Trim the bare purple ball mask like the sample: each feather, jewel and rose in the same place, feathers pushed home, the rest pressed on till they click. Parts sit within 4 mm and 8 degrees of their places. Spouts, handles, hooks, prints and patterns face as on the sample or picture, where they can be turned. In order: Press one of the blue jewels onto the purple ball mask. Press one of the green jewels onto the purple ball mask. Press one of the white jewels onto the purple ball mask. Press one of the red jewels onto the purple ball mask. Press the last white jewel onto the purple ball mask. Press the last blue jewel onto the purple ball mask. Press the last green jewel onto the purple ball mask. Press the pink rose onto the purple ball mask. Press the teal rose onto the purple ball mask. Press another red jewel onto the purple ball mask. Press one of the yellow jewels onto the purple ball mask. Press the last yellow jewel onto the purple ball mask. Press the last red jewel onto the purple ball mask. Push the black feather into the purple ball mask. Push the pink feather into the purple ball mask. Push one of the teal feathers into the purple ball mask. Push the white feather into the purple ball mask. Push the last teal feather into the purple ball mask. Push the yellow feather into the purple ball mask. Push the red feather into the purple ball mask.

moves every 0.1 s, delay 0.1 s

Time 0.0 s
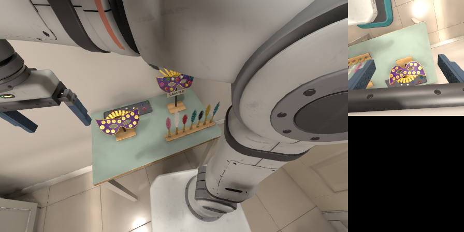C551 R431564299499600500401499484110e521512276 E491552

hold
B500500498
B499500492
B499500482
B498500469
R500500501 B497500457
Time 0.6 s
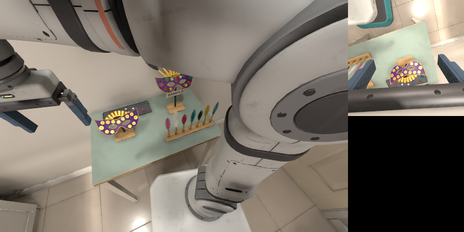C551 R431564299499600500401499484110e521512276 E491552

R500500501 B496500445
B496500434
R501500501 B495500424
B494501413
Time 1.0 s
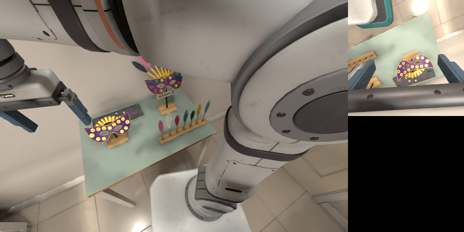C551 R431564299499600500401499484110e521512276 E491552

R500500500 B494501404
B494501396
R501500502 B493502389
R499500499500501500500 B492503383
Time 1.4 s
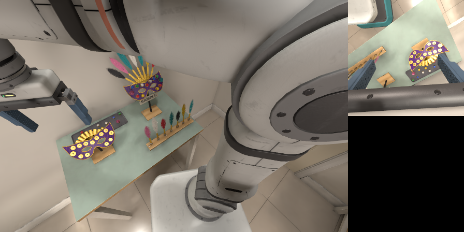C551 R431564300499600500401499484110e521512276 E491552

R500500500 B494501379
B492504376
B492505377
B494501383
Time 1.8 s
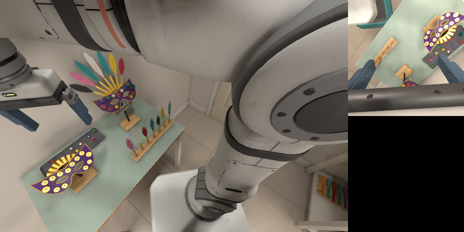C551 R431564300500600500401500485110e522512278 E491552

B495502386
B491507392
B495501404
R504499504 B497500405
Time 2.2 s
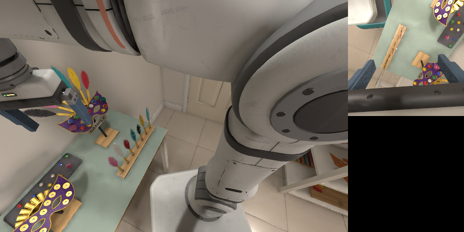C551 R431564300500600500401500485110e521512277 E491552

R502499502 B496504408
B498501414
B498500419
B495504426
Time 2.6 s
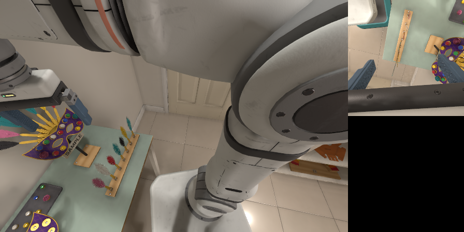C552 R431564299499600500401499485110e519512275 E491552

B497501437
R501500500500499500500 B499499447
B499501456
B499501465
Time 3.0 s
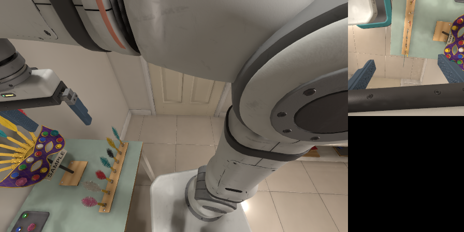C551 R431564299499600500401499484110e521512276 E491552

B500500475
B498501484
R499500498 B493501490
R499500498 B483501495
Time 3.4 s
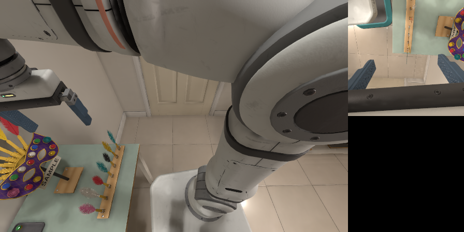C551 R431564299499600500401499484110e521512276 E491552

B472501498
B463500502
B456499504
B451499505
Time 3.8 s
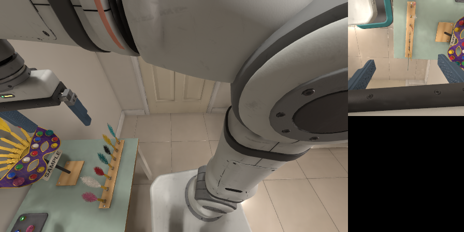C551 R431564299499600500401499484110e521512276 E491552

B448499505
B447499505
B448498505
B451498505
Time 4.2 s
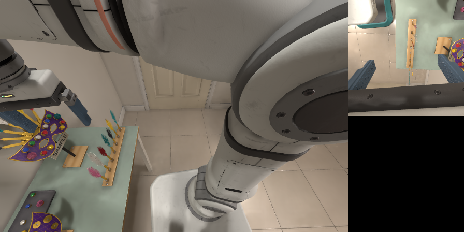C551 R431564299499600500401499484110e521512276 E491552

B457498505
B464498504
B473498503
B484498502
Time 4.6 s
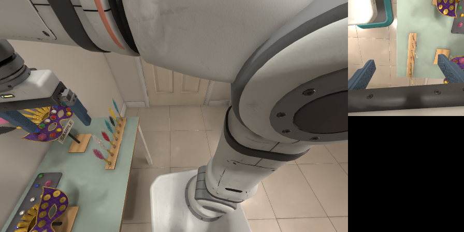C551 R431564299499600500401499484110e521512277 E491552

hold
B499497506
B500497513
B500498524
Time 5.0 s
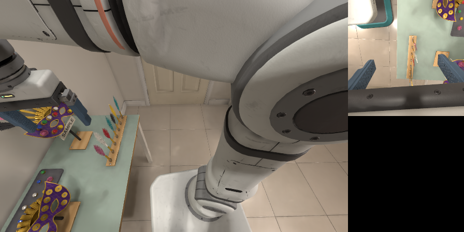C551 R431564299499600500401499484110e521512276 E491552

R500500499 B501498534
B501498546
R500500499 B501497557
B501498569
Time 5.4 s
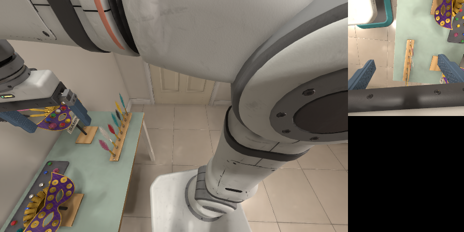C551 R431564299499600500401499484110e521512276 E491552

B501498578
B501497588
R500500499 B501497597
B502498605
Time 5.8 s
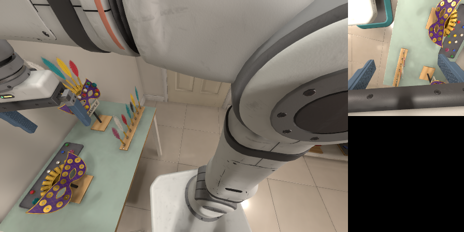C551 R430564299499600500401499484110e520512276 E491552

R499500499500499500500 B501497612
B501497617
B501497624
B502498629
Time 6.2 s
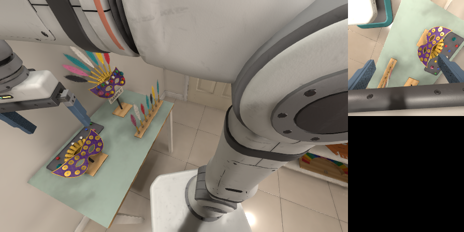C551 R430563298499600500401499483110e520512276 E491552

B501495630
B502497632
B504499633
B501494628
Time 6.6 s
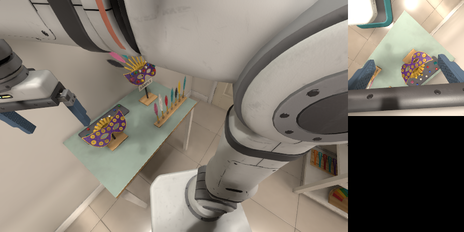C552 R431564298500600500401500483110e522512275 E491552

R506497496 B502495623
B505499617
B503493610
B502492606
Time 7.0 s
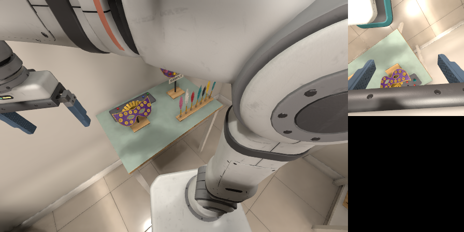C551 R431565298500600500401500483110e521512276 E491552

R504497498 B505496600
B504493595
B502490586
R506496498 B504493579
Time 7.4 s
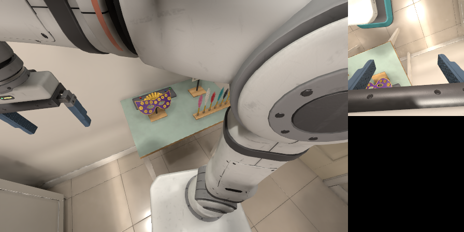C551 R430563299499600500401499483110e519512277 E491552

B504492574
B503490566
B504491559
B504491552
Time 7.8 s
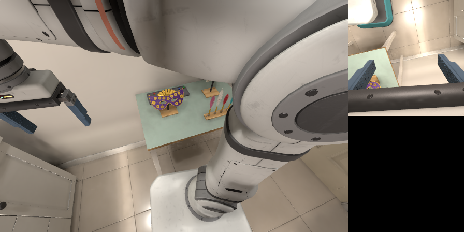C551 R431564299499600500401499483110e521512276 E491552

R499501502 B502490541
B502490531
R499500501500501500500
hold
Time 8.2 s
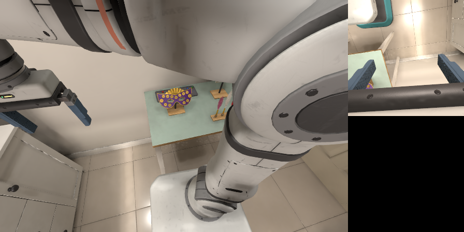C551 R431564299499600500401499484110e521512276 E491552

R501500500
hold
R500500501
hold
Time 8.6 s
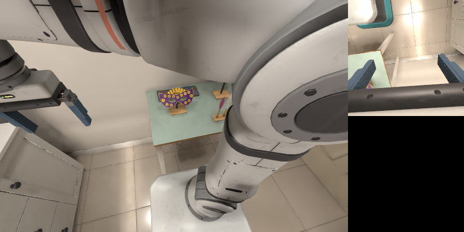C551 R431564299499600500401499484110e521512276 E491552

hold
hold
R505498509500502500500 B500500500
R511497520500504500500
R517495530500506500500
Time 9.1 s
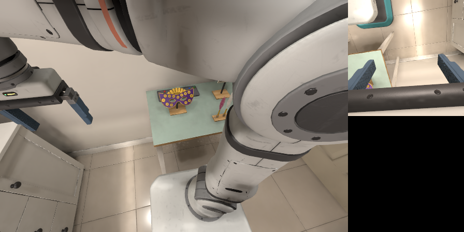C551 R433563303499600500401499487110e522512276 E491552

R520494536500507500500
R523492541500508500500
R526492545500509500500
R527492548500509500500
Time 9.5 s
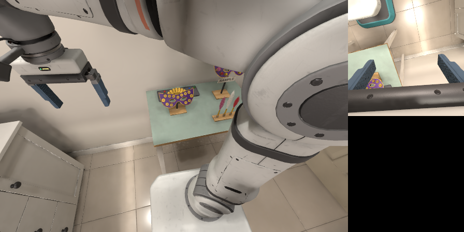C551 R442560318499600500400499497110e524512276 E491552

R527492550500509499500
R528491550501510499500
R528492550501510499500
R528492550501510500500
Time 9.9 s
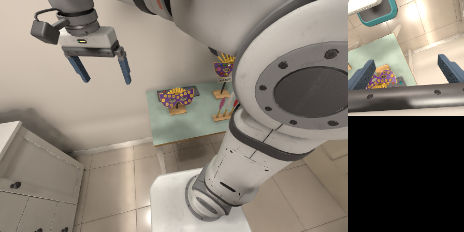C551 R453557338499600500401499511110e523512279 E491552

R528492551500510500500
R528492552500510499500
R529491552501510499500
R529491552501510499500
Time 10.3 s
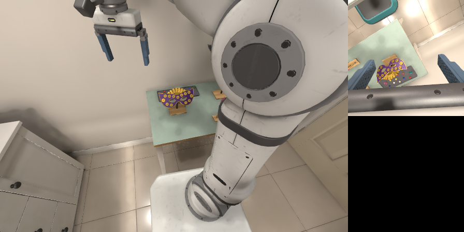C551 R465554358499600500403499524110e520513286 E491552

R529491552501510499500
R529492553500510500500
R528492552500510500500
R528492551500510500500
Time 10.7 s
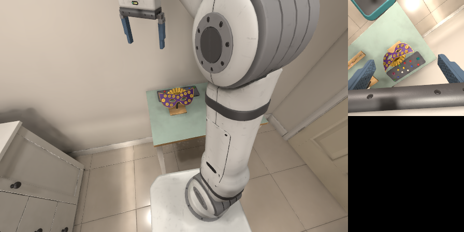C551 R475551377499600499407499536110e517515295 E491552

R527492549501509499500
R525493545501508499500
R522494539501508499500
R517495530500506500500
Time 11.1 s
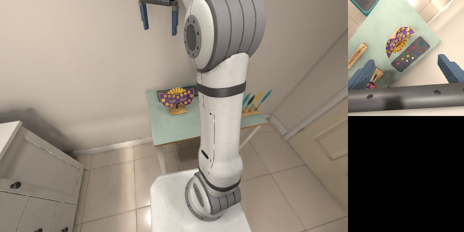C551 R487547397500600500413500549110e514521315 E491552

R512497521500504500500
R506498511500502500500
hold
R500499500
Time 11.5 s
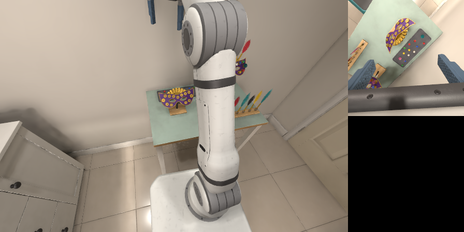C551 R490546403499600500415500552110e514525321 E491552

hold
hold
R500501500
R500505499e500504499
R500510499e500510499
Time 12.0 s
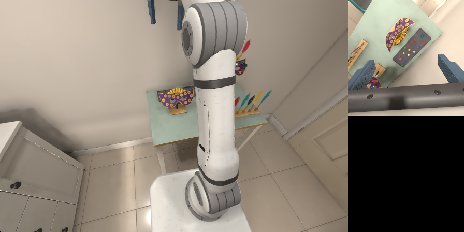C551 R490547403500600500415500552110e514525321 E491552

R500516500e500517500
R500520500e500520500
R500526500e500521498
R500527500e501521497
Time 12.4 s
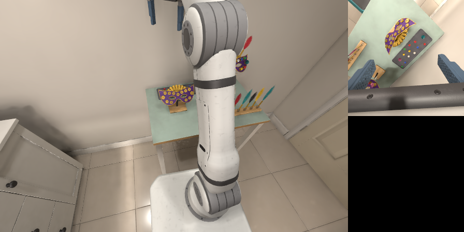C551 R490547403500600500415500552110e514524321 E491552

R500524500e500521499
R500521500e500522500
R500521499e500522500
R500522500e500522499
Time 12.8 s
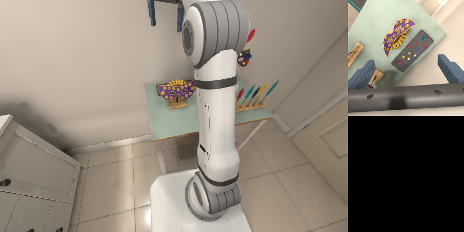C551 R490548403500600500415500552110e514524321 E491552

R500521500e500522500
R500521500e500522500
R500521499e500522500
R500522499e500522499
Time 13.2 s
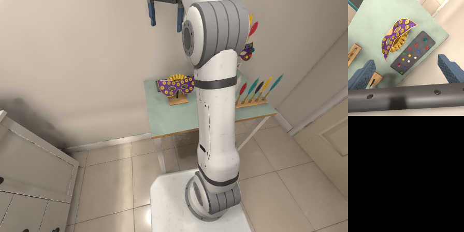C551 R490548403500600500415500552110e514523321 E491552

R500521500e500523500
R500521500e500523501
R500521500e500523501
R500523500e500522499
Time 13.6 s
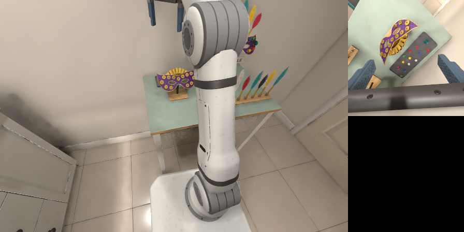C551 R490548403500600500415500552110e514524321 E491552

R500522500e500522500
R500522500e500522500
R501521500e500522500
R500521500e500522500
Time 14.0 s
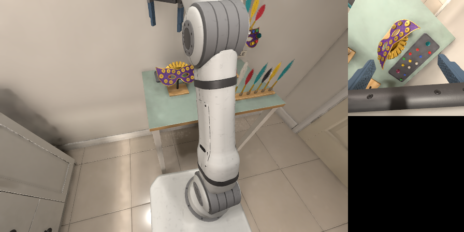C551 R490548403500600500415500552110e514524321 E491552

R500520500e500522500
R500518500e499523501
R500513500e499521503
R500507500e499514502
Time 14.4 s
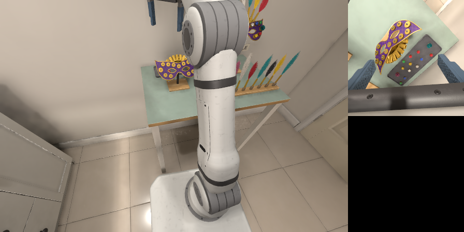C551 R490547403500600500415500552110e514524321 E491552

hold
hold
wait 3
E498491
E492469
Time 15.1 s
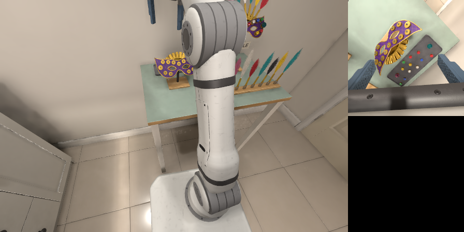C551 R490546403500600500415500552110e514525322 E491552

E485440
E481422
E482426
E488450
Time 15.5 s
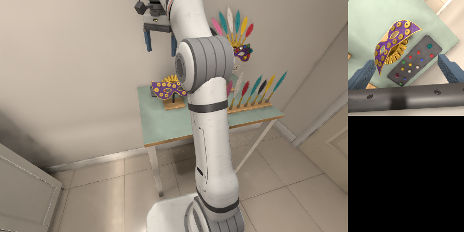C541 R483549400500600500412500548110e510528320 E488541

hold
hold
hold
hold
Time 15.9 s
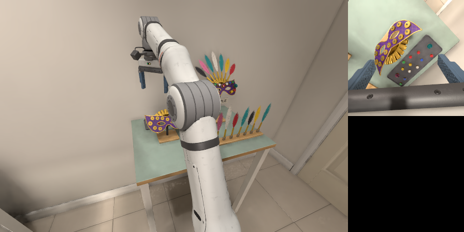C531 R476552398500600500410500545110e507531318 E486532

hold
hold
R500507505500492500460
R500515510500484500460
R500523516500479500460
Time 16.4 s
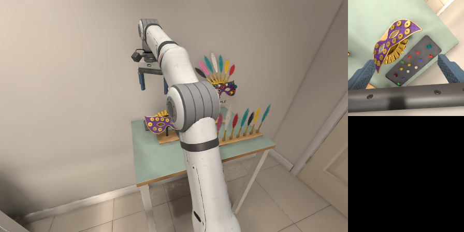C531 R476555399500600500406500535105e506531319 E486531

R500527520500479500460
R500532523500479500460
R500537526500479500460
R500540528501479500460
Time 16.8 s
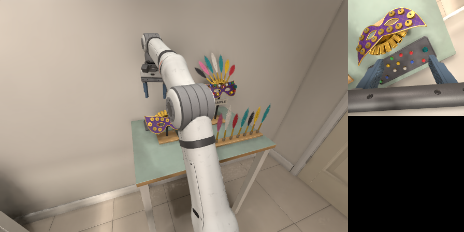C531 R476568408500600500400500506069e506535325 E486531

R500542529501479500460
R500543529500479500462
R500543529500479500500
R500543529500479501500
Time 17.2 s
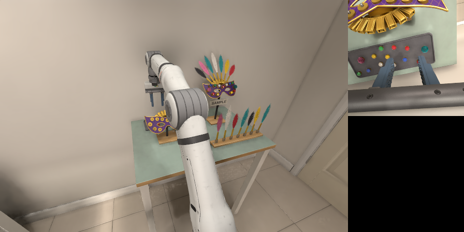C531 R476585420500600500403500477033e504541333 E486531

R500542527500479501500
R500539525500479500500
R500536522501479500500
R500532518501479500500
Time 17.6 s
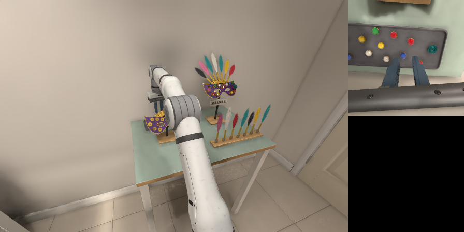C531 R476601431500600500414500449022e503549342 E486531

R500527513501480500500
R500521507500487500500
R500514503
R500507500
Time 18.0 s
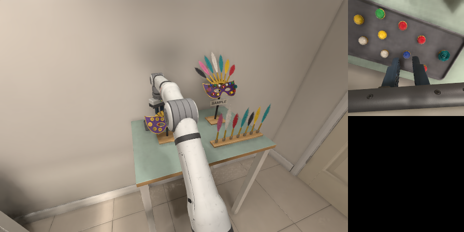C531 R476610434500600500425500434022e502553345 E486531

hold
hold
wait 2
R501504499
R501508498
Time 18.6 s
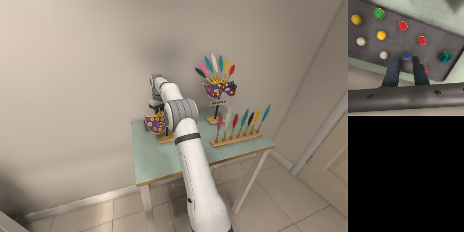C531 R476611434500600500425500434022e502553345 E486531

R500511498
R500511499
R500509500
R500506500
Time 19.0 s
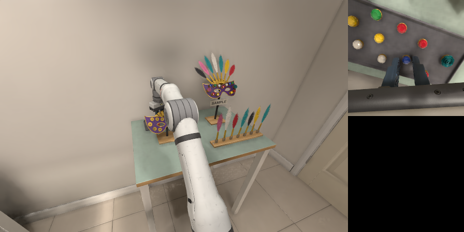C531 R476615434500600500425500434022e502552345 E486531

R500503500
R500502500
hold
R500500500500500500478
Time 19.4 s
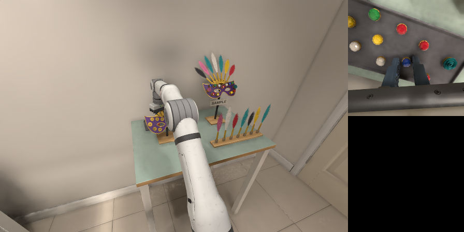C531 R476616434500600500425500434022e502553345 E486531

hold
hold
hold
hold
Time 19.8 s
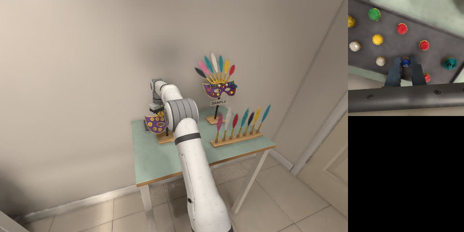C531 R476617434500600500425500434015e502553345 E486531

hold
R500499499
R500496499
R500491500
R500485500
R500479499501499500500
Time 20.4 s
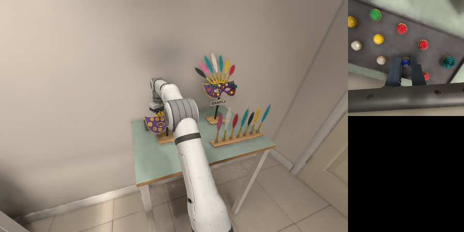C531 R476614434500600500425500434015e502552345 E486531

R500472494505497500500
R499465489509494500500
R499459481513491500500
R499457477515489500500
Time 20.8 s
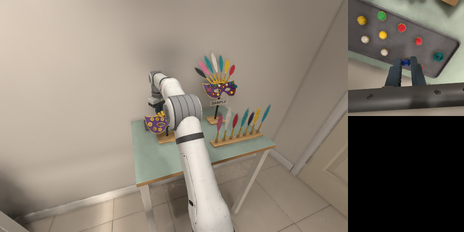C531 R476601430500599511430508429015e504542335 E486531

R499457471517488500500
R498458468517488500500
R497462464517488500500
R498466462517489500500
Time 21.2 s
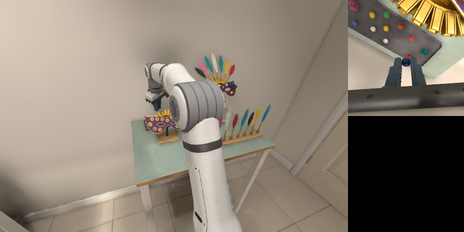C531 R475584417496594534442526422015e510527311 E486531

R498474460517489500500
R499481459517488500500
R500491460517488500500
R500498461517488500500
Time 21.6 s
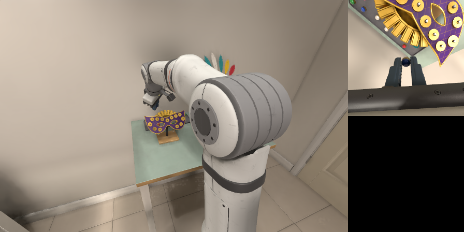C531 R474576401489583555455545423015e519519285 E486531

R500505464516488500500
R499510468516489500500
R499512475515490500500
R498513483512491500500
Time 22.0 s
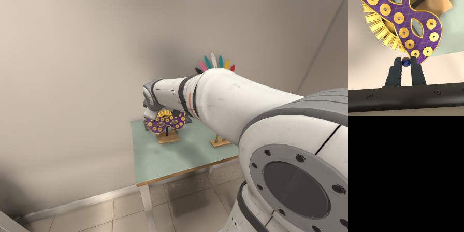C531 R474579388480569570467562429015e528518267 E486531

R498511494507494500500
R497509503
R498505505
hold
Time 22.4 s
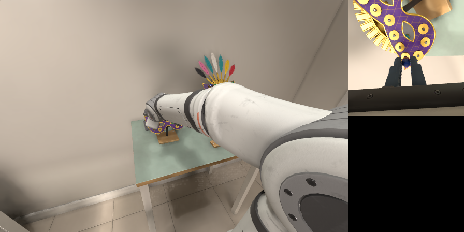C531 R473583387476564573471567432015e528518266 E486531

hold
R498502504501500500500
R497505507
R496506508501501499500
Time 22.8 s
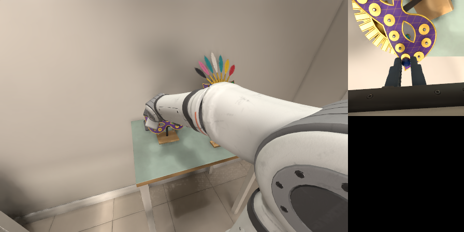C531 R472584389476564573471567432015e527518268 E486531

R498504506
R498503505
R499503505
R499505505
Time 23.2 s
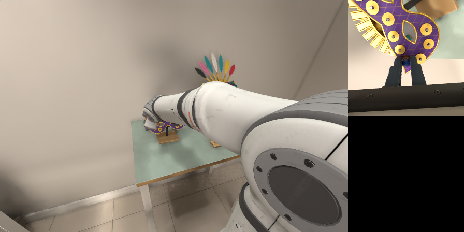C531 R471585391477563574471568433015e526518270 E486531

R499506506
R498508509
R497510511
R497511511
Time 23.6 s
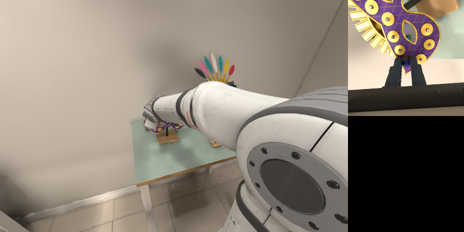C531 R471585392477563574470568433015e525518273 E486531

hold
hold
hold
R499506506
R500503503
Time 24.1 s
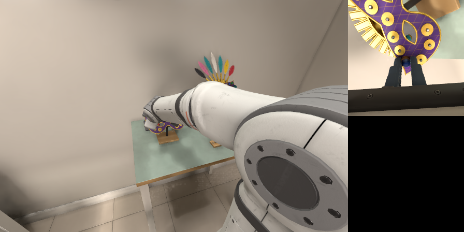C531 R471585393477563574470568433015e525518272 E486531

R500501500
R501500499
hold
R501499499
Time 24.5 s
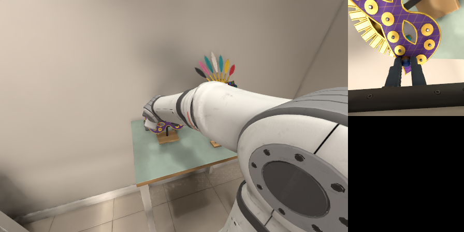C531 R471585392477563574471568433015e526518271 E486531

hold
hold
R501500500500500500510
R500501500500500500506
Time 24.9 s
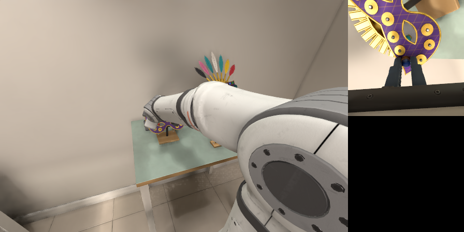C531 R471585392477563574471568433015e526518271 E486531

hold
R500500500
R501498498
R502495495
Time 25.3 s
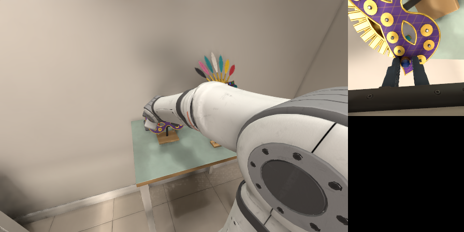C531 R471586391477563574471568433021e526518271 E486531

R503492491
R505489490499500500500
R508483496496499499500
R511478506492498497500
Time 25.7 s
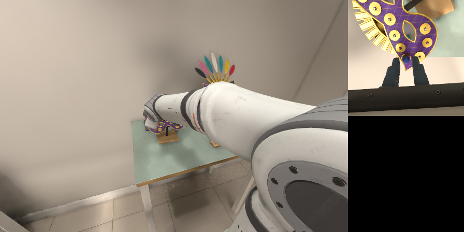C531 R473581389477565573471567431021e528518267 E486531

R513476517488497495500
R514479525485497494500
R515485534483496493500
R516492540482495492500
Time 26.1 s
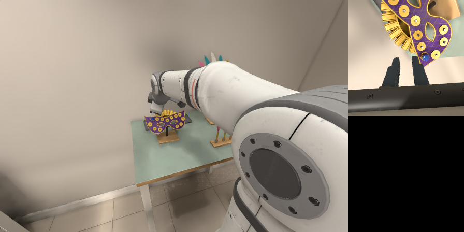C531 R478573396479577560478556420021e525518272 E486531

R517502545481495492500
R518512546482495492500
R519523545482496493500
R519531542482496492500
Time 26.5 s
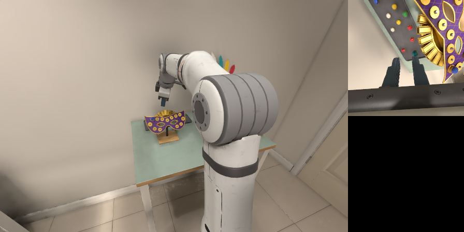C531 R486576415486593534490532406021e516524305 E486531

R519539538482496492500
R518543532484496493500
R516545523486496494500
R514544512488497494500
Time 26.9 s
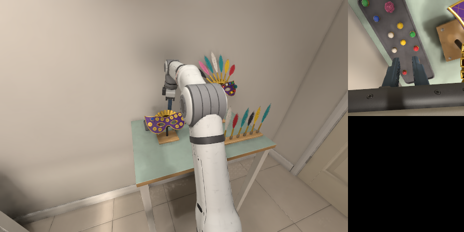C531 R493593428494599510498510401021e513538331 E486531

R509541497491499494500
R505535485494500496500
R501524485
R501516493499500499500
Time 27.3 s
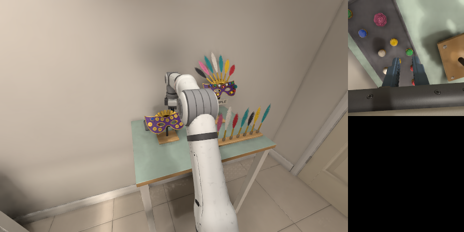C531 R496608425500600500499500400021e513540334 E486531

R500508499
R500503500
hold
hold
hold
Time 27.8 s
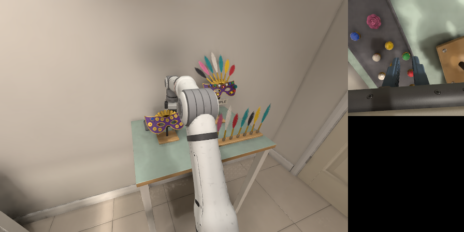C531 R496610425500600500499500400021e513540334 E486531

R500504500
R499509500
R499513500
R500512500
R501509500
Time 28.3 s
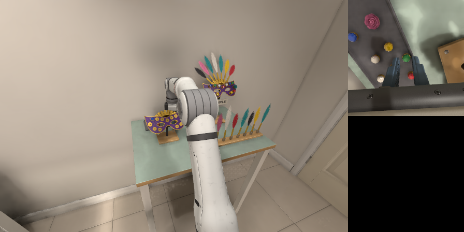C531 R496613425500600500499500400021e513541335 E486531

R500506500
hold
R500501500
hold
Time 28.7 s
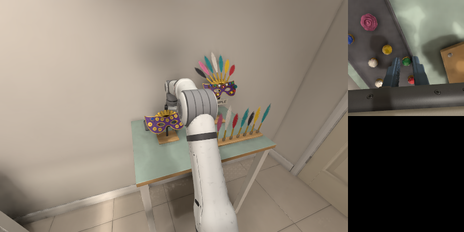C531 R496616425500600500499500400021e512541335 E486531

R500500499500500500479
hold
R500500500
hold
hold
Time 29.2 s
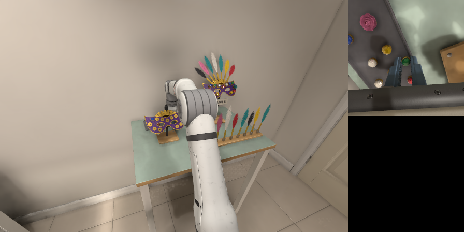C531 R496616425500600500499500400014e512541335 E486531

hold
R500498500
R500494500
R500488500
R500482500
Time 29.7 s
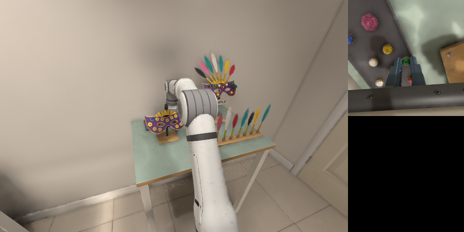C531 R496614425500600500499500400014e513541335 E486531

R499476502501500501500
R498470507503501502500
R496463506506503504500
R493456499509504505500
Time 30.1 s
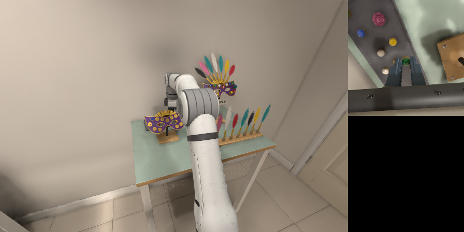C531 R495602427497600504497504400014e513539333 E486531

R491451488512505506500
R489450479514506507500
R488454471515507509500
R488459465516507509500
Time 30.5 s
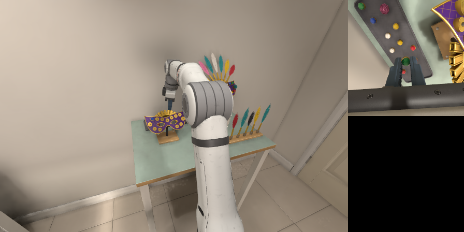C531 R491583420489597523488522403014e516528315 E486531

R488468460517507509500
R488477458517507509500
R488488457517507509500
R487497458517507509500
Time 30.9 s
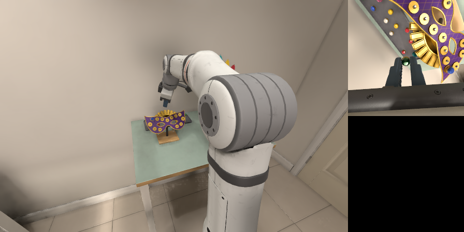C531 R486573404481586547475542413014e521519287 E486531

R488506460517507508500
R489511464516508508500
R490515472515507508500
R491517479513506507500
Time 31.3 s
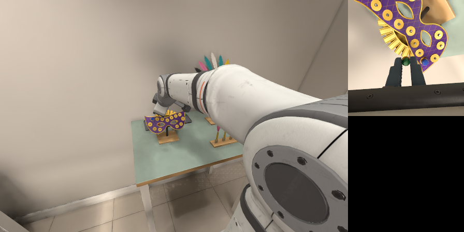C531 R481577389478570567461557428014e528518265 E486531

R492515489509504505500
R494511499
R496507505501500501500
R499504504
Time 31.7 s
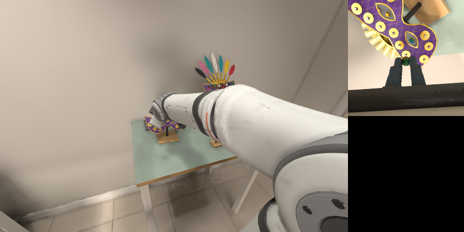C531 R479582387477564574456561434014e529518263 E486531

hold
hold
hold
R499502503
R498505506
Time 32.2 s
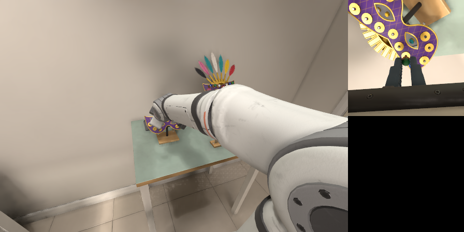C531 R478582388477563574456561434014e529518264 E486531

R498506507
R498505506
R499504505501500500500
R499504505
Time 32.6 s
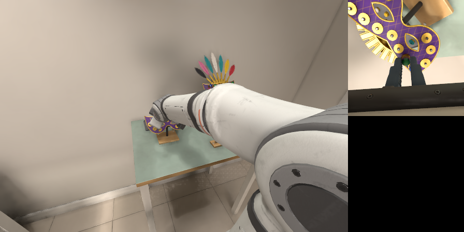C531 R478584391477563574456561434014e527518267 E486531

R499504505
R498505506
R497507508
R497509511
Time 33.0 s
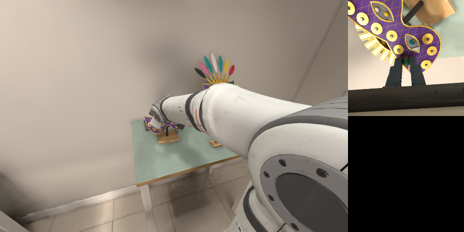C531 R477585392477563574456561435014e527518269 E486531

R497510511
hold
hold
R498506506
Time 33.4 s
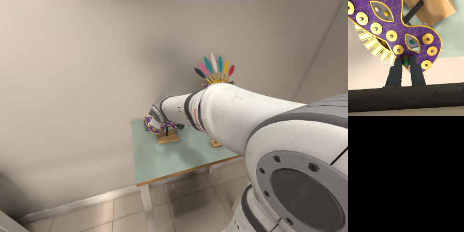C531 R477585392477562575456561435014e526518270 E486531

R499503503
R500501500
R500499499
hold
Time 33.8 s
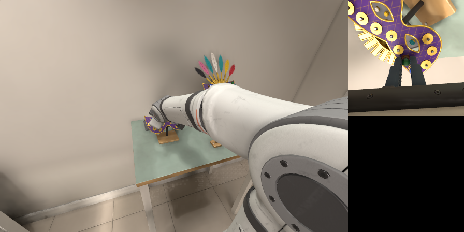C531 R477585391477563574456561435014e527518268 E486531

hold
R500500500500500500510
R500501500500500500507
hold
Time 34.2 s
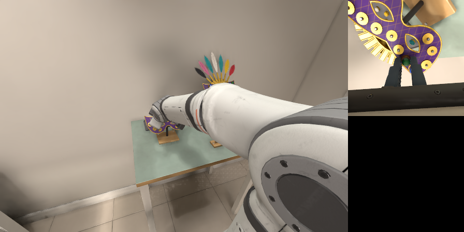C531 R477585391477563574456561434024e527518268 E486531

R500500500
R501497498
R502495495
R503492491
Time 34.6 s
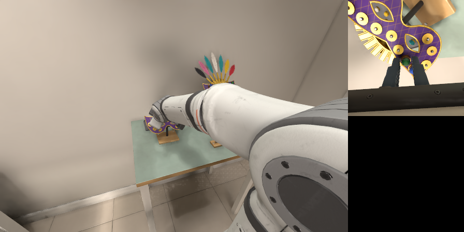C531 R478584391477563574456561434021e527518267 E486531

R504489490499500500500
R504484498495502499500
R505479509491503498500
R504479522486504498500
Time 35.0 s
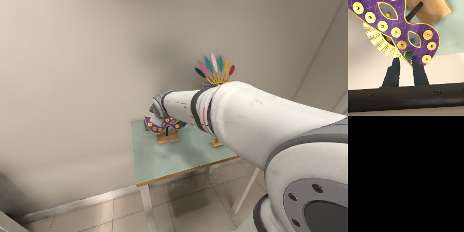C531 R479578390480568571455558432021e528518265 E486531

R505481530483504498500
R505489539481505497500
R505496544481506496500
R504506547481506496500
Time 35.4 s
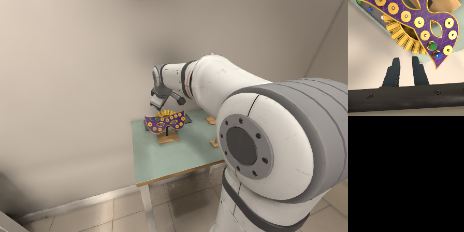C531 R481573404486584553452541422021e520519286 E486531

R504514548481506496500
R504523546481506497500
R504530544482506497500
R503536540483505497500
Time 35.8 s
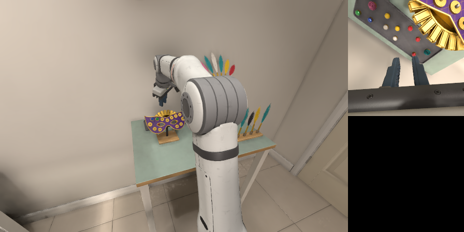C531 R483581422494596529447521418021e512529316 E486531

R503540537484505497500
R503542532485504497500
R503543528487504497500
R502540522489503498500
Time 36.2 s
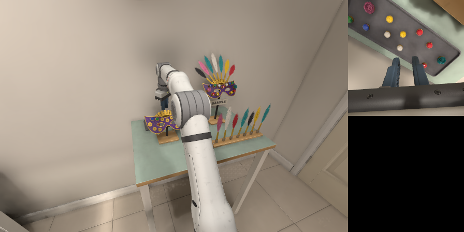C531 R485598436499600508443506418021e507547341 E486531

R501536516492503499500
R501526508
R500516503499500500500
R500506500
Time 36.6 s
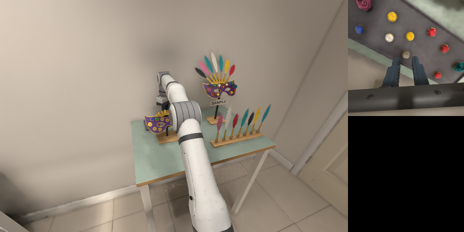C531 R485609440500600500441500420021e506557350 E486531

R500502500500500500500
hold
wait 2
R500505500
R500510499
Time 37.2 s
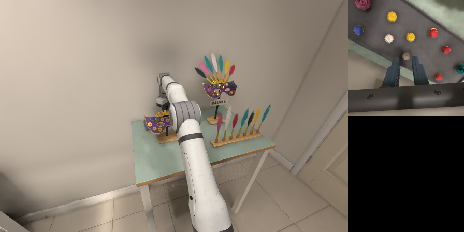C531 R485610440500600500441500420021e506557350 E486531

R500513499
R500511499
R500508500
R500506500
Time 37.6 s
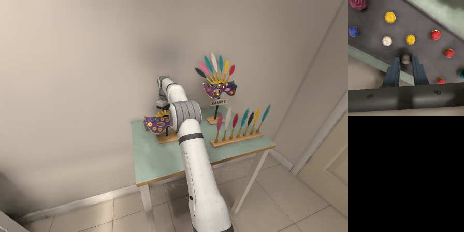C531 R485615440500600500441500420021e506556349 E486531

R500503500
R500502500
hold
R500500500500500500479
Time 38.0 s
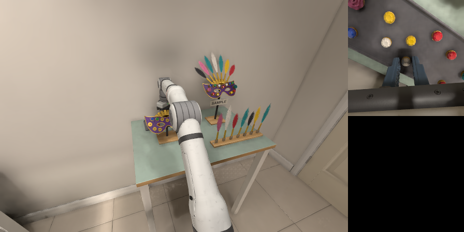C531 R485616440500600500441500420021e506557349 E486531

hold
hold
hold
R500498500
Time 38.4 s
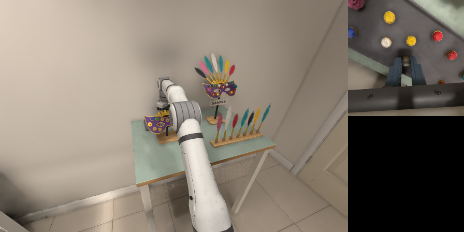C531 R485616440500600500441500420014e506557349 E486531

R500494500
R500488500
R500482500
R500476497501500500500
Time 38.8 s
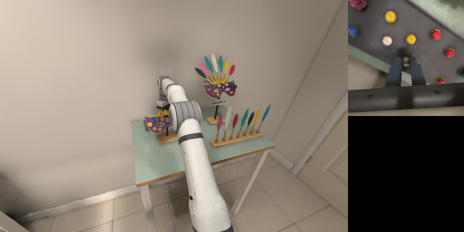C531 R485612440500600500441500420014e506557350 E486531

R500469491504499501500
R500462484508498502500
R500458478511498502500
R500457474513498503500
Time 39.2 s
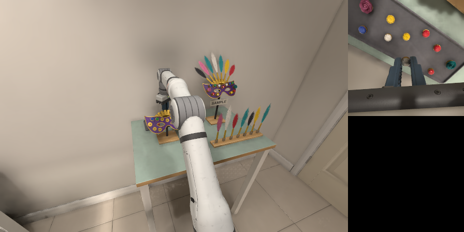C531 R485600436498600508442505419014e507550343 E486531

R500457470514498503500
R501458466516497504500
R501461462518497504500
R501466459519497505500
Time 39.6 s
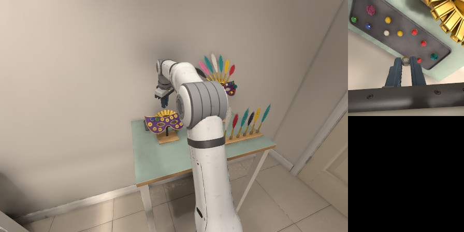C531 R485582422492595531444522420014e513527313 E486531

R501472457519497504500
R501482456519496504500
R502492454519496504500
R502502454518496505500
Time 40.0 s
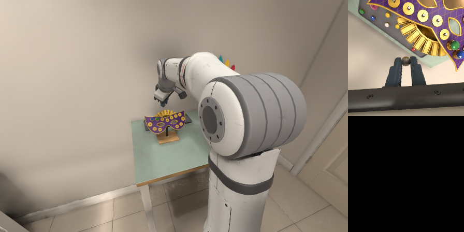C531 R485574404485582555446540426014e521519283 E486531

R501510457517497504500
R500516463516497504500
R499519472514497503500
R498518484509498502500
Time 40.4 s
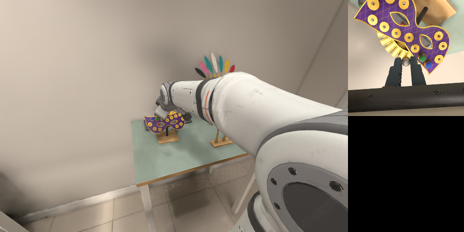C531 R485579389478566572447554434014e529519262 E486531

R497514498504499501500
R498508505
hold
R500500501
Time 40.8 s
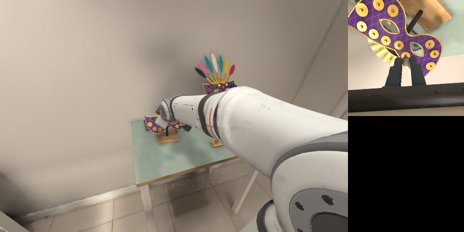C531 R484583389477563574447556436014e529519262 E486531

hold
hold
R499502504
R498505507
R497506508
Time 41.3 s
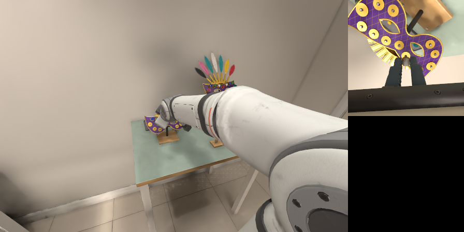C531 R484583390477563574447556436014e528518264 E486531

R498505505
R499503504
R499504504
R498504505
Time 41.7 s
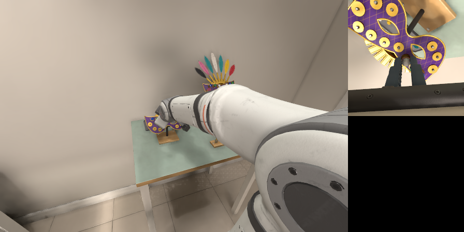C531 R483585392477563574447555436014e527518266 E486531

R498505506
R497507509
R496510511
R496509511
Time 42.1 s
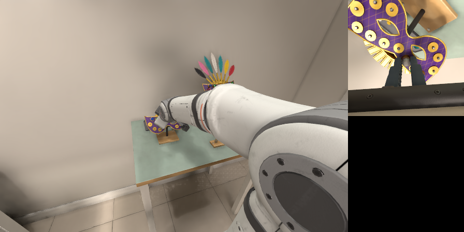C531 R483586393477563574447556436014e526518268 E486531

hold
hold
R498506507
R499503503
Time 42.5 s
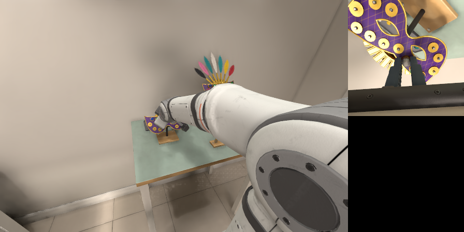C531 R483586394477563574447556436014e526518269 E486531

R499501501
R500499500
R500499499
hold
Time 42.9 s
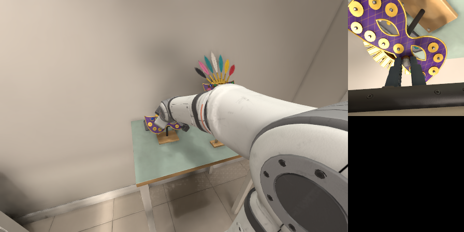C531 R483586392477563574447555436014e527518267 E486531

hold
R500500500500500500510
R499500501500500500507
hold
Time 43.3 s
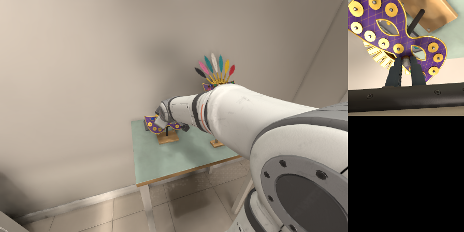C531 R483586393477563574447555436020e527518267 E486531

hold
R501498497
R502496495
R503492491
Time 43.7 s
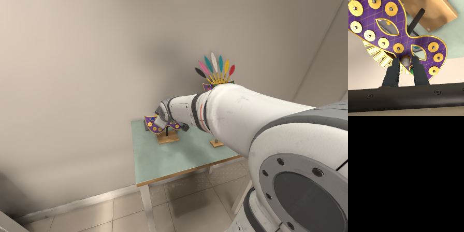C531 R483585392477563574447555436021e527518266 E486531

R504490490499500499500
R502485495496499498500
R499481504493497496500
R495480514489496495500
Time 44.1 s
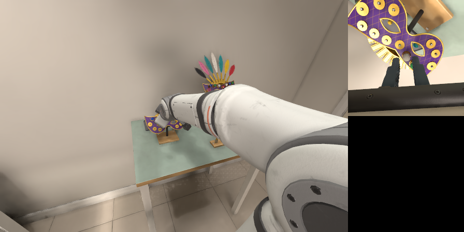C531 R484580390478566572448554434021e528518264 E486531

R493480520486495493500
R491484527484494492500
R490489531483493492500
R489498535483493492500
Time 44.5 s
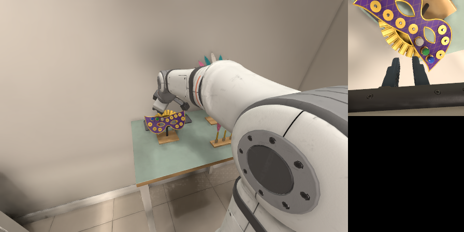C531 R482574397480579558457546422021e524518275 E486531

R489506536483494491500
R490517536483494491500
R490527533482493491500
R492536530483493492500
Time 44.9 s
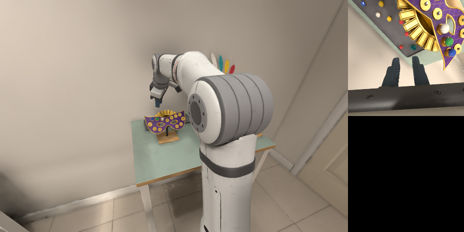C531 R477577412487594532471527408021e513525309 E486531

R493542526484494492500
R495546520486495492500
R496547515487495493500
R498545508490496495500
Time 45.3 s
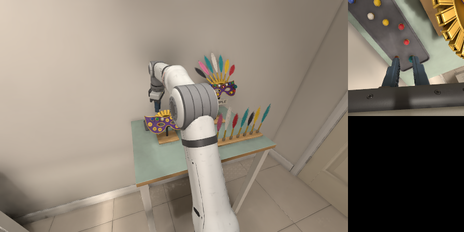C531 R475592421494599512480511403021e507535326 E486531

R500541504492496496500
R501530500
R500518500
R500506499
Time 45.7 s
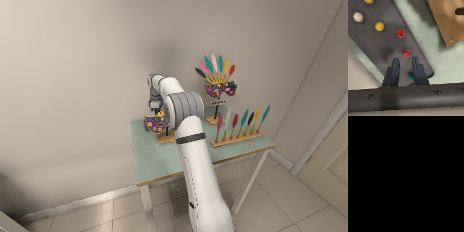C531 R475609423500600500486500401021e503543335 E486531

R500502500
hold
hold
hold
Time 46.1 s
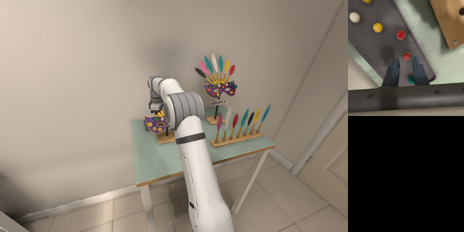C531 R474610424500600500485500401021e503543336 E486531

R500505499
R500510499
R500512500
R500511500
R500509500
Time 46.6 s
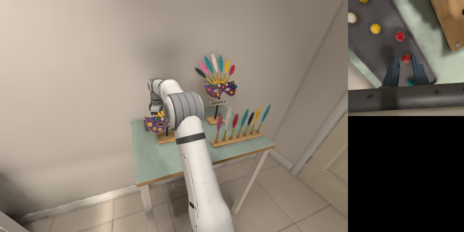C531 R474614424500600500485500401021e503544336 E486531

R500506500
R500503500
R500502500
hold
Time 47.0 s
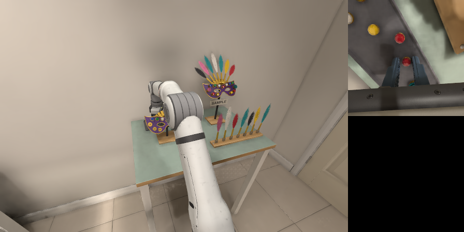C531 R474616424500600500485500401021e503544336 E486531

R500500500499500500479
hold
hold
hold
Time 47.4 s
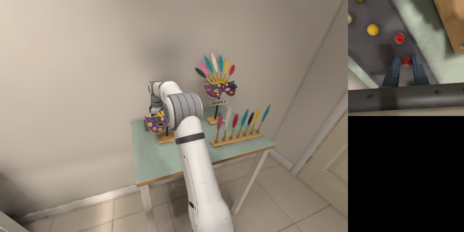C531 R474616424500600499485499401016e503544337 E486531

hold
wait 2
R500496500
R500491500
R500485500
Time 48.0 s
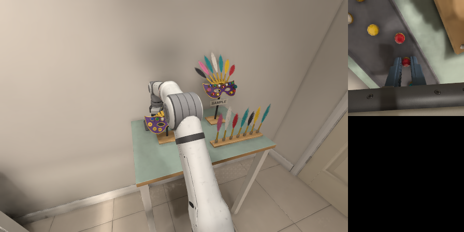C531 R474616424500600499485499401015e503544336 E486531

R500479500501500500500
R501469500503499500500
R502460498506497500500
R504453493509496501500
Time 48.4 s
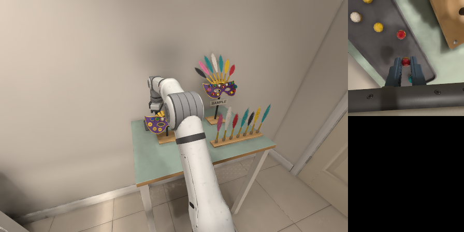C531 R475606424500600502486502401015e504541333 E486531

R506451488512495501500
R509451482515494502500
R511453478517492502500
R513458473518492502500
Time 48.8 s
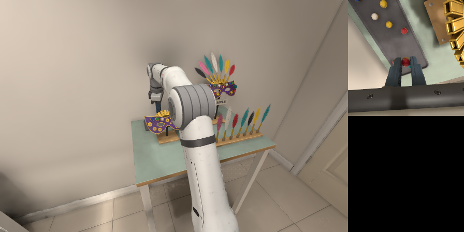C531 R477587418497598520494520402015e510529316 E486531

R514465470519492502500
R515476467519492502500
R516485465519492502500
R516496464519492502500
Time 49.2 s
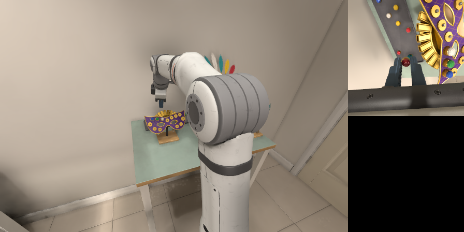C531 R483574406491589544504545411015e519519289 E486531

R516505465519492502500
R514513468518492502500
R512518472517493502500
R509520478516493502500
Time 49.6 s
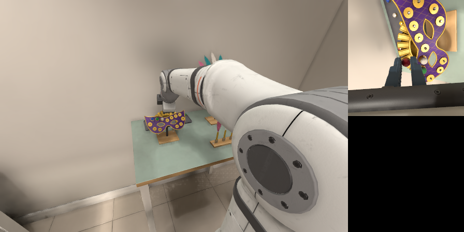C531 R488576394484576563511565424015e526518270 E486531

R507520485513494502500
R503516496507497501500
R500511504503499500500
R498505506
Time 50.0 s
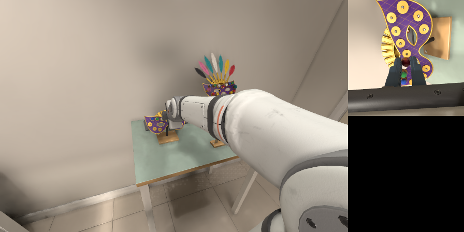C531 R491583388477563574514577438015e528519260 E486531

R499502503
hold
hold
R499502503
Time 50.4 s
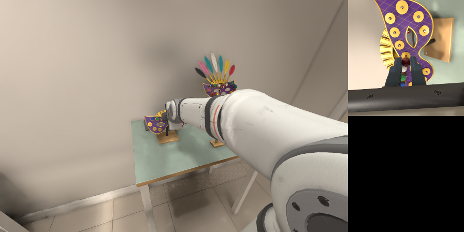C531 R491585389477563574515578439015e528519261 E486531

R499504507
R498505508
R498505506
R498504504
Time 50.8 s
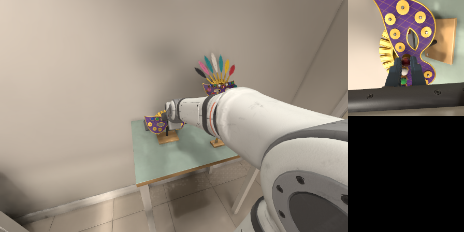C531 R490586392477563574515578439015e527518264 E486531

R499504504
R499504505
R498505507
R497507509
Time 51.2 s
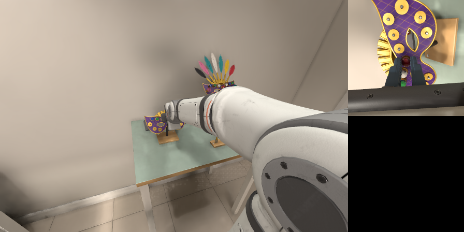C531 R489587393477563574515577439015e527518266 E486531

R496509511
hold
R497508511
hold
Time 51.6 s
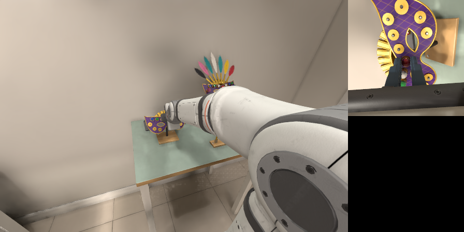C531 R489588394477563574515578439015e526518268 E486531

hold
R498505507
R499502503
R500500501
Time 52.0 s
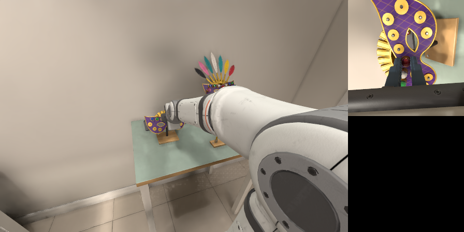C531 R489588393477563574515577438015e527518266 E486531

R500499499
hold
hold
R500499500500500500510
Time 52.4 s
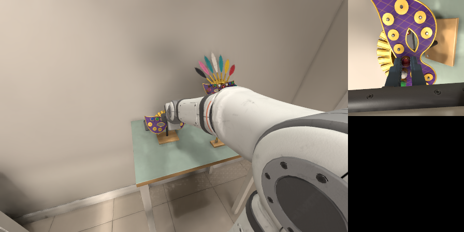C531 R490588393477563574515577439015e527518265 E486531

R500500501500500500506
hold
hold
R501498497
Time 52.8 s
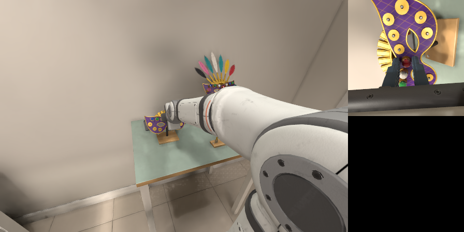C531 R490588393477563574515577438021e527518266 E486531

R501496494
R503492490
R503489490
R504483497497500499500
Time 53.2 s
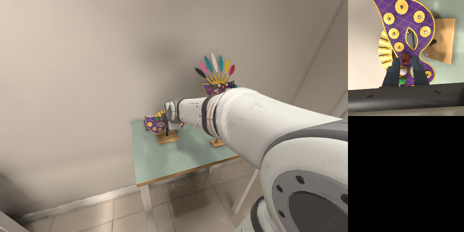C531 R490586390477563574515578439021e527518263 E486531

R504478508493500498500
R503475521489500497500
R502475530486500496500
R502480539484500495500
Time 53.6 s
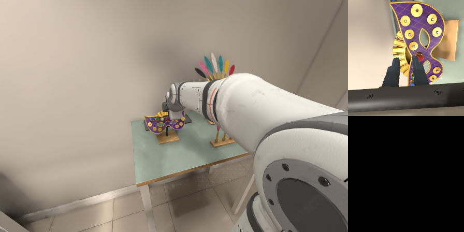C531 R492575396480573565517568429021e526518269 E486531

R502487544483499495500
R502499546482499494500
R503509546481500494500
R503522545481500494500
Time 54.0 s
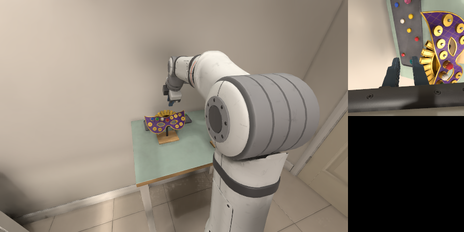C531 R493574414486589544523546414021e520521297 E486531

R504531543481500494500
R505539539481500493500
R505544536482500493500
R505546531484499494500
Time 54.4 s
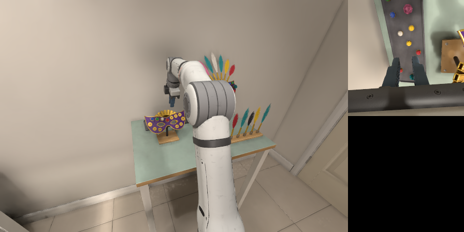C531 R495589430494598518525519405021e514535328 E486531

R504546527486499495500
R504541521489500496500
R503536516492500497500
R502525509495500499500
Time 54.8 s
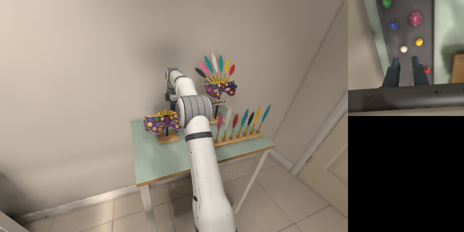C531 R497606439500600502527502404021e512552347 E486531

R500516503
R500507500
R500502499
hold
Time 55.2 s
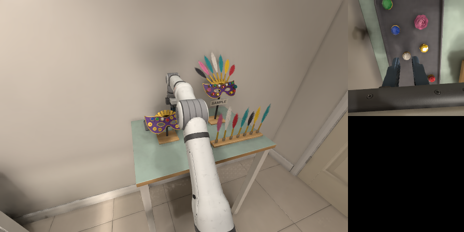C531 R497610440500600500527500404021e512554349 E486531

hold
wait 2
R500504499
R500510498
R500513499
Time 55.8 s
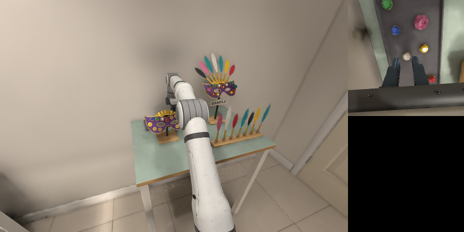C531 R497611440500600500527500404021e512554349 E486531

R500512500
R500509500
R500506500
hold
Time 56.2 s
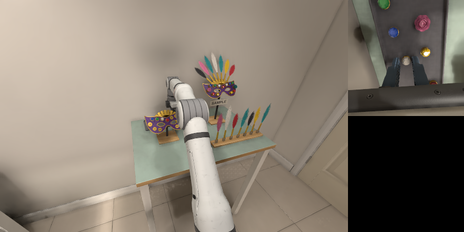C531 R497616440500600500527500404021e512554348 E486531

R500501500
R500501499500500499479
hold
hold
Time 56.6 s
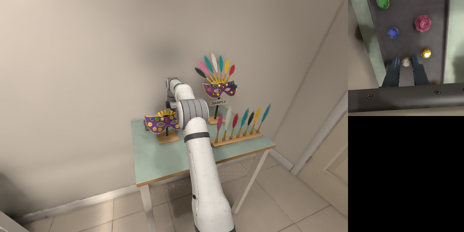C531 R497616440501600500527499404021e511554348 E486531

hold
hold
hold
R500499500
R500496500
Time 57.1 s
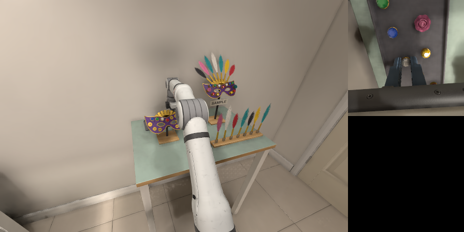C531 R497616440501600500527499404015e511554348 E486531

R500491500
R500485500
R500479499501500501500
R500472495503500501500
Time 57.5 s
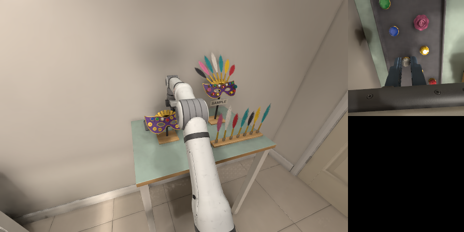C531 R497612440501600500527500404015e511554348 E486531

R501465489506500502500
R501460483509501503500
R501458478511501504500
R501457473513501505500
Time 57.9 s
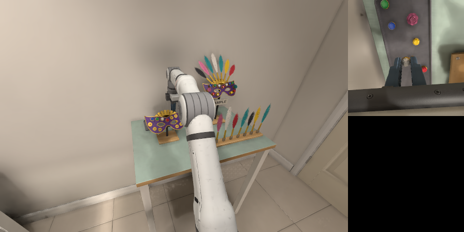C531 R497598435497600509526510404015e513545340 E486531

R502458469515501505500
R503460465517501506500
R502464463518501506500
R501471460518501507500
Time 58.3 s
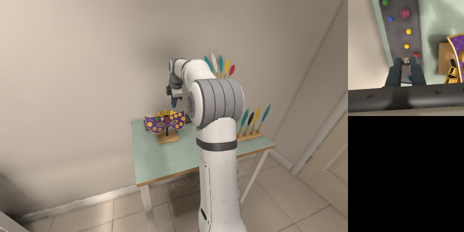C531 R497580420489593534523536409015e518525309 E486531

R501478457519501507500
R501487455519501507500
R500495455519501506500
R499505459517501506500
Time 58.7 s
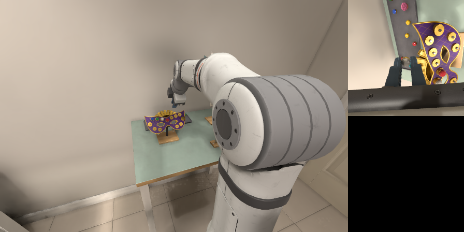C531 R498574403482580558517560422015e524518278 E486531

R499511464516501506500
R498517473514500505500
R497519481511500504500
R497517494506500503500
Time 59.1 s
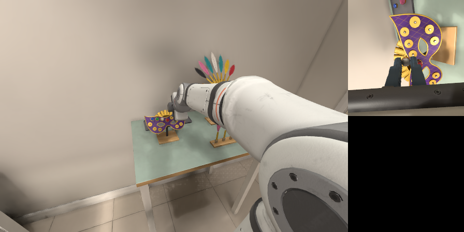C531 R497580391477565573512576436015e527519260 E486531

R497511503
R498505506500500500500
R499501502
hold
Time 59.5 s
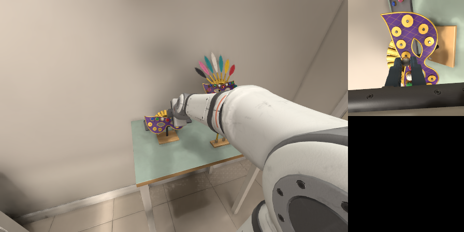C531 R496583392477563574511577437015e527519262 E486531

hold
hold
R499503503
R498506506
R498507508
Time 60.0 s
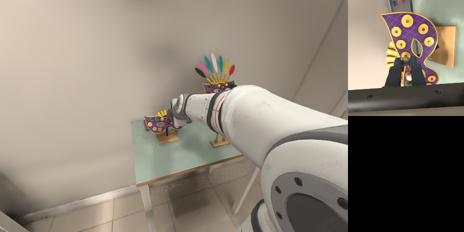C531 R495584393477563574511577437015e527518263 E486531

R498505506
R499504504
R499504504
R499504505
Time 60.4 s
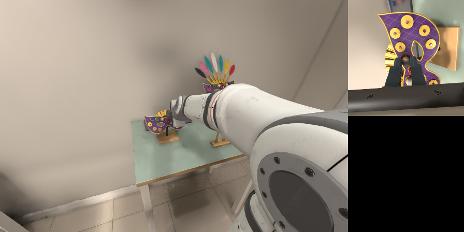C531 R495586395477563574511577438015e526518266 E486531

R498506506
R497507508
R497509510
R497509510
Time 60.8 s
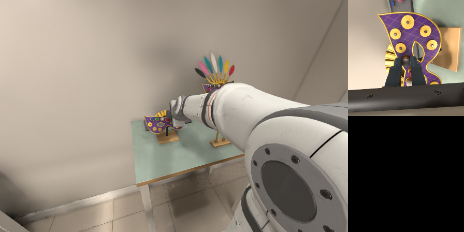C531 R494586397477563574511577438015e525518269 E486531

hold
hold
R498506506
R499503503
R500501501
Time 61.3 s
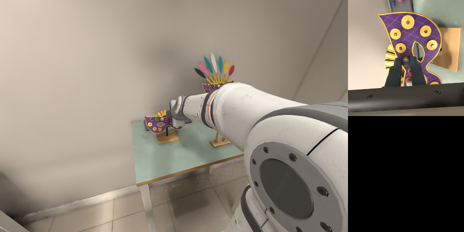C531 R495586396477563574511577438015e526518267 E486531

R501499499
hold
hold
R500500500500501500510
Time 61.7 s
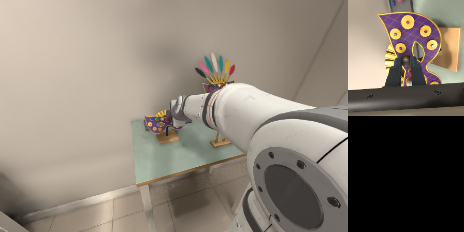C531 R495586396477563574511577437015e526518267 E486531

R500501501500501500506
hold
R500500500
R501497497
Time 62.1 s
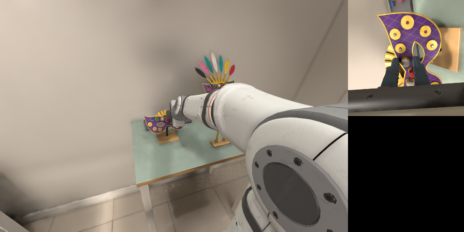C531 R495586396477563574510577437021e526518267 E486531

R502495494
R503492491
R504489490
R505484497496499498500
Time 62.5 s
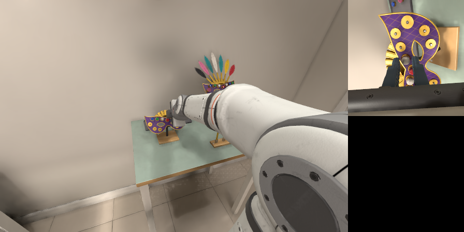C531 R495584394477563574510577437021e526518264 E486531

R507478507492499497500
R507478521488499496500
R507480530486500495500
R506489540484499494500
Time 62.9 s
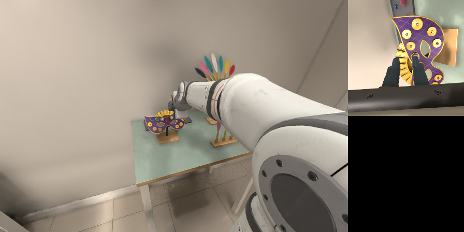C531 R498576398479572566514569429021e525518272 E486531

R506497546483499493500
R506507550483499493500
R505515551483499493500
R506523550483499493500
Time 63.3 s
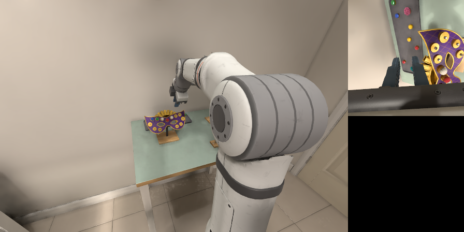C531 R501575416486588546521548415021e521522301 E486531

R506530548483499494500
R507536544484499494500
R508539540485500495500
R509541535487500495500
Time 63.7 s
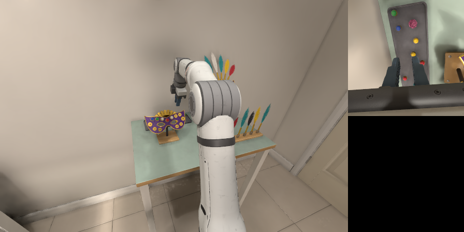C531 R504588434493597524525525406021e518538332 E486531

R509541530489499496500
R509538523492499497500
R508533517494500498500
R506524509497500499500
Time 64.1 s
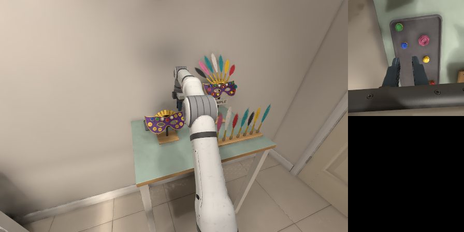C531 R507603445498599510527510404021e517551347 E486531

R502516504499500500500
R500507500
hold
hold
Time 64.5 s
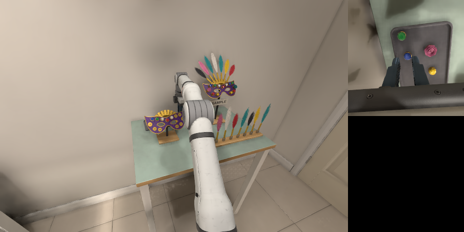C531 R508610447499600507527507404021e517556351 E486531

hold
hold
R500504499
R500508499
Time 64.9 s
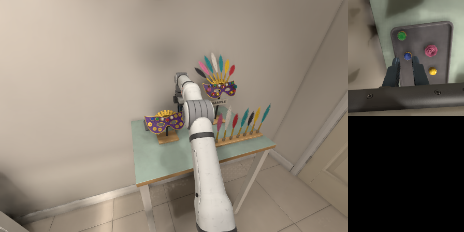C531 R508611447499600507527507404021e517556351 E486531

R500511499
R500511499
R501509499
R501506500
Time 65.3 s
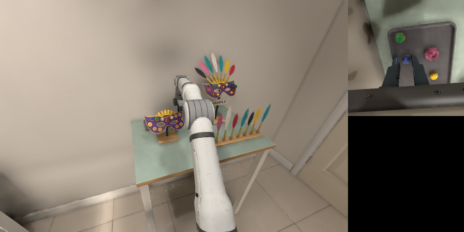C531 R508615447499600507527507404021e517555350 E486531

R500504500
hold
R500500500
hold
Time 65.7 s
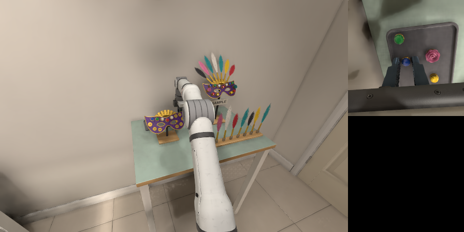C531 R508616447499600507527507404021e517555350 E486531

R500500500500500500479
hold
hold
hold
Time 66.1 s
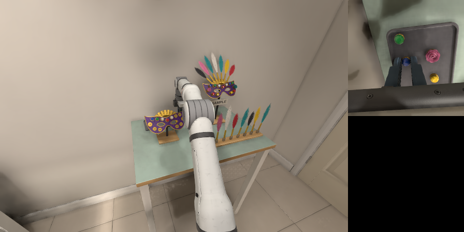C531 R508616447499600507527507404015e517555350 E486531

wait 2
R500498500
R500494500
R500488500
R500482500
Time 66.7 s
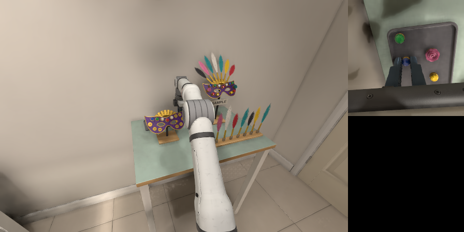C531 R508614447499600507527507404014e517555350 E486531

R499475497501500501500
R496468492503501501500
R494460486506501502500
R492455480509502503500
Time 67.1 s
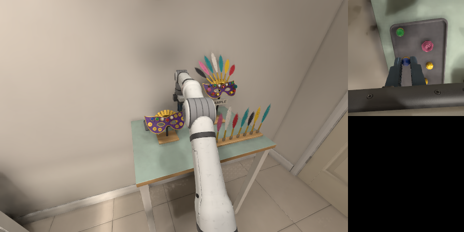C531 R507602444497599511526511404014e517550345 E486531

R494454474512503505500
R494454468514503506500
R496458464515504507500
R497463461516504507500
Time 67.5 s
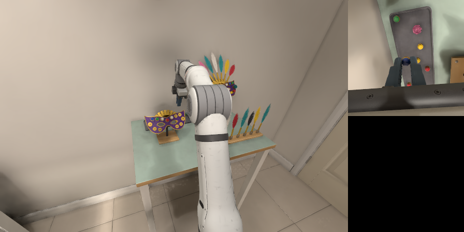C531 R504586434492596527521528406014e518536330 E486531

R498470458517504508500
R499476455518504508500
R499484454518504509500
R499492453518504509500
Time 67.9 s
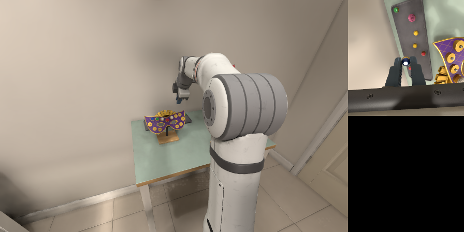C531 R503574415483583553510555417014e523520292 E486531

R499501454517504508500
R499508456517504508500
R497515463516504508500
R497519471514503507500
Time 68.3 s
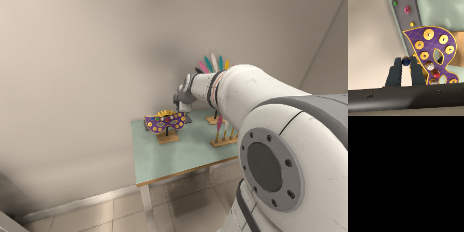C531 R503576398478565573498574433014e526518265 E486531

R497518484509502504500
R498514497504502502500
R498508504
R499504504
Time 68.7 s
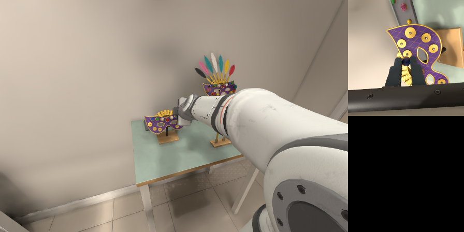C531 R502582394477558578493579440014e526519261 E486531

hold
hold
R499503504
R498505507
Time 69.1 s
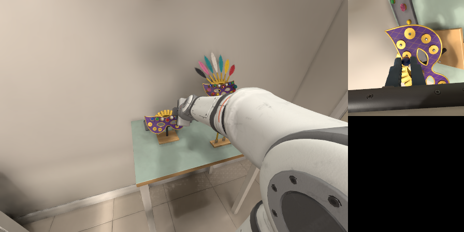C531 R501582395477558578493579440014e526519261 E486531

R497506508500499499500
R497505506
R498504504
R498504504
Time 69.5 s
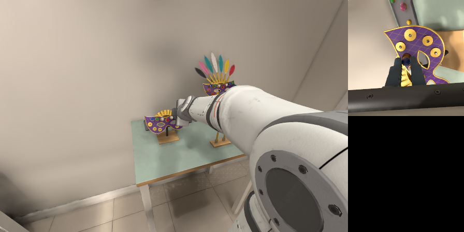C531 R500585398477558578494579439014e526518266 E486531

R498503505
R498505507
R497507509
R497509511
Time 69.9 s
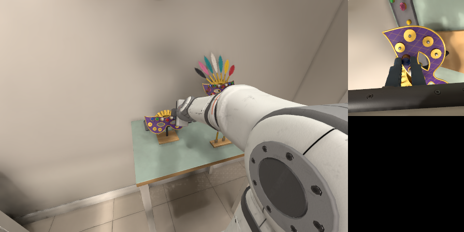C531 R500585399477558578494580440014e525518268 E486531

R496509511
hold
hold
R498506507
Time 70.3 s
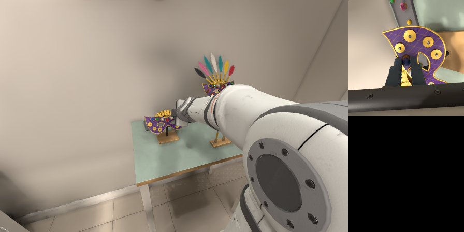C531 R500585400477557579494580440014e525518269 E486531

R499503503
R500501501
R500500499
R500499499
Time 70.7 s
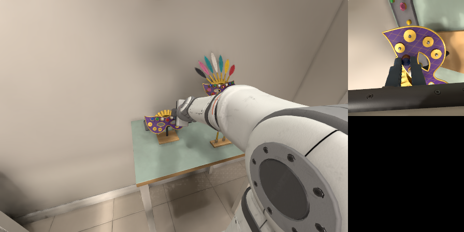C531 R500585399477558578494580440014e526518267 E486531

hold
hold
R500500500500500501510
R500501501500500501507
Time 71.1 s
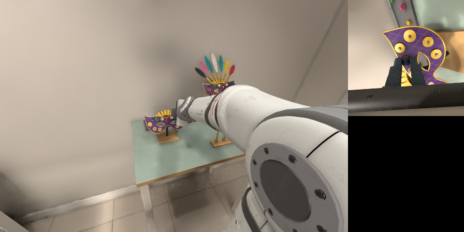C531 R500585399477558578494579440014e526518267 E486531

hold
R500500500
R501497497
R502495494
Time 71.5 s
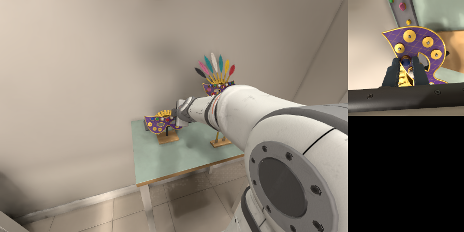C531 R500585398477558578494579439021e526518267 E486531

R503492491
R504490490500500499500
R505487493498499497500
R508483498496498494500
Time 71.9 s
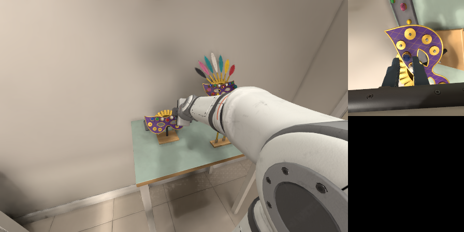C531 R502581395477559578495579439021e526519262 E486531

R510481505493496491500
R512481510491495489500
R512484515490495488500
R513486519489495486500
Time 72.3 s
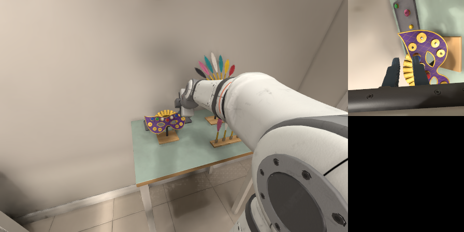C531 R506574398482570569510571431021e525518266 E486531

R513491524489494485500
R513496529488494484500
R511503533488494485500
R510509536488494485500
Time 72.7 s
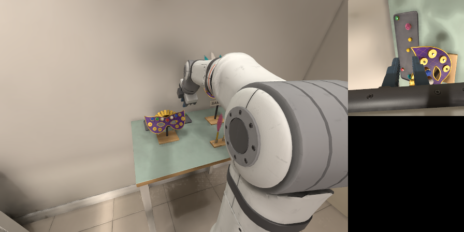C531 R511572409493583555529554421021e524519284 E486531

R508516539489493485500
R508522541489493485500
R506529543489494486500
R506534544490495488500
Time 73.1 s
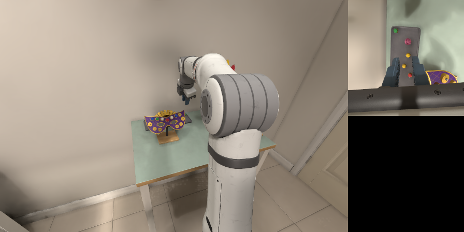C531 R515580425507591541546533418021e521525309 E486531

R505537543491495489500
R505538541492495490500
R504538539493496491500
R504537536494497492500
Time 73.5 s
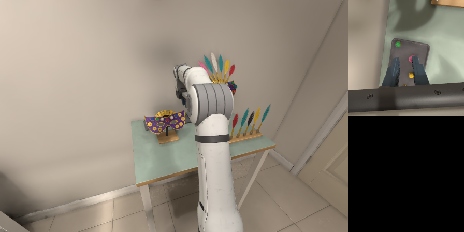C531 R517595442518594530555516418021e517538332 E486531

R504533530495497494500
R504528523496497495500
R504520514
R503514507
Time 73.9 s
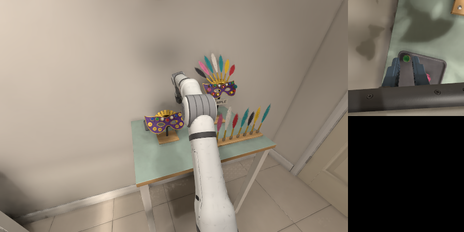C531 R518607452523594524558507419021e515550345 E486531

R502507502
hold
hold
hold
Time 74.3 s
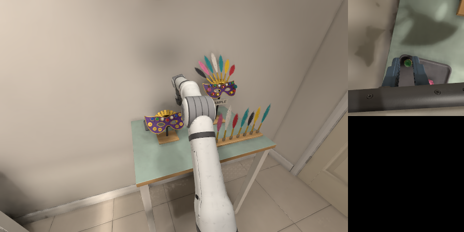C531 R519609453523594525558507419021e516550346 E486531

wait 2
R500504499
R500509499
R500513499
R500512500
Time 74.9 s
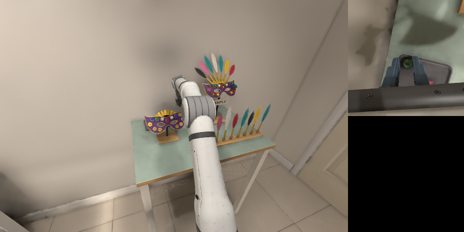C531 R519612452523594525558507419021e516550346 E486531

R500509500
R500506500
hold
R500502500
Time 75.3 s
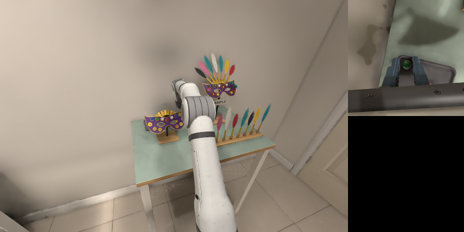C531 R519615452523594525558507419021e516550346 E486531

hold
R500500500499500500479
hold
hold
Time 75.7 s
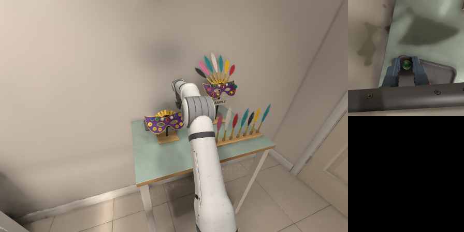C531 R519615452523594524558506419015e516551346 E486531

hold
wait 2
R500498499
R500494499
R500488500
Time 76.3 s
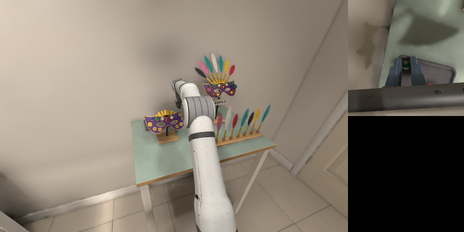C531 R519615452523594524558506419014e516551346 E486531

R500482501
R499476497502501501500
R497470489505503503500
R495464481509505505500
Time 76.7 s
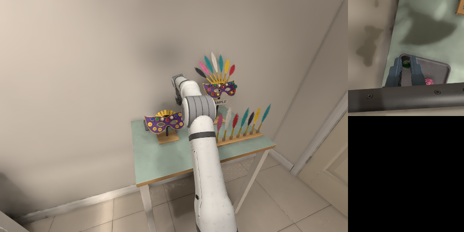C531 R519607451523594526558508419014e516550345 E486531

R494461474512506506500
R494459468513507507500
R493458463515508508500
R493459460516508509500
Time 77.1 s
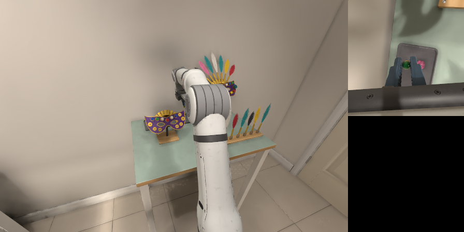C531 R516589439517589542547530417014e518532322 E486531

R493462456516508510500
R493465454516508510500
R493471452516509509500
R494479451516509509500
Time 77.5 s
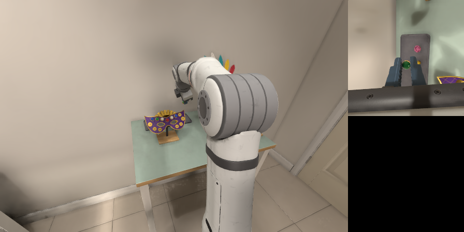C531 R513575421511579560532554422014e521520294 E486531

R495488452516509510500
R495497455515508510500
R496507459514508509500
R496515467512507508500
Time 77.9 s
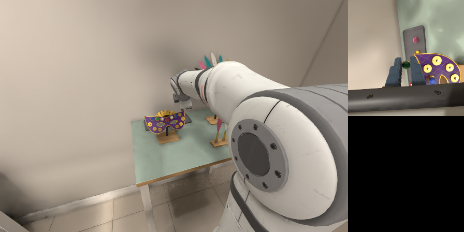C531 R511573404510567573517572432014e524518275 E486531

R496520477511506507500
R495520490507504505500
R495515500
R497508506501500501500
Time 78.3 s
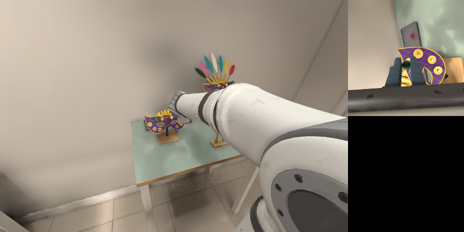C531 R509580396510558581506581442014e527518264 E486531

hold
hold
R500500500
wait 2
R499503503499499500500
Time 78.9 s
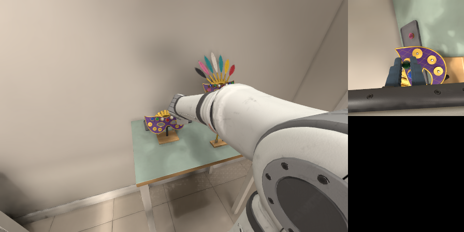C531 R508581398509557581506581442014e527518265 E486531

R498505506
R498506507499499501500
R498504505
R499503504
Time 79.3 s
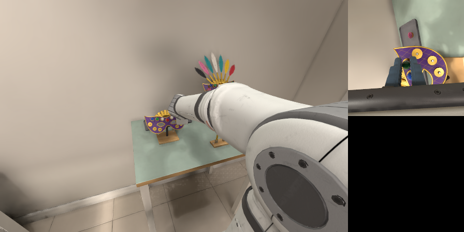C531 R508583400508558581506581441014e526518268 E486531

R499504504
R499504505
R499505507
R498507509
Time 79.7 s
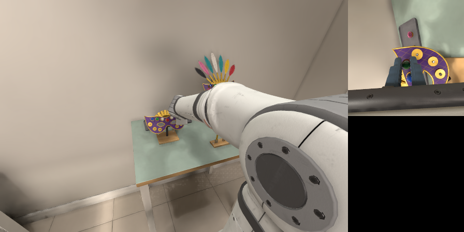C531 R507584401508558581506581441014e525518271 E486531

R498509511499499500500
R498509511
hold
hold
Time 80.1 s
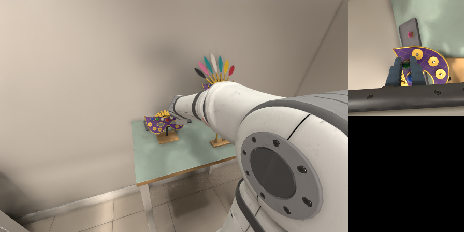C531 R507585402508559581507580441014e525518272 E486531

R499506507
R500503503500500500500
R500501500
R500499499
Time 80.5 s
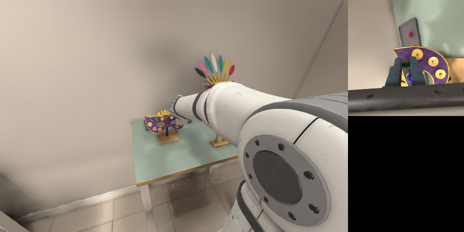C531 R507584401508558581507581441014e525518270 E486531

hold
hold
R500500500500500500510
R500500501500500500507
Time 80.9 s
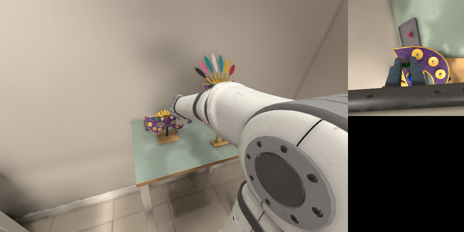C531 R507584401508559581507580441014e525518270 E486531

hold
R500500500
R501498497
R502496494
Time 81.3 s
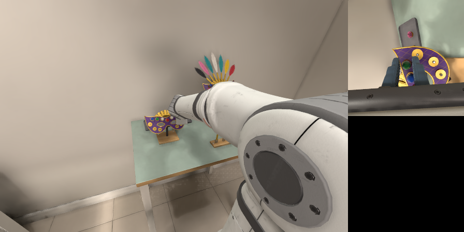C531 R508584401508559581507580441021e526518270 E486531

R503492491
R504489490499501500508
R505484496496502501500
R504480505492502501500
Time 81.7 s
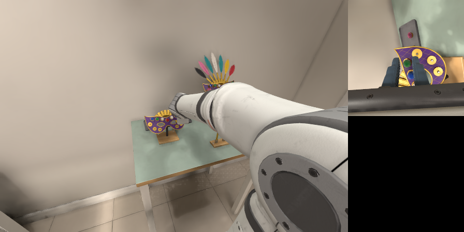C531 R509580398509560579506579439027e527518266 E486531

R504479515488503502500
R503480522485504503500
R503485528483505504500
R502492532481505504500
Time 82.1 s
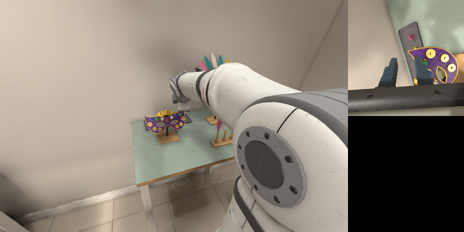C531 R511572406510575566499566425029e524518277 E486531

R502503535481505505500
R502513536481505505500
R502524535481505504500
R502532534481505504500
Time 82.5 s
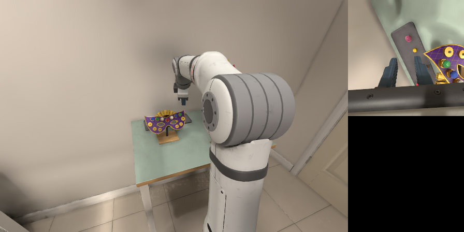C531 R511576420508590542490543410029e520523303 E486531

R502540531482505504500
R503544528483505504500
R503546524485504503500
R503546521487503503500
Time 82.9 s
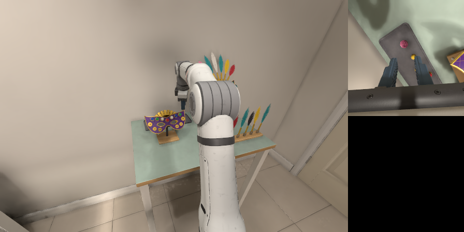C531 R512593431504598519482519404029e519535328 E486531

R503542516489503503500
R503536512492502502500
R502526507495501501500
R500516503
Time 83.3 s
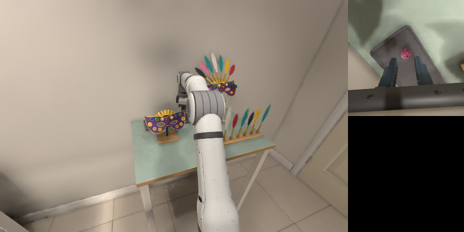C531 R514608437502600506479507402029e519545340 E486531

R500507501
R500502500
hold
hold
R500505500
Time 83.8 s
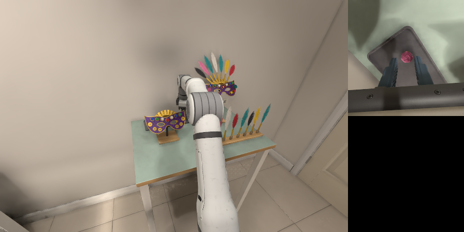C531 R514610437502600506479506402029e519545341 E486531

R499510500501501500500
R499513500
R499511499
R500508500
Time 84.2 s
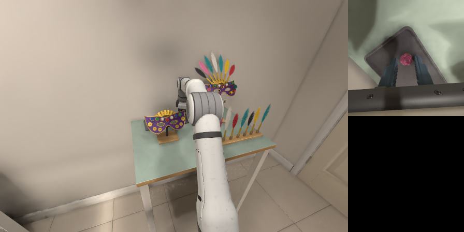C531 R513615437502600507478507403029e519545341 E486531

R500506500
R500503500
hold
R500500500
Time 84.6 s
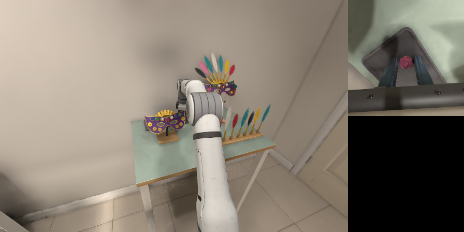C531 R513616437502600507478507403029e519545341 E486531

R500500500500500500471
hold
hold
hold
hold
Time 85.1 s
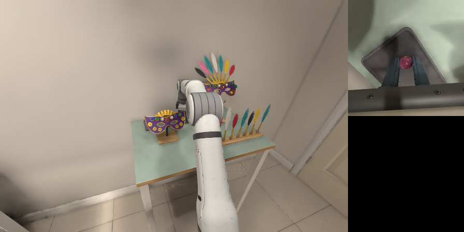C531 R513617437502600507478507403021e519545341 E486531

hold
R500499500
R500496500
R500491500
R500485500
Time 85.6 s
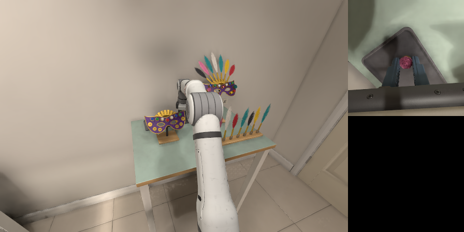C531 R513615437502600507478507403021e519545341 E486531

R500480499501498500500
R498475497503493498500
R496472494506487496500
R493470491508483494500
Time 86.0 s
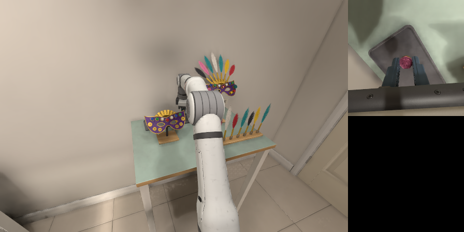C531 R512606436504599511487511401021e518542337 E486531

R492468489509482493500
R489467486509482493500
R488468483508482494500
R487469480508482494500
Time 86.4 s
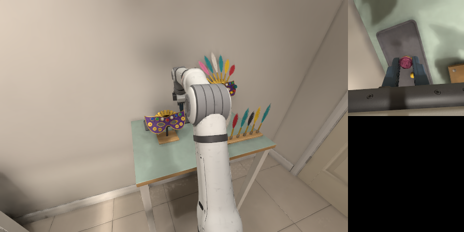C531 R508593431509597525514523404021e517533324 E486531

R485469479508482494500
R484471478508482494500
R483473476508482494500
R483476475508482494500
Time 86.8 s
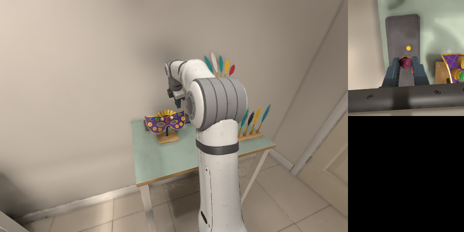C531 R503583423509593536536531412021e516527313 E486531

R482478473508482494500
R482483473508482494500
R481486472508482494500
R481489472508482494500
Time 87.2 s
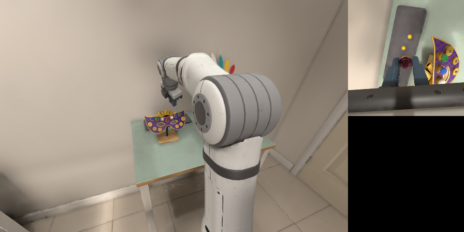C531 R495574411506586550562536431021e518520293 E486531

R481492472508482494500
R481496472508482494500
R480500472508482495500
R481504472508482495500
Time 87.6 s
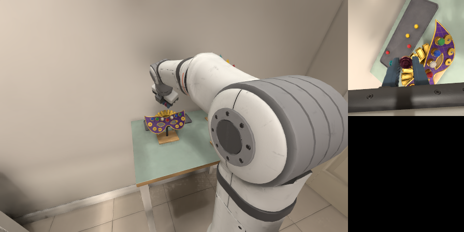C531 R487572400499580561580537453021e522518279 E486531

R482506473508482494500
R482509475508482494500
R482512476508482494500
R484514478508482494500
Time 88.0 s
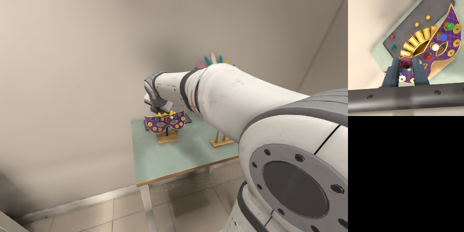C531 R479576390490573568592533479021e527518268 E486531

R485515481508482494500
R485516484508482494500
R486516487508482494500
R488515491508482495500
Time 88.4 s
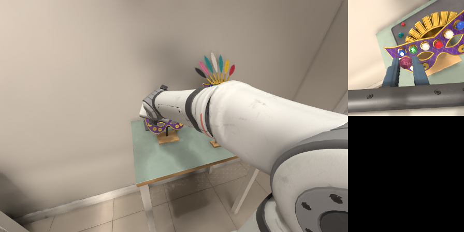C531 R473582383478566572597525506021e530519263 E486531

R490514496508483495500
R493512502505489497500
R496509505
R498505505
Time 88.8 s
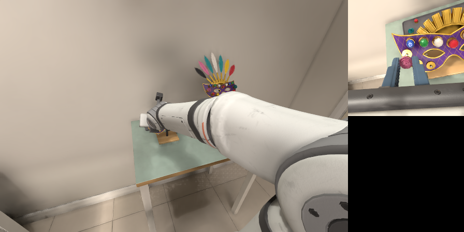C531 R470587383470562572595520523021e530518264 E486531

hold
hold
hold
R499502504500500499500
R498505507
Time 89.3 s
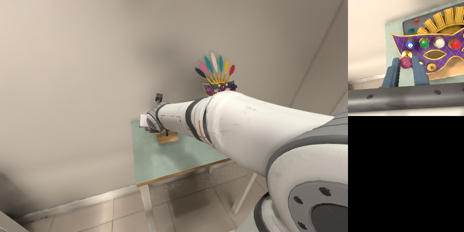C531 R470587383470562572595520523021e529518265 E486531

R497506509
R498505506
R499503504
R499503504
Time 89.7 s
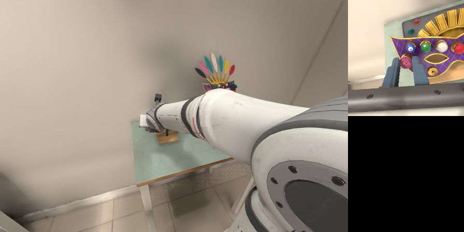C531 R469589386470562572595519523021e527518268 E486531

R498504506
R497506507
R497506508
R496507510
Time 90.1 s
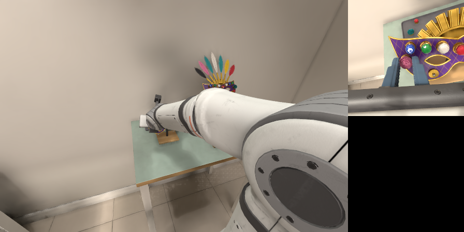C531 R468590388471562573596519523021e526518271 E486531

R496508510
hold
hold
R497505507
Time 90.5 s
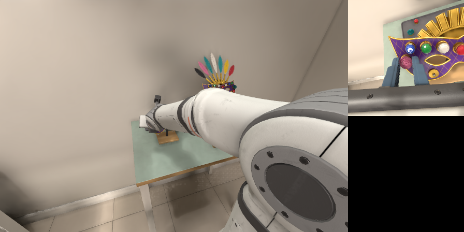C531 R468591388471562573596519523021e526518271 E486531

R499502503
R499500501
R500499500
R500499499
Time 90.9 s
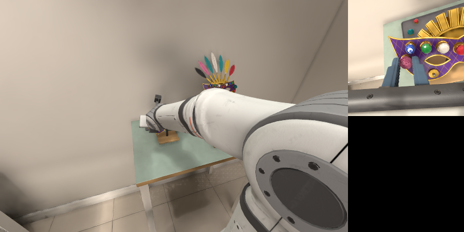C531 R469590387471562573596519523021e527518269 E486531

hold
hold
R500499500500499501510
R499500501500499501507
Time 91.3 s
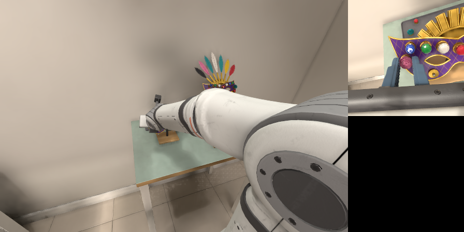C531 R469590387471562573596518523021e527518269 E486531

hold
R499501500500500500500
R500499498
R501496494
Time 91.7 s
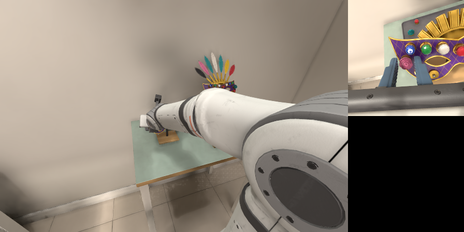C531 R469590388470562573595519523028e526518269 E486531

R503492490
R504489490499501500500
R503482496494504500500
R500476504489507499500
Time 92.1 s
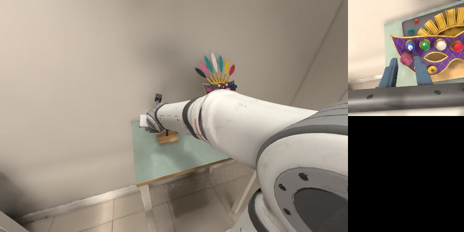C531 R470587384471563572596519522028e529518265 E486531

R497472513485510499500
R495473519484512498500
R494478525483512498500
R492486529483512499500
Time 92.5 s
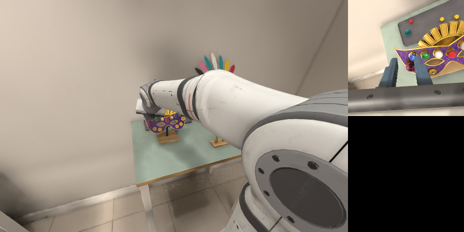C531 R469576390481577561598520504028e523518276 E486531

R491497533483512499500
R490508535483512499500
R490519536483512499500
R490528535483512499500
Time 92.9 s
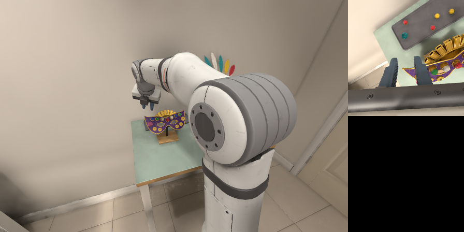C531 R465576403491590543597518483028e511522298 E486531

R492536533483512499500
R493542530483511499500
R493546526484511499500
R494546522484511499500
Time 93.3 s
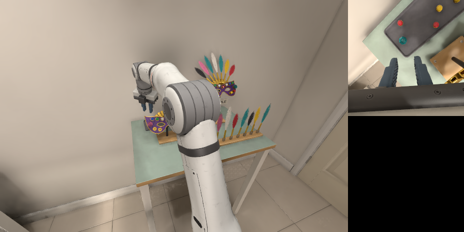C531 R462589414497597524593511466028e504530316 E486531

R495543518485511499500
R497537513486510499500
R498527507492506500500
R500517503
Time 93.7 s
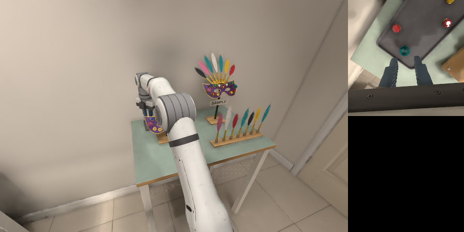C531 R460607422500600501587500450028e496547337 E486531

R500506499500500500500
hold
R500500500
hold
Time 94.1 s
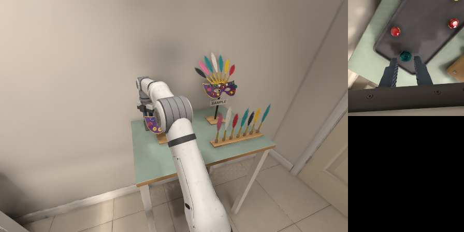C531 R460611423500600500586500450028e496547337 E486531

hold
R500504500
R500509501
R500512501
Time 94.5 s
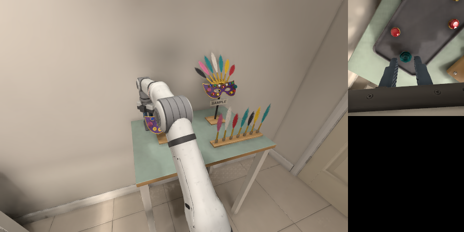C531 R460612423500600500586500450028e496547338 E486531

R501512500
R500509500
R500506500
R500503500
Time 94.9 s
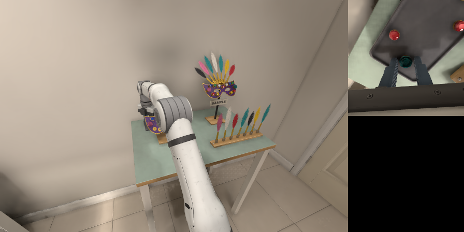C531 R460616423500600500586500450028e496548338 E486531

hold
R500500500
R500500500500500500472
hold
hold
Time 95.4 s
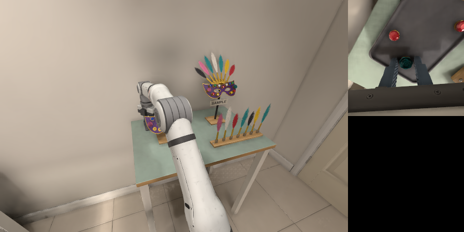C531 R460617423500600500586500450022e496548338 E486531

hold
R500499500
R500496500
R500492500
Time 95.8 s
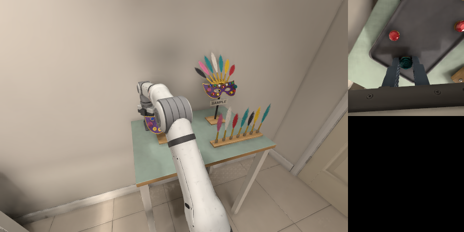C531 R460616423500600500586500450021e496548338 E486531

R500485500
R500480499500501501500
R501476498501506503500
R504475497501512506500
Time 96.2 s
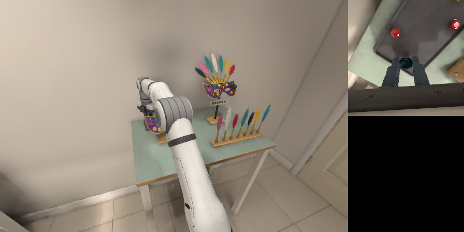C531 R460609423499600500585501447021e497547337 E486531

R506473496501516508500
R507473495500518509500
R509473493500518509500
R511473492501519510500
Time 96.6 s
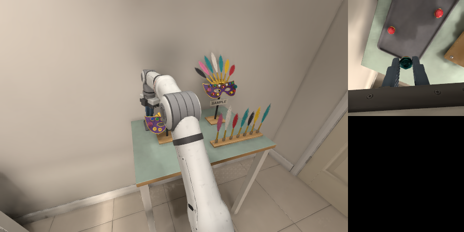C531 R463598421487599503569511429021e502541332 E486531

R513473492501519510500
R514473491501518509500
R515475491501518509500
R515476490501518509500
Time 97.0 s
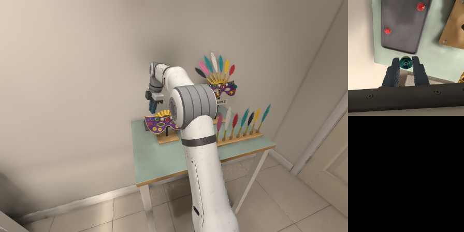C531 R468588417475596509547520414021e509533323 E486531

R516477489501519509500
R517479489500518509500
R518481489500518509500
R519483489501518510500
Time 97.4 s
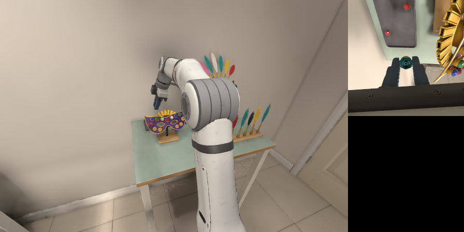C531 R475579413466592518520526405021e515526312 E486531

R519486489501519509500
R519486488501519509500
R519490488501518509500
R520492488501518509500
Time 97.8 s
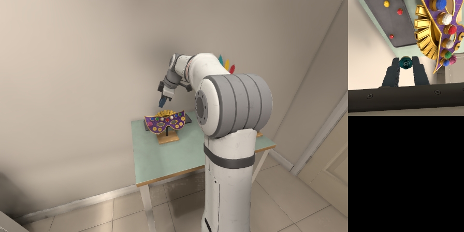C531 R482574409461588528495528404021e519523303 E486531

R520494488501518509500
R520496488501519509500
R520498488501519509500
R520500488500518509500
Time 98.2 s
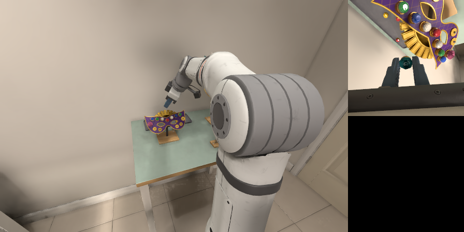C531 R491572403458581541464527411021e523519287 E486531

R520503488500518510500
R520504488501518510500
R520506488501519509500
R519508490501519508500
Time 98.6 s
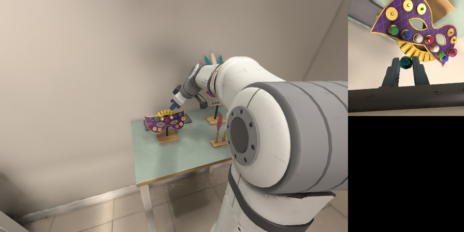C531 R499574399459575552439521424021e525518276 E486531

R518510491500518509500
R517511492501518509500
R517512493501519509500
R515513494501519509500
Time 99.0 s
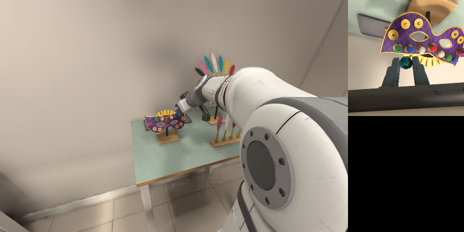C531 R506578395465569563419512442021e525518267 E486531

R513513497500518509500
R511513499500518509500
R509512501501517509500
R506512502501515507500
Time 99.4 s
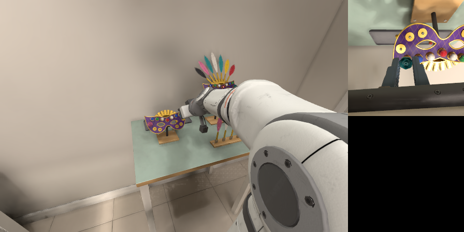C531 R510583394472565571408502462021e525518264 E486531

R502510505501509504500
R499508507500504502500
R499505506
hold
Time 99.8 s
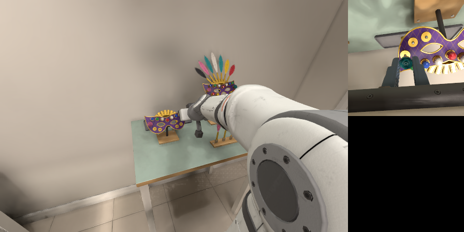C531 R511587397477563574404497473021e525518266 E486531

hold
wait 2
R499502503500500499500
R499505505
R498506507
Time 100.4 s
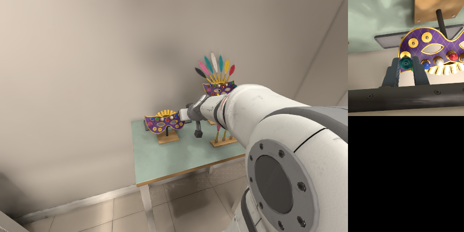C531 R511587397477563574404498472021e525518267 E486531

R499505505
R498504505
R499503504
R498504505
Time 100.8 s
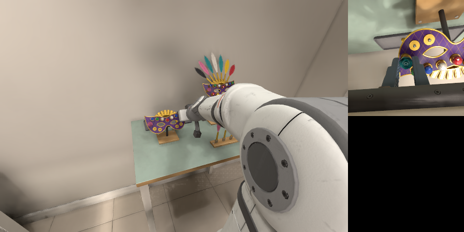C531 R510590400477563574404498472021e525518270 E486531

R498505506
R497507507
R497508510
R496509510
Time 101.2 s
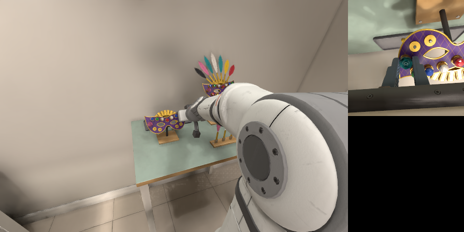C531 R510590401477563574404498472021e524518273 E486531

hold
hold
R498505506
R499503503
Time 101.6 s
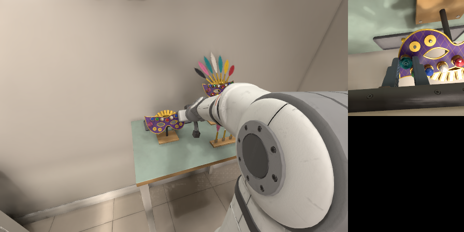C531 R510590401477563574404498473021e524518273 E486531

R500501500
R500499499
hold
hold
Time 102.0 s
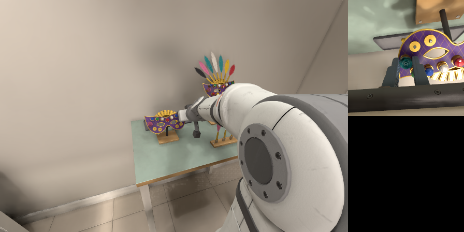C531 R510590400477563574404498473021e525518271 E486531

R500500499500499500510
R500500500500499500507
hold
hold
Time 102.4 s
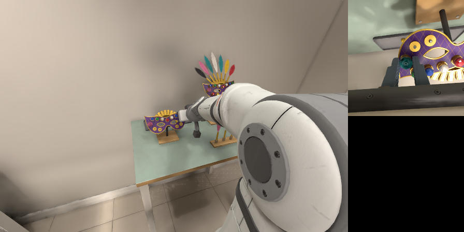C531 R510590400477563574404498472028e525518271 E486531

R500498498
R501496495
R503493491
R503489489500500499493
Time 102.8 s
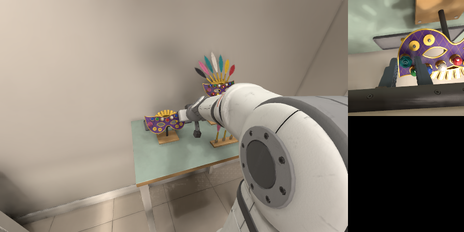C531 R510589399477563574404498472028e525518270 E486531

R497483491498498498500
R490479496495496495500
R483476503491494493500
R477476507489493491500
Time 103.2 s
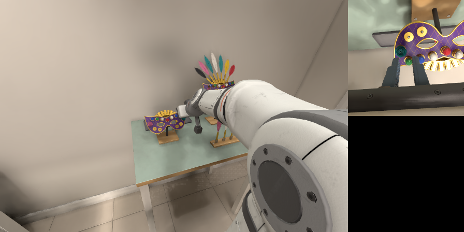C531 R507581396477569569406502467021e525518266 E486531

R472479513488492489500
R469484519488491488500
R465491525487490488500
R463498528487489488500
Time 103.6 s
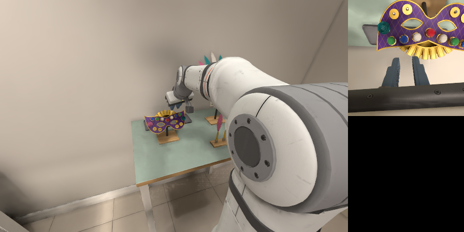C531 R497574402481581555410509457021e524518276 E486531

R463507530487489488500
R464516532487490488500
R465525533487490488500
R465532532487490488500
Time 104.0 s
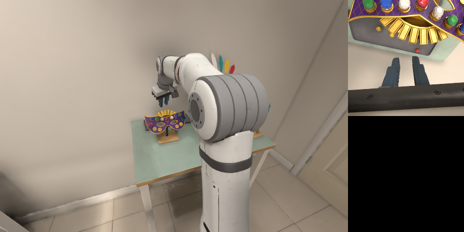C531 R482578414490593536419514443021e516522301 E486531

R468537531488491489500
R471539530489492490500
R475540528491493491500
R478539525492493492500
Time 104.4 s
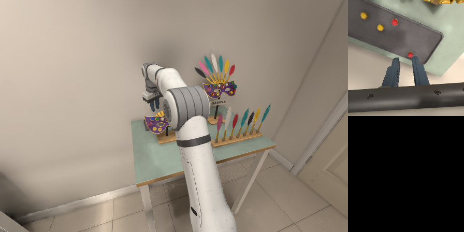C531 R469595428502598518430514430021e501540331 E486531

R483536520493494493500
R488531516495496495500
R493523510498498497500
R498515504
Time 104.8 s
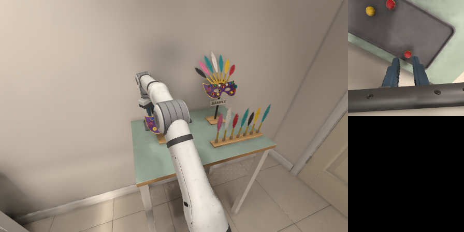C531 R463608435509599510436514425021e494554343 E486531

R501507501
hold
hold
hold
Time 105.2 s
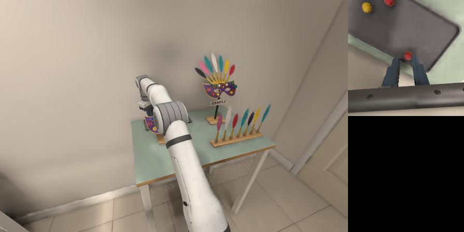C531 R463610435509599511436514425021e494554343 E486531

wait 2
R500504500
R500509500
R500513500
R500512499
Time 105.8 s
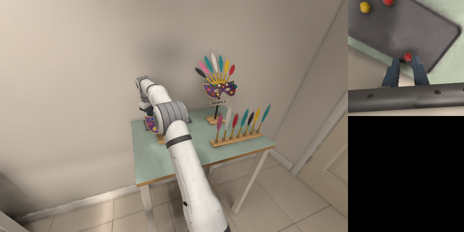C531 R463613435509599511436514425021e494554343 E486531

R500509499
R500506500
R500503500
hold
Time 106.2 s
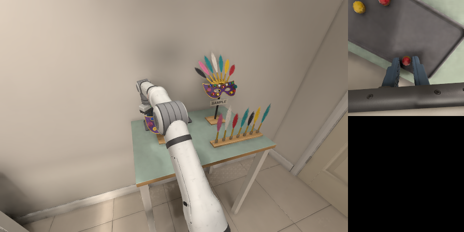C531 R463616435509599511436514425021e494554343 E486531

R500500500
R500500500500500500479
hold
hold
hold
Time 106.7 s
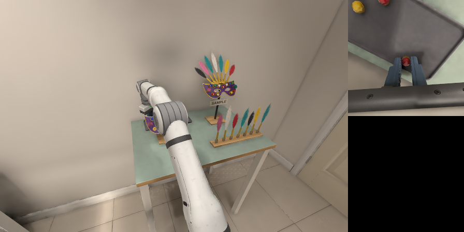C531 R463616435509599511436514425015e494554343 E486531

hold
R500496500
R500491500
R500485500
R501480499
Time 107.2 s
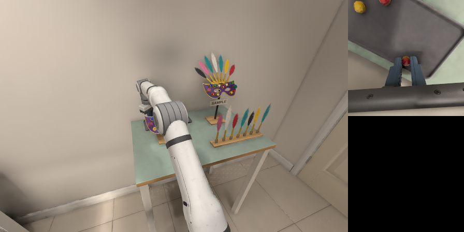C531 R463614435509599511436514425014e494554343 E486531

R502473494502499501500
R503468488505499501500
R504463481508498502500
R506462476510498502500
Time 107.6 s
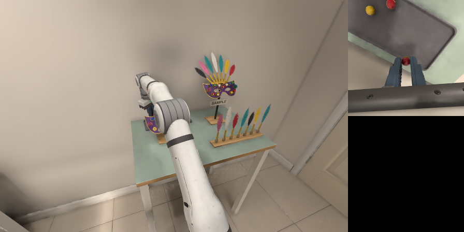C531 R464603432508598515436517425014e496546336 E486531

R508460471513497502500
R508460466515497503500
R508462463516497503500
R510464460516497503500
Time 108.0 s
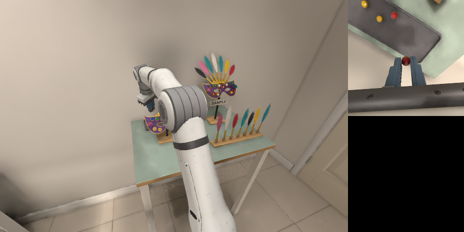C531 R467587420504594534439529426014e505529313 E486531

R510469458517496503500
R510474456518496503500
R511482455518496503500
R511491456518496503500
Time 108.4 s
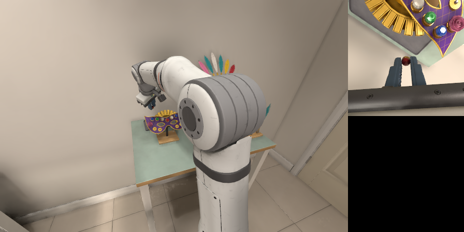C531 R471575403498583556441544433014e517519286 E486531

R510502458517496503500
R509512460516496503500
R509523466514496503500
R508529471513496503500
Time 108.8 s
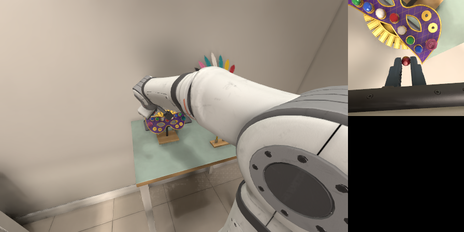C531 R474577387491567574442557442014e530518265 E486531

R505533479510497503500
R503531485508497502500
R500523496
R499513503
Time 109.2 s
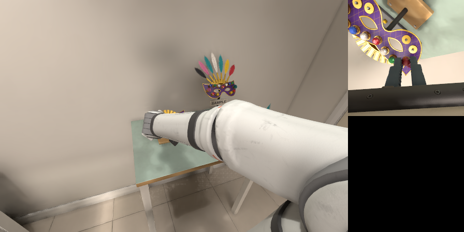C531 R476588379486556581443562447014e533519261 E486531

R498505505500500500500
R499501503
hold
hold
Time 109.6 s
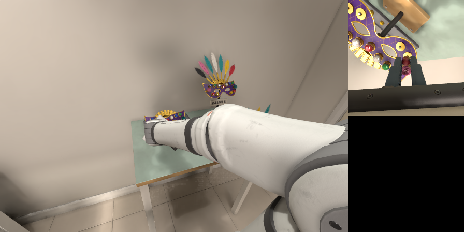C531 R476591380485555582443563447014e531519263 E486531

R501500500
R500501502
R497503505499500500500
R496504508
R497505507499500500500
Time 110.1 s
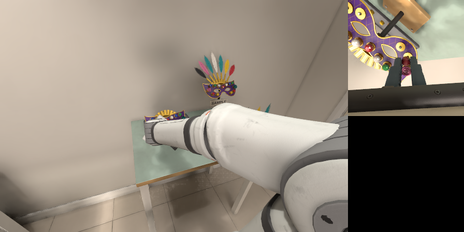C531 R475592381485556582443562447014e530518265 E486531

R499504505
R499503504
R498504505
R498504506
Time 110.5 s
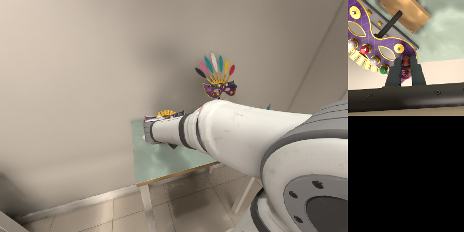C531 R474594384485556581443562446014e528518267 E486531

R497506508
R497508511499500500500
R497509512
hold
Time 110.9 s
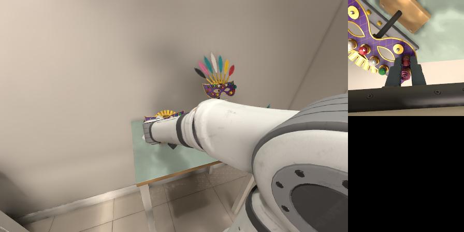C531 R474594385485556581443562447015e527518269 E486531

hold
R498505507
R500503503
R500501500500500500500
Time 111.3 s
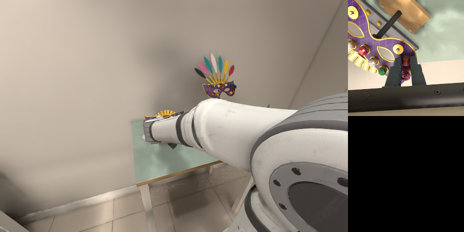C531 R474594384485557581443562446015e528518268 E486531

R501499499
hold
hold
R501499499
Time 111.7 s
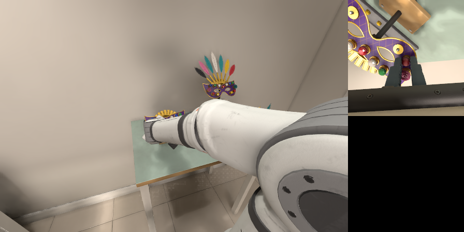C531 R474594384485557581443562446015e528518267 E486531

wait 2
R501500500500501500510
R500500500500501500507
R500500501
R500500500
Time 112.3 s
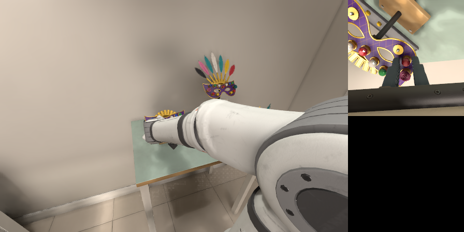C531 R474594384485557581442561446025e528518267 E486531

R501498498
R502495494
R503492491
R504489490500500499500
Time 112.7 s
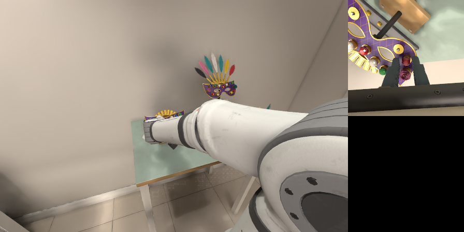C531 R475593382485557581442562446021e530518265 E486531

R504483496497501498500
R504477504494501497500
R503473514491502496500
R503472520490502496500
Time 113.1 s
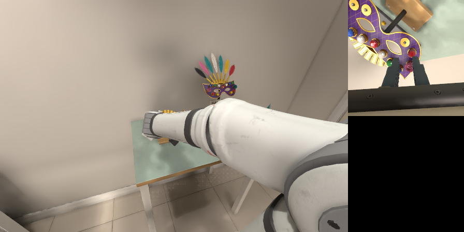C531 R476586382488561578443560444021e531519263 E486531

R503473527487501496500
R505475532485500496500
R506479538483498495500
R508485540482497495500
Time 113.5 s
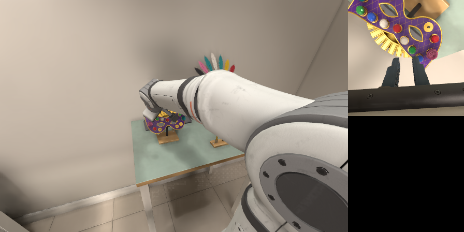C531 R478575393493575566446552434021e523518275 E486531

R510496543481496496500
R511506543481496496500
R511519543481496496500
R511529541481495496500
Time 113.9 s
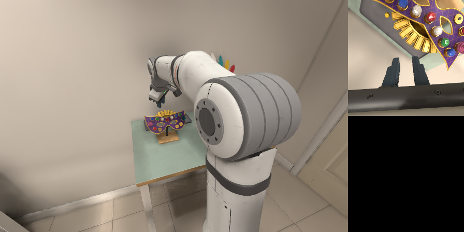C531 R482573408494589546452538421021e517521294 E486531

R512539538481495496500
R512545534482495496500
R511548529483495497500
R510547525485495497500
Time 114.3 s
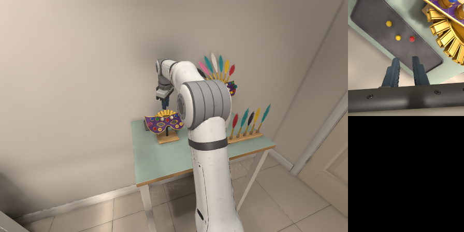C531 R487590425497598517460515410021e511535327 E486531

R509544520488496498500
R507538515491497498500
R505527508495499499500
R502517503
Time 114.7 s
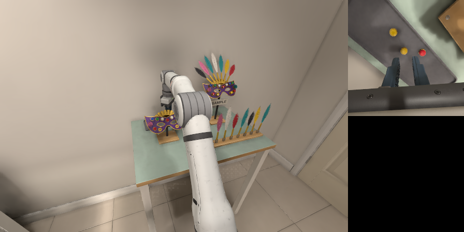C531 R491607432500600501465501406021e510547342 E486531

R500506499500500500500
hold
R499500500
hold
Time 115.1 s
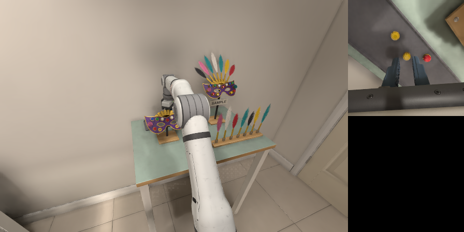C531 R491610433500600500465500406021e510547342 E486531

hold
R500505500
R499510499
R499513499
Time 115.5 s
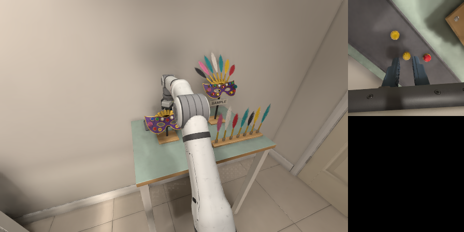C531 R491611433500600500465500406021e510547342 E486531

R500511499
R501509500
R500506500
R500503500
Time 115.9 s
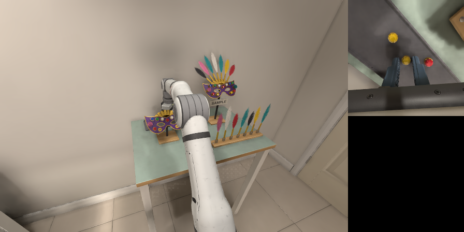C531 R491615432500600500465500406021e509547342 E486531

hold
hold
R500500500500500500479
hold
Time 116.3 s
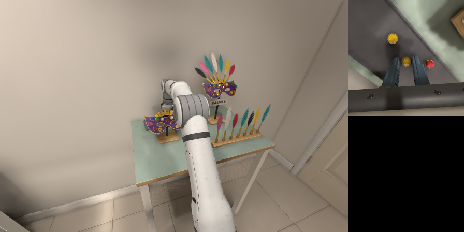C531 R491616432500600500465500406021e509548342 E486531

hold
hold
R500499500
R500496500
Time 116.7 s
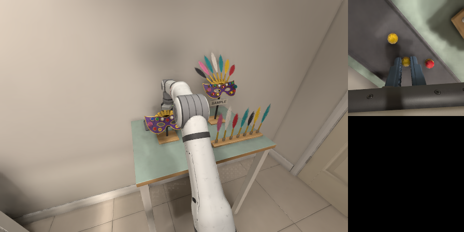C531 R491616432500600500465500406014e509548342 E486531

R500491500
R500485500
R500479499
R499472496502500501500
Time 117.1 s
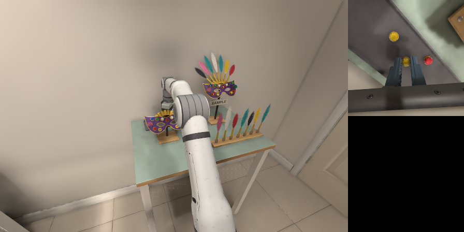C531 R491611432500600500465500406014e510547342 E486531

R499465493505500501500
R498459487508500502500
R497455484509500503500
R496453478511501504500
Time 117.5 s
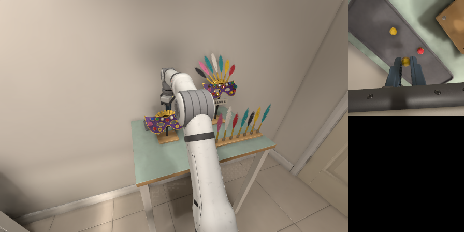C531 R490598429498600508465506407014e511541335 E486531

R496454475512501505500
R496457470514501505500
R495462466514500505500
R494471461515500505500
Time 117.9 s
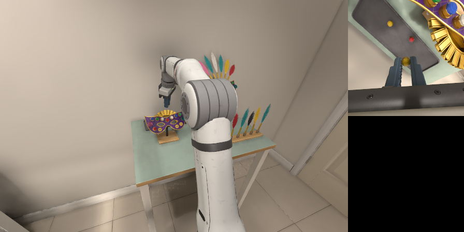C531 R488580418492596526463521409014e514529316 E486531

R494479458516501506500
R495491456517501506500
R495500454517501506500
R496512455517500506500
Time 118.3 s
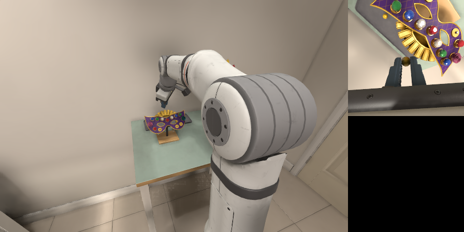C531 R486573402485587547460538417014e520519289 E486531

R496520456517500506500
R496527461516501505500
R495530466515501505500
R496531475512501504500
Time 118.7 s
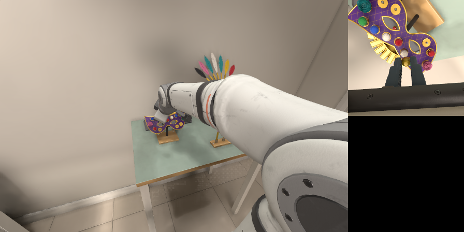C531 R483583383479570568455555430014e530519260 E486531

R496528482510500503500
R496521494505500502500
R496513502
R498506506
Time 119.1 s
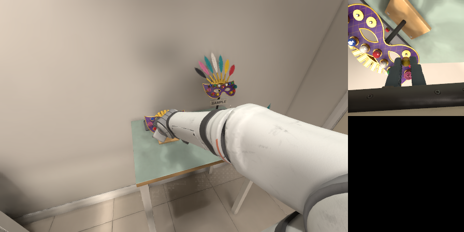C531 R482592380477563574453559435014e531519258 E486531

R499502503500500500500
hold
hold
hold
R499502503
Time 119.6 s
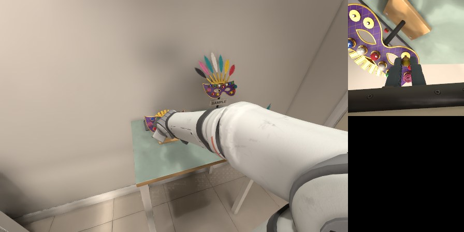C531 R482592380477563574453559435014e531519259 E486531

R498505506
R498506507
R499504506
R499503504
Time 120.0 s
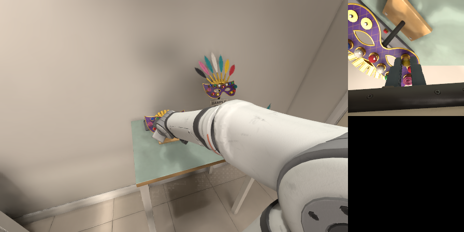C531 R481594382477563574453559435014e529519262 E486531

R499503504
R498504505
R498505507
R497507509
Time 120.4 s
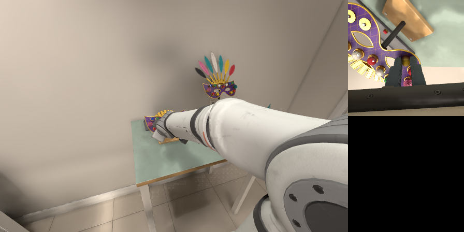C531 R481595384477563574453560435014e528518265 E486531

R497509510500499500500
R497510511
hold
hold
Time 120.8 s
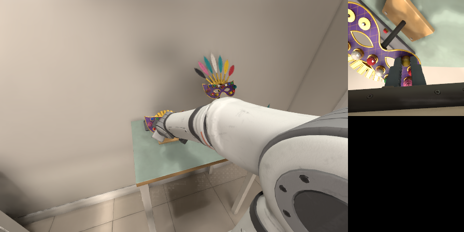C531 R480596385476562575453560435015e528518266 E486531

R497508509
hold
hold
R498505506
R499502503
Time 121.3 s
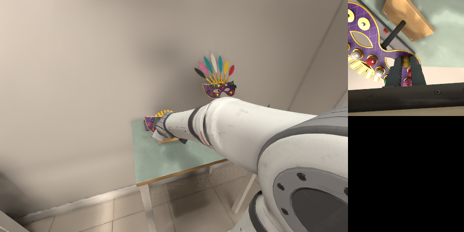C531 R480596385477563574453560435014e528518266 E486531

R500501500
R501499499500500500500
hold
hold
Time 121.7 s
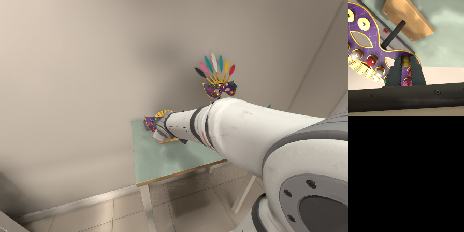C531 R480596384476563574453560435014e529518264 E486531

R500500500500500500510
R500500500500500500507
hold
hold
R501498498
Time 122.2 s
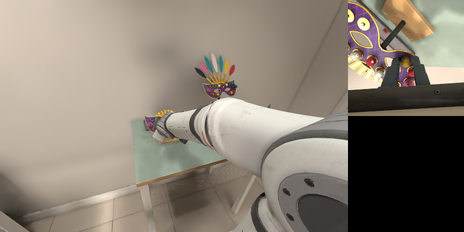C531 R480596384476563574453560435021e528518265 E486531

R502496495
R503492491
R504489490
R506483496497500498500
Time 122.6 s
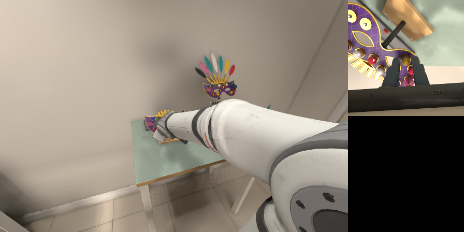C531 R481594382476563574453560435021e530519260 E486531

R508477505494499497500
R508472516491497496500
R510471524489496495500
R512471532487496494500
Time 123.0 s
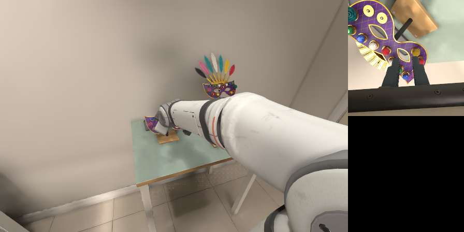C531 R484586384477568569456556430021e530519260 E486531

R514473537486496494500
R514478541485496493500
R515485544484496492500
R515494545483495492500
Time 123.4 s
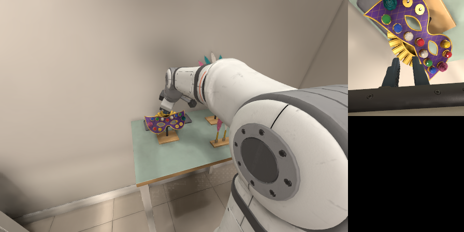C531 R490574400481584551466543416021e522519284 E486531

R515504544483495492500
R514517541484495492500
R513528538485496492500
R512538534485496493500
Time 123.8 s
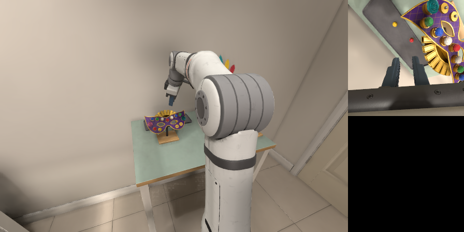C531 R496577417488595528476525406021e518526312 E486531

R511545530486496493500
R510548525487496494500
R508547521489497494500
R506543516491498495500
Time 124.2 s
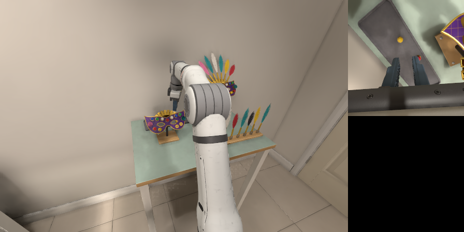C531 R501595428496600508483508402021e516539333 E486531

R504538512493498497500
R503527506
R501517502499500499500
R500507500
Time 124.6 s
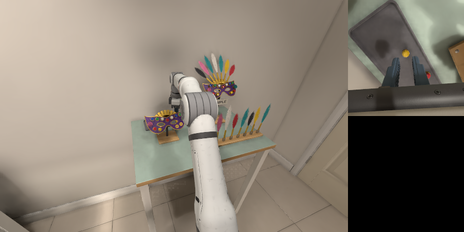C531 R502608432499600500485500401021e515545340 E486531

hold
hold
hold
hold
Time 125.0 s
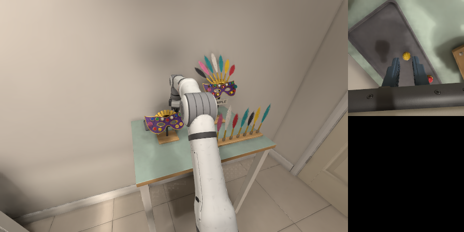C531 R502610433500600500485500401021e515546341 E486531

hold
R500504499
R500509499
R500512499
R500512500
R500509500
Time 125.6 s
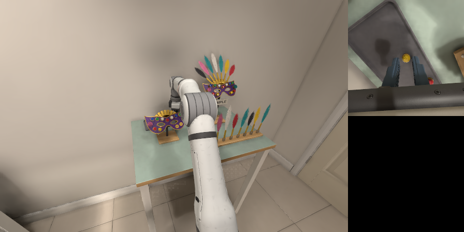C531 R502614432500600500485500401021e515546341 E486531

R500506500
R500503499
R500502500
R500501500
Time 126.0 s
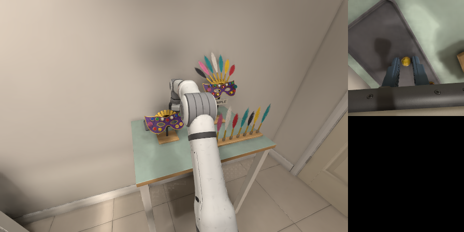C531 R502616432500600500485500401021e515546341 E486531

R500500500500499500479
hold
hold
R500500500
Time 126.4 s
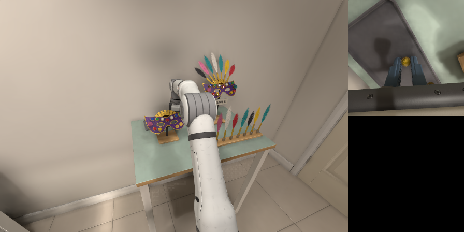C531 R502616433500600500486500401015e515546341 E486531

hold
R500496500
R500491500
R500485500
R500479499
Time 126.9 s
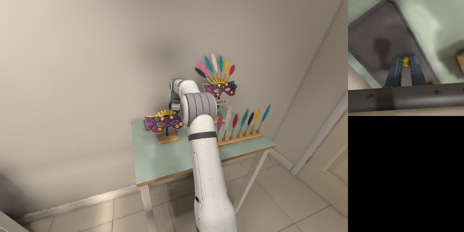C531 R502614433500600500486500401015e515546341 E486531

R500470496503500501500
R500462491506500502500
R500455485509499503500
R500452481511499504500
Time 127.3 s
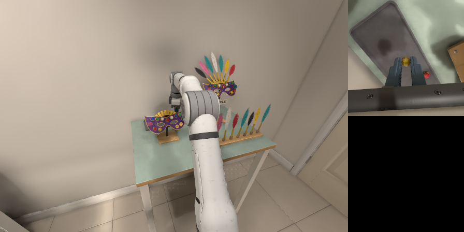C531 R502602430499600506486505401015e516539333 E486531

R500451476514499504500
R501452471516499504500
R500458465517498505500
R500465461518498505500
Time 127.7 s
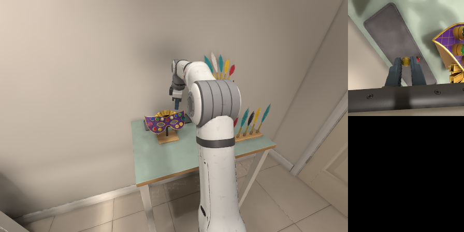C531 R502585422494597522487522403015e518528317 E486531

R501477457519498505500
R502487455519498506500
R503501455519498506500
R504513457519498506500
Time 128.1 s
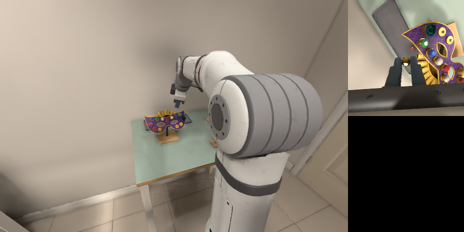C531 R502574403485585550487548413015e524518278 E486531

R503524462518499505500
R502531467517499505500
R501534475514498504500
R501531483511499503500
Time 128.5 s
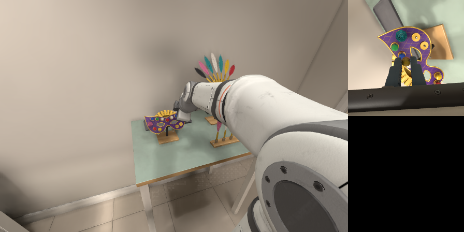C531 R503584388478569569484567428015e527519258 E486531

R500522495506500501500
R499514503
R499506505
R499502503
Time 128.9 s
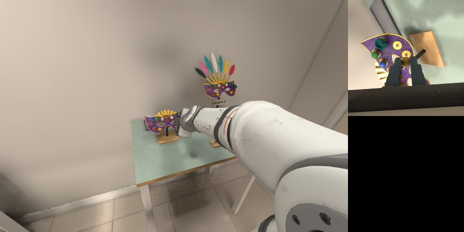C531 R503592386477563574484573433015e526519258 E486531

hold
hold
hold
R499503503
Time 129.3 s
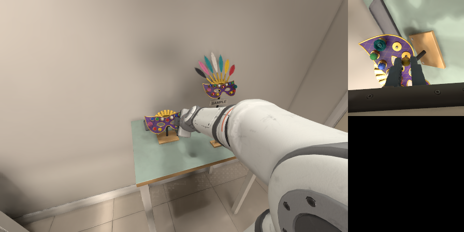C531 R503592387477563574484572433015e526519259 E486531

R498506506501500500500
R497507507
R498504506
R499503505
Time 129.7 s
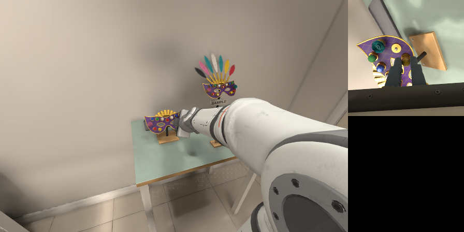C531 R502594389477562574484573434015e526518262 E486531

R499503505
R498504505
R497506507
R497508509
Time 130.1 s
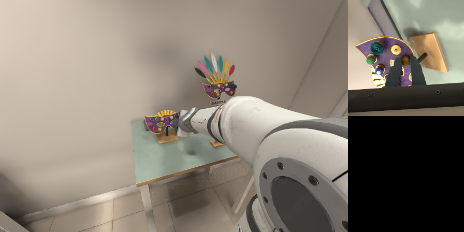C531 R502595391477562575484573434015e526518264 E486531

R496510512
R496510512
hold
hold
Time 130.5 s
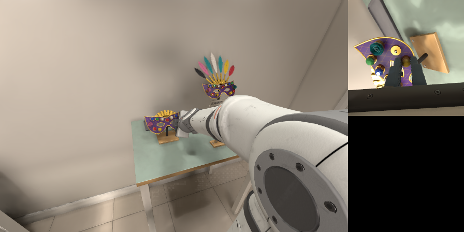C531 R501596392476562575484573434015e525518266 E486531

hold
R498505506
R499503503
R500501500
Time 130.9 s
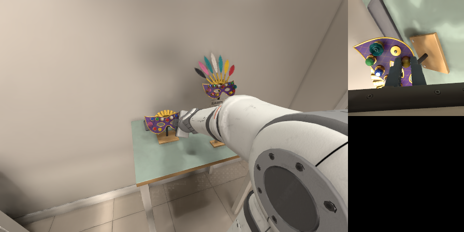C531 R502596391476562575484573434015e526518265 E486531

R501499499
hold
hold
hold
R500500500500500500510
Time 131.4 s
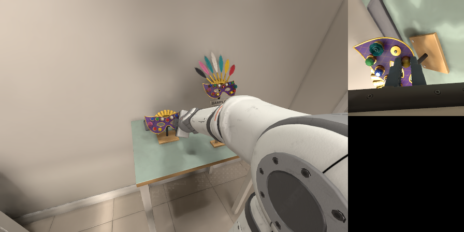C531 R502596391477563574484573434015e526518264 E486531

R500501500500500500506
hold
R500500500
R501498498
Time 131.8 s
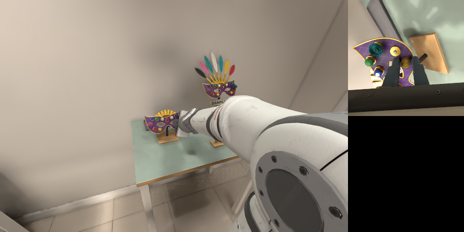C531 R502596391477563574484573434021e526518265 E486531

R502495495
R503492491
R503488490
R500480496496498498500
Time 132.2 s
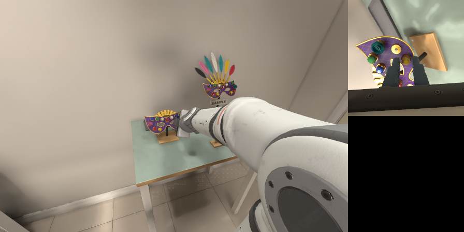C531 R503593388477562574484573434021e526519260 E486531

R496472505492497496500
R492467515488496494500
R489465522485495493500
R487468531483494492500
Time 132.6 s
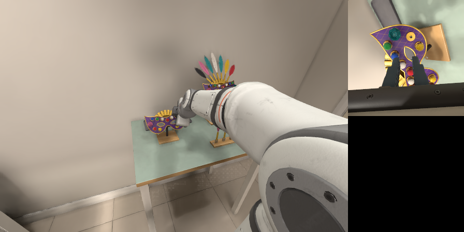C531 R500581393478574563492563423021e526518266 E486531

R484474538483493491500
R481485543483493491500
R480496545483493491500
R480511545483493491500
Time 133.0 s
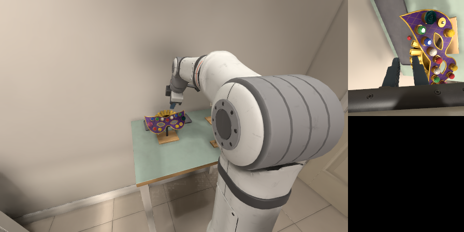C531 R493573409483590541507542410021e520520294 E486531

R481525542483493491500
R482537537483494492500
R485545531483494492500
R489548521485494493500
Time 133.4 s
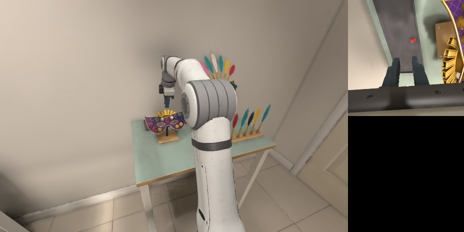C531 R486587424492598516519518403021e512533324 E486531

R493549511487494493500
R498544497490495495500
R502539488493496496500
R503527488
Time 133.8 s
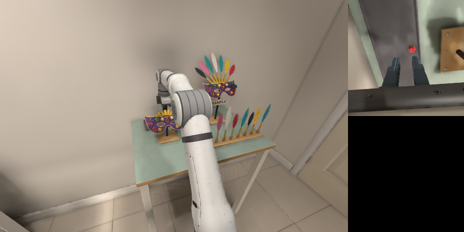C531 R485605425499600501527501404021e508541334 E486531

R502516494
R501508499
hold
hold
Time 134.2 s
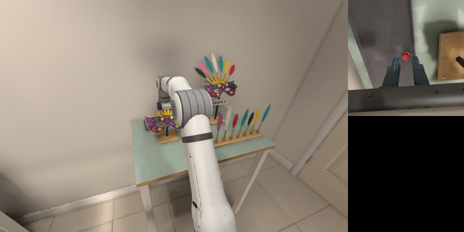C531 R485610423500600500527500404021e508541334 E486531

hold
R499504500
R499510500
R499513500
R500512500
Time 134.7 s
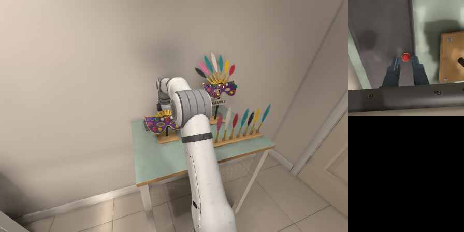C531 R485613423500600500527500404021e508541334 E486531

R500509500
R500506500
R500503500
hold
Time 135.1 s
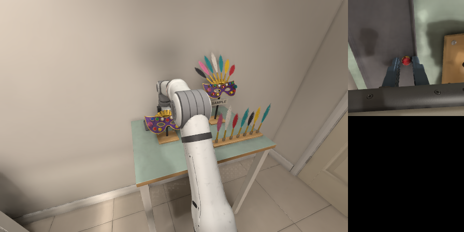C531 R485616423500600500527500404021e508541335 E486531

hold
R500501500499500500479
hold
hold
hold
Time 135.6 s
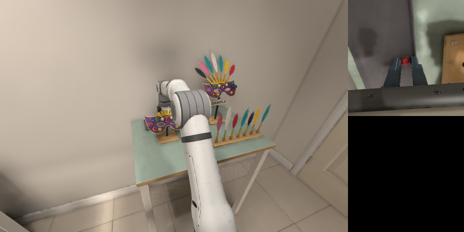C531 R485616423500600500527500404015e508542335 E486531

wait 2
R500500500
R500497500
R500492500
R500484500
R501478501501500500500
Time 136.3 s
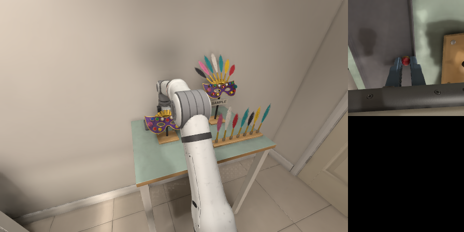C531 R485614423500600500527500404014e508541335 E486531

R501469504503499500500
R502461507506498501500
R504454503510496502500
R508451496513495502500
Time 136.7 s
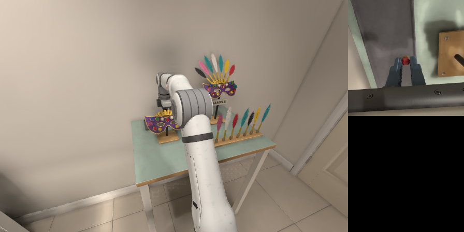C531 R486601425499600505529505404014e510538331 E486531

R513448486516494502500
R516451480518493503500
R519458472519492503500
R521466467519493503500
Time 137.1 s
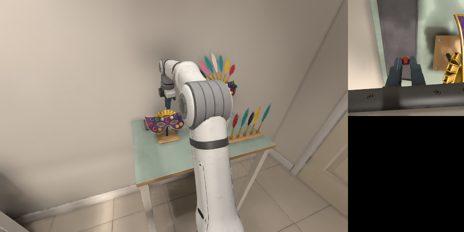C531 R491581419494596528537528411014e516525309 E486531

R523477462519493503500
R524488460519493503500
R523501459519493503500
R521513461519493502500
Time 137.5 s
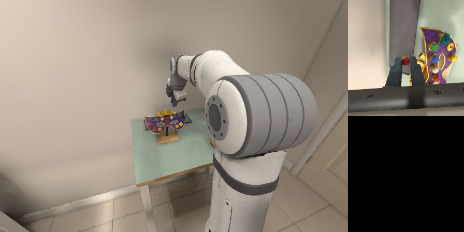C531 R500573404486585551543552426014e524518279 E486531

R519524466518494502500
R515531471517494502500
R512533479514495502500
R509531485511496501500
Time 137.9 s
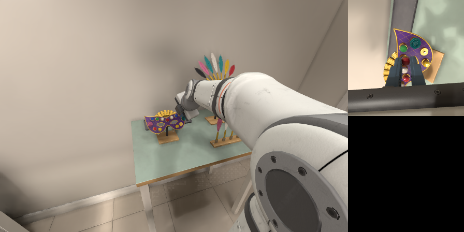C531 R507583391479569569547570446014e526519260 E486531

R505523496506498500500
R501514504
hold
R499501503500500500500
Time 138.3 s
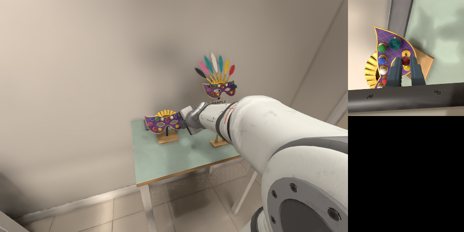C531 R508591390477563574548573452014e525519261 E486531

R499499500
hold
hold
R499503503
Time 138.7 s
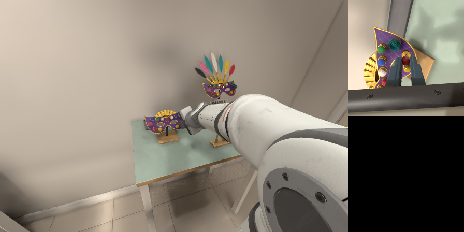C531 R508591390477563574548574452014e525519261 E486531

R497506506
R497507507
R498505506
R499503505
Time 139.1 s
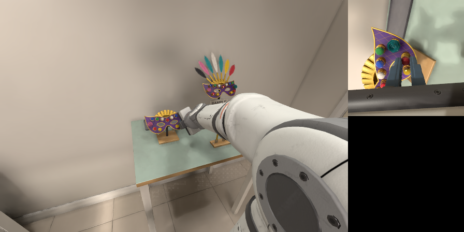C531 R507593392477563574548573452014e525518264 E486531

R498503504
R498504505
R498505506
R497508509
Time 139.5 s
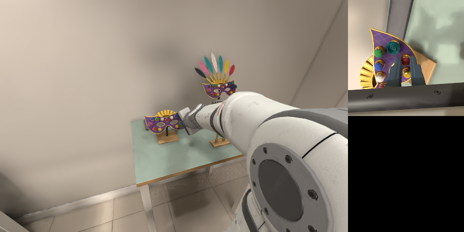C531 R507594394477563574548574452014e525518267 E486531

R496510511
R496509511
hold
hold
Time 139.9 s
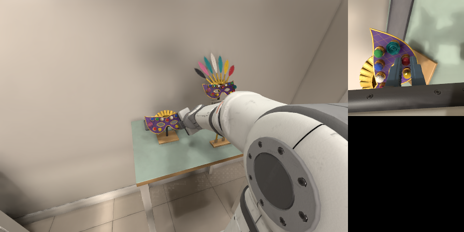C531 R507594395477563574548574453014e525518268 E486531

R497506507
R499503503
R500501501
R500499499
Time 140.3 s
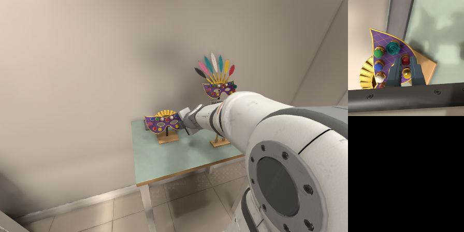C531 R507594394477563574548574452014e525518266 E486531

hold
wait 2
R500500500500500500510
R500500501500500500507
hold
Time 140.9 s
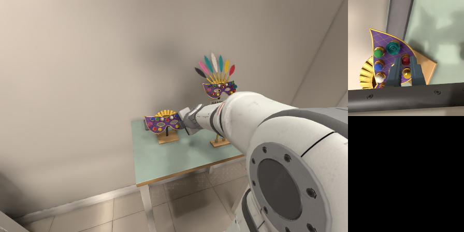C531 R507594394477563574548574452014e525518266 E486531

R500501500
R500499497
R501496494
R503492491
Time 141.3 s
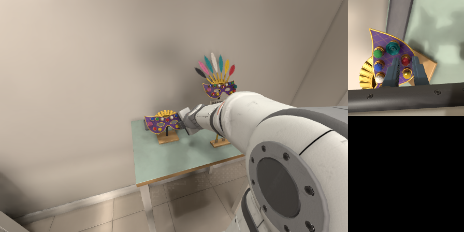C531 R507594393477563574548574452021e525518266 E486531

R505490489500501501497
R510491487498505506500
R516494486496509512500
R524498486495512515500
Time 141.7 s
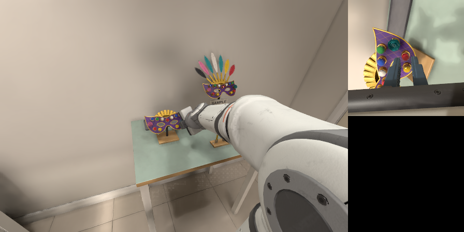C531 R510591388477563574542575449018e525519258 E486531

R528500485495513516500
R532501484495513516500
R535502484495513515500
R539504484495513515500
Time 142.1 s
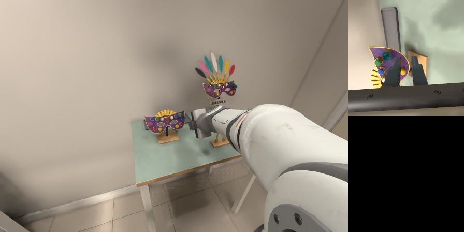C531 R521590382475563574515578439018e521520253 E486531

R540504484495513515500
R542504485495513515500
R543504487495513515500
R544505491494513515500
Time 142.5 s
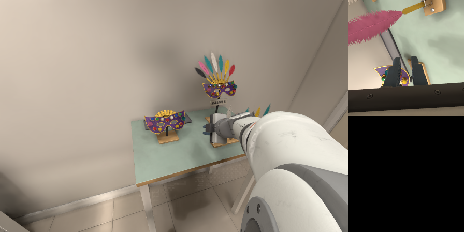C531 R538592375475562574487574434018e516520255 E486531

R544505495494513516500
R544505500495513515500
R545505504495514515500
R544505507495513515500
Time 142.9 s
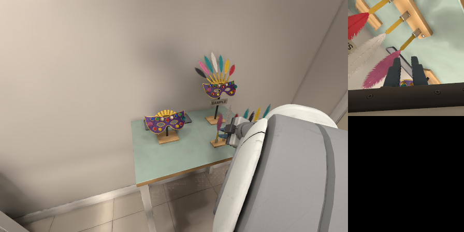C531 R556594374475562574460563434018e519518266 E486531

R543504510495513515500
R541504513495513515500
R539504514495514515500
R538504515495513515500
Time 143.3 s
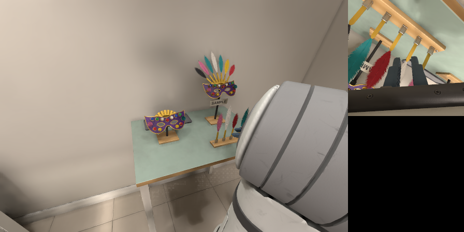C531 R573596378475562575436547439018e529518277 E486531

R535503516495513515500
R533503516495513515500
R529503515495513515500
R525502514496513515500
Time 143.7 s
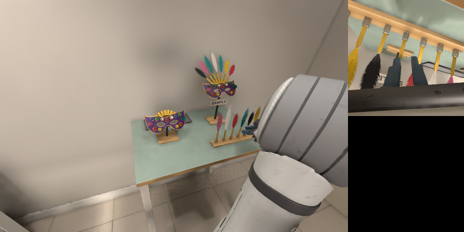C531 R587597384475562575418527450018e540520286 E486531

R521502513496514515500
R516501510495514515500
R511501506495512514500
R505500503497508509500
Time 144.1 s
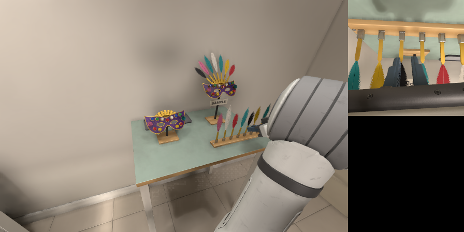C531 R595598388476561575406506466018e545522290 E486531

hold
hold
R500500500
hold
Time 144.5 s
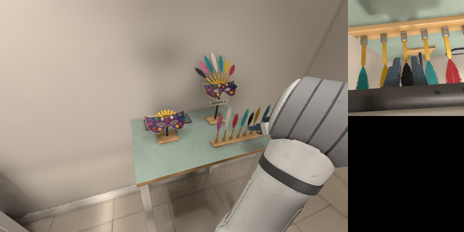C531 R595598389476561576405500470018e545522290 E486531

R499503504
R497508510501500499500
R495512515
R495511515501500499500
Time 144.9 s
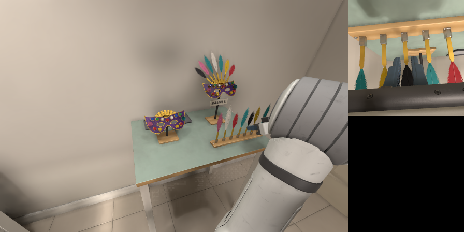C531 R595600391477561576405501470018e546522292 E486531

R496509512
R497507508
R499505505
R499503503
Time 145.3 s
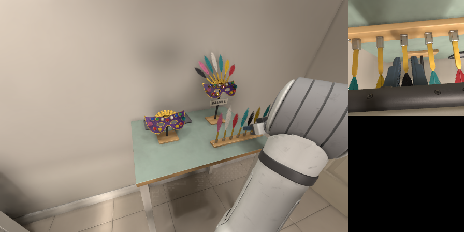C531 R593604396477560576405502470018e548523295 E486531

hold
hold
R500500500500500500482
hold
hold
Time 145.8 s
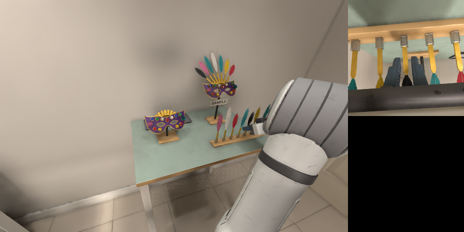C531 R593604396477560576405502470015e548523295 E486531

hold
hold
hold
R500499500
R500495500
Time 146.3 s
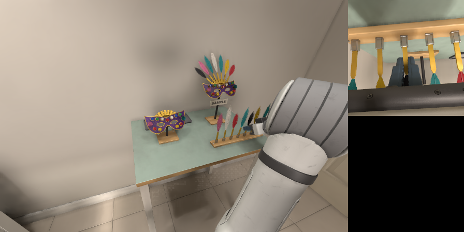C531 R593604396477560576405502470007e548523295 E486531

R500491500
R500485500
R501480498
R506474488499500500500
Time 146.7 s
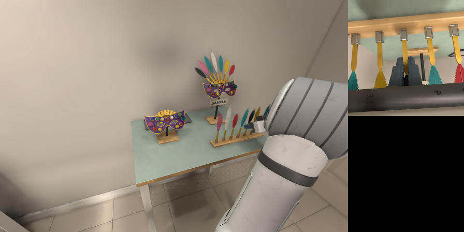C531 R593599396477560576405502470007e546523294 E486531

R509471477
R505468474498499499500
R495467477497498498500
R485467482496498496500
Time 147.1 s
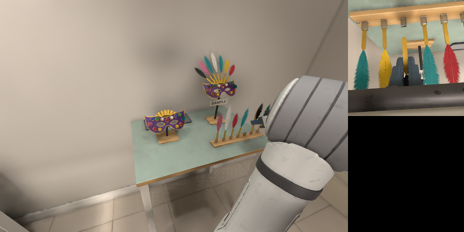C531 R594586387477563574405502469007e541520286 E486531

R477468485496498495500
R469468489496498494500
R463469492496498493500
R458471494496498492500
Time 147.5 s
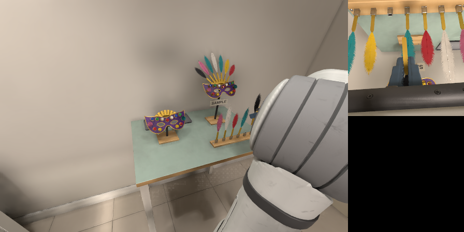C531 R583573382481569570406508467007e529518277 E486531

R455473496496498492500
R452475499496498492500
R449478501496497491500
R447481503495497491500
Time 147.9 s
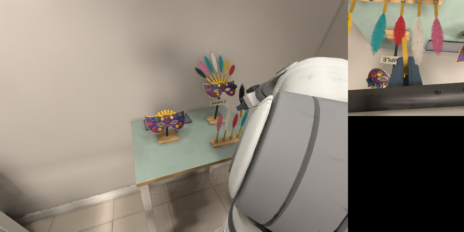C531 R566564381487574566408516464007e521518268 E486531

R446483504495497491500
R445486506495497491500
R444489507496497491500
R443492509496497491500
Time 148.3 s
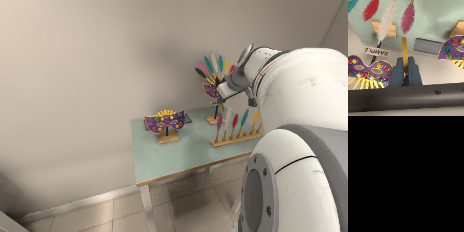C531 R542557384496580560413527459007e521519259 E486531

R442495509495498491500
R443498511495498491500
R443500511495497491500
R443503512495497491500
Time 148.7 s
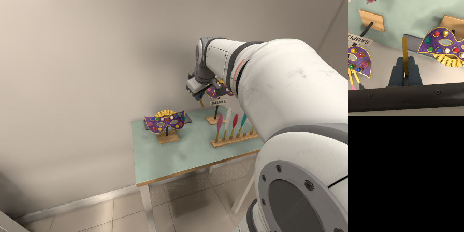C531 R519556388505584555418535454007e526518265 E486531

R443505513495497491500
R444507514495497491500
R445509515495497491500
R445511515495497491500
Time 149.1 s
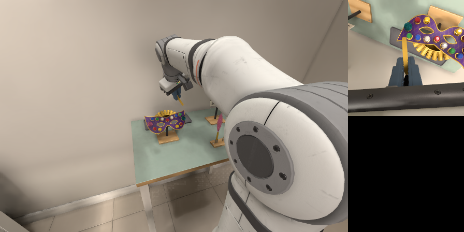C531 R496559394514586549425541449007e522518280 E486531

R446513515495497491500
R449516515496497491500
R453518514496497492500
R458521513496498493500
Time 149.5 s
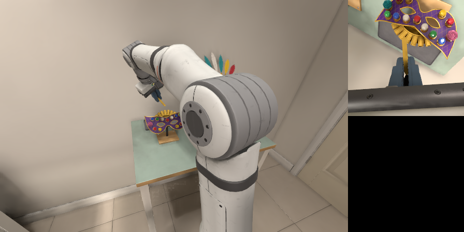C531 R477564399522587544432547444007e513520292 E486531

R464523511496498494500
R473526508497498495500
R483525505498498496500
R495519501
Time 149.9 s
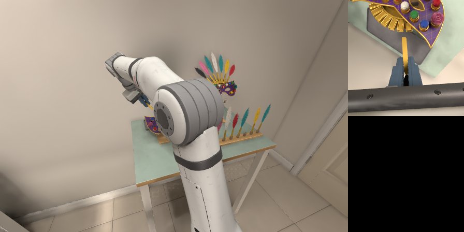C531 R464575403529587540438549439007e501526305 E486531

R503511499
R506504498
hold
hold
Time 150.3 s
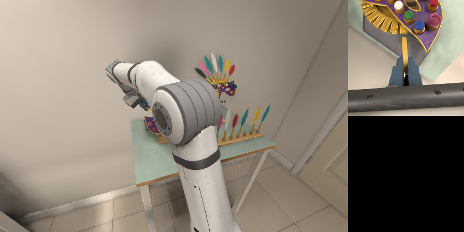C531 R464578403529587540438549439007e502526304 E486531

hold
R502501499
R504503499
R505504499500501499500
R505504499
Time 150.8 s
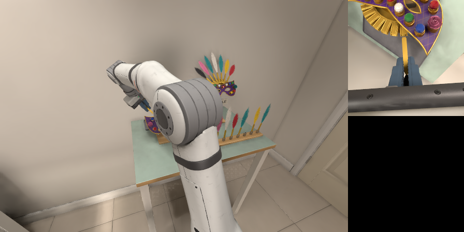C531 R466579403529587540438549439007e502526304 E486531

R505505498
R506505497499500500500
R505504498
hold
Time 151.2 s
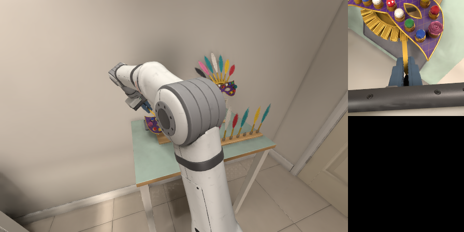C531 R468580402530587540438549439007e503525303 E486531

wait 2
R504503499
R507506498
R509507497
R509507497
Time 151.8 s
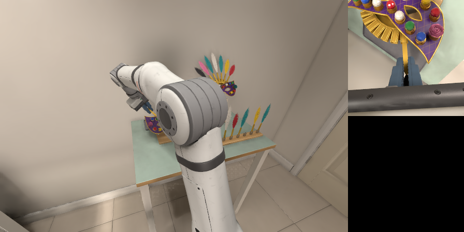C531 R468581402530587540438549439007e504525303 E486531

R507506498
R506506499
hold
hold
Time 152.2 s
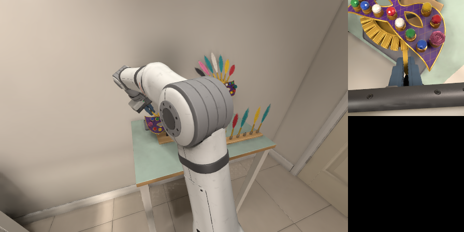C531 R471583401530587540438549439007e505524301 E486531

R502502500
R501501500
R501500500500500500500
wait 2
R501500500500500500510
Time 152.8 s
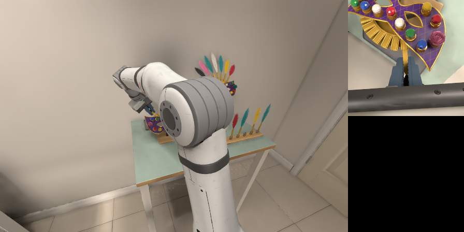C531 R471583401530587540438549439007e505524301 E486531

R501500500500500500506
hold
R500500500
hold
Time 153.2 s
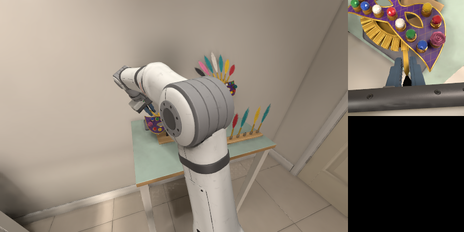C531 R471583401530587540438549439013e505524301 E486531

R499497498
R497493497
R495487494
R496484493500500500505
R501479492501501502500
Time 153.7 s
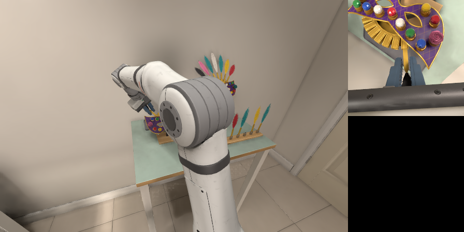C531 R470580400530587540438549439013e505524300 E486531

R508475491501501503500
R517472491502502506500
R523471491503502507500
R530471491504502508500
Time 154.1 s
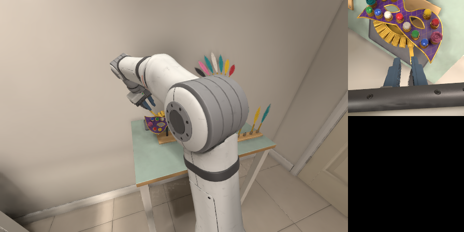C531 R474570396526587541434547441018e511521293 E486531

R534472490504502509500
R539473489504503510500
R542475489505503511500
R545479488505503512500
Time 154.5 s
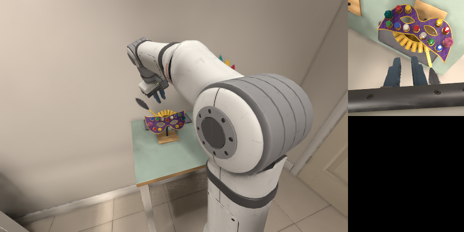C531 R488558392516588546427541446018e521518281 E486531

R547484487505504512500
R549489487504504512500
R550494486504504512500
R551500485504503512500
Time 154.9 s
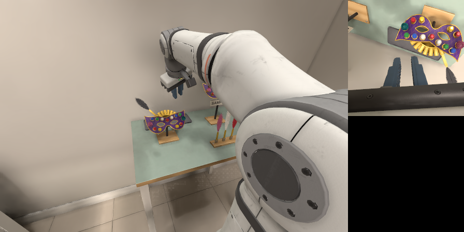C531 R504553387505586551419533452018e526518269 E486531

R551506484504503512500
R550514485504504512500
R549520485504504511500
R547527486505504511500
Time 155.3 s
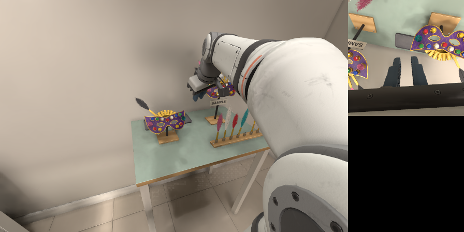C531 R527556380491582556411519458018e522520255 E486531

R544534487505504510500
R538541489505504509500
R532545492505504508500
R526549496506504508500
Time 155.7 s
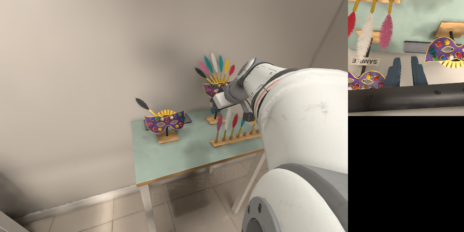C531 R544570375483576563408509463018e516520254 E486531

R521551499506504507500
R515549502505503506500
R511544505504503505500
R506535508504502503500
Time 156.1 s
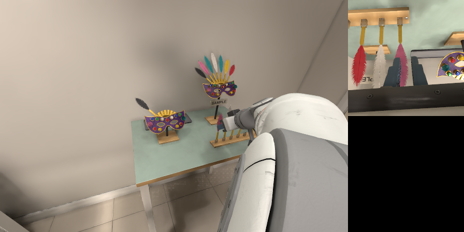C531 R551588375479569569405503468018e517519259 E486531

R502526508503502502500
R500513505
R500504502
hold
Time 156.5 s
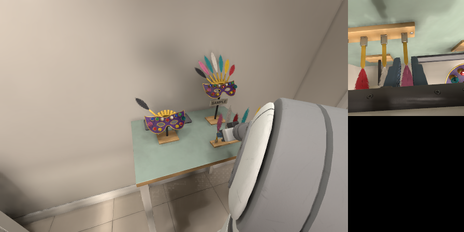C531 R553599377478566572405501470018e520518266 E486531

R500500500
hold
R499501503
R497504507
R496507511
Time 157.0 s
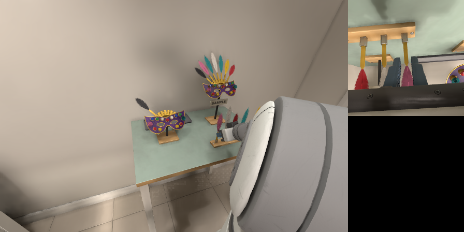C531 R553599378478566572405501470018e521518266 E486531

R496509512
R497509511
R498507508
R499504505
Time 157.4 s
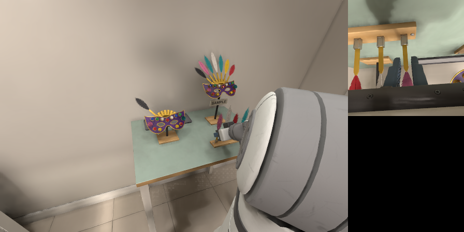C531 R551603383478566572405501470018e524518271 E486531

R499503503
hold
hold
R500499500
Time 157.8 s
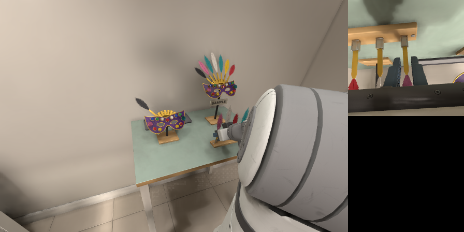C531 R551604384478566572405501470018e524518272 E486531

R500499500500500500482
hold
R500500500
hold
hold
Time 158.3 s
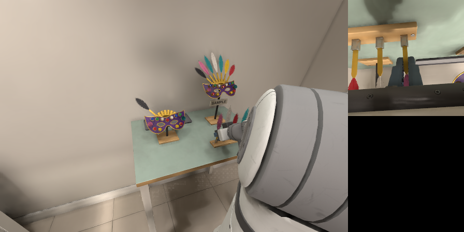C531 R551604384478566572405501470007e524518272 E486531

hold
R500498500
R500494500
R500488501
R500483501
R495479502500499499500
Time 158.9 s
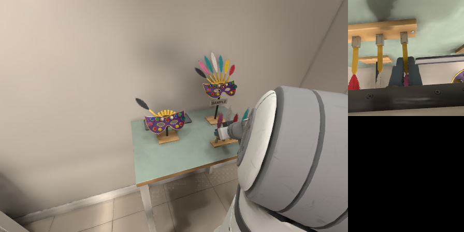C531 R551601384478566572405501470007e523518270 E486531

R486475505499499498500
R475474508497499496500
R467473510495498494500
R461473512494497492500
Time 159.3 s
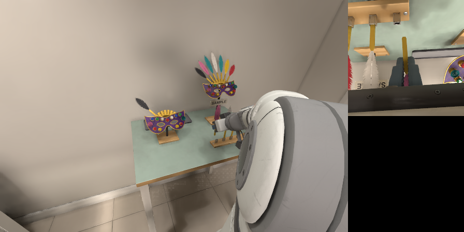C531 R544591386480569570405504469007e522518265 E486531

R457473514493497491500
R453474515492497491500
R451476515492497490500
R450478516492497490500
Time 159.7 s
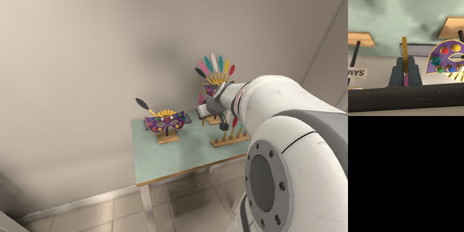C531 R526580392487577562408513464007e524518266 E486531

R450480516492497489500
R449482516491497489500
R448484516491497489500
R447486517491498489500
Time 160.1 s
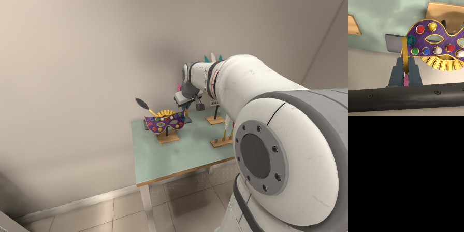C531 R506572398497586552412522458007e523518279 E486531

R448489517492497489500
R449493516492497490500
R452497515492497490500
R456501513493498491500
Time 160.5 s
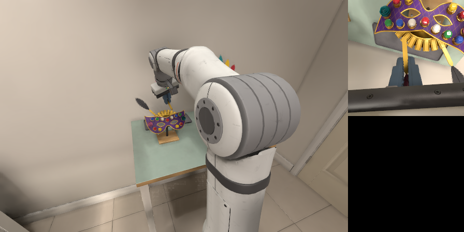C531 R485568405509591541417530452007e514522298 E486531

R461505511494498492500
R470509506495498494500
R479513502496499495500
R490514498497499497500
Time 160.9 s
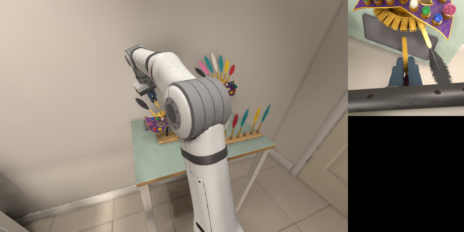C531 R471571409518593533422534447007e504527309 E486531

R499511496
R504507496
hold
hold
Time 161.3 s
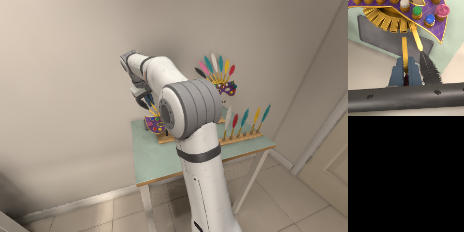C531 R470575408519593532423534446007e504527308 E486531

hold
R502502498
R503503497
R504503497
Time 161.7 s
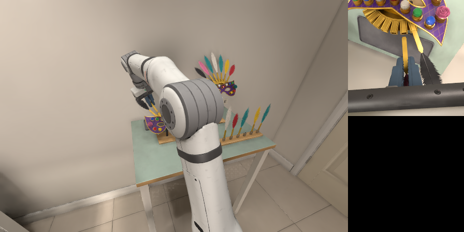C531 R470575407519593532423534446007e504527308 E486531

R504503497500501499500
R504505497
R504506497
R504505498499500500500
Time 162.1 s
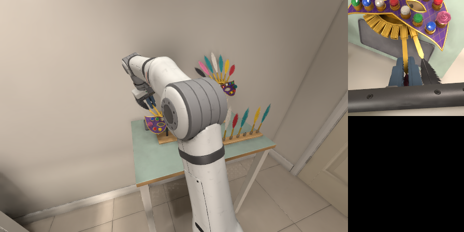C531 R472577406520593532423535447007e505526306 E486531

hold
hold
hold
R504505498
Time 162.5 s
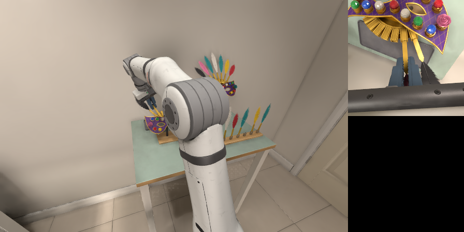C531 R472577406520593531423535447007e506526306 E486531

R506508496
R508510495
R507509496
R506508497
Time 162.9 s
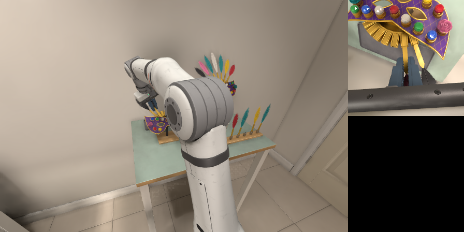C531 R474580404520593532423535447007e507525305 E486531

R505507498
R505507498
R504507499498501499500
R503505499498501499500
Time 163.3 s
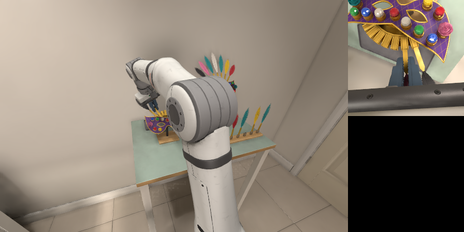C531 R475580404519593533423535447007e508524304 E486531

R502503500499500499500
R501502499
hold
hold
R503504499
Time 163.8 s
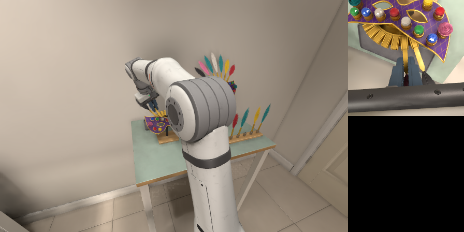C531 R474580404520593532423535447007e507525304 E486531

R504506499498501500500
R505508498498501499500
R506509498
R506510498
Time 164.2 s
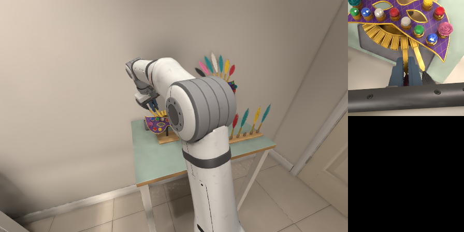C531 R475580404520593532423535447007e507525304 E486531

R506509498
R504506499
R502503499499500500500
R502502499
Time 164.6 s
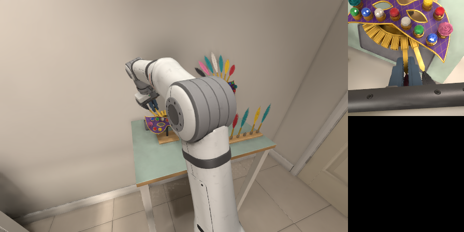C531 R474580404520593532423535447007e507525304 E486531

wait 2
R503505499
R505508498498501499500
R506510498497501498500
R508512497
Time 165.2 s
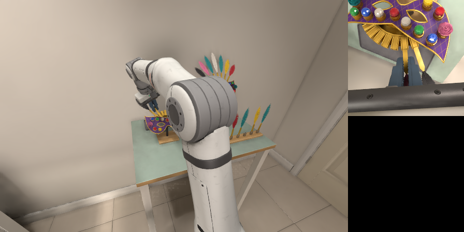C531 R475580404520593532423535447007e508525304 E486531

R508512497497501498500
hold
R505507498498501499500
R502503499499500500500
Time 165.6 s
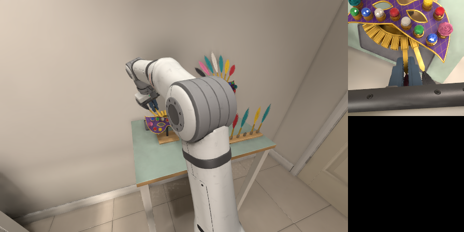C531 R475580404520593532423535447007e508525304 E486531

R502502499
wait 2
R502502500
R502502500499500500510
R502502500500500500506
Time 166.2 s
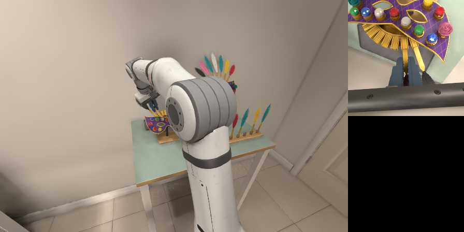C531 R474580404519593532423534447007e507525304 E486531

hold
hold
R500499500
R500496499
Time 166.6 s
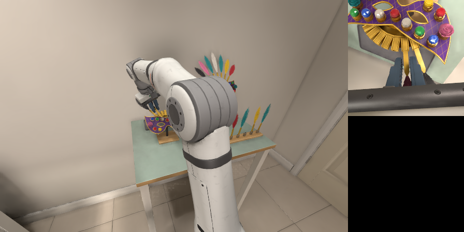C531 R475580404519593532423535447013e508525304 E486531

R499493498
R497488496
R498483494500500500505
R505480491501500501500
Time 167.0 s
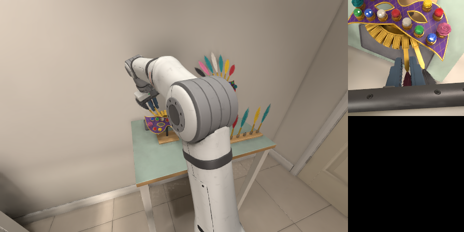C531 R474576403519593532423535447015e508524303 E486531

R516480487502501502500
R527480484503501504500
R535481483504501505500
R542483482505501506500
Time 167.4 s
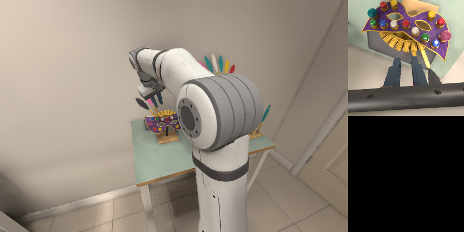C531 R483568397515592535421533449018e515521293 E486531

R546485481505502506500
R550488480506502507500
R553491481507502508500
R555494481507502508500
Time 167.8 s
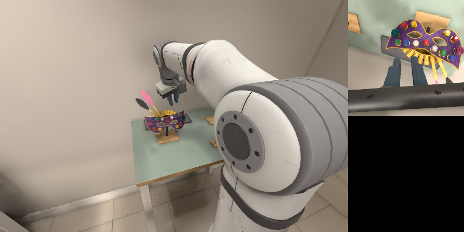C531 R500564390508590542417530453018e522518280 E486531

R555498482507502508500
R555502484507502508500
R555505485508503509500
R555510487508503509500
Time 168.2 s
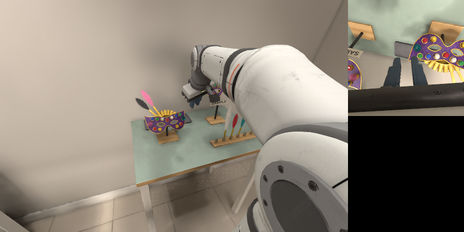C531 R525563382498585552412523458018e524519259 E486531

R555514488508503509500
R555518491508502509500
R553521494508502508500
R552525497508503508500
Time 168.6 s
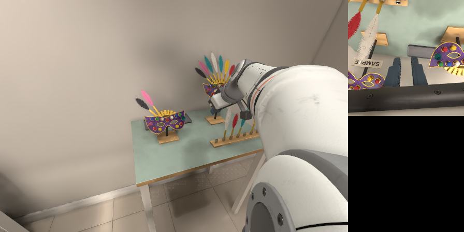C531 R545569378490579561409517463018e519520255 E486531

R551528500507503508500
R549530504507502508500
R547532507507502508500
R543533510507502507500
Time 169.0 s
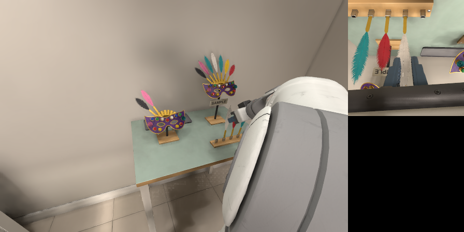C531 R567582379482569570406509468018e521518268 E486531

R540533511506502507500
R534530512505501506500
R528527513505501505500
R519521513504501503500
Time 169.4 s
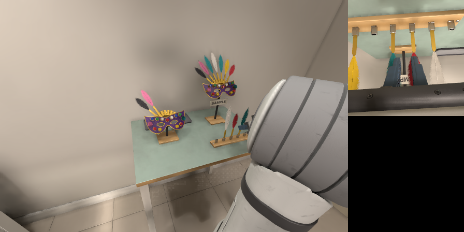C531 R580593383478563575405503469018e531518279 E486531

R511515511503501502500
R505507507
R502503503
R500500500500500500500
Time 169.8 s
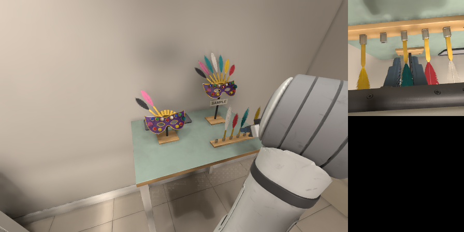C531 R585598387477560577405502470018e538520286 E486531

hold
hold
R499504504
R497509509
R496511512
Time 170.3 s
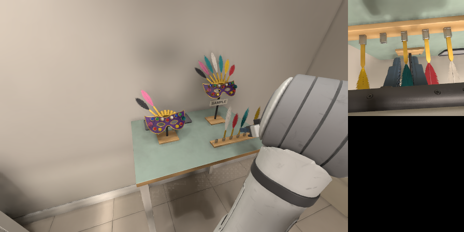C531 R584599388477560577405502470018e539520286 E486531

R496510512
R497507509
R498505507
R498503504
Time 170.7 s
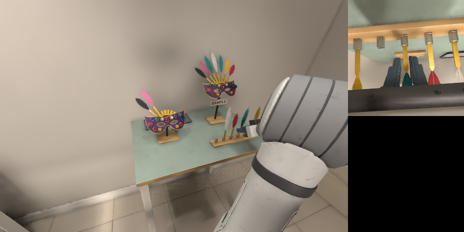C531 R583603392477560577405502470018e541521289 E486531

R499502503
hold
hold
R500500500500500500482
hold
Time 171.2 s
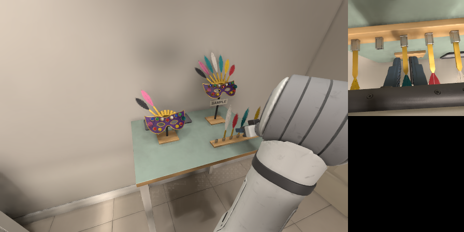C531 R583604393477559577405502470018e541521290 E486531

hold
hold
hold
hold
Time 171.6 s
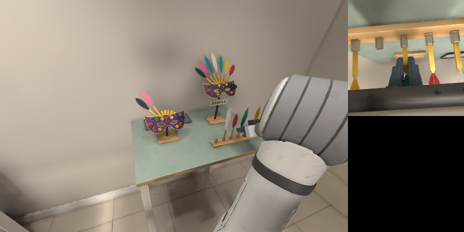C531 R583604393477559577405502470007e541521290 E486531

R500499500
R500496500
R500491499
R500485499
R501479499
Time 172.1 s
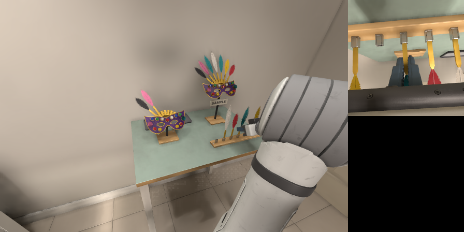C531 R583601393477560577405502470007e540521289 E486531

R504471495499500500500
R506464490498500499500
R501458486496500497500
R492455484495500496500
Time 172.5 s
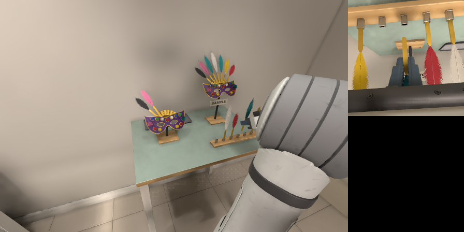C531 R584587389478562575405502470007e535519283 E486531

R479454484494499496500
R470455486494499496500
R462458489493499495500
R456462492492499495500
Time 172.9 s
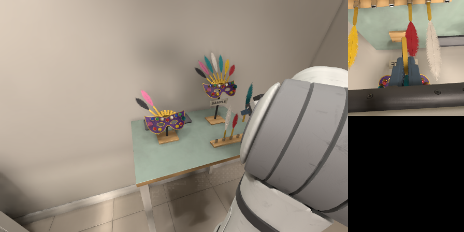C531 R573569384482570569405506469007e524518272 E486531

R451468497492499495500
R448475501491498495500
R446482506491498495500
R445488511491499495500
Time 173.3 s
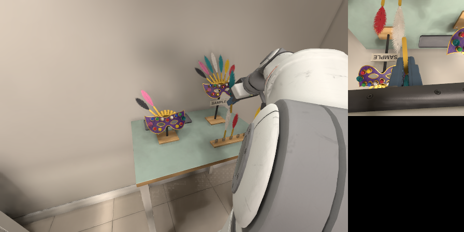C531 R553558384486579560406509467007e521518265 E486531

R444493515491499495500
R444497517491498494500
R445501518491498494500
R445504519491499494500
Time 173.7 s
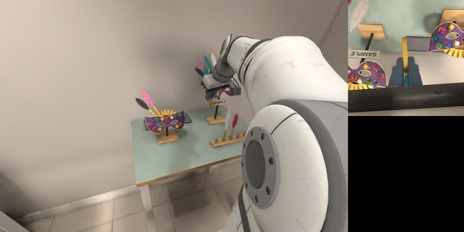C531 R530557390493587549408513464007e524518270 E486531

R446506521492499495500
R446507522492499495500
R447509522492499495500
R447510522492499495500
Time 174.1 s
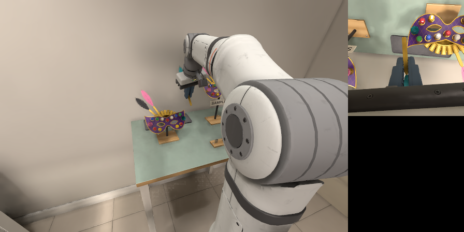C531 R508559399499592539409515462007e523519286 E486531

R447513522492499495500
R448514522493499496500
R450515521494499496500
R454516519495499497500
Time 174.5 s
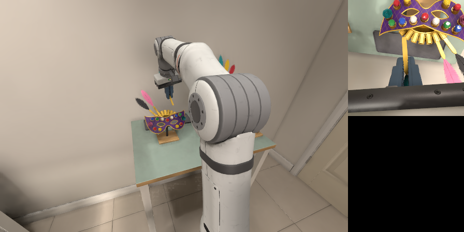C531 R488565408505596529410517459007e514524304 E486531

R462517514496499497500
R471517509497499498500
R486513502
R497509498
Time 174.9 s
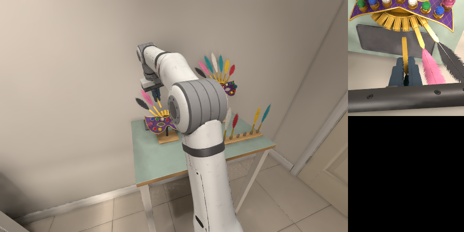C531 R475571412508597525412518457007e507528313 E486531

R503505496
R502502498
hold
hold
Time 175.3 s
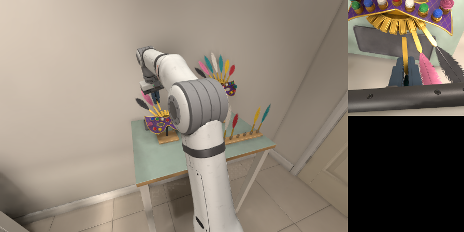C531 R476573411508597525411518457007e508528312 E486531

hold
R502501499
R503503497
R503503496
R503503496
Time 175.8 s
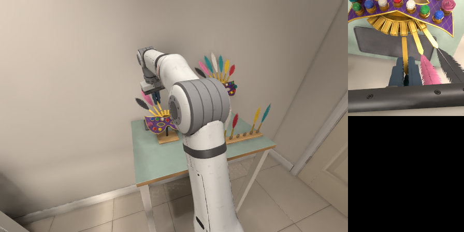C531 R477574410508597525411518457007e508527311 E486531

R503506497499501500500
R504507496
R503506497
R502503498
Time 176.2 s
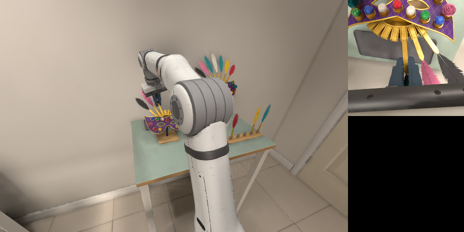C531 R478576409507597524411517458007e509526310 E486531

hold
hold
R502504497
R504507495
R505508494
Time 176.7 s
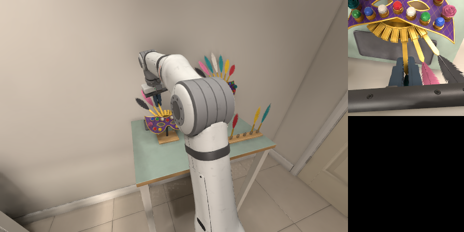C531 R478576409507597524411518458007e510526308 E486531

R504508495
R504508496499500499500
R503507497
R502505498499500499500
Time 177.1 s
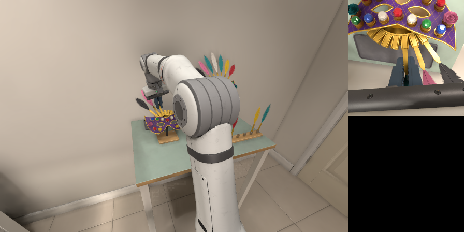C531 R479579407508597524411518458007e510525307 E486531

R502504498
R501502499
R501500499
R500500500500500500500
hold
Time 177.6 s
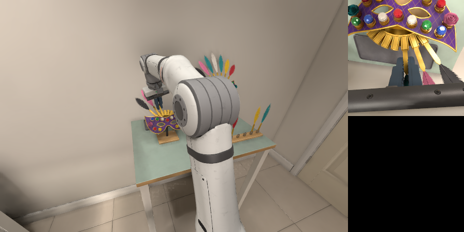C531 R479579407508597524411518458007e510525307 E486531

hold
R501500500
R501500500500499500510
R501500500500499500506
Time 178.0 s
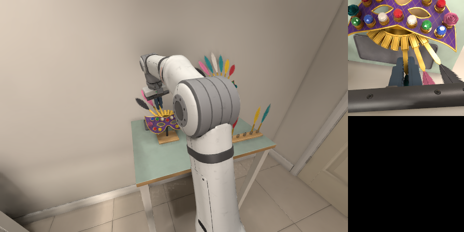C531 R479579407508597524411518458007e510525307 E486531

hold
hold
hold
hold
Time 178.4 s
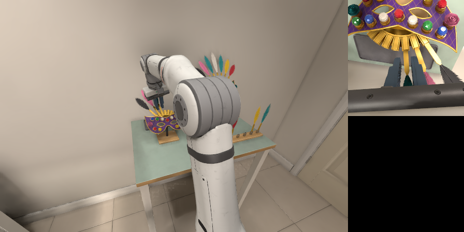C531 R480579407508597524411518457013e510525307 E486531

R500499500
R500496499
R500492498
R499487496
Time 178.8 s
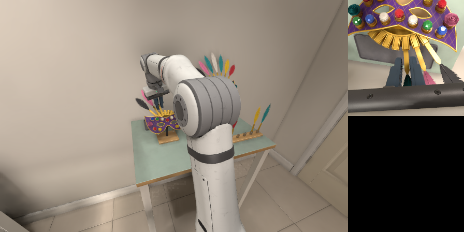C531 R480577407508597524411518457013e510525307 E486531

R500483495500500500505
R508483491502501501500
R519487486504501502500
R530492481505501504500
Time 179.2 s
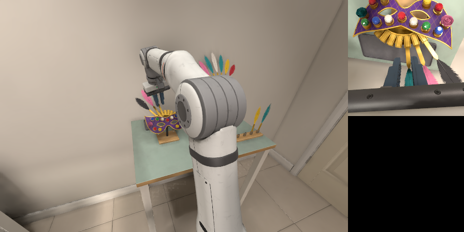C531 R483571403507596527411518458018e513523302 E486531

R537497478506501505500
R542501477507501506500
R546504476508501506500
R548507477509501506500
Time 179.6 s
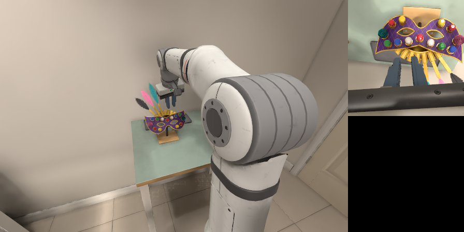C531 R496571395500594535409515461018e520519288 E486531

R549510477509502506500
R549513478509502506500
R550515480508502506500
R551518481508501506500
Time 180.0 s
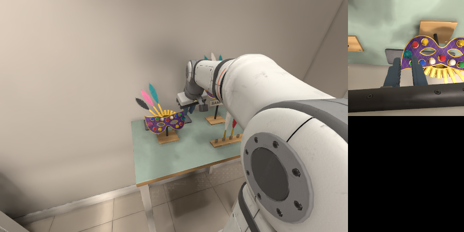C531 R519576385492588548407511465018e525518265 E486531

R551520483509501506500
R551522485509502507500
R551523487509502507500
R551524490509502506500
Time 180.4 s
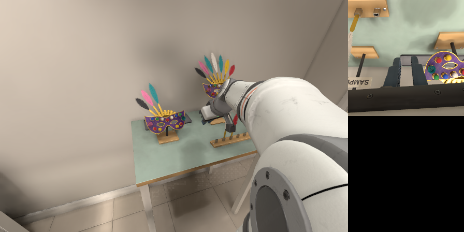C531 R539585379485580558406506468018e520519258 E486531

R549525494510501506500
R546524499509501506500
R541523504508501505500
R530519509507501504500
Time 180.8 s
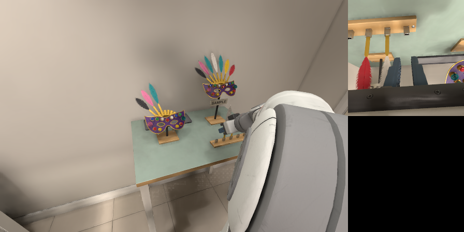C531 R558595378480570568405502470018e521518267 E486531

R520515513505501503500
R510508510503500502500
hold
hold
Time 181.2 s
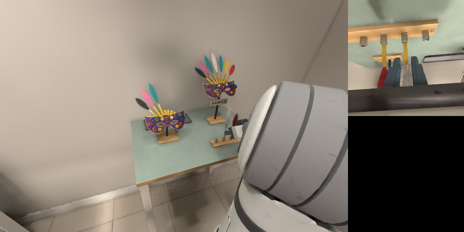C531 R564599381478566572405500470018e526518274 E486531

hold
hold
R498504505500500499500
R497507509
R496510512
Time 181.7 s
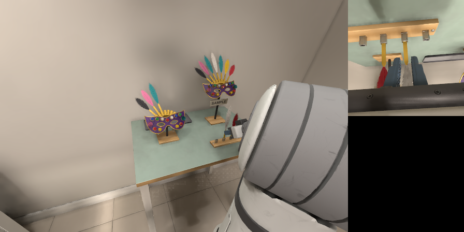C531 R563599382478566572405501470018e526518274 E486531

R496509511
R497508509
R498506507
R498503504
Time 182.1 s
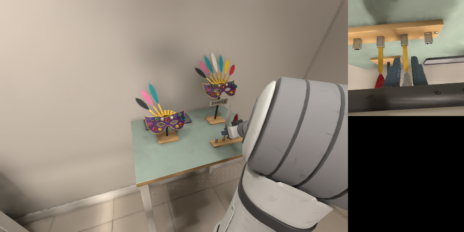C531 R562603387478566572405501470018e529518278 E486531

R499502503
hold
hold
hold
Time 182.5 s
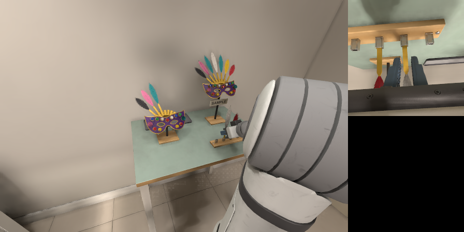C531 R561604387478566572405501470018e529518279 E486531

R500500499500500500482
hold
hold
hold
hold
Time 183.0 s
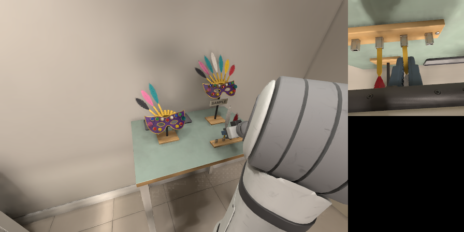C531 R561604387478566572405501470007e529518279 E486531

hold
R500498500
R500494500
R500488500
R500482501
R495477502499500500500
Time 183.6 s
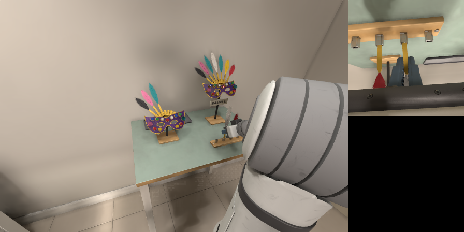C531 R561601387478566572405501470007e528518277 E486531

R487473505497500499500
R477470508495500498500
R470469512493500498500
R464469513492500498500
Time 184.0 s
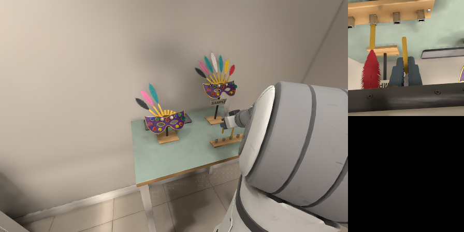C531 R555590390480570568405502470007e525518272 E486531

R459470515491500497500
R455472516490500497500
R453476517489500497500
R452479518489500497500
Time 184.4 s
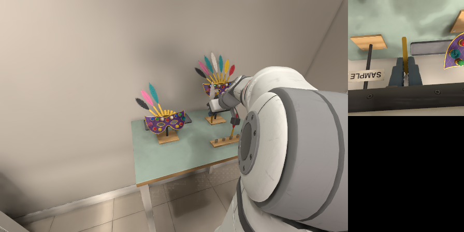C531 R538578396483579558405502470007e525518274 E486531

R450480518489500497500
R449483519489500497500
R447487519489500497500
R446490519488500497500
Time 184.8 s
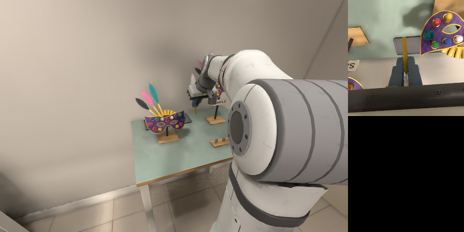C531 R518571403487588545405502470007e524519286 E486531

R446493520488500497500
R447496520488500497500
R449499519489500497500
R454503516490500497500
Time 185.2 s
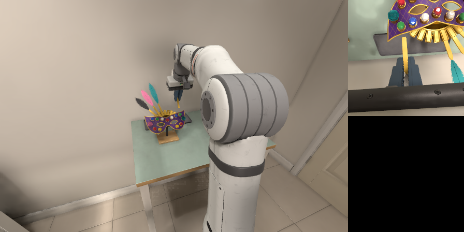C531 R497568411492595530405501470007e518524306 E486531

R461507511492500497500
R474509504494500498500
R489509498
R500507496
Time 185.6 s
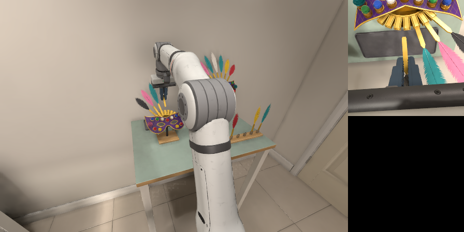C531 R483571415495598519405501470007e512529316 E486531

hold
hold
R500500500
hold
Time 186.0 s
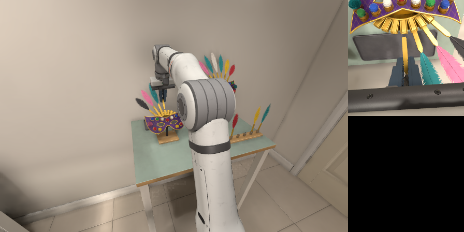C531 R483572414495598519405501470007e512528315 E486531

R500500499
R500501498
R501503496500500501500
R501503496
R502504496
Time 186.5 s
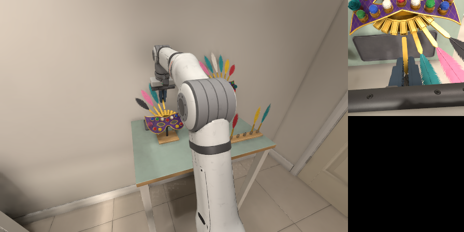C531 R483573413494598519405500470007e513527313 E486531

R501505496499500500500
R502507495
hold
R501503498
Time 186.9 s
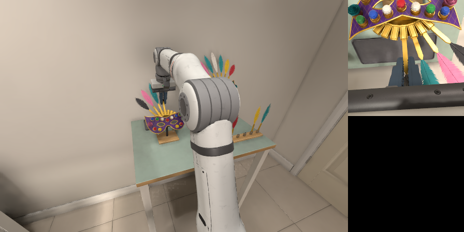C531 R484575412494598519405500470007e513527312 E486531

hold
hold
R501505497
R502508494
R502510493
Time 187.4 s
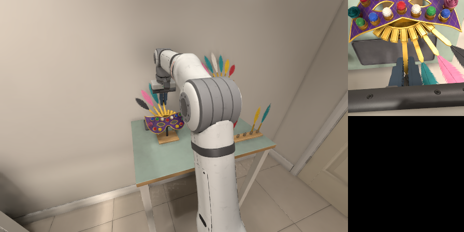C531 R484576411494598519405500470007e513526311 E486531

R502509494
R502508495
R501507496499500499500
hold
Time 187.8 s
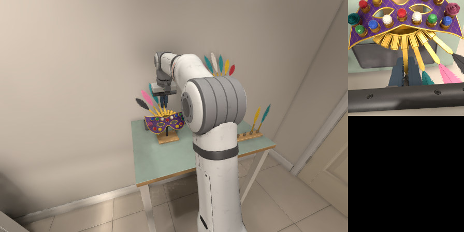C531 R485578409494598519405500470007e514525309 E486531

R501505498
R501503499
R500501500499500500500
hold
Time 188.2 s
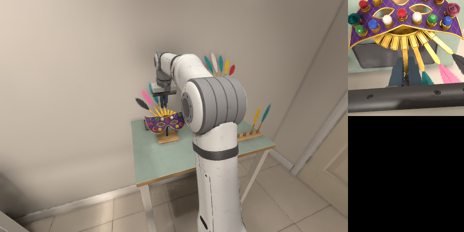C531 R485578409494598519405500470007e514525309 E486531

hold
R501500500
R501500500500500500510
R501500500500500500506
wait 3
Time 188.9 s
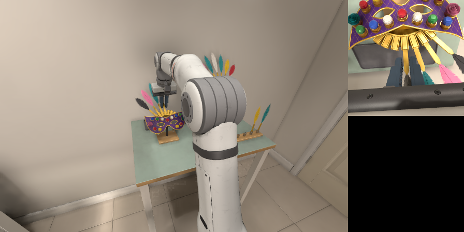C531 R485578409494598519405500470013e514526309 E486531

R500497499
R501493498
R501486497
R503481496501500500505
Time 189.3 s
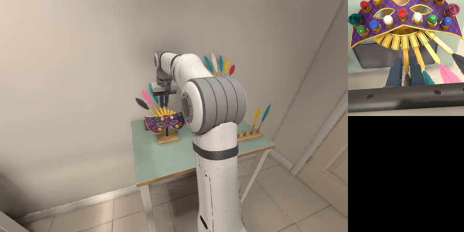C531 R485576409494598519405500470013e514525309 E486531

R509475492502500501500
R518472488503500501500
R528469484504500502500
R534468482506500502500
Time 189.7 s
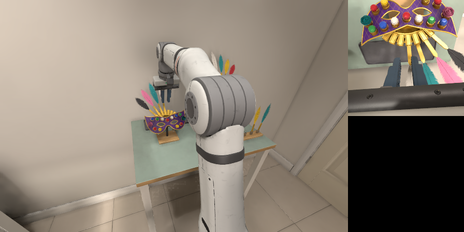C531 R490566405493597522405500470018e517523302 E486531

R541468480507500502500
R545469479507500502500
R548473480507500502500
R551476480507500502500
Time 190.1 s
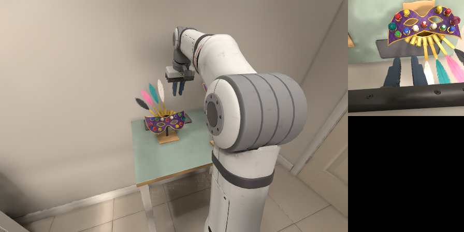C531 R506554397490595531405500470018e523519287 E486531

R552480481507500502500
R554484483508500502500
R556489485508500502500
R558493487507501502500
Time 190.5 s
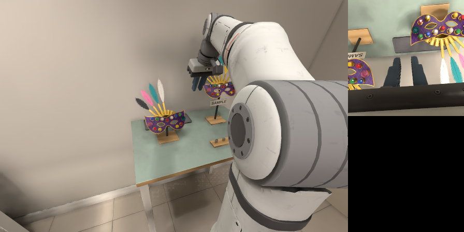C531 R528546389487590541405500470018e525518276 E486531

R558498490506501502500
R558503491506500502500
R558508493507500502500
R558513495507500501500
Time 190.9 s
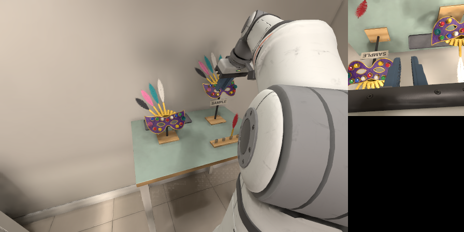C531 R551546385484586549405500470018e525518273 E486531

R556518497507500501500
R555522498506500502500
R553526501507501502500
R551530503507501502500
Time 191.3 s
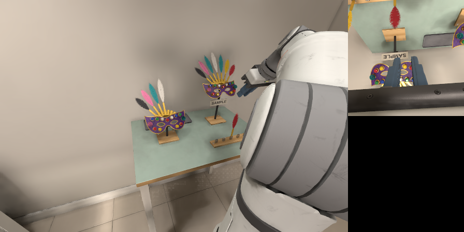C531 R574553383482580557405500469018e529518278 E486531

R548533505507501502500
R546536506507500502500
R543539508508500502500
R541541509508500502500
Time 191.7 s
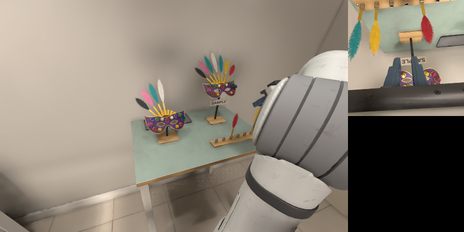C531 R593567385480573565405500470018e538520285 E486531

R538543511508501502500
R535545513508501502500
R532544515507501502500
R528542516506500502500
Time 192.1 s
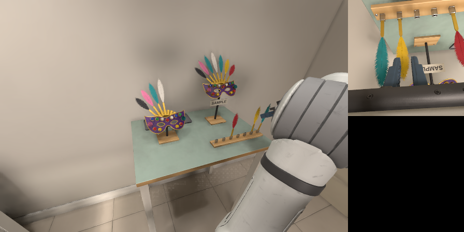C531 R608585390478565573405501470018e552524294 E486531

R521534516505500501500
R514525515504500501500
R507513510
R502505504501500500500
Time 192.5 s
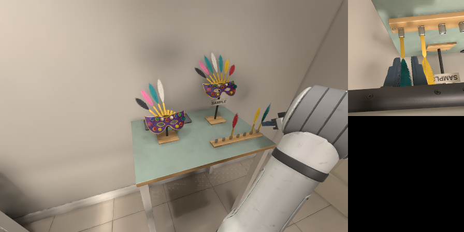C531 R616597396476560576405500470018e561529300 E486531

hold
hold
hold
R498505504
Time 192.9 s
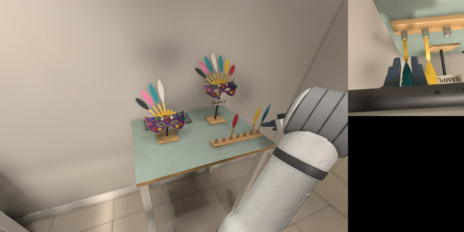C531 R616598397476560577405501470018e561529300 E486531

R497509508501501499500
R496512511
R496510511
R497508509
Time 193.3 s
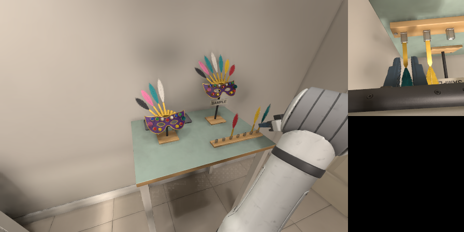C531 R615602400477559578404502471018e561530302 E486531

R498506507
R498503504
R499502503
hold
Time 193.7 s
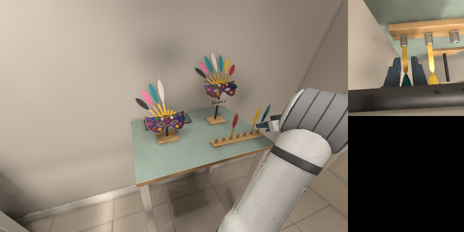C531 R614604402477559577404502471018e562530303 E486531

hold
R500499500500500500482
hold
hold
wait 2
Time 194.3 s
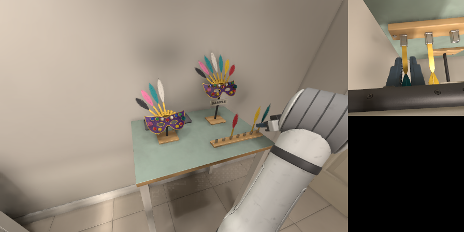C531 R614603403478559578404502471008e562530304 E486531

hold
hold
R500496499
R500492499
R500485499
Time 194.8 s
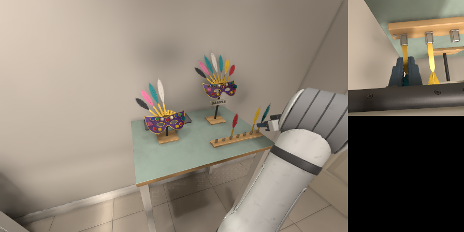C531 R614603403477559578404502471007e562530303 E486531

R500479498
R503472495498500500500
R505468491497501500500
R500464487496501499500
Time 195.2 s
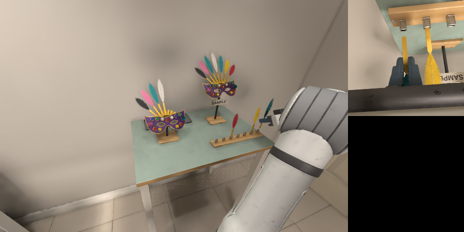C531 R615592401478561576404501471007e559528300 E486531

R490461484495501499500
R478460485494501500500
R469461486493501500500
R460464490492501500500
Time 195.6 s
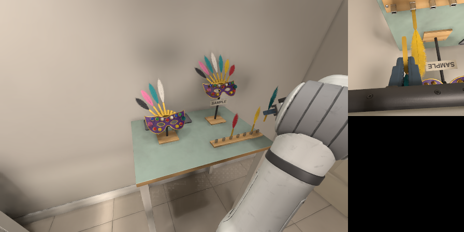C531 R608576395480567572404500473007e549523294 E486531

R455467493491501500500
R450472498491500500500
R447476501491500500500
R444480504490500500500
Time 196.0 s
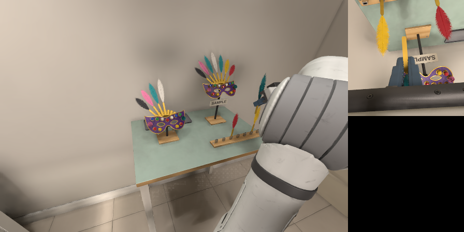C531 R588565393481575563403497474007e538520287 E486531

R443484507490501501500
R443488510490501501500
R443492511490500501500
R442494513490500500500
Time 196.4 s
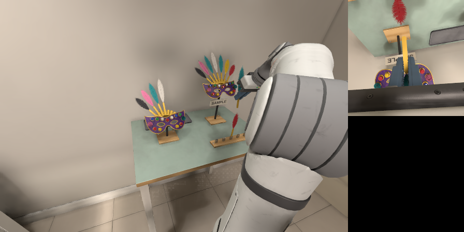C531 R565559397481583552403493476007e532519285 E486531

R442497514490501500500
R442499515490501501500
R443501515490500501500
R443504516490500501500
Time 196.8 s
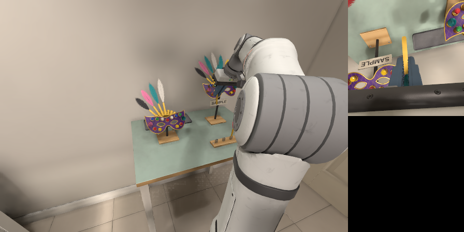C531 R542559403481590540403489479007e529520291 E486531

R443506516490501500500
R443508516491501501500
R444509517492501501500
R445511517492500501500
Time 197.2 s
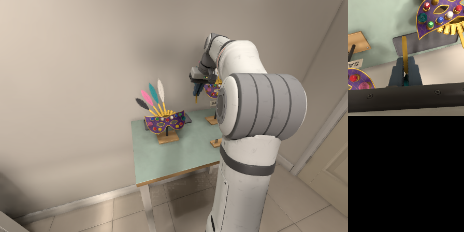C531 R519562410481594529403486482007e526522302 E486531

R446513516492500500500
R449514514493500500500
R454515512494501500500
R462515508496501501500
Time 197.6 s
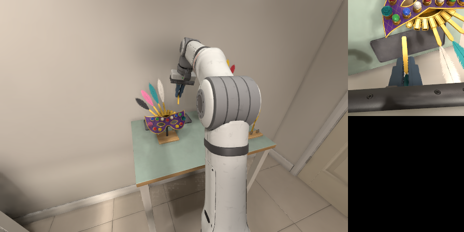C531 R499567416482596519403485484007e520527314 E486531

R470514504497500501500
R483511498
R494509496499500500500
R500505496
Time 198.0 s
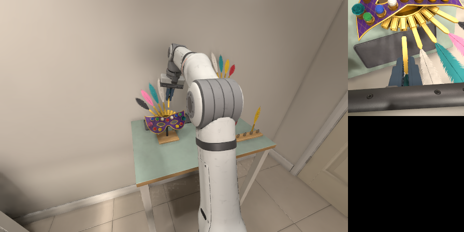C531 R490572416481597516403484484007e517528316 E486531

hold
hold
hold
R500501498
R500503496
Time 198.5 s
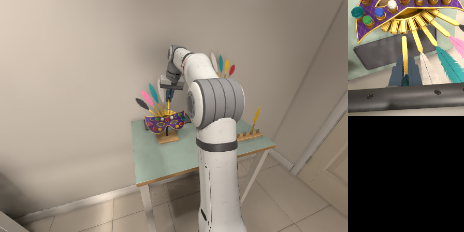C531 R490573416481597516403484485007e517528315 E486531

R500503496
R500503496
R500505496
R500507494
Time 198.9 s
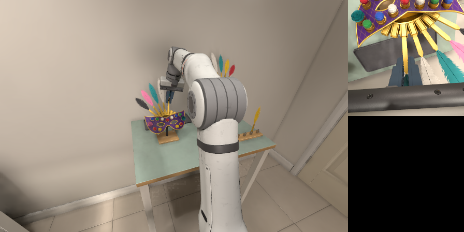C531 R490574414481597516403484485007e517527314 E486531

R500505495499500500500
hold
R500502499
hold
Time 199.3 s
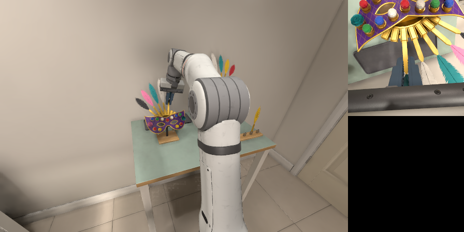C531 R490576413481597516403483485007e517527313 E486531

hold
R500504496
R500507494
R500509492
R500509493
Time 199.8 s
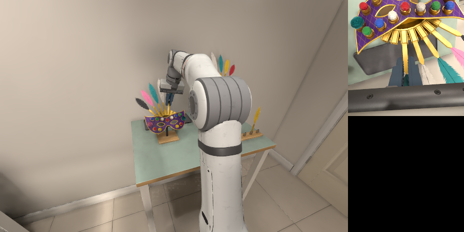C531 R490577412481597516403483485007e518526311 E486531

R500508494
R500507495
hold
hold
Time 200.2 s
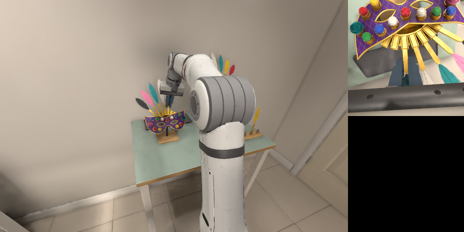C531 R490579411481597517403483485007e518525309 E486531

R500503498
R500501499499500500500
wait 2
R501501499
R501501499499500500510
R501501499499500500506
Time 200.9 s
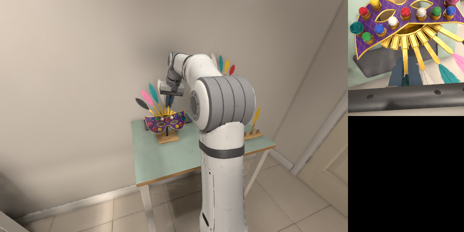C531 R490578411481597516403483485007e518525310 E486531

hold
hold
R501499500
R501496500
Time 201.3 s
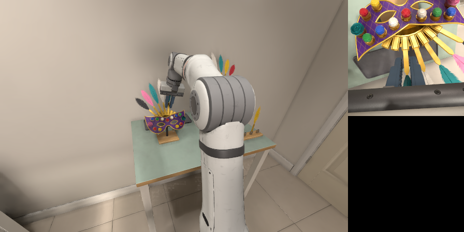C531 R490579410481597515403483485013e518525310 E486531

R501493499
R502487498
R505482497501500500505
R513477493502500500500
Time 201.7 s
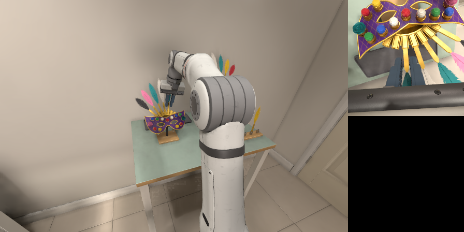C531 R491576410481597515403483485013e518525310 E486531

R522474488503499500500
R532472483504499500500
R538472481505499500500
R544474480506500500500
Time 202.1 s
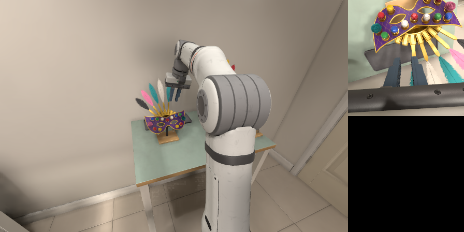C531 R501565405480596520403484483018e522522300 E486531

R548476479507499500500
R551480479508499499500
R553483480509499499500
R555488481509499499500
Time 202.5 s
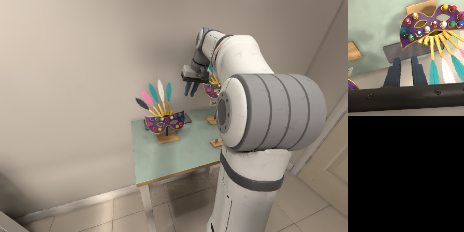C531 R520556396481593530403486480018e526519286 E486531

R557493483508499500500
R557499485508499500500
R557504487509499499500
R557510489510499499500
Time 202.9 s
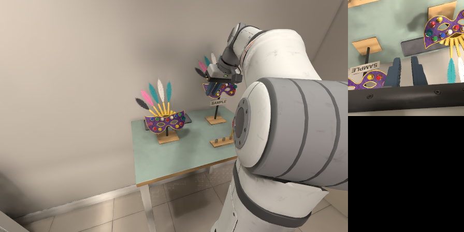C531 R543554389480589540403488477018e527518278 E486531

R556514491509499499500
R555521494509499499500
R553525496509499499500
R551530499509500499500
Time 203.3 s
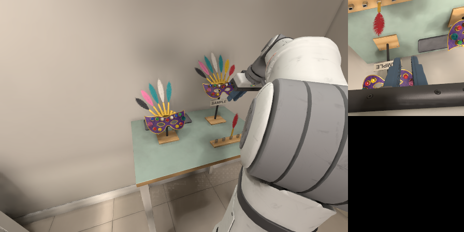C531 R565560386480583552404493474018e528518278 E486531

R549533501509500499500
R546537504509499499500
R544540505509499500500
R541542508509499500500
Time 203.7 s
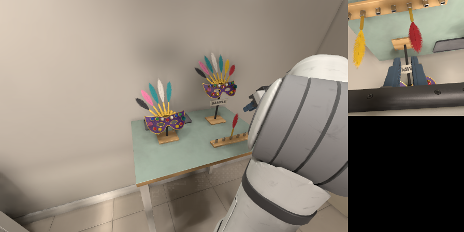C531 R583572386480577560404497472018e533519282 E486531

R539542509508500499500
R535541511507500499500
R530538512506499499500
R521530513505499500500
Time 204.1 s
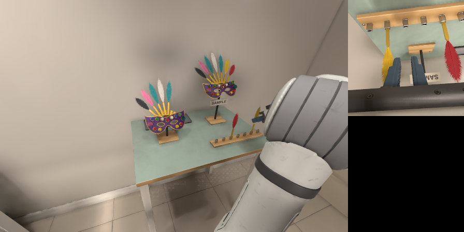C531 R600590390479569569404500471018e547522292 E486531

R514522512504500500500
R506511508
R502504503
hold
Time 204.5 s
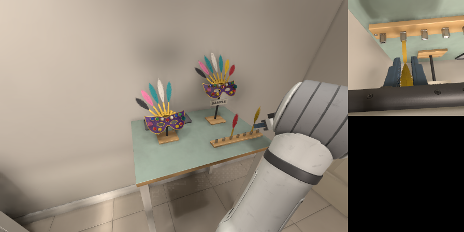C531 R605598394479566572404502470018e552525296 E486531

hold
R500500500
R500502503
R499507507
R498510511
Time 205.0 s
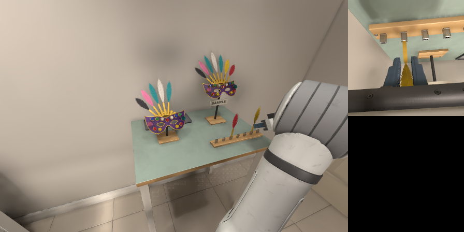C531 R605599395479566572404502471018e553525297 E486531

R497511512500499500500
R497509511
R498508508
R498504505
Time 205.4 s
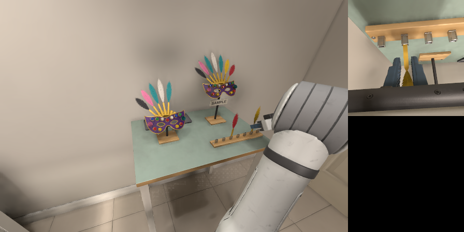C531 R604603399478566572405502470018e554526300 E486531

R499502503
hold
hold
R500500500500500500482
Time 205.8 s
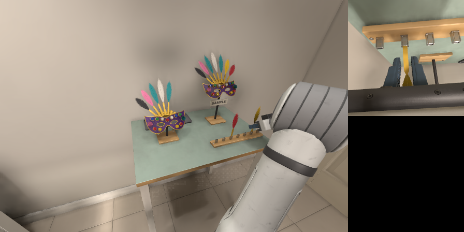C531 R604604400478566572405502470018e554527301 E486531

hold
hold
hold
hold
hold
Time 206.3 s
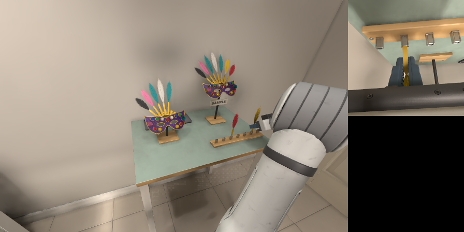C531 R604604400478566572405502470007e555527301 E486531

hold
R500496500
R500491500
R500485500
R499480500
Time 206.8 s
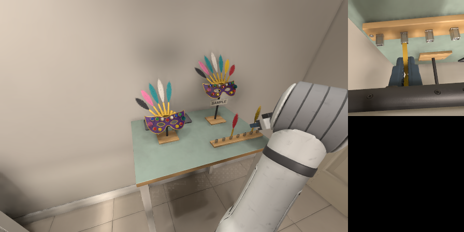C531 R604601400478566572405502470007e554526300 E486531

R491477502498501500500
R482475504496501501500
R471474506494501501500
R465474506493501502500
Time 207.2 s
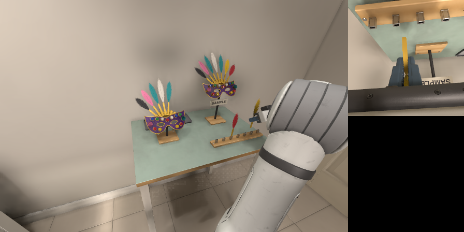C531 R597591402479569569404499471007e548524297 E486531

R458474507492502503500
R454475508491502503500
R449476509490502503500
R446477510489502503500
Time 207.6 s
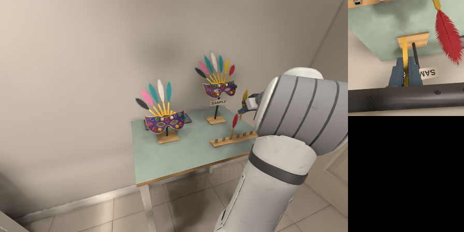C531 R579581405478577560404493474007e540521294 E486531

R445480511489503504500
R445482511489503504500
R444484511488502504500
R443486511488502504500
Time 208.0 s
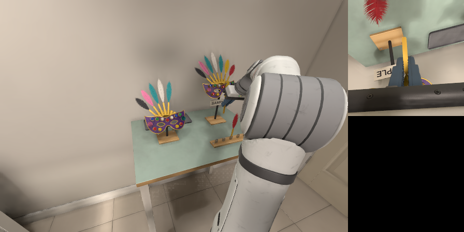C531 R557574410476584548403484480007e534521296 E486531

R442489512488503504500
R442491511488503505500
R442493511488503505500
R442495511488502504500
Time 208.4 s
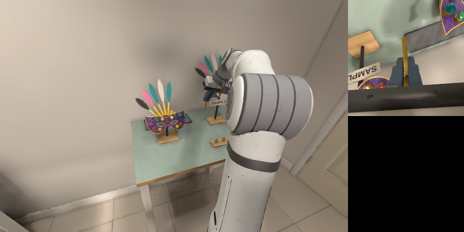C531 R533570414473590535404476487007e531523303 E486531

R442498510489502504500
R444501509489502504500
R448503506490502503500
R453505504491502503500
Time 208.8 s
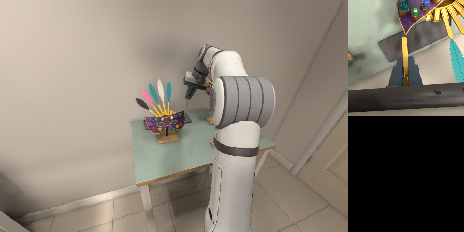C531 R511570418470593522405470495007e526527313 E486531

R461508500493502503500
R471510497495501502500
R482510494497500501500
R492509494
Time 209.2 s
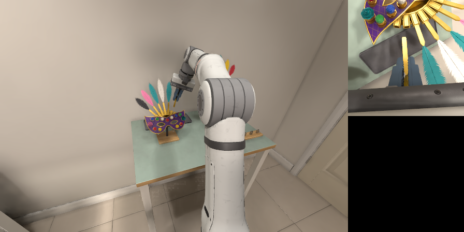C531 R498574417467593515406467499007e522528316 E486531

R498505495
hold
hold
hold
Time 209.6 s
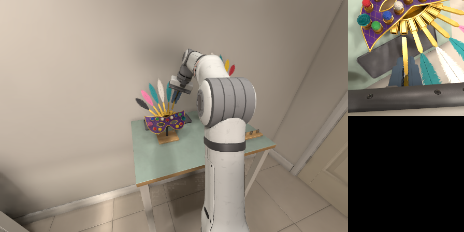C531 R498575416467593515406467499007e522527315 E486531

R500501498500501500500
R499502496
R499503495
R499503496
R499505496499500500500
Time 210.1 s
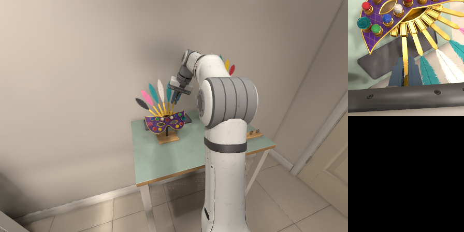C531 R497576415467593515406467499007e522527313 E486531

R498506495
R498505495
hold
hold
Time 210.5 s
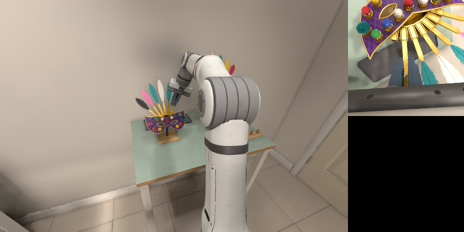C531 R497578413467593515406467500007e522526312 E486531

hold
R499503496
R498506494
R498508492
R498508492
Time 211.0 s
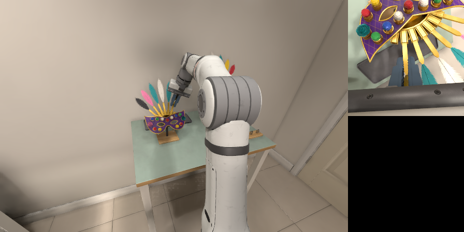C531 R496579412467593515406467500007e522525311 E486531

R498507493
R498506495
R499504497498499500500
R499504497498499500500
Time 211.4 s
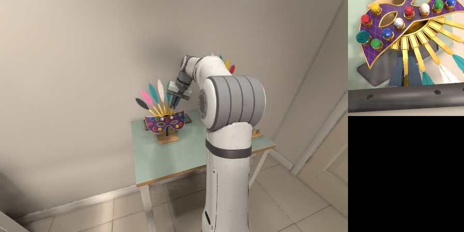C531 R496580411467593515406467500007e522525309 E486531

R499502498
R500500499500500499500
hold
hold
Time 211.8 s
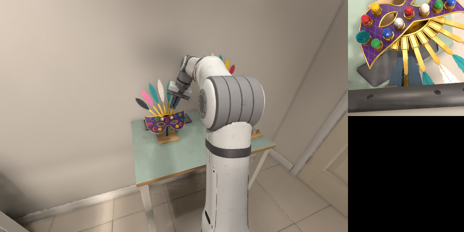C531 R496580411467593514406467500007e522525310 E486531

hold
R501500499500500500510
R501500499500500500506
hold
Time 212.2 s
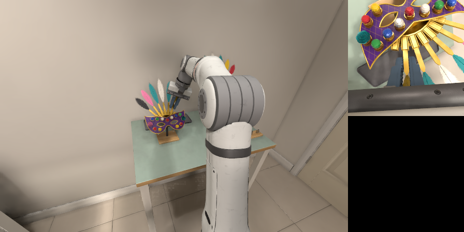C531 R496580411467593515406467500017e522525310 E486531

hold
R500499500
R501497500
R503493499
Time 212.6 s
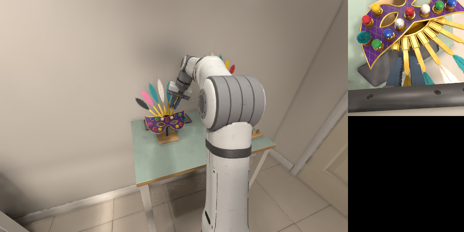C531 R496580411467593515406467500013e522525310 E486531

R505487498
R507482496500500500505
R514478492502499500500
R522476486504499499500
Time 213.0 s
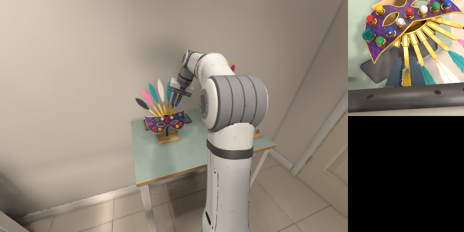C531 R499574409467593515406467499014e523524307 E486531

R531476479507498498500
R536477476508498497500
R542480473510498497500
R545484472511498497500
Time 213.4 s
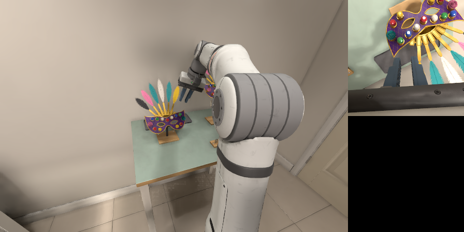C531 R513564400470592525405471493018e526520293 E486531

R548490472512497496500
R550496473512497496500
R552504475513497496500
R552511477514497496500
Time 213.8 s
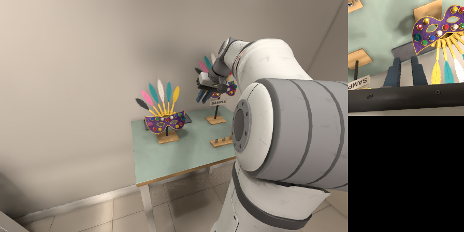C531 R533562389473588539404477485018e526518276 E486531

R551520480514497495500
R549526483514497495500
R547532487514497495500
R545537491514497495500
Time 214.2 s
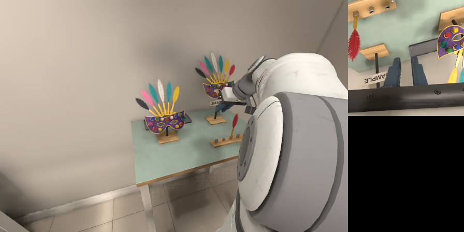C531 R553572382476580555404487477018e522518268 E486531

R541541496513498496500
R537543499513498496500
R532543503511498496500
R527540505510498496500
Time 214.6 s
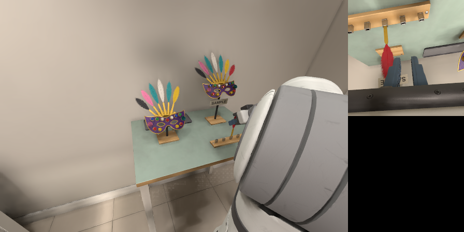C531 R568589381478570568404497472018e525518273 E486531

R519532509507498497500
R512523510505499498500
R506512508503499499500
R502505503
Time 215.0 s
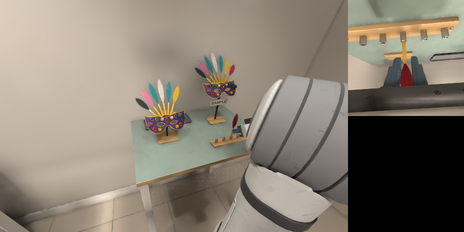C531 R574599384478565573404501470018e530518279 E486531

hold
hold
hold
R498502505
R497505510
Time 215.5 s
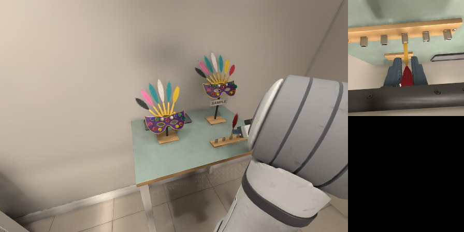C531 R574599384478565573405502470018e532518280 E486531

R496509513
R497510512
R497508509
R498506507
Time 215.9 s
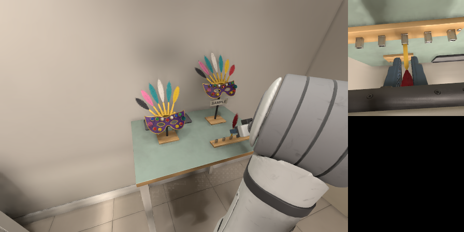C531 R573602388478565573405502470018e534519283 E486531

R499504504
hold
hold
R499500500500500500482
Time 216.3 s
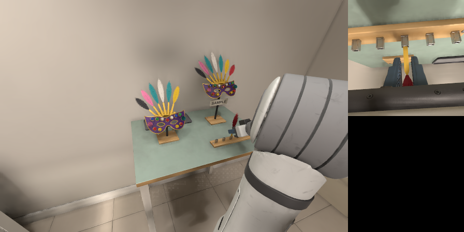C531 R572604390478565573405502470018e535519285 E486531

hold
hold
hold
hold
hold
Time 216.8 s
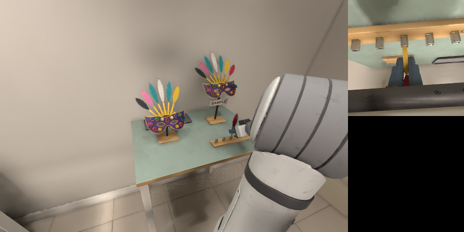C531 R572604391478565573405502470007e535519285 E486531

R500499500
R500496500
R500491500
R500485500
R499480501
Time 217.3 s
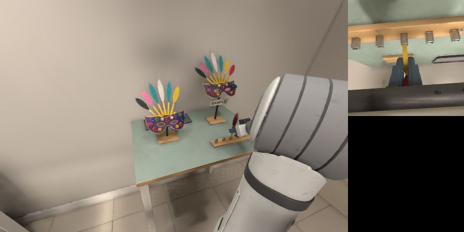C531 R572603391478565573405502470007e534519285 E486531

R493476505497501501500
R486474508494502503500
R478472512492503505500
R472472515490504507500
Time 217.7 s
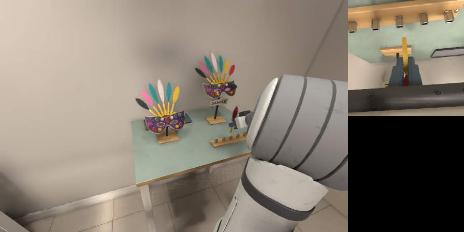C531 R568592393478568570404498472007e531518281 E486531

R465472519488504508500
R461472521486504509500
R457474522485505509500
R454476523484506510500
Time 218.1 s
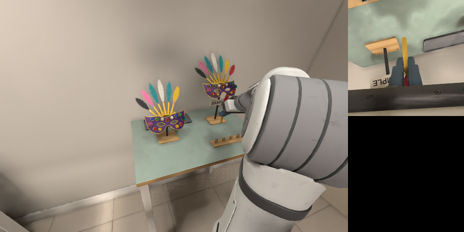C531 R556582399474575560404485478007e530519283 E486531

R452478524483506510500
R451481524483505510500
R450485524483505510500
R450489522484505510500
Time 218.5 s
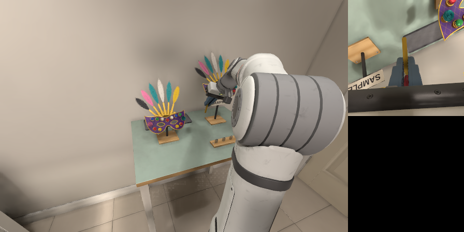C531 R535573410467585542406467492007e531521298 E486531

R453493520485505509500
R455497516486504509500
R460502511487503508500
R465508507488503506500
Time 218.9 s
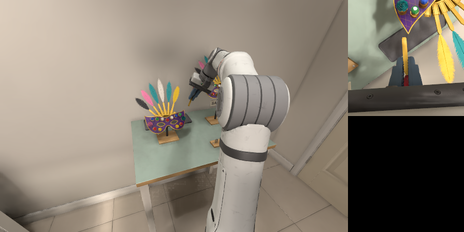C531 R516570417459587526411456507007e529526312 E486531

R473514500490502504500
R480518494493501503500
R488515491
R493509491
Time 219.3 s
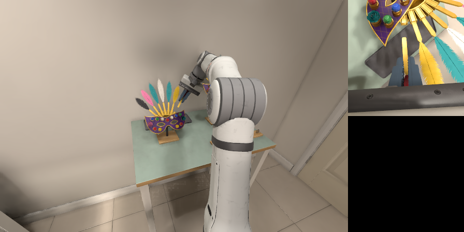C531 R506576417454587516413452515007e527527315 E486531

R497504495
R499502498
R500500500499500500500
hold
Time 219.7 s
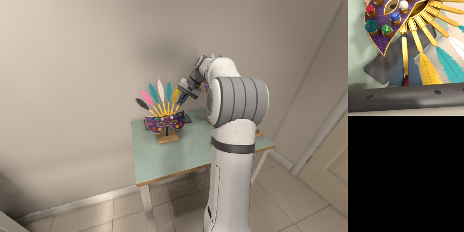C531 R504578416454587516414452514007e527527313 E486531

R500500500
R499501499
R498502497
R497503496
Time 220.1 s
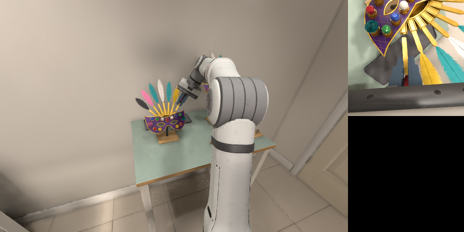C531 R504578415454588515414452515007e526527314 E486531

R497503496
R497503496
R497504494
R497505495
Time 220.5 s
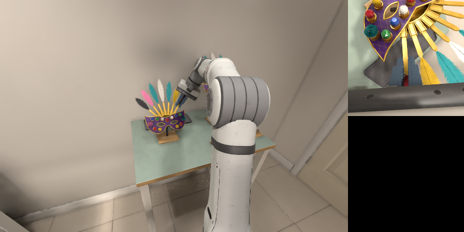C531 R503579414454588515414452515007e526526312 E486531

R498503496499499500500
R498502498
hold
hold
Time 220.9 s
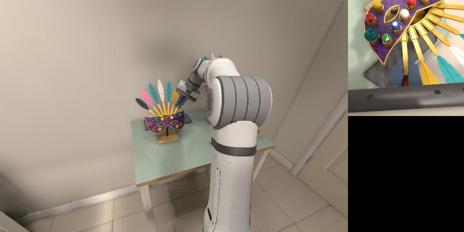C531 R502580413454588515413452514007e526526311 E486531

R497503496
R496506493
R495507492
R495507492
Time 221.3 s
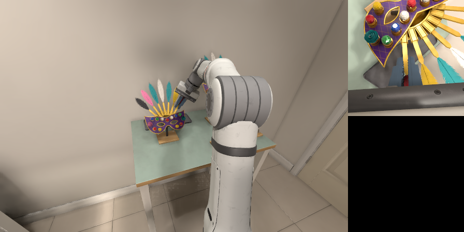C531 R502581412454588515413452514007e526525310 E486531

R495506494
R496505495
R497504497
hold
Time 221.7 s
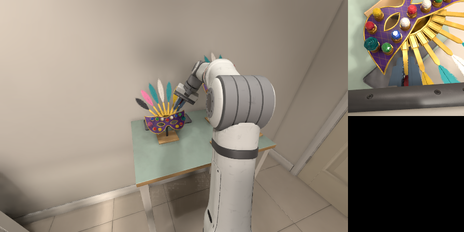C531 R501583410454587516413452514007e525525308 E486531

R498502498
R500500499499500500500
hold
hold
hold
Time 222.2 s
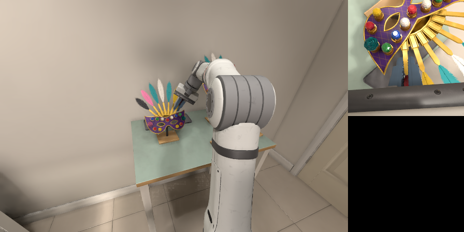C531 R501583410454588515413452515007e525525309 E486531

R500500499500500500510
R501500499500500500506
hold
hold
hold
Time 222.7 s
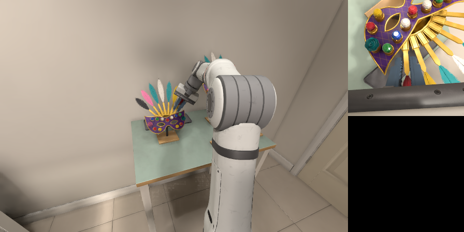C531 R501583410454588516413452515013e525525308 E486531

R501497499
R503494499
R506488498
R510482497500500500540
R516471495500500500540
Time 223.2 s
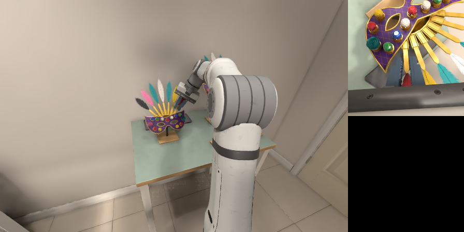C531 R502580410454588515413452515013e526524308 E486531

R521461493500500500540
R524455493500500500540
R524454493500500500540
R520461494499500500540
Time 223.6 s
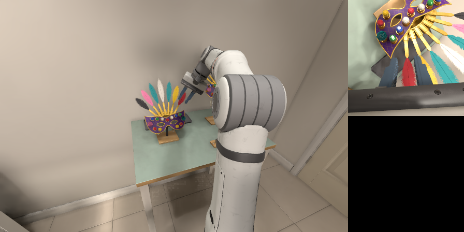C531 R511564407454588516413452515037e528524306 E486531

R515470495499500500540
R509483497500500500540
R504494499500500500540
R500499500500500500540
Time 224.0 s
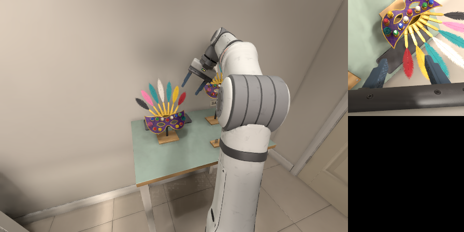C531 R516554405454588515413452515068e530524307 E486531

R499501500500500500533
R500500500
hold
hold
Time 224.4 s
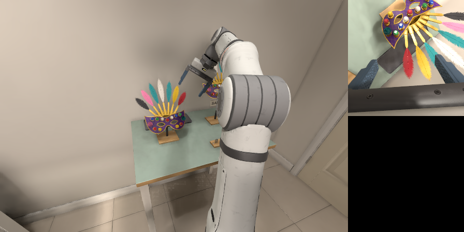C531 R516553405454588515413452515109e530524307 E486531

hold
hold
hold
hold
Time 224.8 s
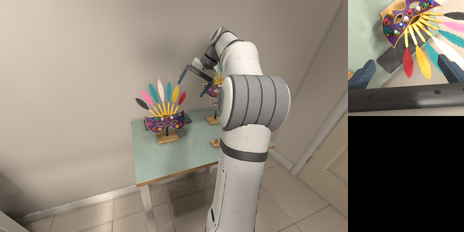C531 R516554405454588515413452515110e530524307 E486531

hold
hold
hold
hold
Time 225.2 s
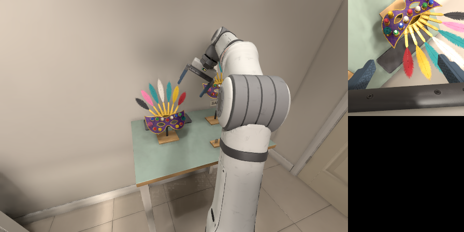C531 R516554405454588515413452515110e530524307 E486531

done
